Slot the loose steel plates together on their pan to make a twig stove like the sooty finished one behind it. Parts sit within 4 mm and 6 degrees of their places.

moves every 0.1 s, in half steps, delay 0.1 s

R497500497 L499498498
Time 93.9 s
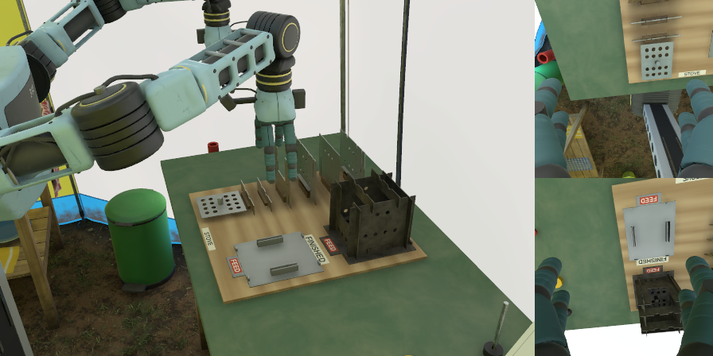C530 R498615463500600500485500599112t519434631i519566631m481566631r481434631e446572407 L468614563500600500515500401112t519566631i519434631m481434631r481566631e397570590

R497496497 L498494499
R499484498e501488504 L496484499e502486499
R498468499e501470504 L496468499e502470499
R498450499e501454504 L497450497e502452499
R496436499e500442506 L497436497e505442497
R497430497e500438506 L499428498e505438495
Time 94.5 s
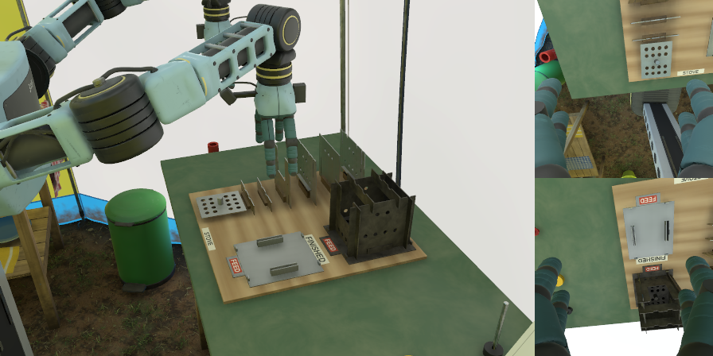C530 R498611463500600500485500599112t519434631i519566631m481566631r481434631e446568407 L468610563500600500515500401112t519566631i519434631m481434631r481566631e397567590

R497432497e500438506 L499432498e505438495
R497436497e501442504 L499436498e505440497
R499438498e501442504 L499438498e503440497
R498440499e501442504 L499438498e503440497
R498440499e501442504 L496438499e503440497
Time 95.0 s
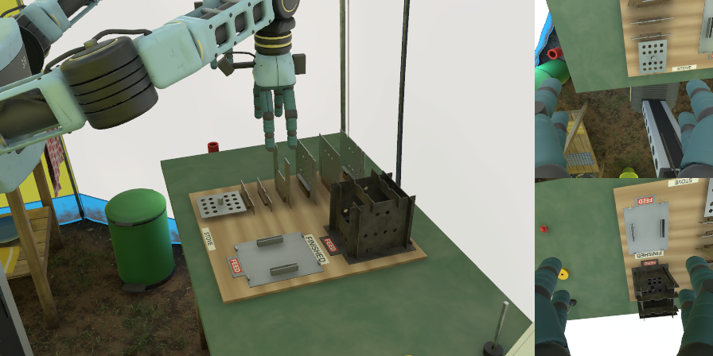C530 R498598463500600500485500599112t519434631i519566631m481566631r481434631e446556407 L468597563500600500515500401112t519566631i519434631m481434631r481566631e397555589

R496440499e501444504 L496440499e502442499
R497440497e501444502 L496442499e502442499
R497442497e501444502 L499442498e504442499
R497448497e502444501 L499448498e504442499
R497462497e502454501 L499460498e504452499
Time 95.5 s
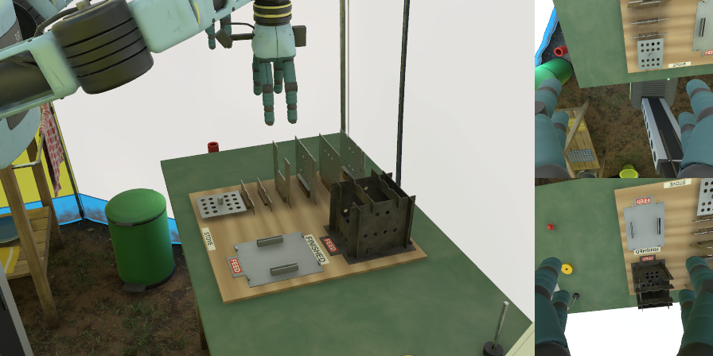C530 R498587463500600500485500599112t519434631i519566631m481566631r481434631e446545407 L468586563500600500515500401112t519566631i519434631m481434631r481566631e397544589

hold
hold
hold
hold
hold
B501501496
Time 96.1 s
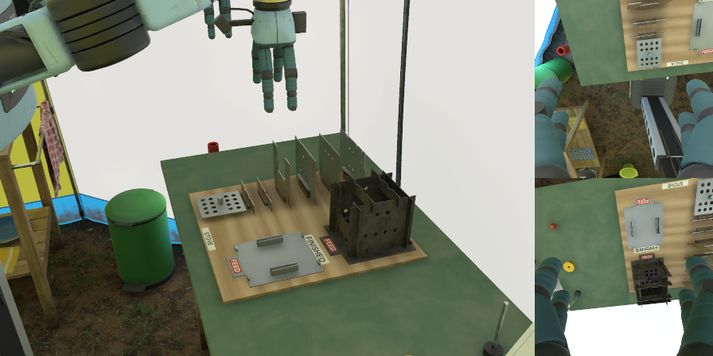C530 R498582463500600500485500599112t519434631i519566631m481566631r481434631e446539407 L468581563500600500515500401112t519566631i519434631m481434631r481566631e397538590

B502505486
R499498498 B504509472
B507513459
B509517448
B511521438
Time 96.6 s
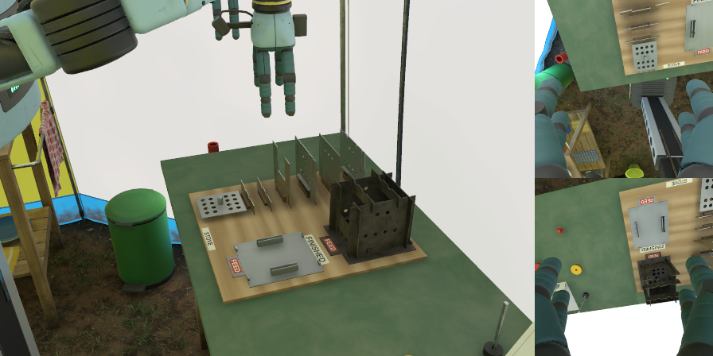C530 R498582456500600500492500600112t519434631i519566631m481566631r481434631e443539404 L475581558500600500508500400112t519566631i519434631m481434631r481566631e406538590

B513523430
B514524424
B514525421
B514525420
B514525422
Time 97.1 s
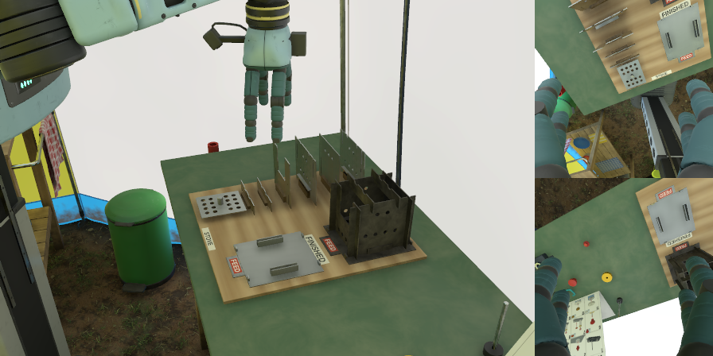C530 R495582433500600500518500598112t519434631i519566631m481566631r481434631e428539397 L498581538500600500482500402112t519566631i519434631m481434631r481566631e439538586

B514524426
B512522432
B511519440
B509515451
B507512463
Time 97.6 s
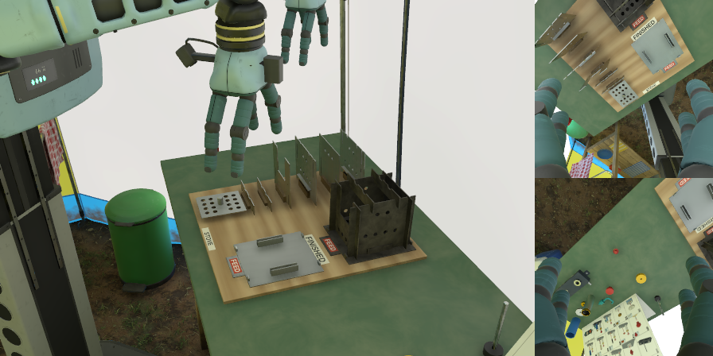C530 R486582412500600500542500591112t519434631i519566631m481566631r481434631e412539393 L516581512500600500458500409112t519566631i519434631m481434631r481566631e471538573

B504508476
B501504488
hold
hold
hold
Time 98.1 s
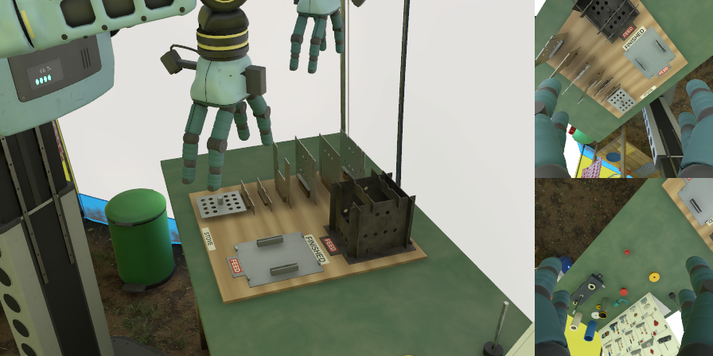C530 R482582405500600500549500587112t519434631i519566631m481566631r481434631e407539393 L520581503500600500451500413112t519566631i519434631m481434631r481566631e480538568

hold
hold
hold
L496498501
hold
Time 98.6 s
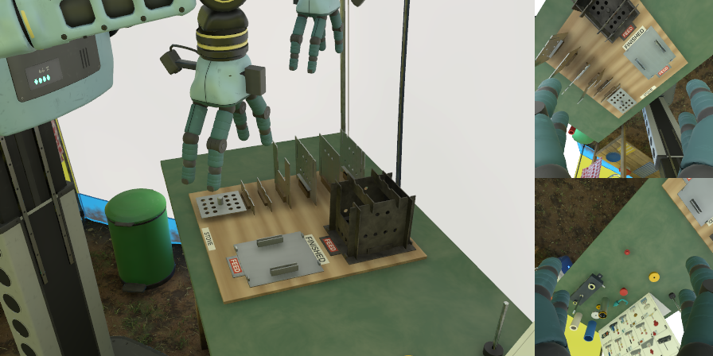C530 R482582405500600500549500587112t519434631i519566631m481566631r481434631e407539393 L520581502500600500451500413112t519566631i519434631m481434631r481566631e480538567

hold
hold
hold
L497492503500496500500t500489500i500511500m500511500r500489500
L496484507500492500500t500488500i500512500m500512500r500488500
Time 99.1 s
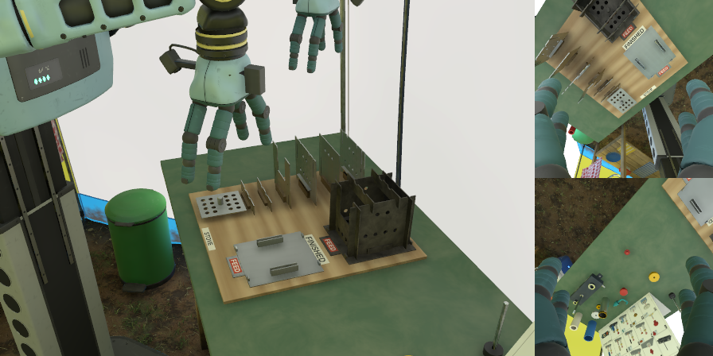C530 R482582405500600500549500587112t519434631i519566631m481566631r481434631e407539393 L520581503500600500451500413112t519566631i519434631m481434631r481566631e480538567

L496484513500482500500t500489500i500511500m500511500r500489500
L495490517500472500500t500489500i500511500m500511500r500489500
L495502524500460500500t500489500i500511500m500511500r500489500
L496512530500454500500t500489500i500511500m500511500r500489500
L497520534500450500500t500489500i500511500m500511500r500489500
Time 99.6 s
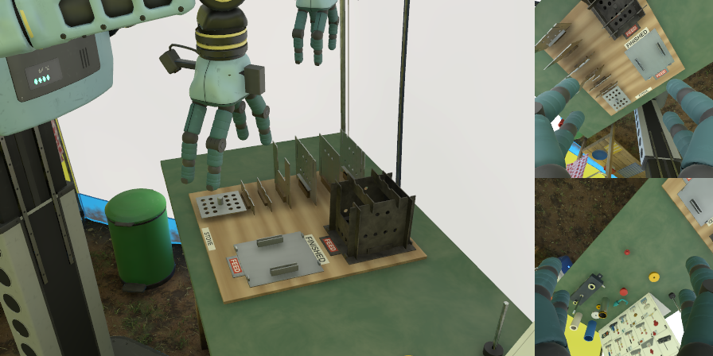C530 R482582405500600500549500587112t519434631i519566631m481566631r481434631e407539393 L519579506500600500465500406077t519546631i519453632m481453632r481548632e479537569

L496526536500448500500t500489500i500511500m500511500r500489500
L496532536500448500500t500489500i500511500m500511500r500489500
L496534536500446500500t500488500i500511500m500511500r500489500
L495538538500446500500t500488500i500512500m500512500r500488500
L495540540500446500500t500487499i500512499m500512499r500488499
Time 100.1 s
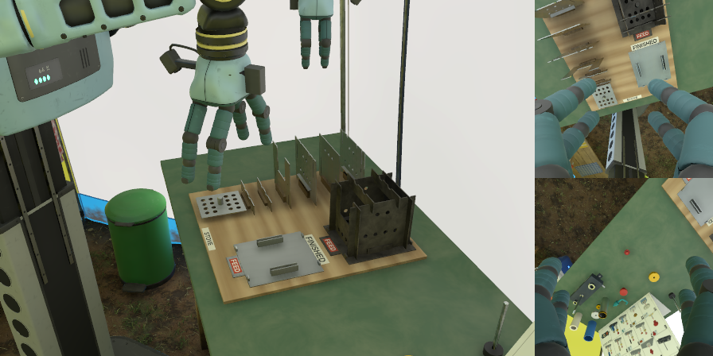C530 R482582405500600500549500587112t519434631i519566631m481566631r481434631e407539393 L519585513500600499500499400044t519528632i519468632m481468632r481532632e477541575

L495544540500448500500t500494499i500513499m500513499r500487499
L495546540498448499500t500495500i500506500m500506500r500494500
L495548540498448499500i500505500m500505500r500495500e483520532
L495548540500448500500t500497499i500504499m500504499r500496499
L495550540500448500500t500491497i500515495m500515495r500485495
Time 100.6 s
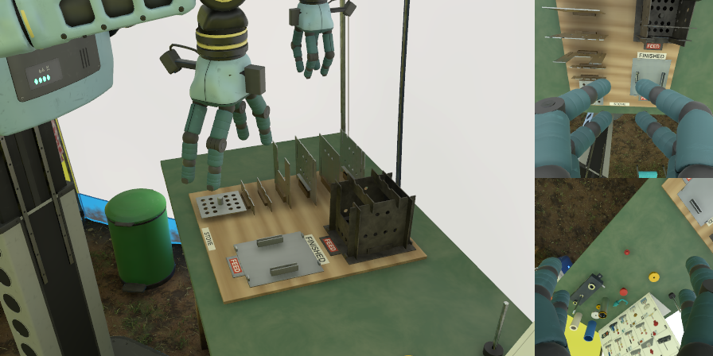C530 R482582405500600500549500587112t519434631i519566631m481566631r481434631e407539393 L519594520500600498534498406021t519518631i519481631m481481631r481519631e474546583

L495550540500448500500t500496499i500505499m500505499r500495499
L495552540501448498500t500493498i500510497m500510497r500491497
L495554540501448498500t500505501i500494502m500494502r500506502
L497556541501446498500t500505502
L495556540500446500500
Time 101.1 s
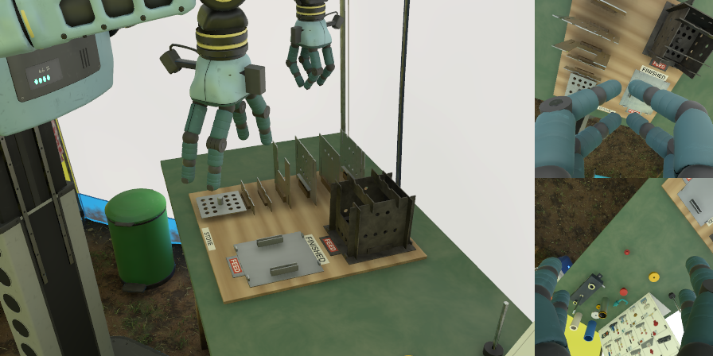C530 R482582405500600500549500587112t519434631i519566631m481566631r481434631e407539393 L519604528501600499565498424009t519513630i519488629m481488629r481512629e471551589

L495556540500446500500
L495556540500448500500
L495558540500448500500
L495560540501448498500
L495560540501448498500
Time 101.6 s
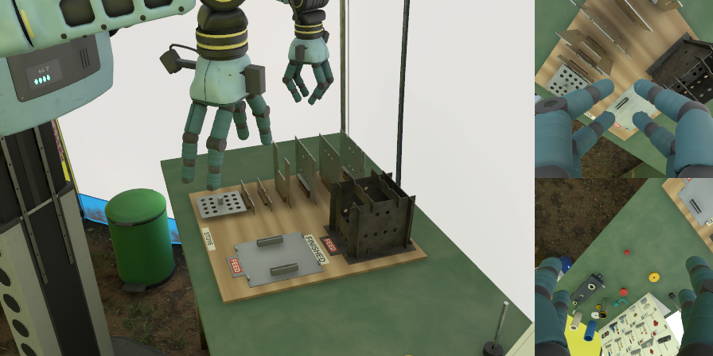C530 R482582405500600500549500587112t519434631i519566631m481566631r481434631e407539393 L519616536501600499587498451018t519517631i519483631m481483631r481517631e467556593

L495562540501448498500
L495562538501448498500
L495564538500448500500
L496564536501446498500
L496564536501446498500
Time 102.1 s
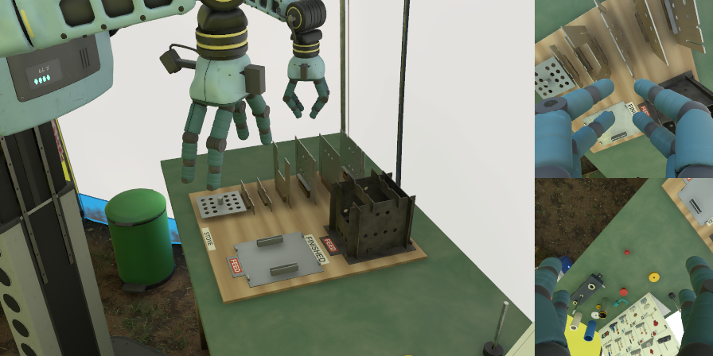C530 R482582405500600500549500587112t519434631i519566631m481566631r481434631e407539393 L518628544502600500599498484018t519517631i519483631m481483631r481517631e463560597

L497566534501448498500
L495566532501450498500
L496564528500454500500
L495562524500462500500
L497556518500474500500
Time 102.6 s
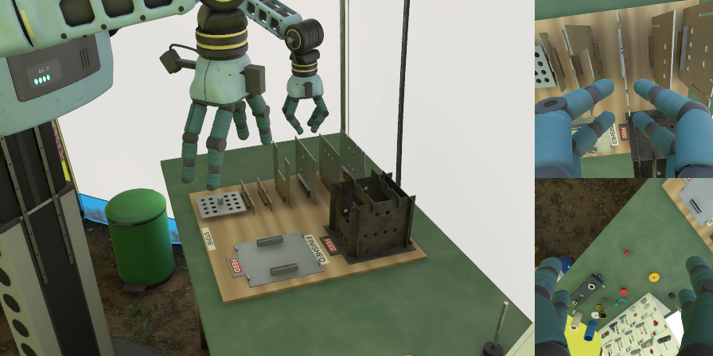C530 R482582405500600500549500587112t519434631i519566631m481566631r481434631e407539393 L518641550502600501598497518018t519517631i519483631m481483631r481517631e462562598

L497550512501484498500
L496534505
hold
hold
hold
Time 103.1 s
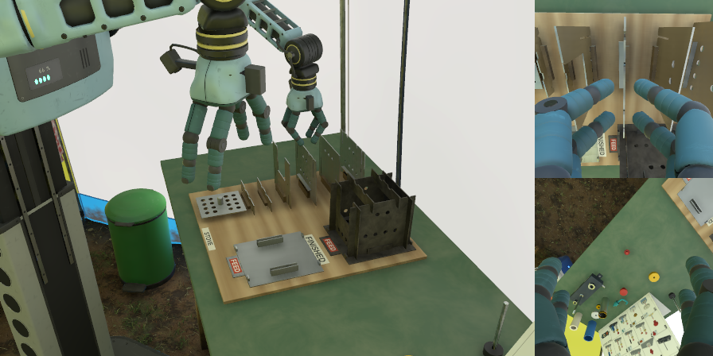C530 R482582405500600500549500587112t519434631i519566631m481566631r481434631e407539393 L518649552503600501596497527018t519517631i519483631m481483631r481517631e463563597

hold
hold
hold
L496498499
L494496498
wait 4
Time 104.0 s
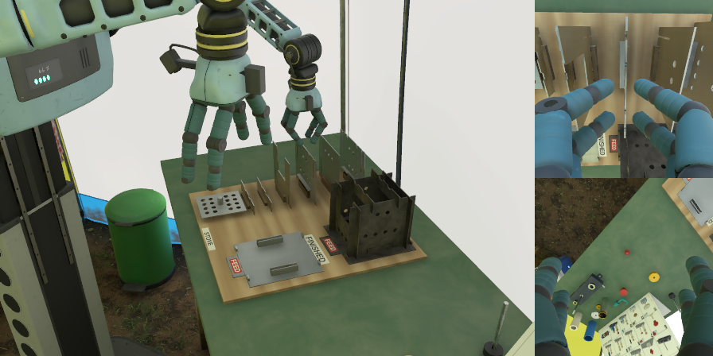C530 R482582405500600500549500587112t519434631i519566631m481566631r481434631e407539393 L518649552503600501596497527018t519517631i519483631m481483631r481517631e463563597

L498510499
L499522502t500495500i500504501m500504501r500496501
L501540502
L501550502t500494500i500504500m500504500r500496500
L501552502t500494500i500506500m500506500r500494500
Re503500503 L500544500t500494500i500506500m500506500r500494500e517512484
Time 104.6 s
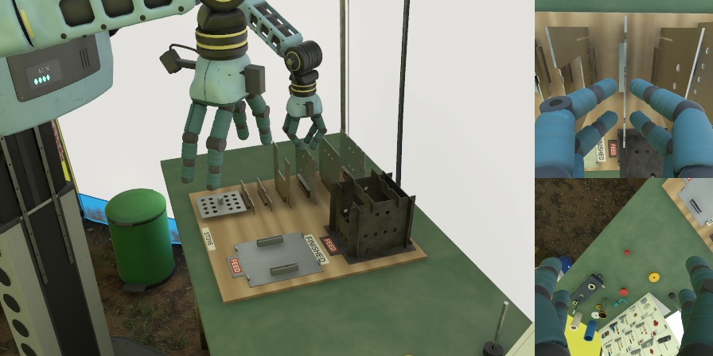C530 R482582405500600500549500587112t519434631i519566631m481566631r481434631e407539393 L518654552503600501596497527009t519512631i519487631m481487631r481514631e465563595

L498528499t500494500i500505500m500505500r500495500
Li500506500m500506500r500494500
Lt500496498i500507497m500507497r500494497
Lt500488493i500518490m500518490r500483491
Lt500481488i500527482m500527482r500474483
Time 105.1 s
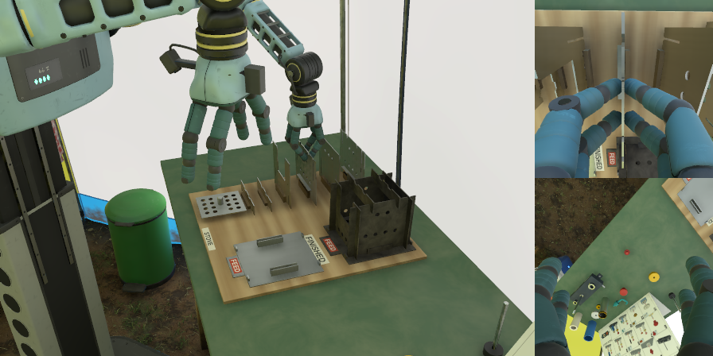C530 R482582405500600500549500587112t519434631i519566631m481566631r481434631e407539393 L519660552503600501596497527000t519506632i519492632m481492632r481507631e467565594

Lt500480488i500529481m500528481r500473482
Li500528481
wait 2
L496492499
L498482499
L498466499
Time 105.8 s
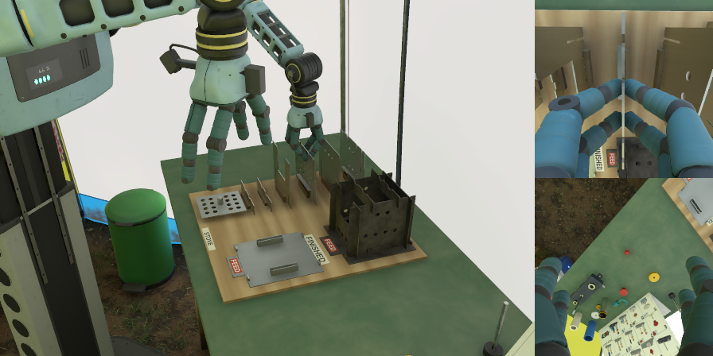C530 R482582405500600500549500587112t519434631i519566631m481566631r481434631e407539393 L519660552503600501596497527000t519505630i519494631m481494631r481506630e467565594

L496444493500502500500
L494428486500508500500
L490422468500518500500
L488424455499528502500
L484432437499538502500
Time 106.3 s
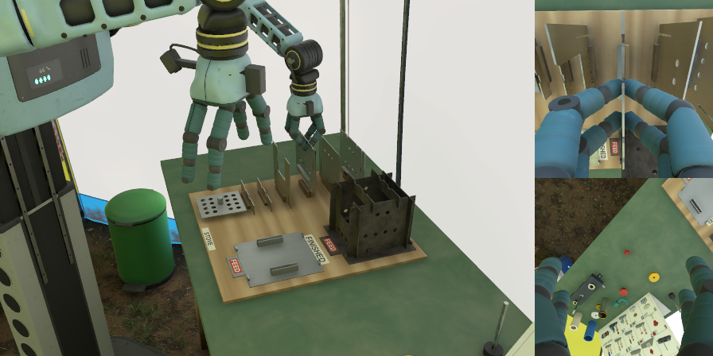C530 R482582405500600500549500587112t519434631i519566631m481566631r481434631e407539393 L518651551503600501597497524000t519505630i519494631m481494630r481506630e464564596

L482440424499546504500
L481448414499550504500
L480456407499552504500
L478464402501550504500
L476470400501550504500
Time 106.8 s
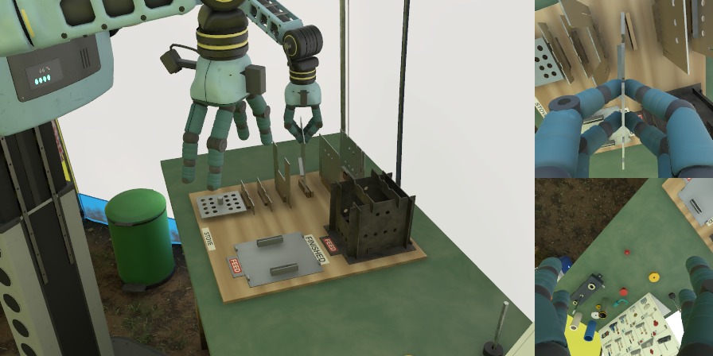C530 R482582405500600500549500587112t519434631i519566631m481566631r481434631e407539393 L516640537501600500600499495000t519505630i519494631m481494630r481506630e467562593

L476476400501550502500
L476480400499552502500
L477484398499552502500
L475486397501552504500e549488422
L475490397501550502500e546486417
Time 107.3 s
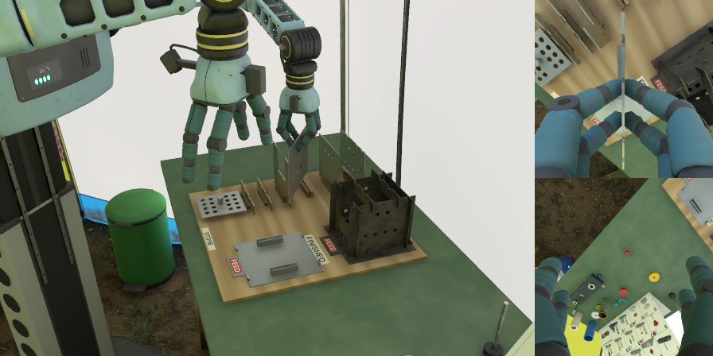C530 R482582405500600500549500587112t519434631i519566631m481566631r481434631e407539393 L512636518499600501592501462000t519505630i519494631m481494630r481506630e477560582

L475494397501550502500
L477500398501550502500
L477504398501552502500
L476508400501552502500
L476514402501552502500
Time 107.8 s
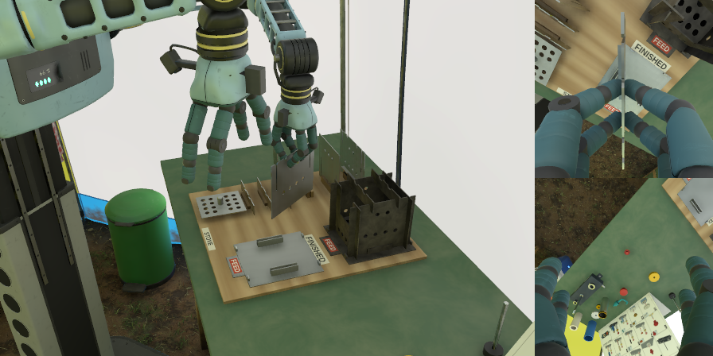C530 R482582405500600500549500587112t519434631i519566631m481566631r481434631e407540393 L508635498497600503574504433000t519505630i519494631m481494630r481506630e485559566

L477520404501550502500
L477526404502550501500
L477534411500550500500
L480542417500550500500
L482554431500542500500
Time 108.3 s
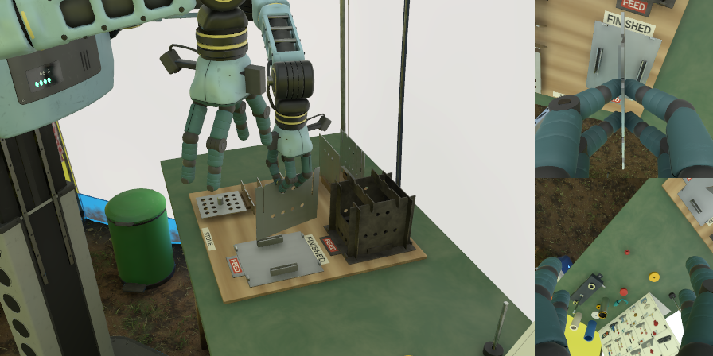C530 R482582405500600500549500587112t519434631i519566631m481566631r481434631e407540393 L504640479497600506547507412000t519505630i519494631m481494630r481506630e489561547

L486560446500534500500
L491560466
L494552484
L495534495500504500500
hold
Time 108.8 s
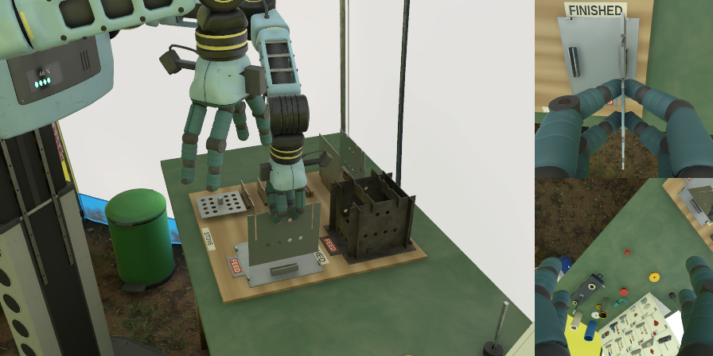C530 R482582405500600500549500587112t519434631i519566631m481566631r481434631e407540393 L502651469497600507527507404000t519505630i519494631m481494630r481506630e488568535

L498504501
hold
hold
hold
hold
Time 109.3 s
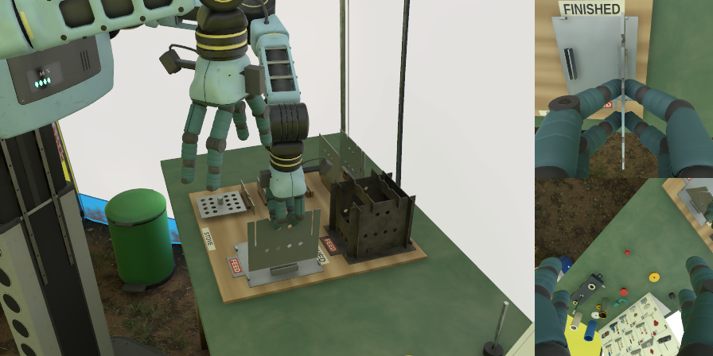C530 R482582405500600500549500587112t519434631i519566631m481566631r481434631e407540393 L502654469497600507527507404000t519505630i519494631m481494630r481506630e488569534

hold
hold
L499496504
hold
hold
L498498501
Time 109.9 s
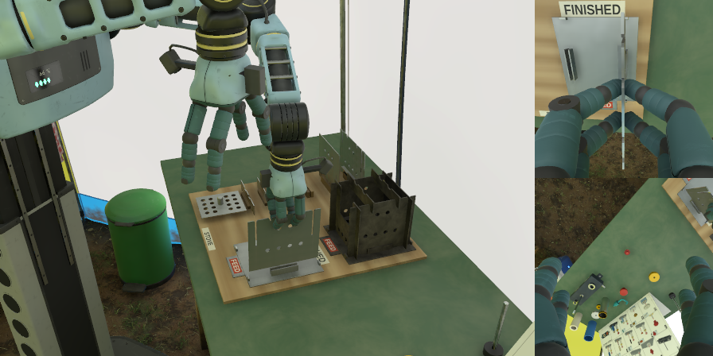C530 R482582405500600500549500587112t519434631i519566631m481566631r481434631e407540393 L502654469497600507527507404000t519505630i519494631m481494630r481506630e488569534

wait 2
L498500499501500498500
L496504499502502499500
L496510499
L496514499
L498518501
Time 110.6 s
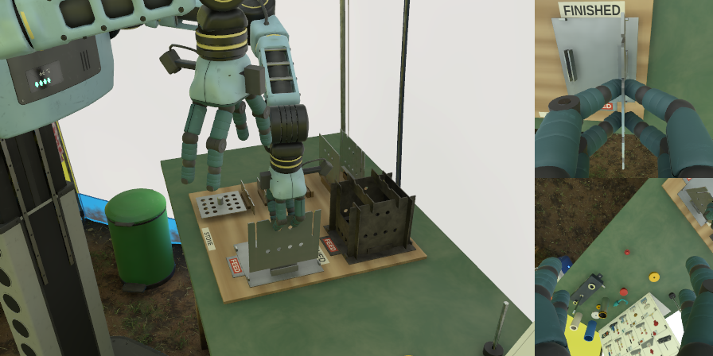C530 R482582405500600500549500587112t519434631i519566631m481566631r481434631e407540393 L502655469498600508526508404000t519505630i519494631m481494630r481506630e488569533

L497520503
L497520503
L497516503
L498510501
hold
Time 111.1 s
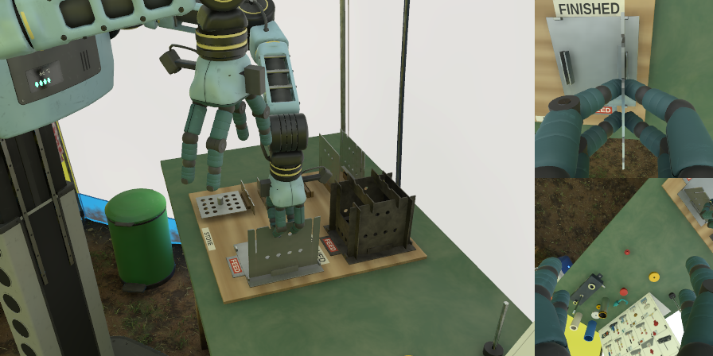C530 R482582405500600500549500587112t519434631i519566631m481566631r481434631e407540393 L502659469498600508526508404000t519505630i519494631m481494630r481506630e487572532

L498500501
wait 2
L498500501t500490495i500516492m500515492r500486493
Lt500500501i500499500m500500501r500501500
Lt500502500i500498500m500498500r500502500
Lt500504500i500496500m500496500r500504500
Lt500510499i500491500m500491499r500509500
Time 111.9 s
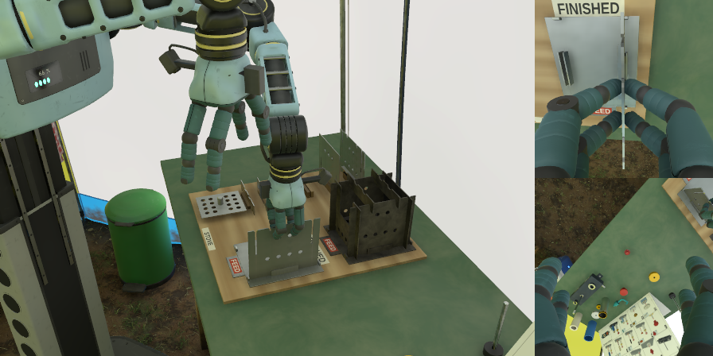C530 R482582405500600500549500587112t519434631i519566631m481566631r481434631e407540393 L502659469498600508526508404000t519507631i519491631m481492631r481508631e487572532

Lt500510500i500491500m500490500r500510500
Lt500507500i500494500m500494500r500506500
Lt500502500i500498500
L498490501
L498476499
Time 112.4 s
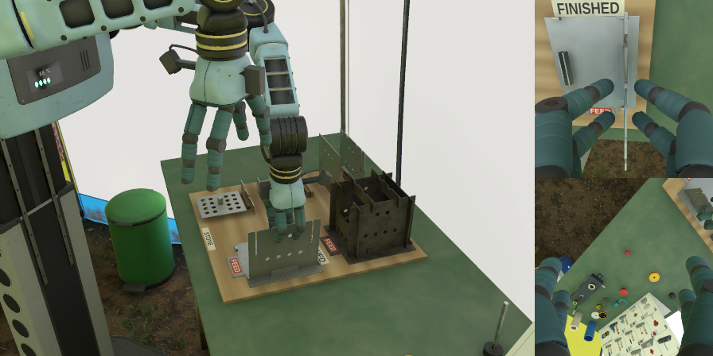C530 R482582405500600500549500587112t519434631i519566631m481566631r481434631e407540393 L502660469498600508526508404018t519517631i519483631m481483631r481517631e487572532

L501458502
L507444512500504500500
L515438529500514500500
L524442548500528500500
L534450570500538500500
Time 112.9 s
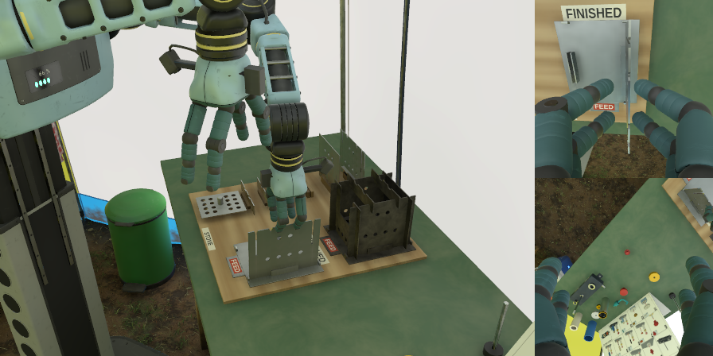C530 R482582405500600500549500587112t519434631i519566631m481566631r481434631e407540393 L503653470498600508524508403018t519517631i519483631m481483631r481517631e488568535

L542456589498546499500
L548464601498550499500
L553468608498554499500
L553474613500554500500
L555476615500554500500
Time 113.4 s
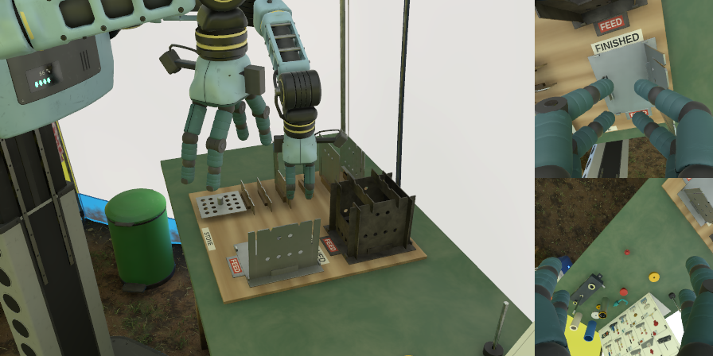C530 R482582405500600500549500587112t519434631i519566631m481566631r481434631e407540393 L511644486501600507495507400018t519517631i519483631m481483631r481517631e488563551

L556480618500554500500
L558482618500554500500e476490578
Re503498503 L558486620500554500500e474492572
L558488620500554500500
L558492620499554502500
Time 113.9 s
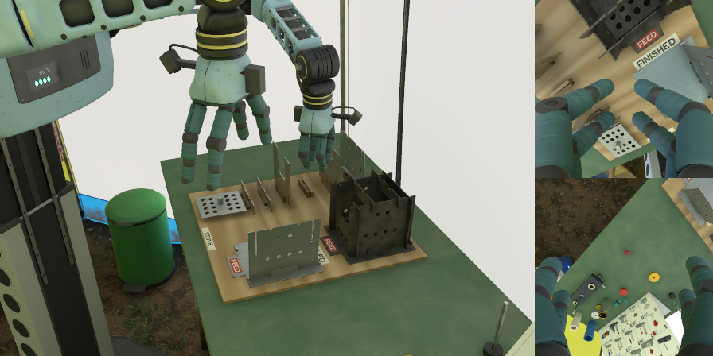C530 R482582405500600500549500587112t519434631i519566631m481566631r481434631e407539393 L523640508503600505460506408018t519517631i519483631m481483631r481517631e484561569

L558494620499554502500
L558496618499554502500
L558500618500554500500
L557502616500554500500
L555506613500554500500
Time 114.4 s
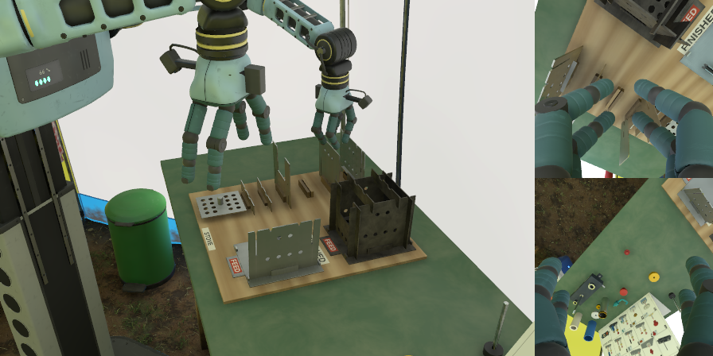C530 R482582405500600500549500587112t519434631i519566631m481566631r481434631e407539393 L535640531503600503431504428018t519517631i519483631m481483631r481517631e478562580

L554510611500554500500
L553516608500554500500
L547522598500552500500
L541528584500548500500
L530534563500538500500
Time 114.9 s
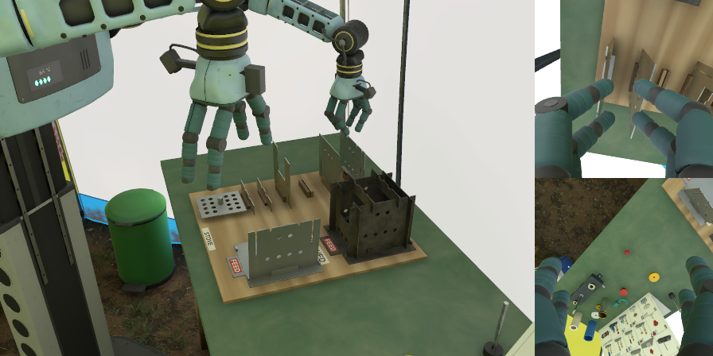C530 R482582405500600500549500587112t519434631i519566631m481566631r481434631e407539393 L546642553503600501410503457018t519517631i519483631m481483631r481517631e477564582

L518540540
L509534521501512498500
L502522509
hold
hold
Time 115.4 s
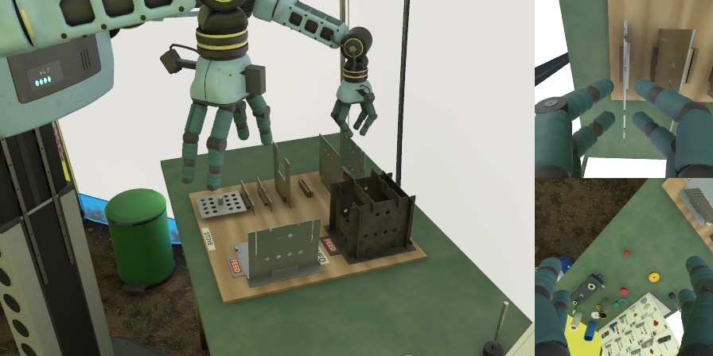C530 R482582405500600500549500587112t519434631i519566631m481566631r481434631e407539393 L550649561502600500404502472018t519517631i519483631m481483631r481517631e478567579

hold
hold
L496498499
hold
L495498496
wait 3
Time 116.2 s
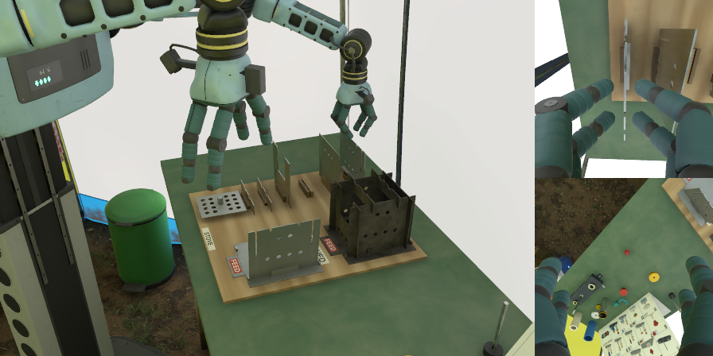C530 R482582405500600500549500587112t519434631i519566631m481566631r481434631e407539393 L550650561503600500404503473018t519517631i519483631m481483631r481517631e478567579

L494508498
L494520498t500496500i500505500m500505500r500496500
L494536498502500501500
L496548499t500496500i500505500e511518474
L496548499t500496500i500505500m500505500r500496500e511518474
L496542501t500496500i500505500m500505500r500496500e511516476
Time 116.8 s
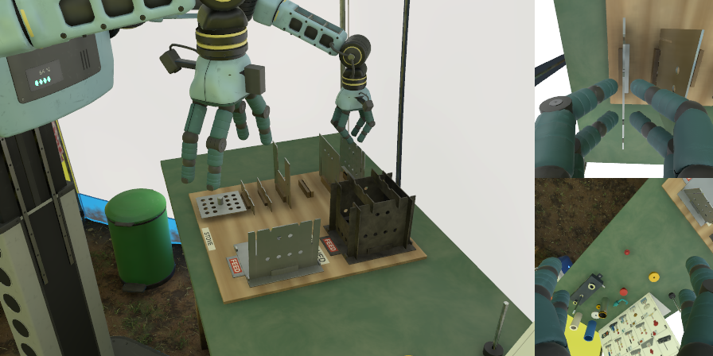C530 R482582405500600500549500587112t519434631i519566631m481566631r481434631e407539393 L550654561503600501404503473010t519513631i519487631m481487631r481513631e479569578

L498526501501500498500t500496500i500505500m500505500r500496500
Lt500496500i500505500m500505500r500496500
L496504499t500496500i500505500m500505500r500496500
Lt500501500i500501500m500501500r500496500
Lt500494497i500511495m500511495r500490496
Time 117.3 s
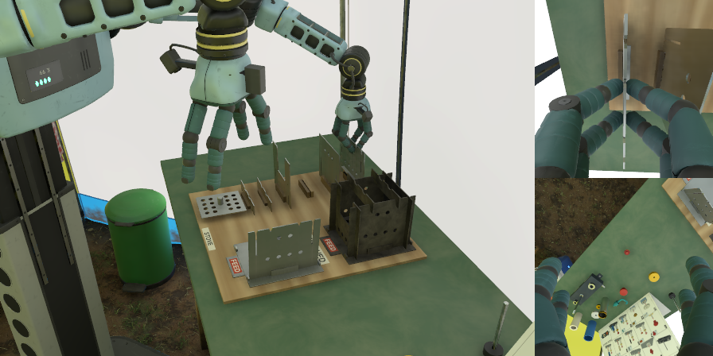C530 R482582405500600500549500587112t519434631i519566631m481566631r481434631e407539393 L550660561503600501404503473000t519508631i519493632m481493631r481509631e480571575

Lt500486492i500523486m500522486r500480488
Lt500480489i500531479m500530479r500472481
Lt500482490i500529480
L496494499m500528481
L496490499
L496478499
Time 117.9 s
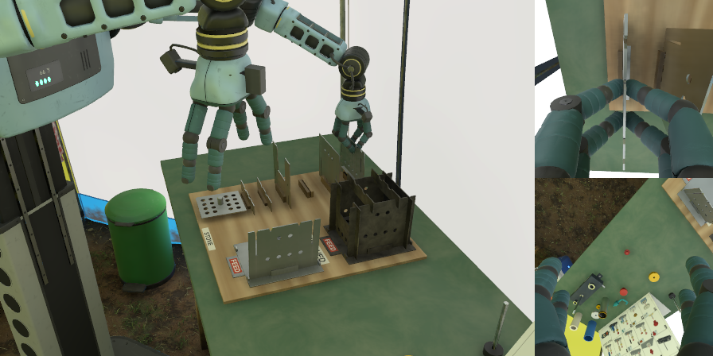C530 R482582405500600500549500587112t519434631i519566631m481566631r481434631e407539393 L550660561503600501404503473000t519506630i519495631m481495630r481506630e480571575

L496462499
L496434499
L494406498
L491380493500498500500
L485362487500494500500
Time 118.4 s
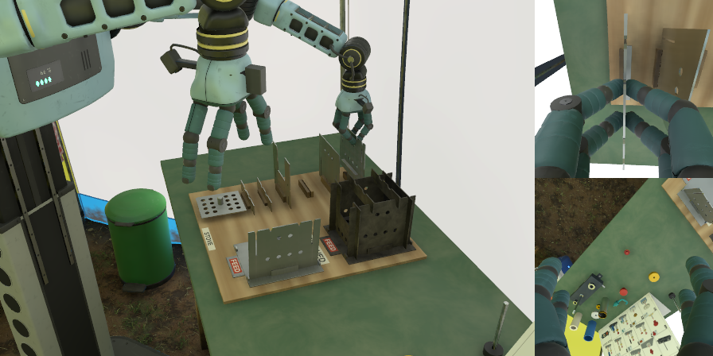C530 R482582405500600500549500587112t519434631i519566631m481566631r481434631e407539393 L550653561503600501404504473000t519506630i519495631m481495630r481506630e479568579

L475356472500480500500
L464358459500468500500
L450374442500456500500
L442392432502450501500
L436414426502448501500
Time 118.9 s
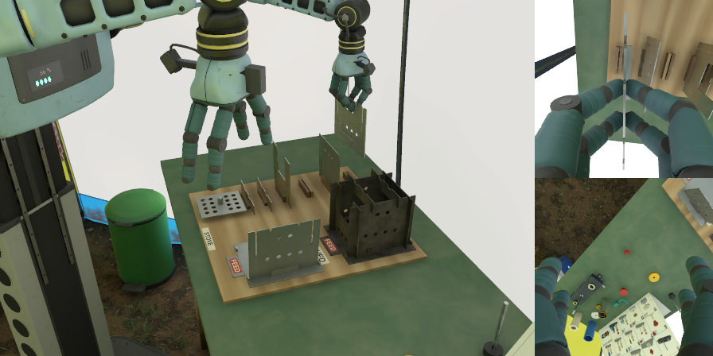C530 R482582405500600500549500587112t519434631i519566631m481566631r481434631e407539393 L546627556504600501408504460000t519506630i519495631m481495630r481506630e474560586

L433430421502446501500
L430448418500446500500
L428458415500446500500e504484493
L425472412500446500500
L425480412500446500500
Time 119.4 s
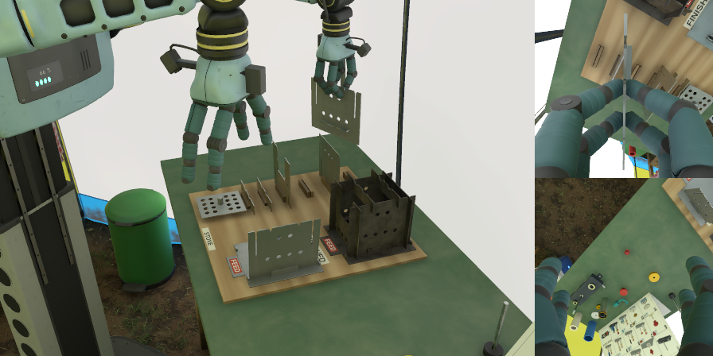C530 R482582405500600500549500587112t519434631i519566631m481566631r481434631e407539393 L534614541504600504428505431000t519506630i519495631m481495630r481506630e472558588

L426490410500446500500
L425498412500446500500
L425506412500446500500
L425514412500446500500
L426522415500446500500e529492456
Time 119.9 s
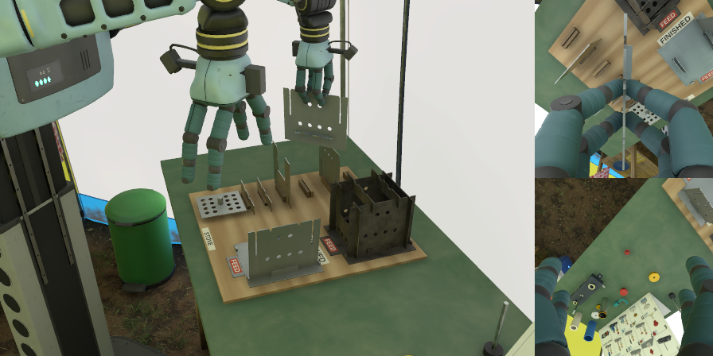C530 R482582405500600500549500587112t519434631i519566631m481566631r481434631e407539393 L520613524503600505456506410000t519506630i519495631m481495630r481506630e474556585

L426528415501446502500e530488452
L428538415501446502500
L430546418500446500500
L433560421500446500500
L434572425500446500500
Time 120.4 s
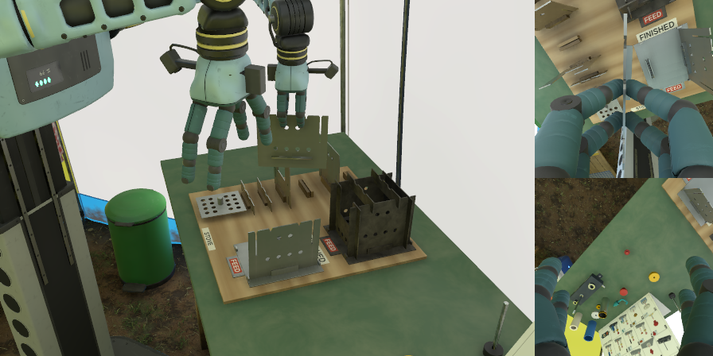C530 R482582405500600500549500587112t519434631i519566631m481566631r481434631e407539393 L507619508500600507491507401000t519506630i519495631m481495630r481506630e480555576

L440592431500448500500
L446610439500454500500
L461624456500466500500
L474626474
L487608488e510538465
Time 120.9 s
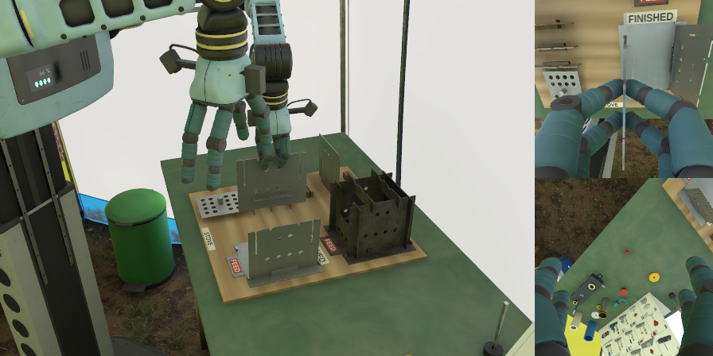C530 R482582405500600500549500587112t519434631i519566631m481566631r481434631e407539393 L496638495498600508523508403000t519506630i519495631m481495630r481506630e486560563

L492582498
L498548501
hold
hold
hold
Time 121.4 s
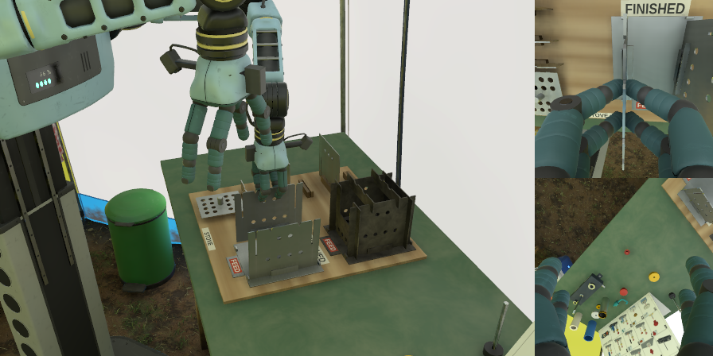C530 R482582405500600500549500587112t519434631i519566631m481566631r481434631e407540393 L495653493498600507527508404000t519506630i519495631m481495630r481506630e487566558

hold
hold
hold
hold
hold
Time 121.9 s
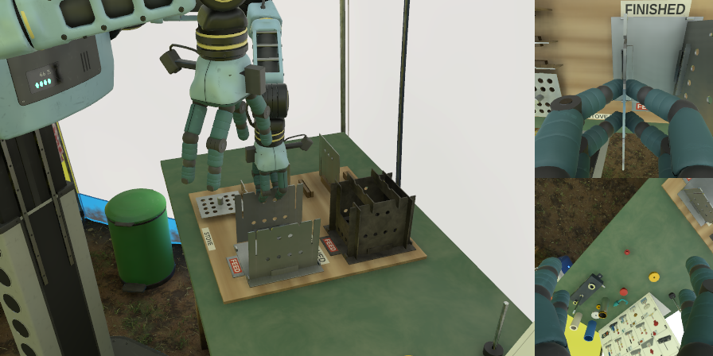C530 R482582405500600500549500587112t519434631i519566631m481566631r481434631e407540393 L495654494498600507527507404000t519506630i519495631m481495630r481506630e487566558

hold
L499500502500498500500
L499502502502498501500
L499508502504498501500
L499512502t500483491r500473481
L499518502
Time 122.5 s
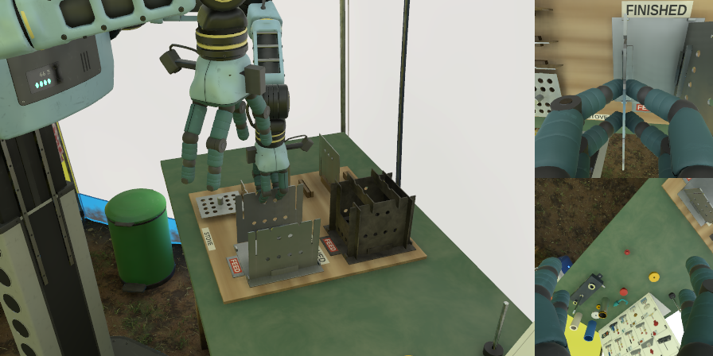C530 R482582405500600500549500587112t519434631i519566631m481566631r481434631e407540393 L495654494497600508527508404000t519506630i519495631m481495630r481506630e487566558

L498520501
L497522503
L495520503
hold
hold
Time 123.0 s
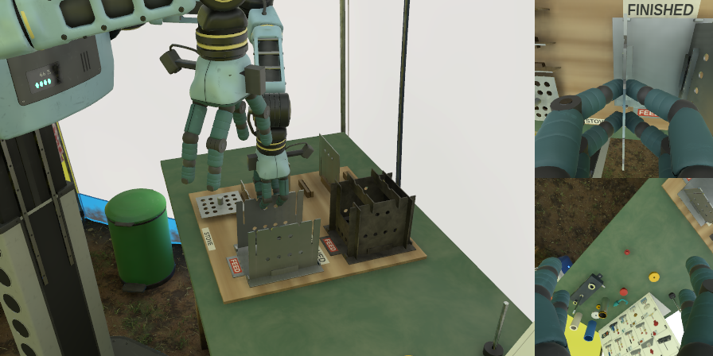C530 R482582405500600500549500587112t519434631i519566631m481566631r481434631e407540393 L495659494497600509527509404000t519506630i519495631m481495630r481506630e487568557

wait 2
L498500499t500491496i500516492m500515492r500485492
Lt499500500i500500501m500499500r500500501
Lt500502500i500498500m500498500r500502500
Lt500504500i500496500m500496500r500504500
Lt500508500i500490499m500491500r500508500
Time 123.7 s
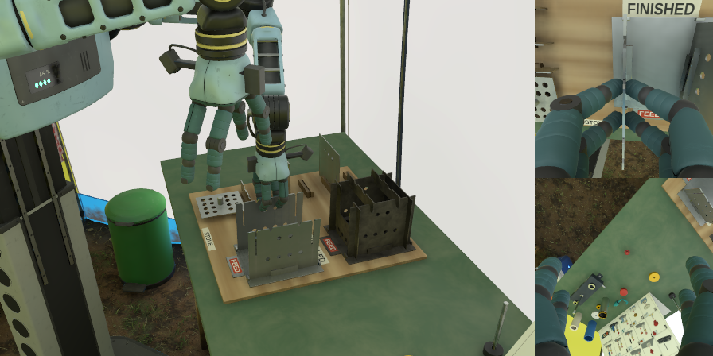C530 R482582405500600500549500587112t519434631i519566631m481566631r481434631e407540393 L495660494497600509527509404000t518508630i519493632m481492631r481508631e487568556

Lt500509500i500490499m500491500r500509500
Lt500505501i500493500r500506500
Lm500497500r500503500
L498490501
L498478499
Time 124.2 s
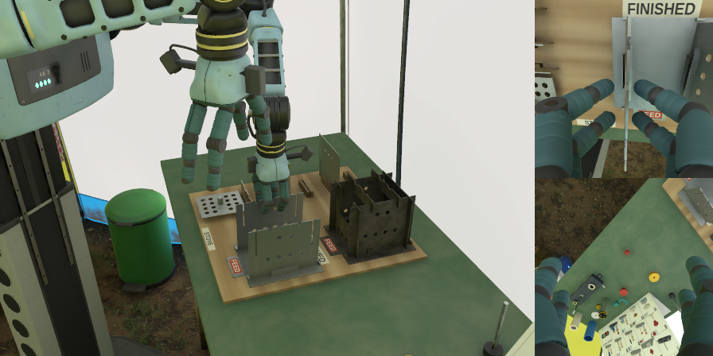C530 R482582405500600500549500587112t519434631i519566631m481566631r481434631e407540393 L495660494497600509527509404018t518517631i519483631m481483631r481517631e487569556

L500462500500498500500
L503446505500496500500
L508440515500488500500t500501500
L515444527500478500500
L522452539498466499500
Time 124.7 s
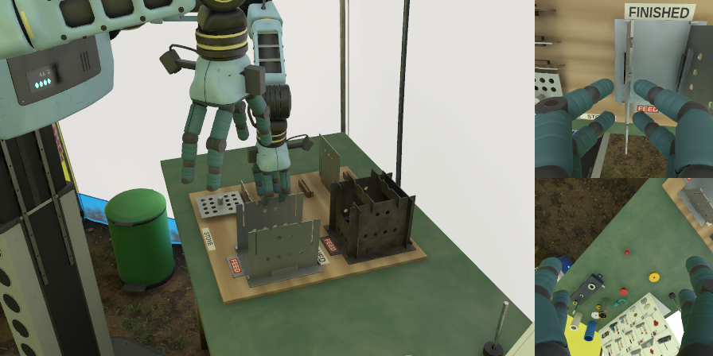C530 R482582405500600500549500587112t519434631i519566631m481566631r481434631e407540393 L496653495497600508529509405018t518517631i519483631m481483631r481517631e487566559

L529458552498458499500
L535464560499454498500
L539468567499450498500
L540472572499450498500e475490559
L542474572499450498500e472490556
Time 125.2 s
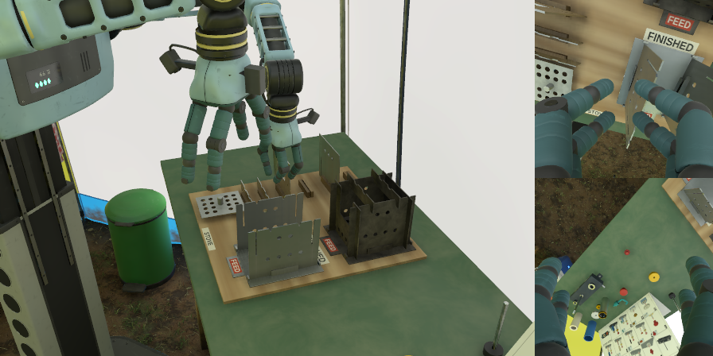C530 R482582405500600500549500587112t519434631i519566631m481566631r481434631e407540393 L502645504496600506553507416019t518517631i519483631m481483631r481517631e483563570

L543478575497450497500e472492554
L543482575499450498500e471496550
L545486575499450498500e472500546
L545486575499448496500e472502540
L545488575499448496500e473502538
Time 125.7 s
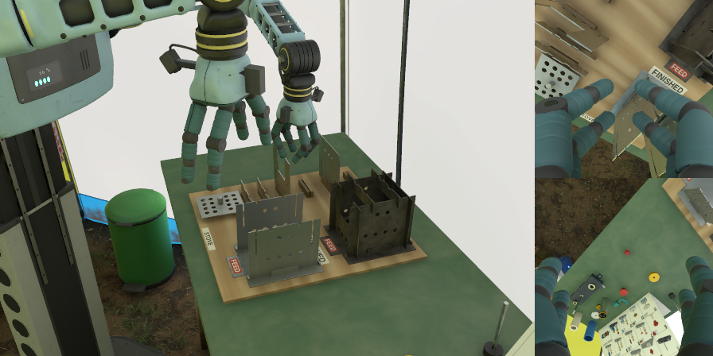C530 R482582405500600500549500587112t519434631i519566631m481566631r481434631e407539393 L511641518496600503578505438019t518517631i519483631m481483631r481517631e478562581

L543490577499450496500e476502533
L543494577499450496500e477502529
L543496577499450496500e483502524
L543500575499450496500
L541502574501450496500
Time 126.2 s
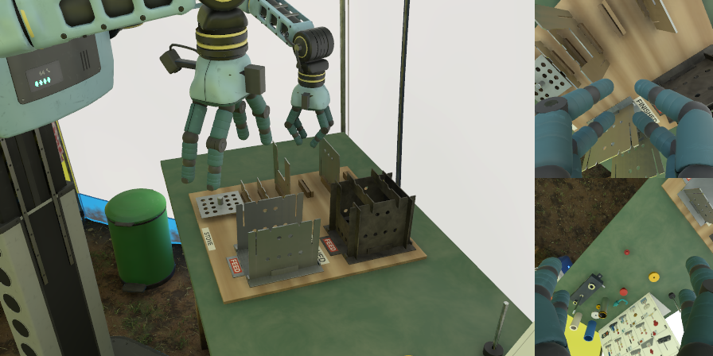C530 R482582405500600500549500587112t519434631i519566631m481566631r481434631e407539393 L520640533498600500595502468019t518517631i519483631m481483631r481517631e472562588

L542504572501450496500
L540508572501448496500
L539512569501448496500
L537518567502450494500
L534522557502454494500
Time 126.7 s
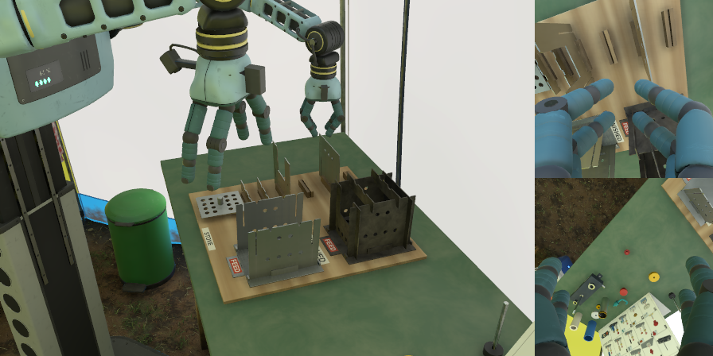C530 R482582405500600500549500587112t519434631i519566631m481566631r481434631e407539393 L528641547499600500600501501019t518517631i519483631m481483631r481517631e469563591

L528528547501462496500
L519534535501472496500
L511536522501482498500
L503532511
hold
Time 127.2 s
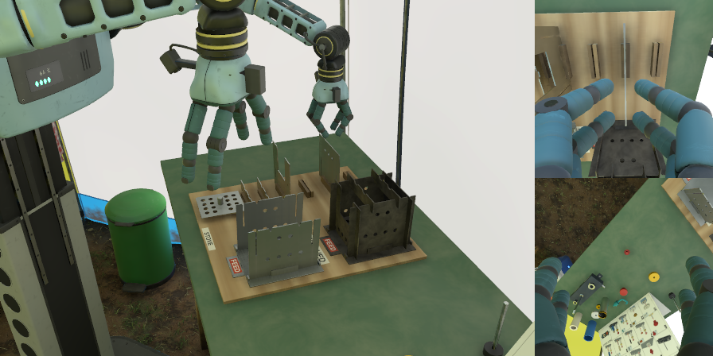C530 R482582405500600500549500587112t519434631i519566631m481566631r481434631e407539393 L534647556501600500597499525019t518517631i519483631m481483631r481517631e470564590

L498510501
hold
hold
hold
hold
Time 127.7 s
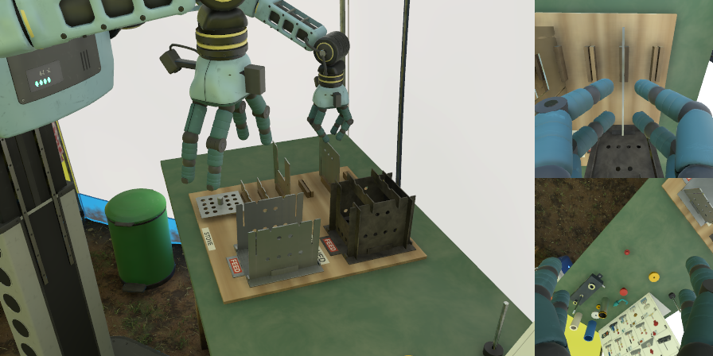C530 R482582405500600500549500587112t519434631i519566631m481566631r481434631e407539393 L534650557502600500596498527019t518517631i519483631m481483631r481517631e470565590

L496508499
L496520499501500498500t500495500i500505500m500504500r500496500
L496536499
L496548499t500495500i500505500m500505500r500496500
L496550501t500495500i500505500m500505500r500496500
L498542501t500495500i500505500m500505500r500496500
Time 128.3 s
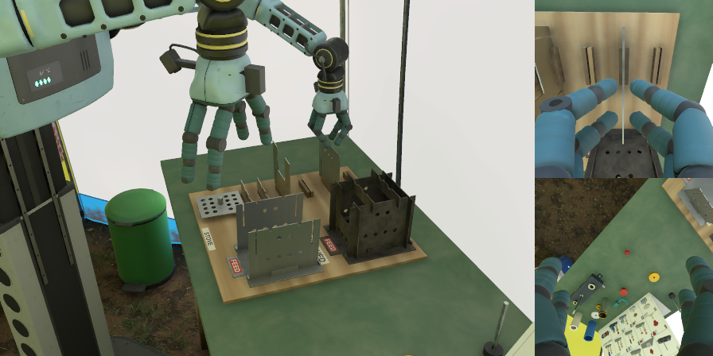C530 R482582405500600500549500587112t519434631i519566631m481566631r481434631e407539393 L534654557502600501596498527010t518513631i519487631m481487631r481513631e471566589

L498526499t500495500i500505500m500505500r500496500
Lt500495500i500505500m500505500r500496500
Lt500498500i500505500m500505500r500496500
Lt500500499i500500499m500499500r500496501
Lt500495498i500506497m500505498r500496498
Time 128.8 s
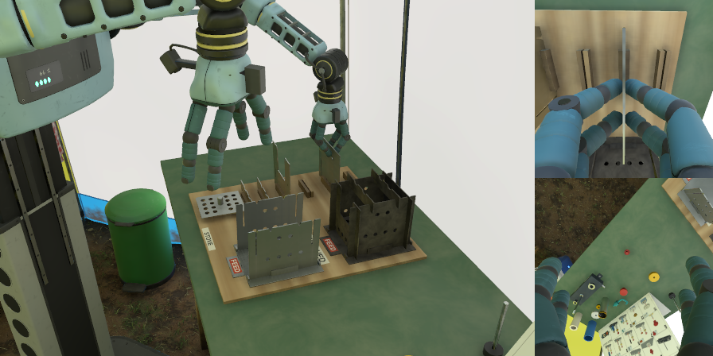C530 R482582405500600500549500587112t519434631i519566631m481566631r481434631e407539393 L534660557502600501596498527000t518507632i519492632m481492631r481508631e473567587

Lt500487494i500518491m500517491r500484492
L498500499t500481490i500528483m500528483r500475484
Lt500479488i500531480m500530480r500472481
L496496499i500530480
L496492499r500473482
L496480499
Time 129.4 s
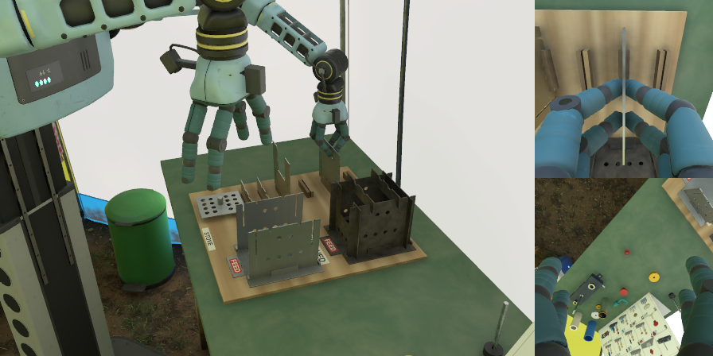C530 R482582405500600500549500587112t519434631i519566631m481566631r481434631e407539393 L534660557502600501596498527000t518506631i519494631m481494631r481506630e473568587

L498464499
L498440499
L496416499
L493388490
L489372478
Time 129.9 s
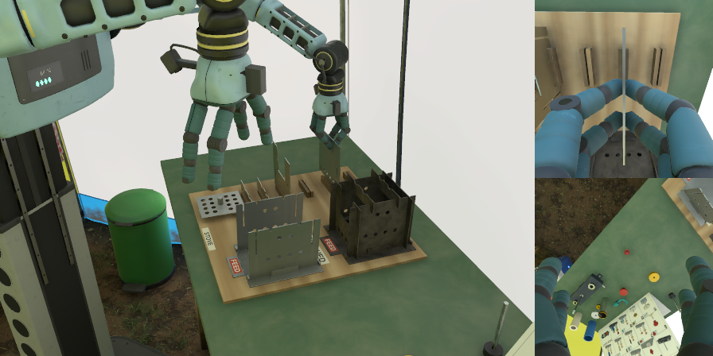C530 R482582405500600500549500587112t519434631i519566631m481566631r481434631e407539393 L535653557502600501596497527000t518506631i519494631m481494631r481506630e471566589

L483368456
Re503502503 L477376433e502474499
L470392408
L463408390
L458426376
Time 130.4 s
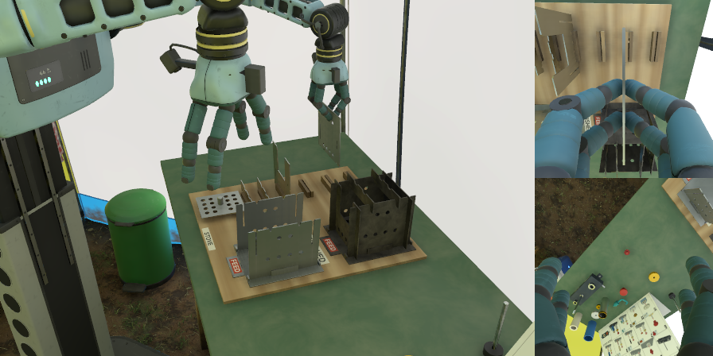C530 R482582405500600500549500587112t519434631i519566631m481566631r481434631e407539393 L532630548503600501596497527000t518506631i519494631m481494631r481506630e468562592

L456440367499502502500
L454456362
L453468358499502504500e552476427
L451480357e552478419
L451488357e550476412
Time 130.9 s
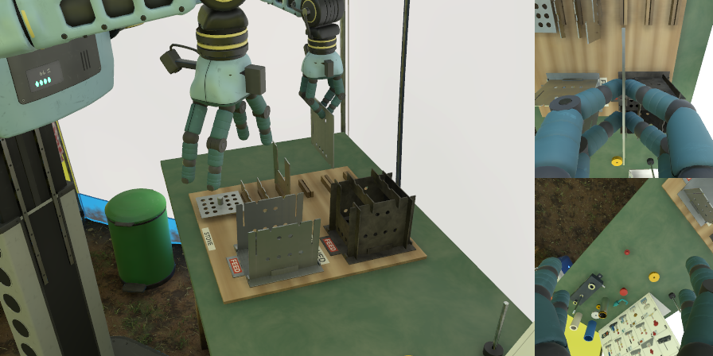C530 R482582405500600500549500587112t519434631i519566631m481566631r481434631e407539393 L525619524502600501596498527000t518506631i519494631m481494631r481506630e476558583

L451498357499500502500
L452506360
L455516371
L461526387498500501500
L470530421
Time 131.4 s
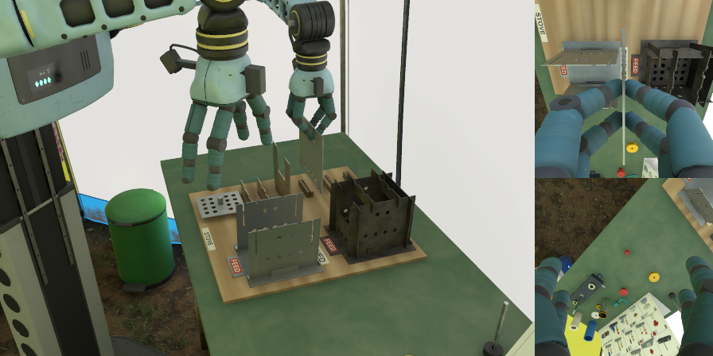C530 R482582405500600500549500587112t519434631i519566631m481566631r481434631e407539393 L516619497501600501596499526000t518506631i519494631m481494631r481506630e485554566

L480532453
L489522478
hold
hold
hold
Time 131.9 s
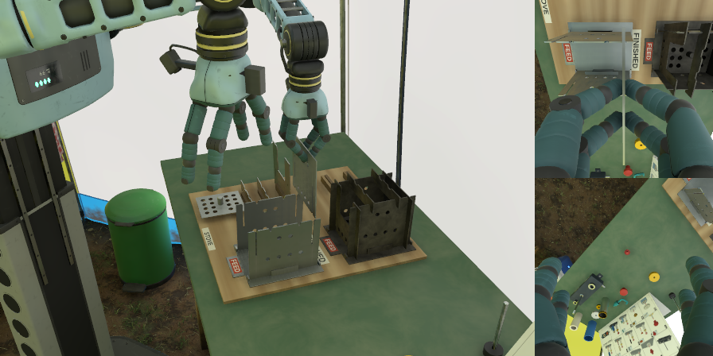C530 R482582405500600500549500587112t519434631i519566631m481566631r481434631e407539393 L513625486500600501596500527000t518506631i519494631m481494631r481506630e487556557

hold
L498504501500502500500
L499512502
L499524502499502502500
L499534502t500481489r500472481
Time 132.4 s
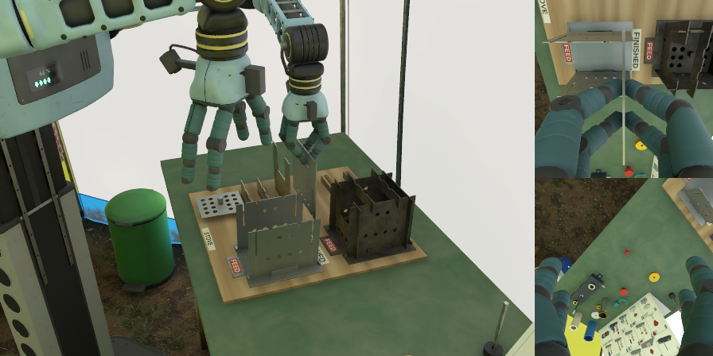C530 R482582405500600500549500587112t519434631i519566631m481566631r481434631e407539393 L513626486500600500597500526000t518506631i519494631m481494631r481506630e487557557

L498554501
L496570499
L496574499
L496566499
L498554501
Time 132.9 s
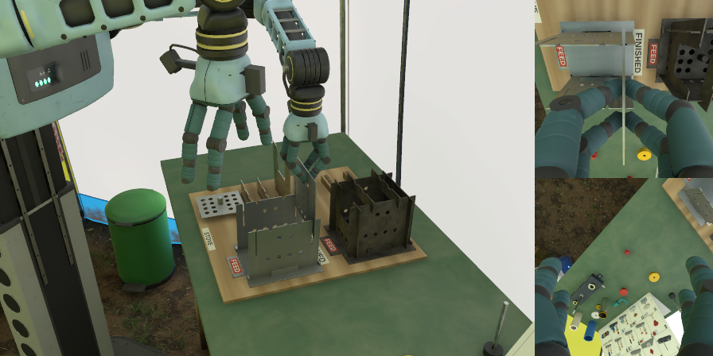C530 R482582405500600500549500587112t519434631i519566631m481566631r481434631e407539393 L513638486499600500597501525000t518506631i519494631m481494631r481506630e488561556

L495544503
L496536505e501508490
Re505504504 L494534507e500508492
L496536507
L496542507
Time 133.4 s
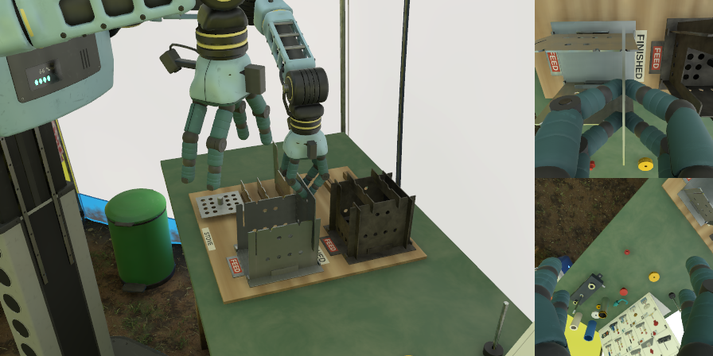C530 R482582405500600500549500587112t519434631i519566631m481566631r481434631e407539393 L513647487499600500597501525000t518506631i519494631m481494631r481506630e488564554

L496550505
L497560503
L495556503
L496542501
L498524501
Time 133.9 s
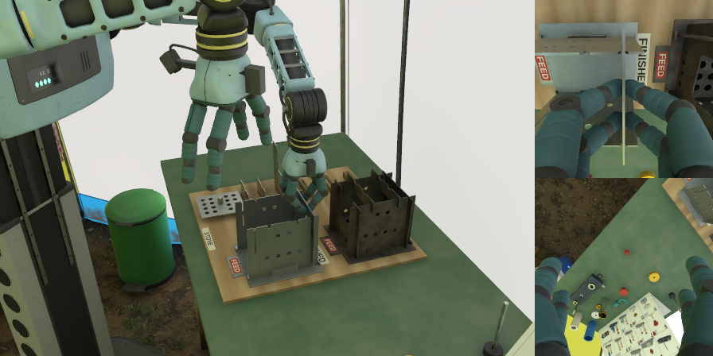C530 R482582405500600500549500587112t519434631i519566631m481566631r481434631e407540393 L513657487499600500597501525000t518506631i519494631m481494631r481506630e488569552

hold
hold
hold
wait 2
L498500499t500490496i500516492m500516492r500485492
Lt500501500i500500501m500500501r500501500
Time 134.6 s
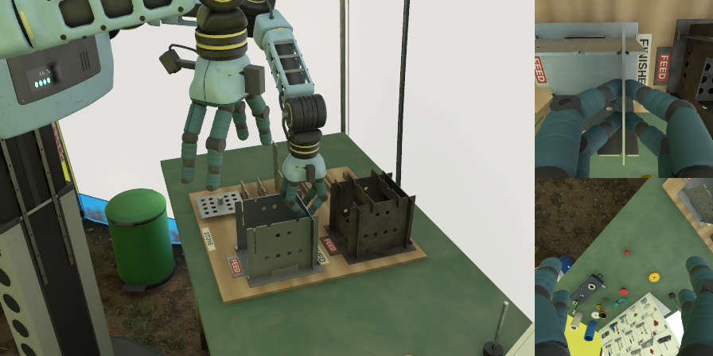C530 R482582405500600500549500587112t519434631i519566631m481566631r481434631e407540393 L513659487499600500597501525000t518506631i519494631m481494631r481507630e488570552

Lt500502500i500498500m500498500r500502500
Lt500504500i500496500m500496500r500504500
Lt500509500i500491499m500490499r500509500
Lt500509500i500490499m500490499r500510500
Lt500506500i500493500m500493500r500506500
L496498501i500497500m500497500
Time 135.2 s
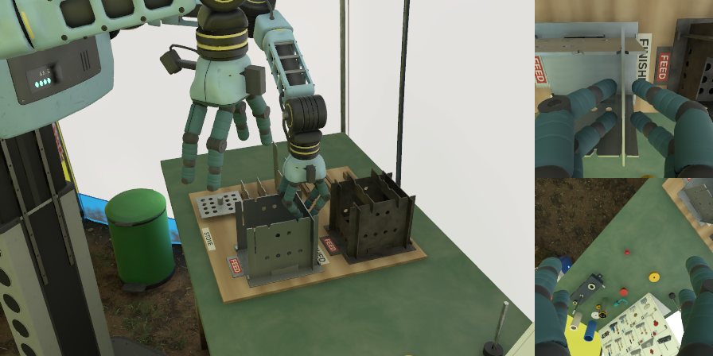C530 R482582405500600500549500587112t519434631i519566631m481566631r481434631e407540393 L513660487499600500597501525016t518516631i519484631m481484631r481516631e488570551

L496490501
L498478501
L497456512
L493434533501500498500
L488420563
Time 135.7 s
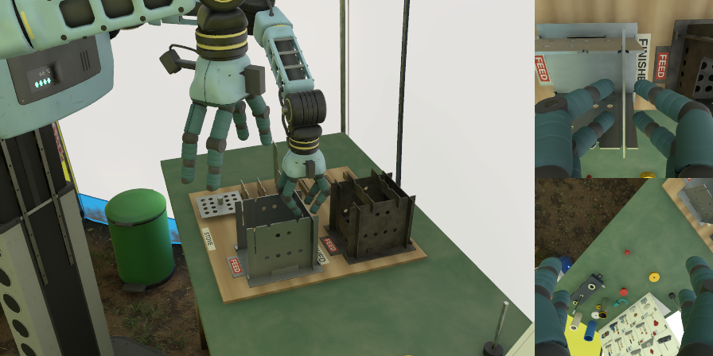C530 R482582405500600500549500587112t519434631i519566631m481566631r481434631e407540393 L513656488499600500597501526018t518517631i519483631m481483631r481517631e488569553

L482420593
L480428617
L477442633502498499500
L475458640
L473474646502498499500
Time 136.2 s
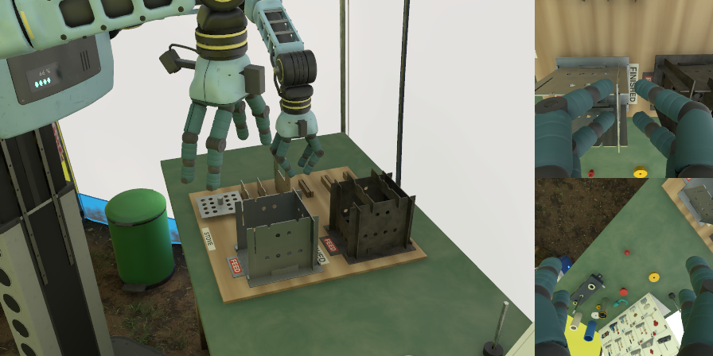C530 R482582405500600500549500587112t519434631i519566631m481566631r481434631e407540393 L510642507501600500597499526018t518517631i519483631m481483631r481517631e483563572

L473492648
L473510648
L475534640502500499500
L476560630
L480584607
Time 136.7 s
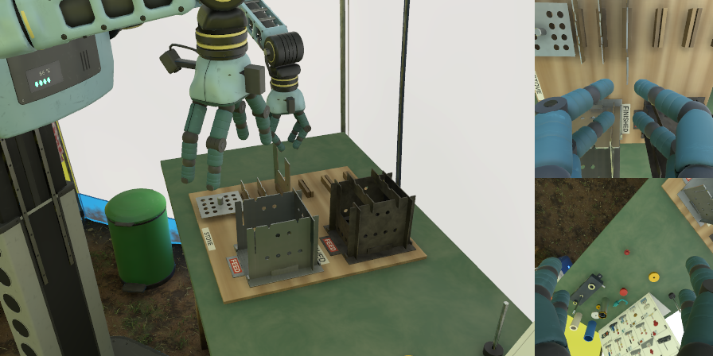C530 R482582405500600500549500587112t519434631i519566631m481566631r481434631e407540393 L506643535502600500596498526018t518517631i519483631m481483631r481517631e466564594

L484604581502498499500
L488604551
L492588529
L494558513
L495532505
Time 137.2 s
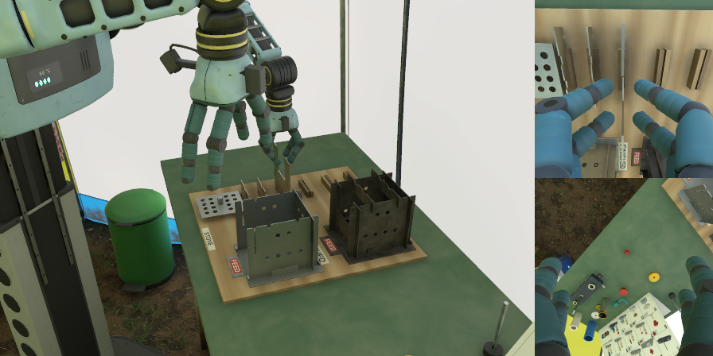C530 R482582405500600500549500587112t519434631i519566631m481566631r481434631e407540393 L503661548502600501596497527018t518517631i519483631m481483631r481517631e460566598

L496512501
hold
hold
hold
L498510499
L498522499t500495500i500505500m500504500r500496500
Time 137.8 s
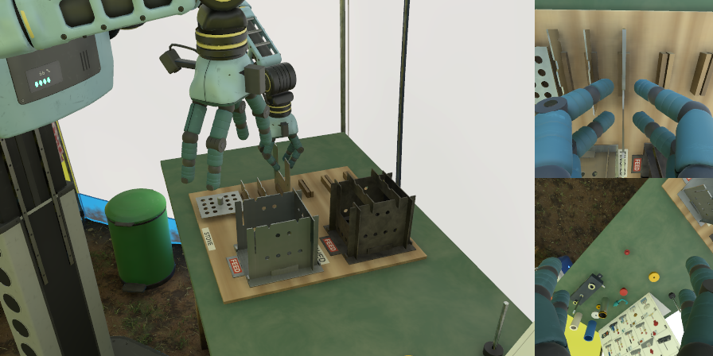C530 R482582405500600500549500587112t519434631i519566631m481566631r481434631e407540393 L503664548503600501596497527018t518517631i519483631m481483631r481517631e462567598

L498540499498502499500
L498550499t500495500m500504500r500496500
L498550499t500495500i500505500m500504500r500496500
L498544499500500500500t500495500i500505500m500504500r500496500
L498528499t500495500m500504500r500496500
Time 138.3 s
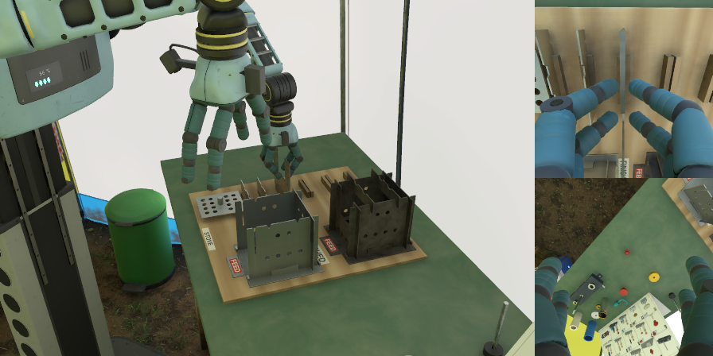C530 R482582405500600500549500587112t519434631i519566631m481566631r481434631e407540393 L503671548503600500596497526007t518511631i519488631m481487631r481513631e465568595

Lt500495500i500505500m500504500r500496500
Lt500498500i500505500m500504500r500496500
Lt500501500i500499500m500504501r500496501
Lt500498499i500502499m500500501r500498500
Lt500490496i500513494m500510495r500489495
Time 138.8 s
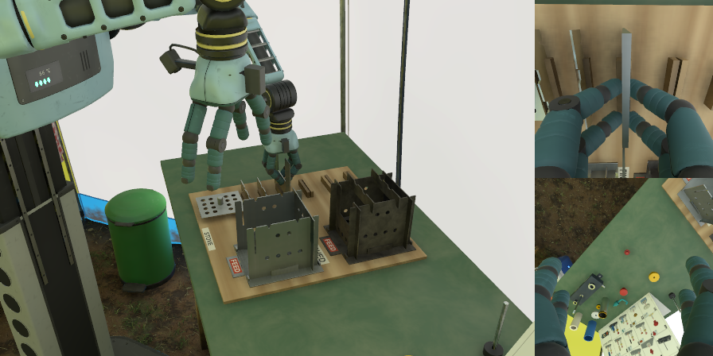C530 R482582405500600500549500587112t519434631i519566631m481566631r481434631e407540393 L504675548503600501596497527000t518508632i519492632m481492631r481508631e466569593

Lt500483491i500524486m500522486r500479487
Lt500479488i500531480m500529480r500472481
L498496499
L498492499
L498480499
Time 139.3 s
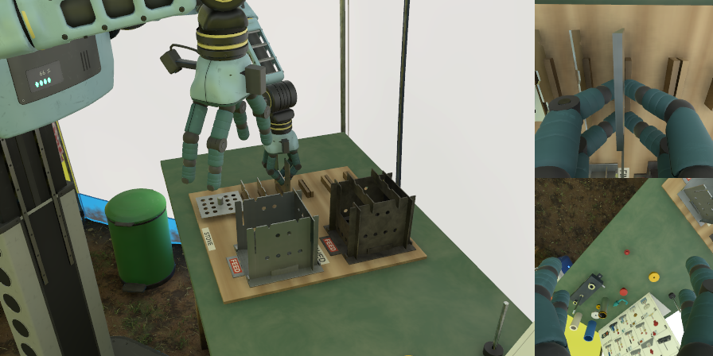C530 R482582405500600500549500587112t519434631i519566631m481566631r481434631e407540393 L504675548502600501596497527000t518505631i519493631m481494630r481505630e467569593

L496464499
L495438495
L495414488
L490390470
L483378450
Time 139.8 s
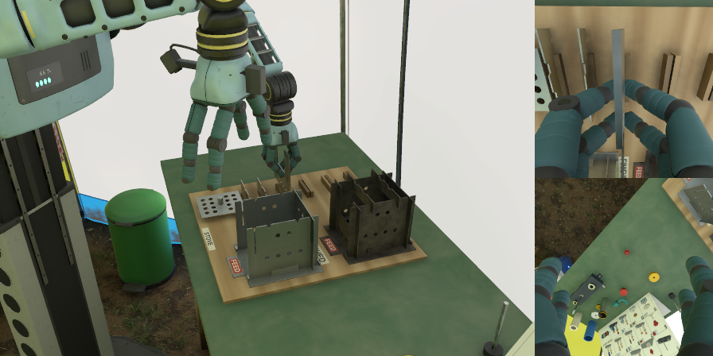C530 R482582405500600500549500587112t519434631i519566631m481566631r481434631e407540393 L503668548503600501596497527000t518505631i519493631m481494630r481505630e463567596

L476380425
L469390404499500502500
L464406386
L461420373
L457434365499502502500e579484427
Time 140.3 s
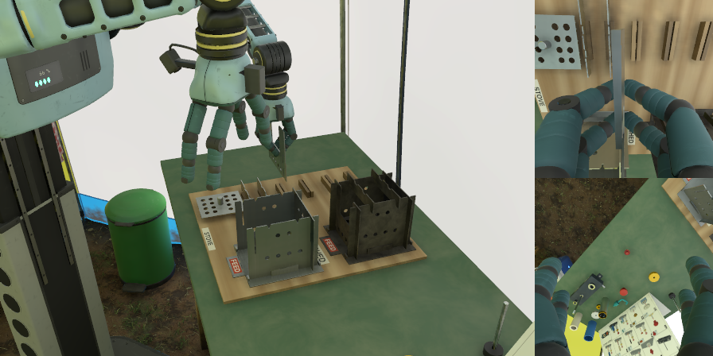C530 R482582405500600500549500587112t519434631i519566631m481566631r481434631e407540393 L500646534503600500596497527000t518505631i519493631m481494630r481505630e463565597

L455446358499502502500e581484411
L453458356e584486395
L453468356499500502500e581488384
L452480353
L454488354497500503500
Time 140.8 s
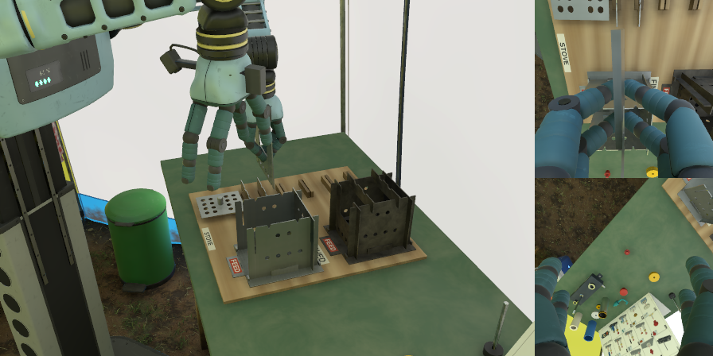C530 R482582405500600500549500587112t519434631i519566631m481566631r481434631e407540393 L492636507502600501596498526000t518505631i519493631m481494630r481505630e478563580

L456502363
L461512381
L470522415
L481526449
L489522478
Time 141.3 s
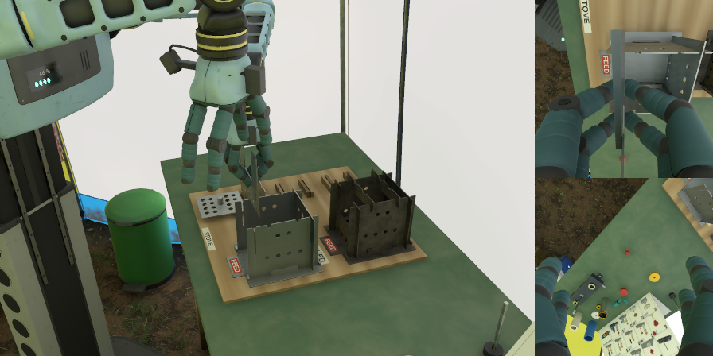C530 R482582405500600500549500587112t519434631i519566631m481566631r481434631e407540393 L485637482500600500596500526000t518505631i519493631m481494630r481505630e488564557

hold
hold
hold
L498500499
hold
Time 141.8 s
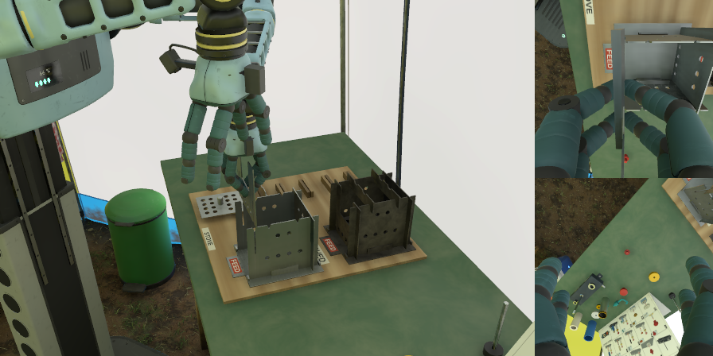C530 R482582405500600500549500587112t519434631i519566631m481566631r481434631e407540393 L484640480500600500596500526000t518505631i519493631m481494630r481505630e488565554

hold
L499502502502502501500
L499508502501502502500
L500516500503502503500
L500524500
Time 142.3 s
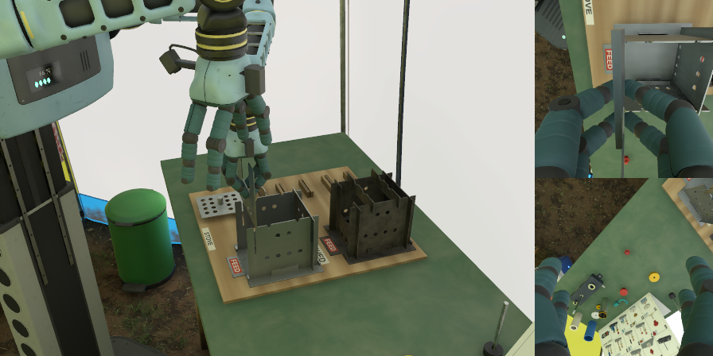C530 R482582405500600500549500587112t519434631i519566631m481566631r481434631e407540393 L484641479499600500597501526000t518505631i519493631m481494630r481505630e488565553

L498534499
L498546501e500518485
L498562501e500522485
L498572501e499526481
L498568501
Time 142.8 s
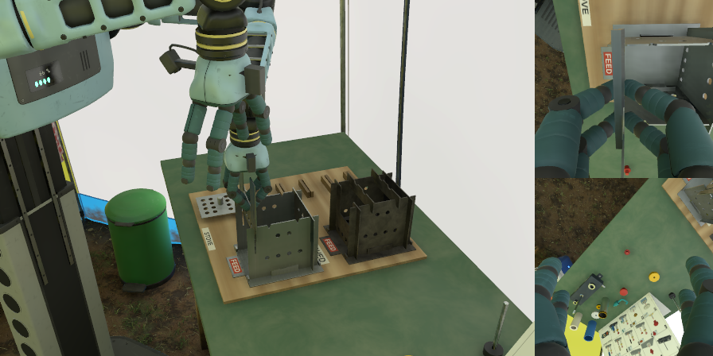C530 R482582405500600500549500587112t519434631i519566631m481566631r481434631e407539393 L484649479498600501597501525000t518505631i519493631m481494630r481505630e488568551

L498554501
L498542501
L498534501t500481490m500528481
L498532501
L498534501
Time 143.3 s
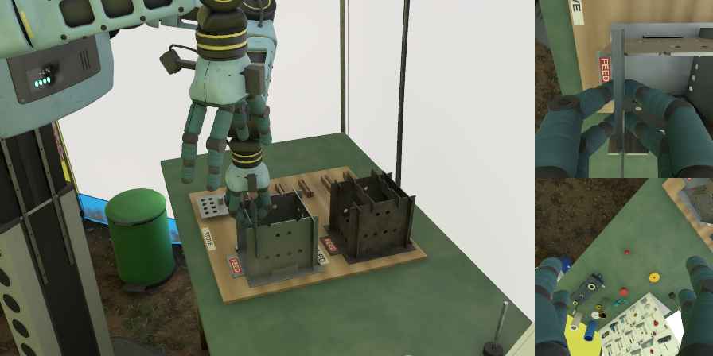C530 R482582405500600500549500587112t519434631i519566631m481566631r481434631e407539393 L484660479498600501597501525000t518505631i519493631m481494630r481505630e488573549

L498538499
L498544499
L498552501
L498556499
L498550501
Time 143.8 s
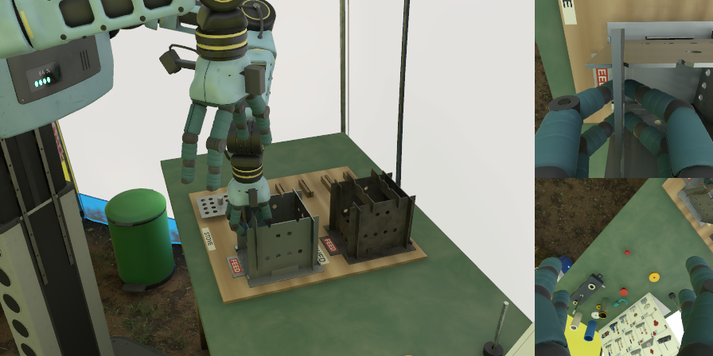C530 R482582405500600500549500587112t519434631i519566631m481566631r481434631e407539393 L484668479498600501597501525000t518505631i519493631m481494630r481505630e487577547

L498538501
L498522501
hold
hold
hold
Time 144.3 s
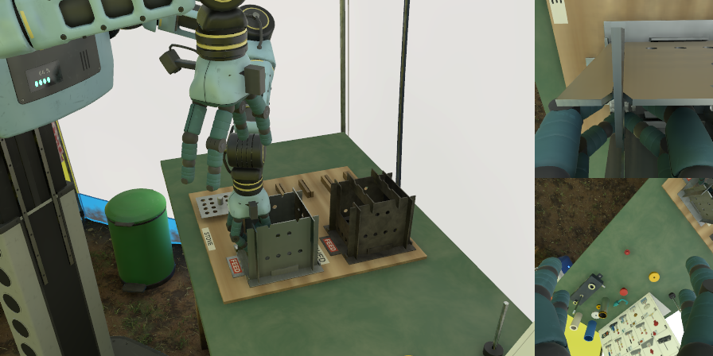C530 R482582405500600500549500587112t519434631i519566631m481566631r481434631e407539393 L484674479499600501597501525000t518505631i519493631m481494630r481505630e486581545

hold
Lt500486492i500523486m500522486r500479487
Lt500495498i500508496m500508496r500492496
L498502501t500501500i500499500m500499500r500501500
Lt500503500i500497500m500497500r500503500
Lt500505500i500496500m500495500r500505500
Lt500511500i500490500m500490500r500511500
Li500492500m500492500r500509500
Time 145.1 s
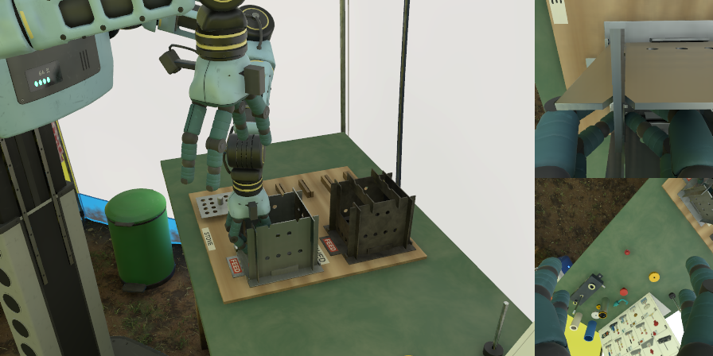C530 R482582405500600500549500587112t519434631i519566631m481566631r481434631e407539393 L484675479499600501597501525004t518510631i519489631m481489631r481510630e486581545

Lt500506500i500495500m500495500r500506500
hold
hold
L500496500
L500486500
L500470500
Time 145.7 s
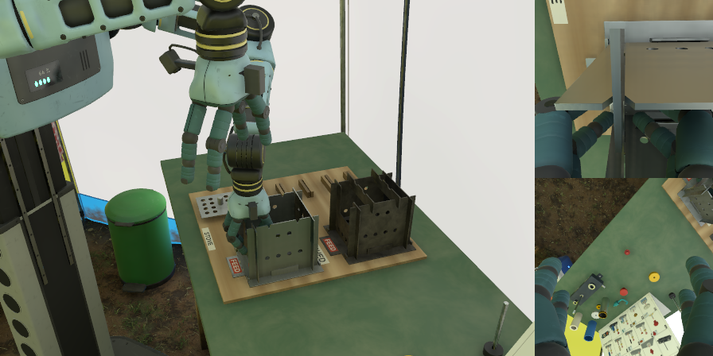C530 R482582405500600500549500587112t519434631i519566631m481566631r481434631e407539393 L484675479499600501597501525019t518517631i519483631m481483631r481517631e486581545

L498440501
L496412501e510456517
L496388505e509446526
L495378511e507442533
L486386534498500499500e501446556
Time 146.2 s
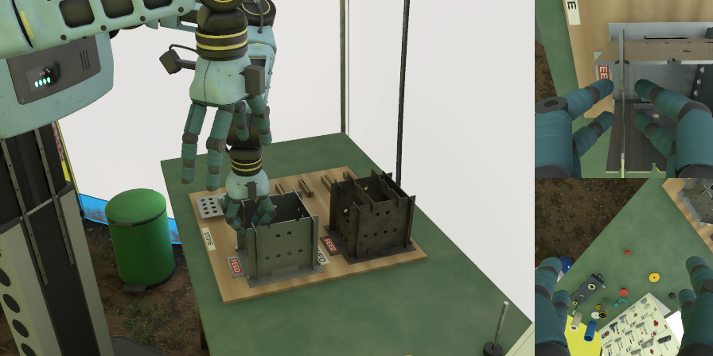C530 R482582405500600500549500587112t519434631i519566631m481566631r481434631e407539393 L484661480499600501597501525019t518517631i519483631m481483631r481517631e487575548

L477406558496500499500e492456581
L466438590492500498500e477470610
L457466615492500498500t500501500i500499500m500499500r500501500e462480627
L453496630490500497500
L448518633490500499500i500499500
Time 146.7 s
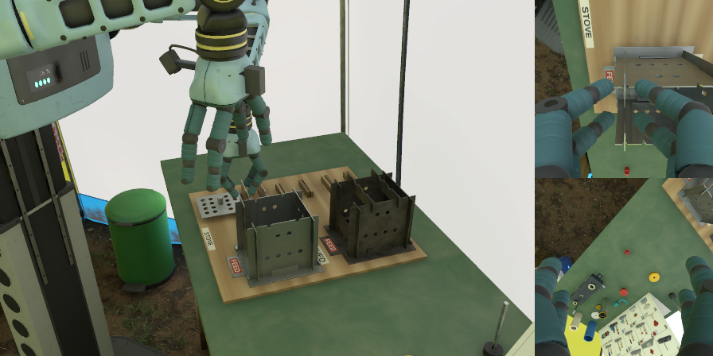C530 R482582405500600500549500587112t519434631i519566631m481566631r481434631e407540393 L479647493501600497597500525020t518518631i519482631m481482631r481518631e485567565

L449536631492500500500
L448548627492500498500
L451560621492500498500
L453570616492500498500
L459582603492500498500
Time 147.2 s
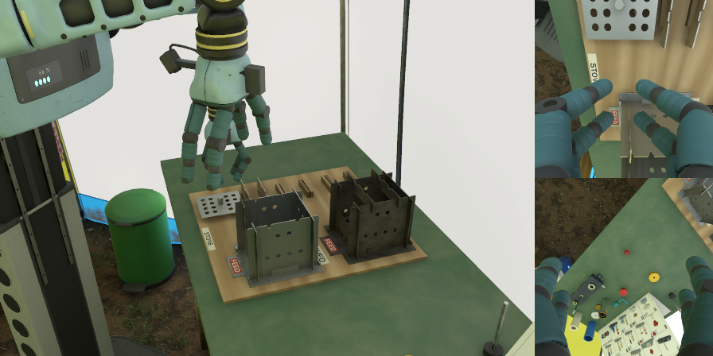C530 R482582405500600500549500587112t519434631i519566631m481566631r481434631e407539393 L470655518502599490597501525021t518518631i519482631m481482631r481518631e469568591

L465586586
L475578559497500497500
L486562534
L492538514
hold
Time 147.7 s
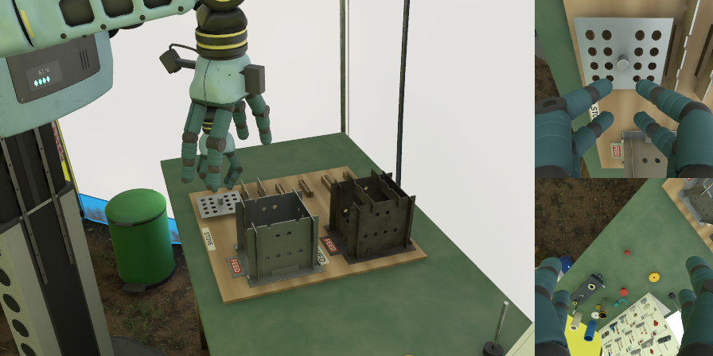C530 R482582405500600500549500587112t519434631i519566631m481566631r481434631e407539393 L465670531503599487597500525021t518518631i519482631m481482631r481518631e459568599

L496506501
hold
L498500499
hold
hold
L499508498
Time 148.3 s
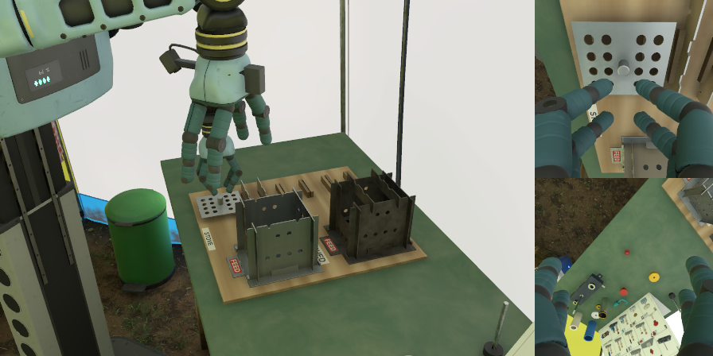C530 R482582405500600500549500587112t519434631i519566631m481566631r481434631e407539393 L465671532503599487597500525021t518518631i519482631m481482631r481518631e460569599

L499520498
L498536499
L498548499t500495500i500505500m500504500r500496500
L498548499e521528477
L496542499t500495500i500505500m500504500
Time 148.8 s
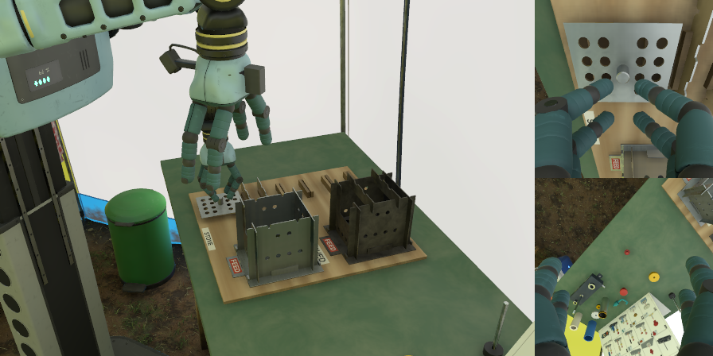C530 R482582405500600500549500587112t519434631i519566631m481566631r481434631e407539393 L465677532503599487597500525016t518516631i519484631m481483631r481517631e463571596

L496526499t500495500i500505500m500504500r500496500
L496514499t500495500i500501500m500504501r500496501
Lt500500499m500504501
Lt500501499m500505500r500496500
Lm500506500r500495500
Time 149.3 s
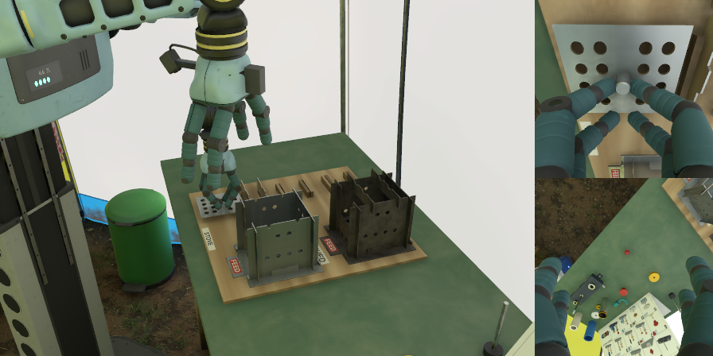C530 R482582405500600500549500587112t519434631i519566631m481566631r481434631e407539393 L465681531503599487597500525012t518513631i519485632m481489632r481512631e465574594

Lm500506500r500494500
Lr500495500
Lt500497499i500507497m500505497r500495497
Lt500492497i500515494m500512493r500489493
Lt500493497i500512495m500510494r500490494
Lt500493498i500512496m500510495
Lm500510495
L498496499t500492497i500512495r500490495
L498492499m500511495r500489495
L498480499i500513495
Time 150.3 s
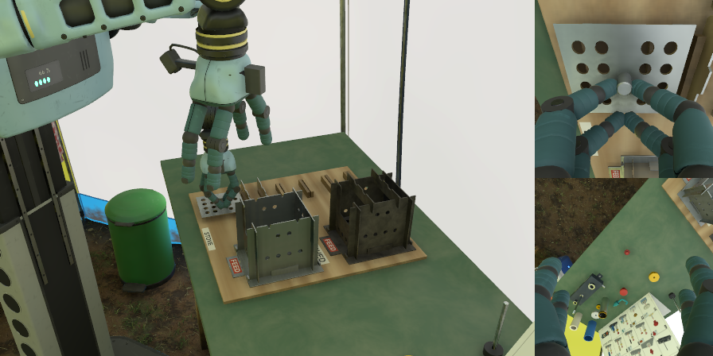C530 R482582405500600500549500587112t519434631i519566631m481566631r481434631e407539393 L465681531503599487597500525009t518513631i519488631m481495630r481506630e465574594

L499462498i500514494m500512494r500488494
L503432490t500491496
L510402480m500513493r500487494
L521382462i500515493
L533376443t500490496i500518492m500516492r500485492
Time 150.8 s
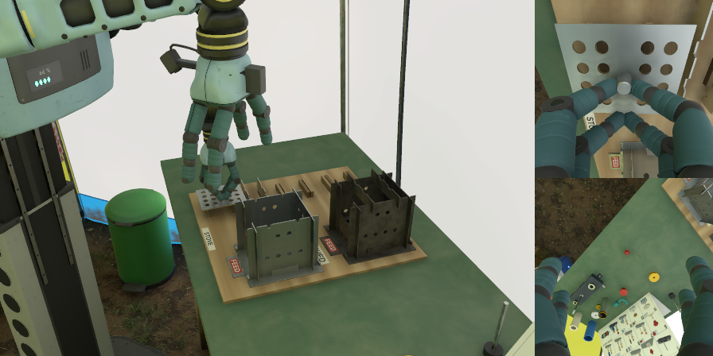C530 R482582405500600500549500587112t519434631i519566631m481566631r481434631e407539393 L466673530504599487597500526008t518512630i519488631m481495630r481506630e462570597

L547384422t500488495i500520491m500518490r500482491
L557398408500500500500t500487494i500522489m500520488r500480489
L565414396t500485493i500523488m500521487r500479488
L569428387500498500500e584502416
L572442379e588498400
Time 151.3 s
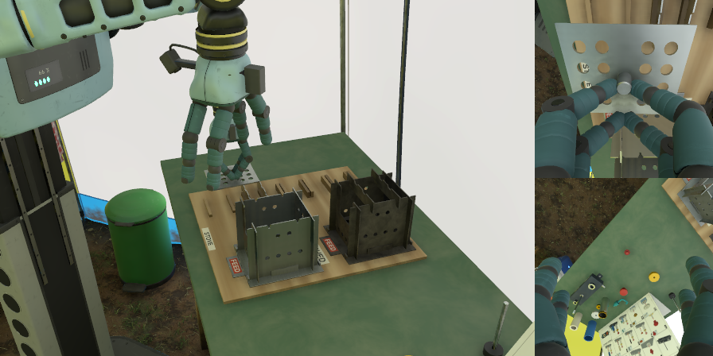C530 R482582405500600500549500587112t519434631i519566631m481566631r481434631e407540393 L476652517504599487597500526008t518512630i519488631m481495630r481506630e466568594

L575454376
L577466374
L577478374
L571494381498498499500
L562508397
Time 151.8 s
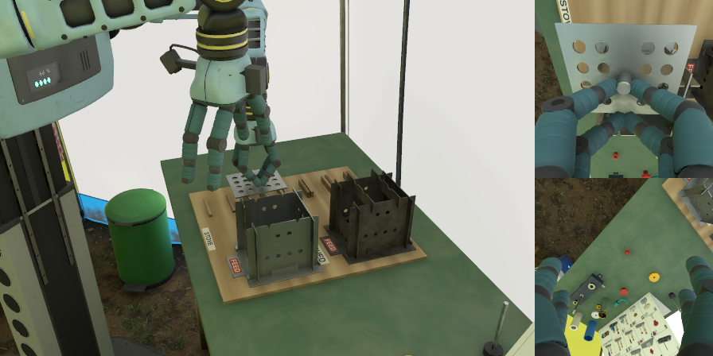C530 R482582405500600500549500587112t519434631i519566631m481566631r481434631e407540393 L491644493503599487596500526008t518512630i519488631m481495630r481506630e481569574

L543520427
L525526457
L509522482
hold
hold
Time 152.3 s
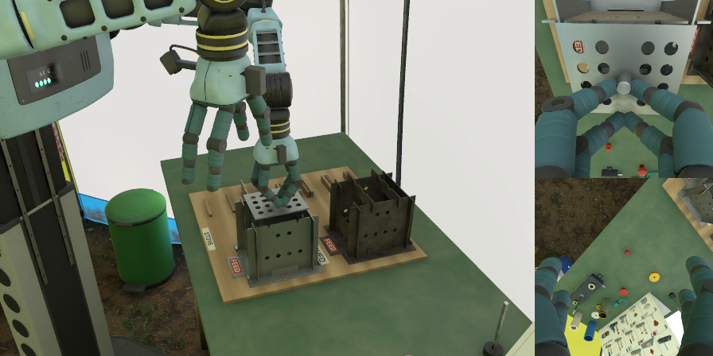C530 R482582405500600500549500587112t519434631i519566631m481566631r481434631e407539393 L499647479503599487596501527008t518512630i519488631m481495630r481506630e486572559

hold
hold
hold
hold
L498500499501500502500
L498502499501500504500
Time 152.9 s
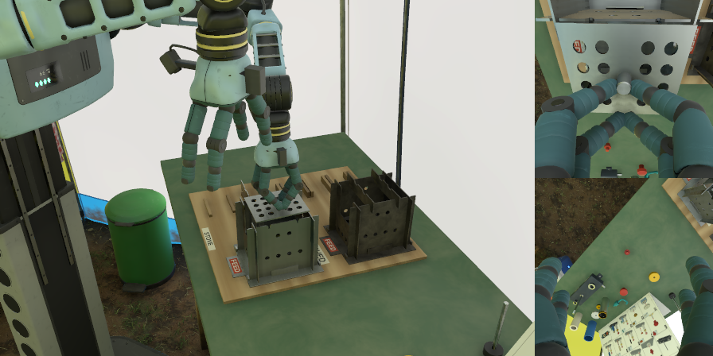C530 R482582405500600500549500587112t519434631i519566631m481566631r481434631e407540393 L500648479503599486596501527008t518512630i519488631m481495630r481506630e486572559

L499506498502500507500
L498512499
L498520499e502506484
L498532501e502508486
L498544501
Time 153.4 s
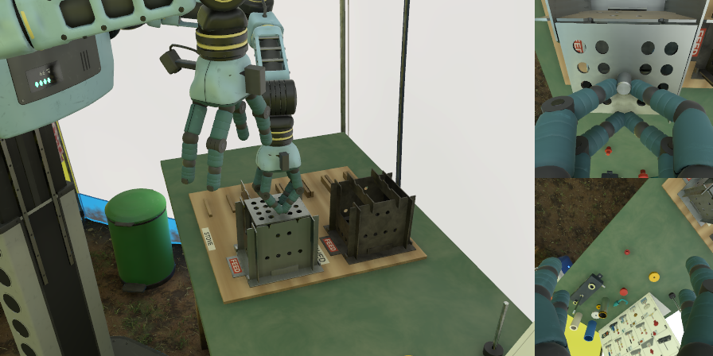C530 R482582405500600500549500587112t519434631i519566631m481566631r481434631e407539393 L500651478500599487596503527008t518512630i519488631m481495630r481506630e486573558

L498558501
L498568501
L498576501
L498578501
L498574501
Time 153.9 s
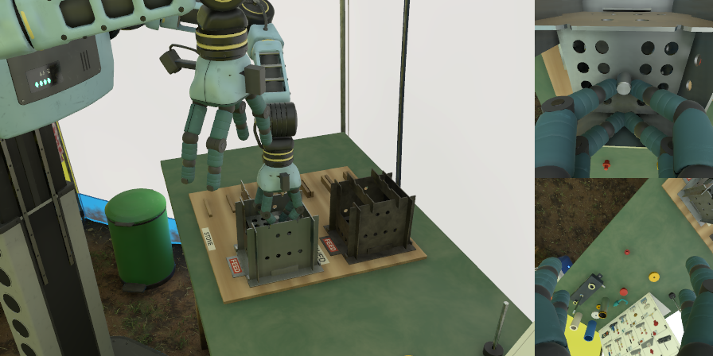C530 R482582405500600500549500587112t519434631i519566631m481566631r481434631e407540393 L500663479500599487596504527008t518512630i519488631m481495630r481506630e486577555

L498566501
L496550501
L496536501
L496520501
hold
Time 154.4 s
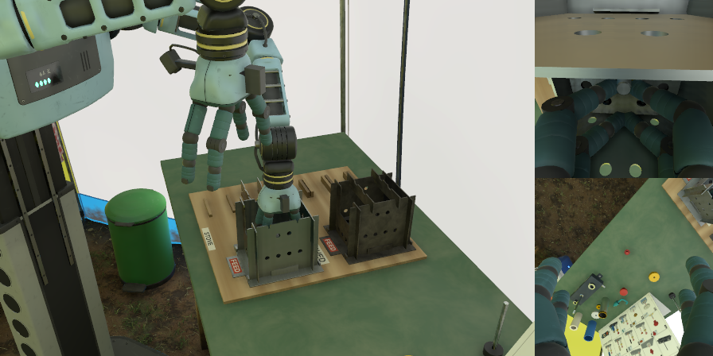C530 R482582405500600500549500587112t519434631i519566631m481566631r481434631e407540393 L500675478500599487596504527008t518512630i519488631m481495630r481506630e485583552

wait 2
Lt500489495i500518491m500516491r500484491
Lt500496499i500506498m500506498r500494498
L498500499t500501500i500499500m500499500r500501500
Lt500503500i500497500m500497500r500503500
Lt500505500i500495500m500495500r500505500
Lt500508500i500494499m500489500r500509500
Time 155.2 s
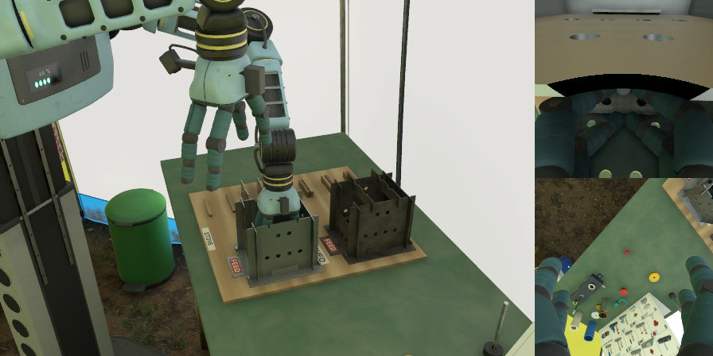C530 R482582405500600500549500587112t519434631i519566631m481566631r481434631e407540393 L500676479500599488596503527013t518514630i519485631m481493631r481508630e485584551

Lt500505500i500496499r500509500
Lt500501501i500499500
L498496501m500496500r500504500
L498486501
L499468502
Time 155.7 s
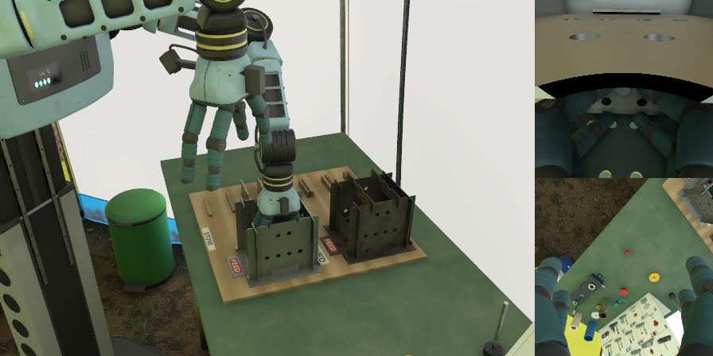C530 R482582405500600500549500587112t519434631i519566631m481566631r481434631e407540393 L500675479500599487596503527021t518519631i519481631m481482631r481518631e485584551

L499438502
L499408502e509456521
L496386505e509446527
L496378513
L492390542502500501500
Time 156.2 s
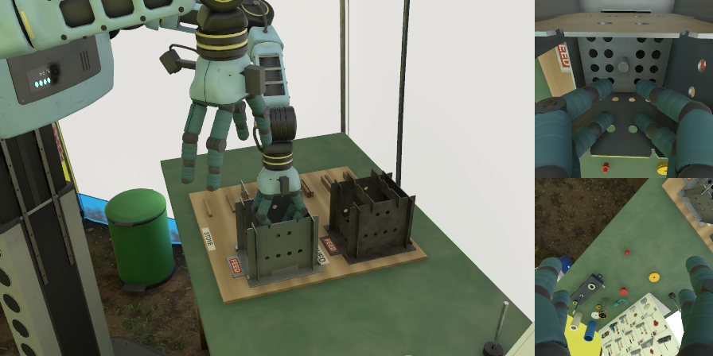C530 R482582405500600500549500587112t519434631i519566631m481566631r481434631e407540393 L500661479500599487596503527021t518518631i519482631m481482631r481519631e486578555

L488410571504500501500
L485440606508500502500
L481466628508500502500
L479492642508500500500
L478510645508500500500t500499500i500501500m500501500
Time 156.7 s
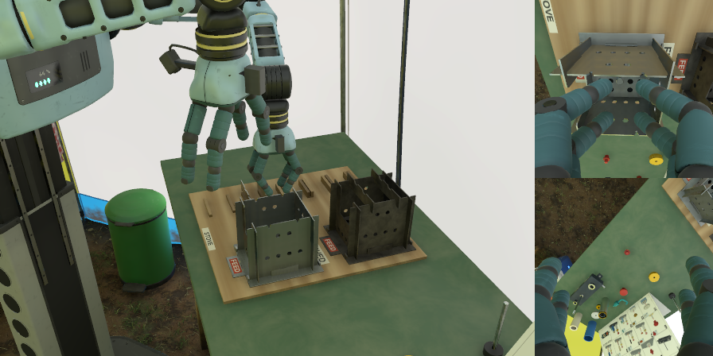C530 R482582405500600500549500587112t519434631i519566631m481566631r481434631e407540393 L498647495500599490596503528021t518518631i519482631m481482631r481519631e483570570

L478524645508502500500t500495499i500506498m500506499r500495499
L478534645510500503500t500499500i500501500m500501500r500501500
L479542642508500500500r500499500
L479548640508500500500r500500501
L480556636508500500500
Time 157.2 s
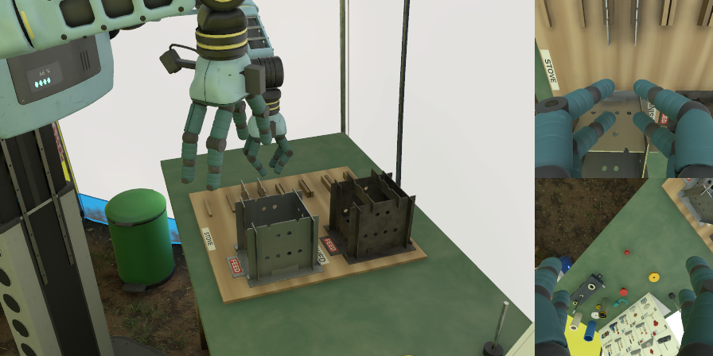C530 R482582405500600500549500587112t519434631i519566631m481566631r481434631e407540393 L494653523500600494596501527017t518517631i519484631m481484631r481517630e470568590

L480564631508500500500
L481576617508500500500
L484582601508500500500
L489576570
L492560542
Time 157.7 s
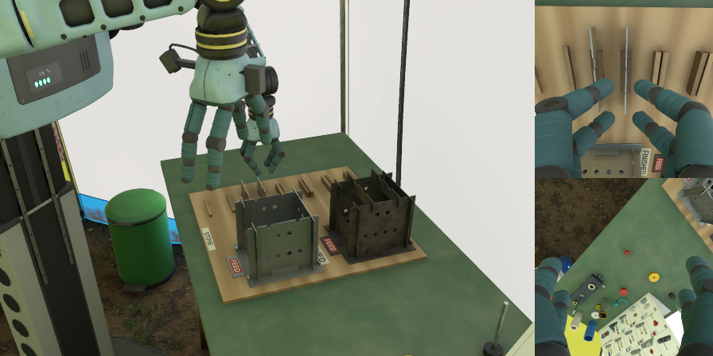C530 R482582405500600500549500587112t519434631i519566631m481566631r481434631e407540393 L491666546500600499596501527018t518517631i519483631m481483631r481517631e459567600

L495538517
hold
hold
hold
hold
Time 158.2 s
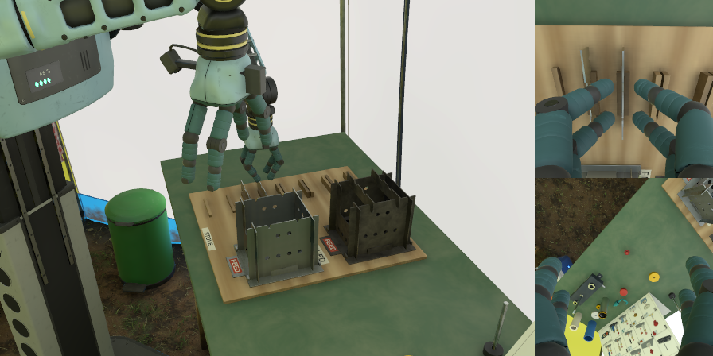C530 R482582405500600500549500587112t519434631i519566631m481566631r481434631e407540393 L491673550500600500596500527018t518517631i519483631m481483631r481517631e460568599

L496510499
L497522497t500495500i500505500m500504500r500495500
L497538497500502500500
L496548499t500494500i500505500m500504500r500494500
L496548499t500494500i500505500m500504500r500494500
L496540499t500495500i500505500m500504500r500495500e525512478
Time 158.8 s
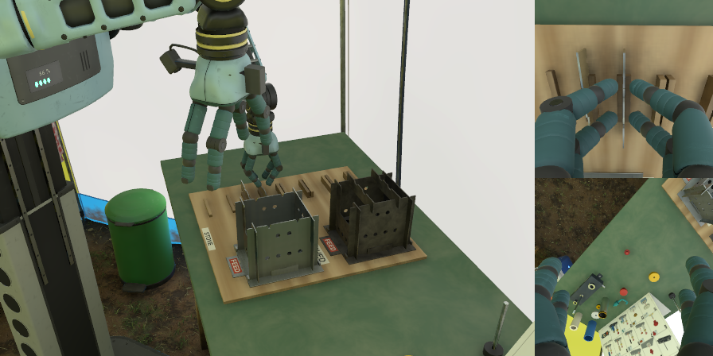C530 R482582405500600500549500587112t519434631i519566631m481566631r481434631e407540393 L491678550499600500596501527009t518512631i519487631m481486631r481512631e462570597

L498526499t500494500i500505500m500504500r500494500
Li500505500m500504500r500495500
Lt500499500i500501500m500504501r500499500
Lt500498499i500502499m500501500r500498499
Lt500491495i500514493m500511494r500487493
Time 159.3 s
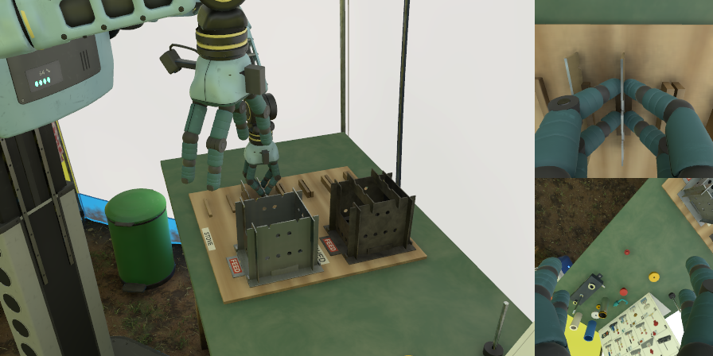C530 R482582405500600500549500587112t519434631i519566631m481566631r481434631e407540393 L491683550500600500596500527000t518506632i519491632m481491631r481507632e465571594

Lt500483491i500525486m500522487r500476486
Lt500479487i500532479m500529480r500469479
Li500531480m500528482r500470480
L496496499t500480489
L496492499r500471481
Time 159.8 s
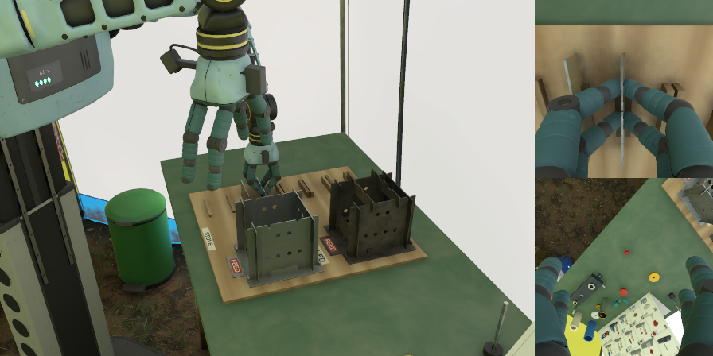C530 R482582405500600500549500587112t519434631i519566631m481566631r481434631e407540393 L491683550500600500596500527000t518504630i519493631m481493630r481505631e465571594

L497478497
L497460497
L499428489
L502400478
L508378458
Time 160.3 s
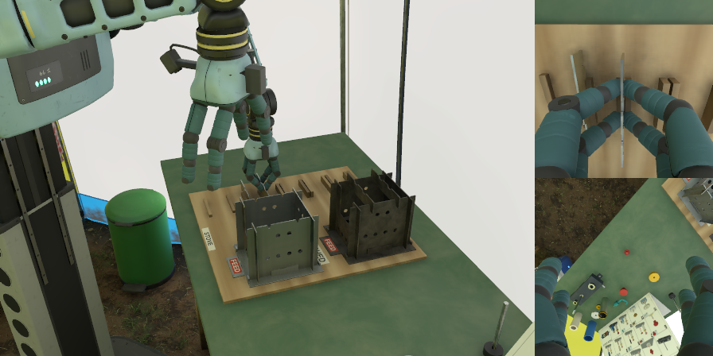C530 R482582405500600500549500587112t519434631i519566631m481566631r481434631e407540393 L490679549500600500596500527000t518504630i519493631m481493630r481504631e463570596

L511370439
L518376416
L521386398
L524400384
L526412372
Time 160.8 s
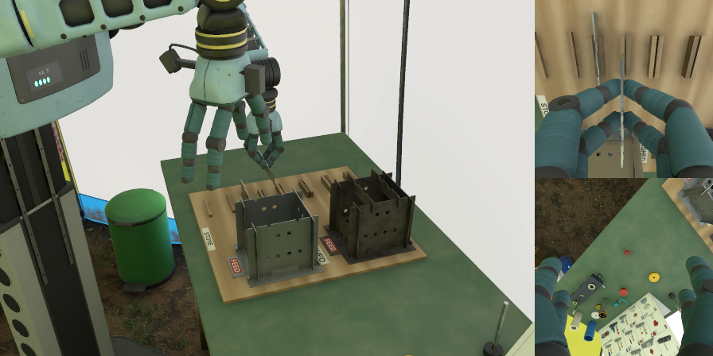C530 R482582405500600500549500587112t519434631i519566631m481566631r481434631e407540393 L493656538500600500596500527000t518504630i519493631m481493630r481504631e461566598

L528428364
L528442358e586500400
L529458352e584500385
L529474352e580496373
L526498362499502498500e565508373
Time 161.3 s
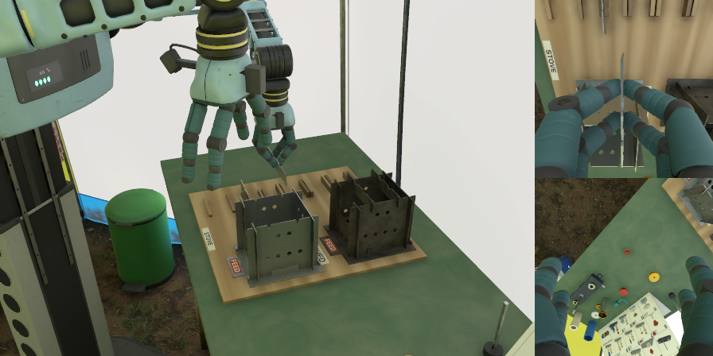C530 R482582405500600500549500587112t519434631i519566631m481566631r481434631e407539393 L499642512499600501596501527000t518504630i519493631m481493630r481504631e476567582

L523520380e549514385
L516536415
L507544452
L502534480
hold
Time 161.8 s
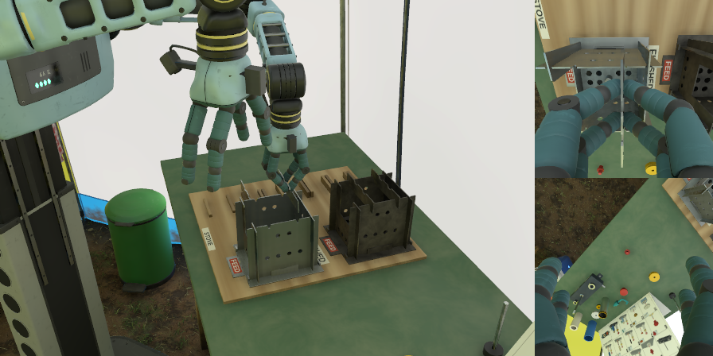C530 R482582405500600500549500587112t519434631i519566631m481566631r481434631e407540393 L504646491500600501597500526000t518504630i519493631m481493630r481504631e486569562

hold
Lt501481489i500531479m500528481r500472481
hold
hold
L498500501499500502500
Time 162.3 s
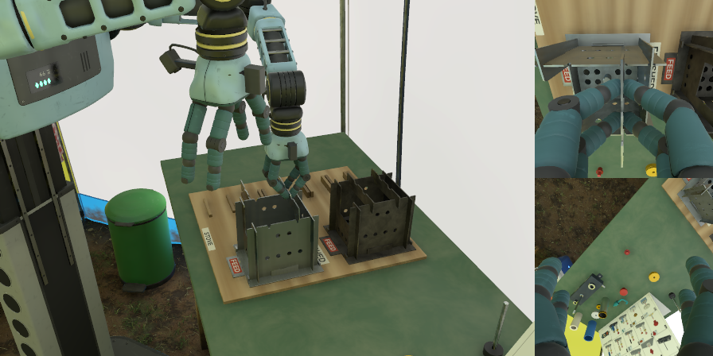C530 R482582405500600500549500587112t519434631i519566631m481566631r481434631e407540393 L504648490500600500597500526000t519504630i519493631m481493630r481504631e486570561

hold
L499502502499498504500
L499504502498498506500
L500508500498498506500
L500512500498500506500
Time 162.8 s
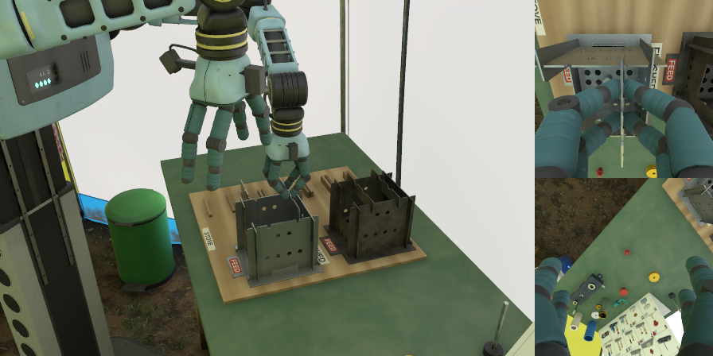C530 R482582405500600500549500587112t519434631i519566631m481566631r481434631e407540393 L504649490498600500596502526000t519504630i519493631m481493630r481504631e486570561

L498518499
L498522501
L498524501
L498522501
L498516501
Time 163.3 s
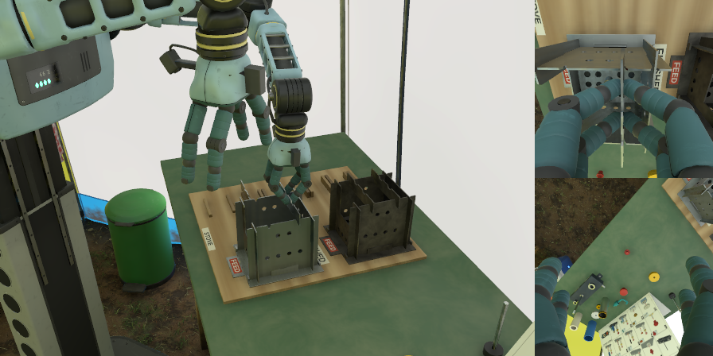C530 R482582405500600500549500587112t519434631i519566631m481566631r481434631e407540393 L504652490496600499596505526000t519504630i519493631m481493630r481504631e486572560

hold
hold
hold
Lt500490495i500517491m500516492r500485492
Lt500499500i500499500m500501500r500501500
Lt500502500i500498500m500498500r500502500
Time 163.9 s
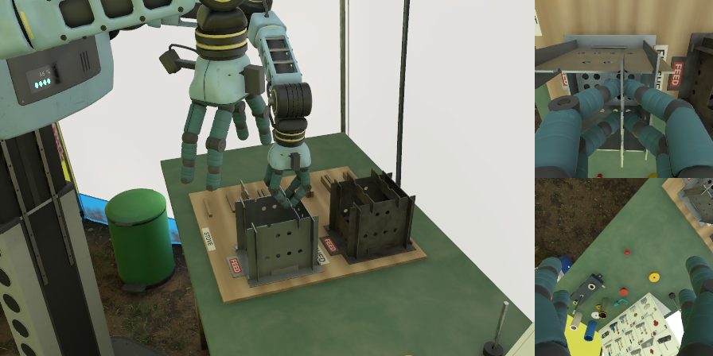C530 R482582405500600500549500587112t519434631i519566631m481566631r481434631e407540393 L504654490496600499596504526000t519505631i519492631m481492630r481505631e486573560

Lt500504500i500496500m500496500r500504500
Lt500511500i500491500m500490500r500511500
L498500499t500512500i500491500m500490500r500511500
Lt500508500i500495500m500495500r500508500
Lt500502500r500503500
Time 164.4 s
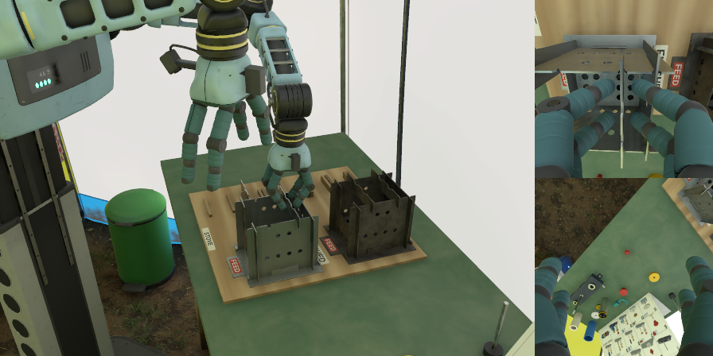C530 R482582405500600500549500587112t519434631i519566631m481566631r481434631e407540393 L504655490496600499596504526017t519516631i519483631m481483631r481516631e486573560

L498492499m500501500
L498478499
L493462509
L487448525
L474446555
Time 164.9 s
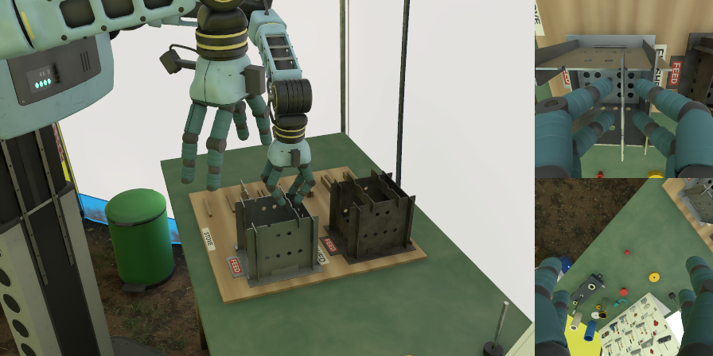C530 R482582405500600500549500587112t519434631i519566631m481566631r481434631e407540393 L504651491496600499596504526018t519517631i519482631m481483631r481517631e486572560

L459456586502500499500
L448474612
L441492627502500499500
L440508631501500498500
L440522633501498498500
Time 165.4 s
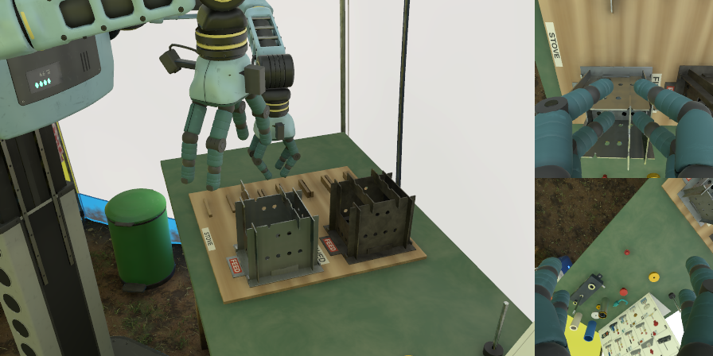C530 R482582405500600500549500587112t519434631i519566631m481566631r481434631e407540393 L497645508497600499596503526018t519517631i519482631m481483631r481517631e480568577

L438534630
L439546628502500499500
L443558621502500499500
L445572613502500499500
L451584599502500499500
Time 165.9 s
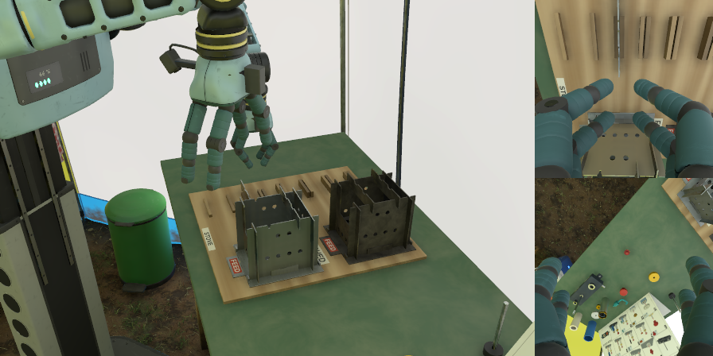C530 R482582405500600500549500587112t519434631i519566631m481566631r481434631e407540393 L486653533499600499596501527018t519517631i519482631m481483631r481517631e462567597

L461598580
L472594556502500499500
L482580534
L491554516
hold
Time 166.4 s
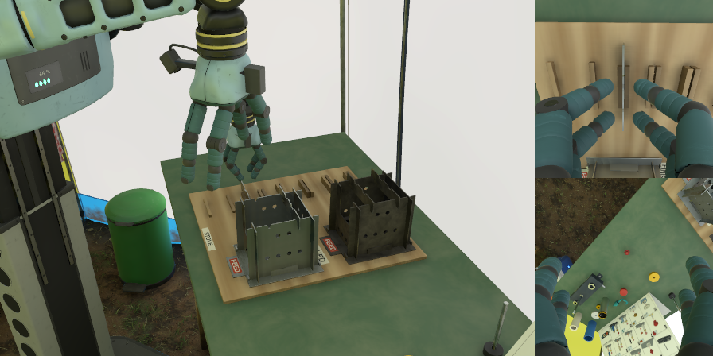C530 R482582405500600500549500587112t519434631i519566631m481566631r481434631e407540394 L480670546499600500596501527018t519517631i519482631m481483631r481517631e457567601

L496512501
hold
hold
hold
Re502494499 L498508499e511496491
L498520499498500499500t500495500i500506500m500505500r500495500e516502486
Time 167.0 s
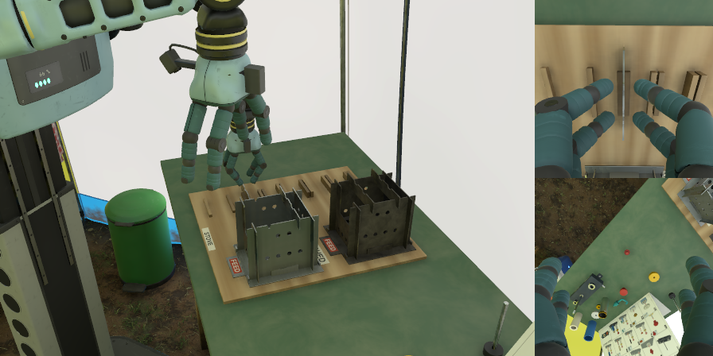C530 R482582405500600500549500587112t519434631i519566631m481566631r481434631e407540394 L480673547499600501596500527018t519517631i519482631m481483631r481517631e458568600

L496536501e524508480
L496548499t500495500i500506500r500495500
L496546499t500495500i500506500m500505500r500495500
L496540499t500495500i500506500m500505500r500495500
L498526499t500495500i500506500m500505500r500495500
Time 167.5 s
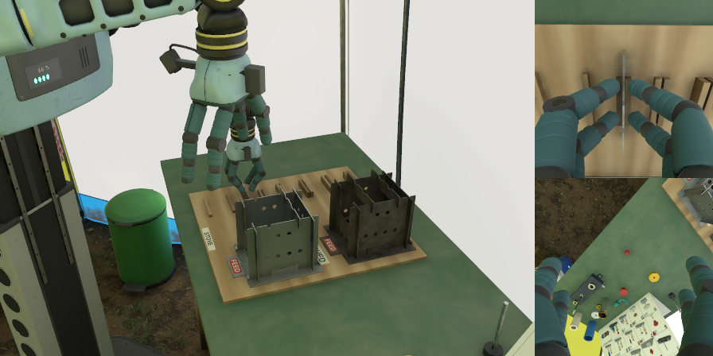C530 R482582405500600500549500587112t519434631i519566631m481566631r481434631e407539393 L480680547499600500596501527006t519511631i519489631m481488631r481512631e462570597

Lt500495500i500505500m500505500r500495500
Lt500501500i500501499m500505500r500495500
Lt500493496i500513493m500511495r500489495
Lt500485491i500525485m500521487r500479487
Lt500479488i500531479m500529480r500471480
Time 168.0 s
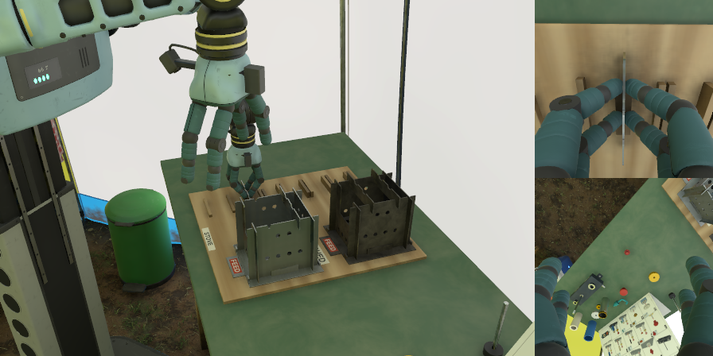C530 R482582405500600500549500587112t519434631i519566631m481566631r481434631e407539393 L480683546500600500596500527000t519507631i519493631m481493632r481507632e464571595

Lt500481489i500530480m500528481
hold
L498496499
L498492499
L498478499
L497460497
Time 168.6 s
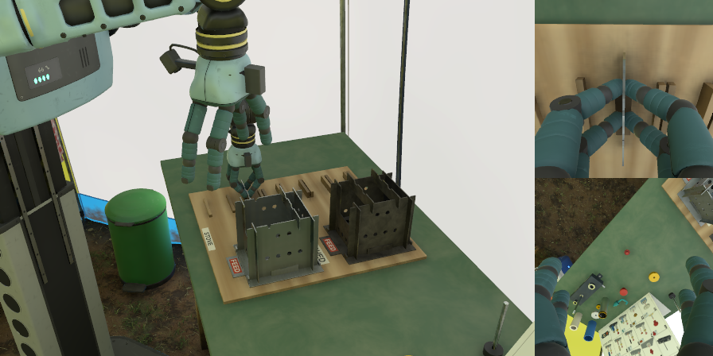C530 R482582405500600500549500587112t519434631i519566631m481566631r481434631e407539393 L480683547500600500596501527000t519506630i519494631m481494630r481506631e464571595

L499428489
L502400478
L504378457
L508370436
L510376413
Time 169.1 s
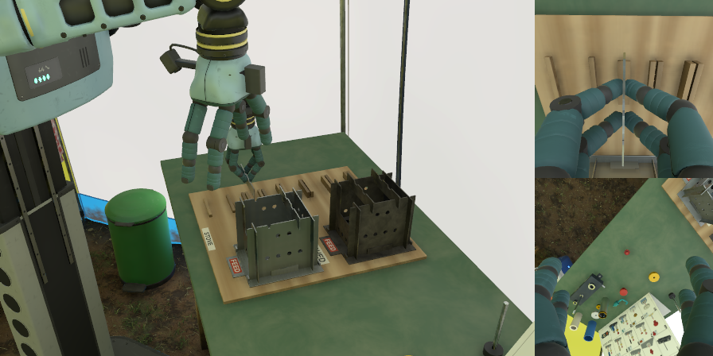C530 R482582405500600500549500587112t519434631i519566631m481566631r481434631e407539393 L481667543500600500596500527000t519506630i519494631m481494630r481506631e459566600

L513386396
L517402382
L517414372
L518428362e593510406
L520440356
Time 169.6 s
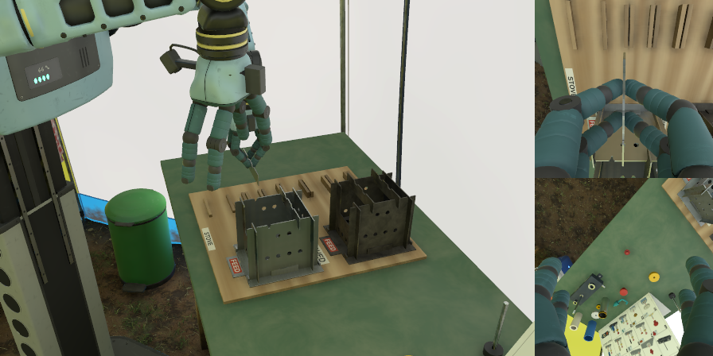C530 R482582405500600500549500587112t519434631i519566631m481566631r481434631e407539393 L484647522500600500596500527000t519506630i519494631m481494630r481506631e466567594

L521456350
L521474350
L517500359
L514522377499502498500
L509538415
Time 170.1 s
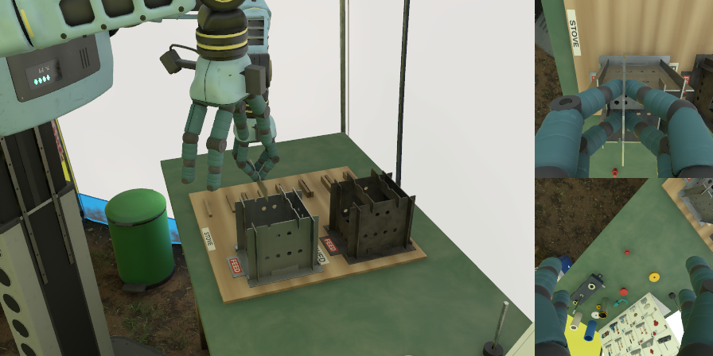C530 R482582405500600500549500587112t519434631i519566631m481566631r481434631e407539393 L489642495499600501596501527000t519506630i519494631m481494630r481506631e482569571

L503542451
L500534479
hold
hold
hold
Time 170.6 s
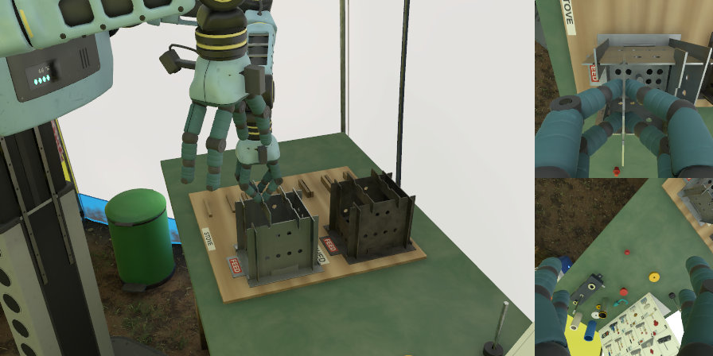C530 R482582405500600500549500587112t519434631i519566631m481566631r481434631e407539393 L490648486500600500596500526000t519506630i519494631m481494630r481506631e486573560

hold
hold
L498502501499498502500
L498508501
L498514501
L498518501499500502500
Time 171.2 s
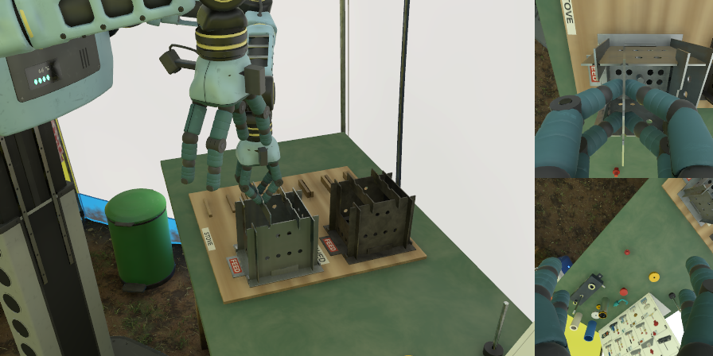C530 R482582405500600500549500587112t519434631i519566631m481566631r481434631e407539393 L490649486499600500596501527000t519506630i519494631m481494630r481506631e486573560

L498520501
L498522501t500482491m500528481
L498522501
L498520499
hold
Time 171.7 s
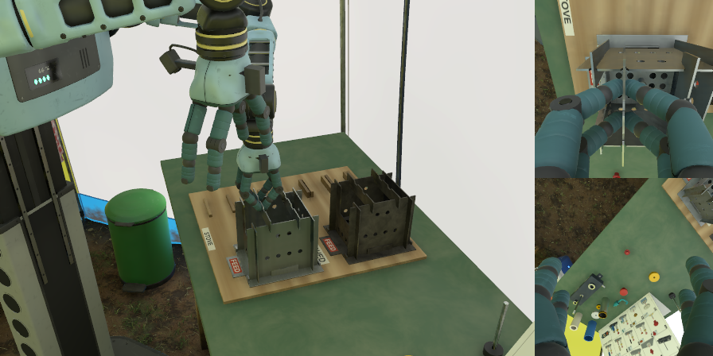C530 R482582405500600500549500587112t519434631i519566631m481566631r481434631e407539393 L490653486499600500596501527000t519506630i519494631m481494630r481506631e486575559

hold
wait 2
Lt500491496i500516492m500515492r500485492
Lt500499500i500499500m500499500r500500501
Lt500502500i500498500m500498500r500502500
Lt500504500i500496500m500496500r500504500
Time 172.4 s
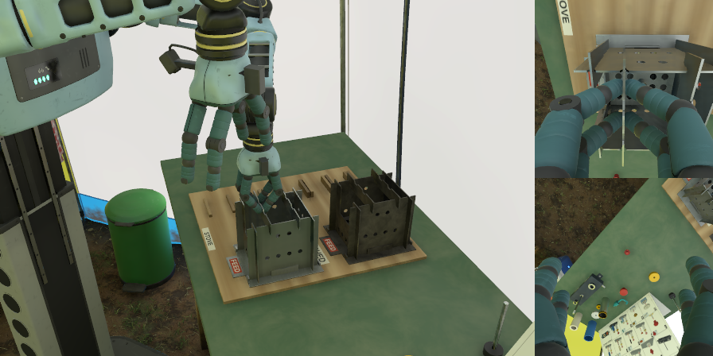C530 R482582405500600500549500587112t519434631i519566631m481566631r481434631e407539393 L490654486499600500596501527000t519506631i519493631m481493631r481506631e485575559

L498502501t500510500i500491500m500492500r500510500
Lt500510500i500491500m500491500r500510500
Lt500506500i500494500m500494500r500507500
Lr500503500
L498492501
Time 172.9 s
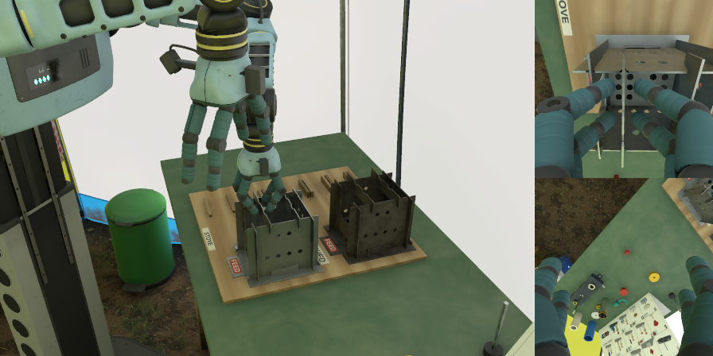C530 R482582405500600500549500587112t519434631i519566631m481566631r481434631e407539393 L490654486499600500596501527017t519517631i519484631m481484631r481517631e485576559

L498482501
L496468499t500512500i500488500m500488500r500512500
L494454498t500513500i500486500m500486500r500513500
L487436496t500511500
L477416493e505464504
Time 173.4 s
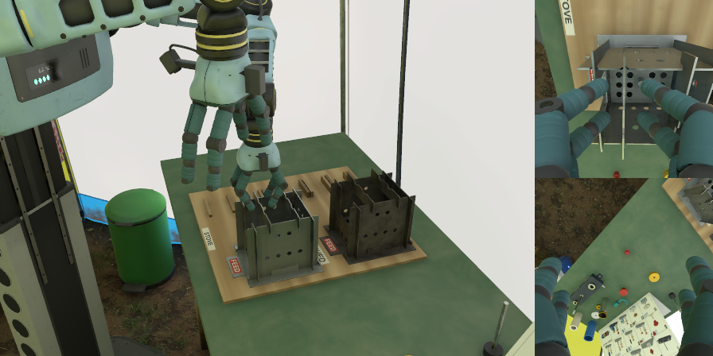C530 R482582405500600500549500587112t519434631i519566631m481566631r481434631e407539393 L489651486499600500596501527035t519526631i519475632m481475631r481525631e486574560

L469402493
L465394492
L467404493r500501500
L473424492
L481450495
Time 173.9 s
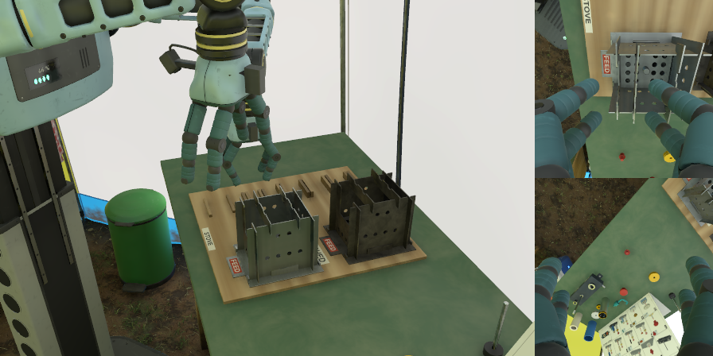C530 R482582405500600500549500587112t519434631i519566631m481566631r481434631e407539393 L485633485499600499596501527045t519530631i519469631m481469631r481530631e486567561

L488472497
hold
hold
hold
hold
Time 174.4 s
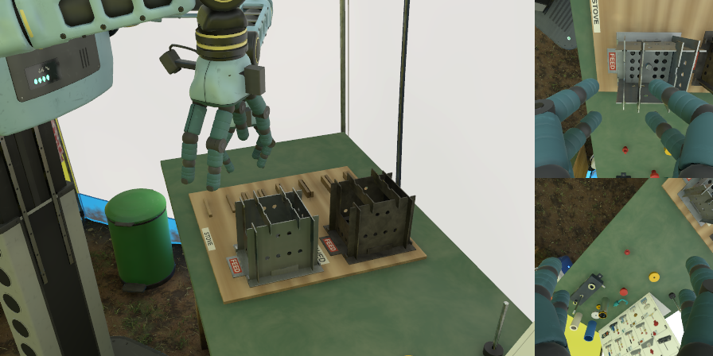C530 R482582405500600500549500587112t519434631i519566631m481566631r481434631e407539393 L483627484499600500596501527045t519530631i519469631m481469631r481530631e487565560

hold
hold
hold
hold
hold
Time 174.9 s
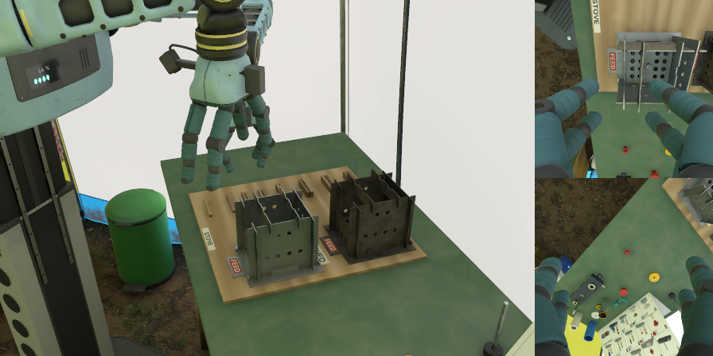C530 R482582405500600500549500587112t519434631i519566631m481566631r481434631e407539393 L483627484499600500596501527045t519530631i519469631m481469631r481530631e487565560

hold
hold
hold
hold
hold
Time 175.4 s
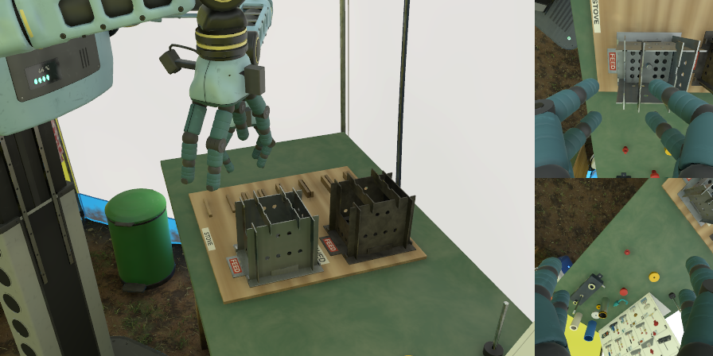C530 R482582405500600500549500587112t519434631i519566631m481566631r481434631e407539393 L483627484499600500596501527045t519530631i519469631m481469631r481530631e487565560

done
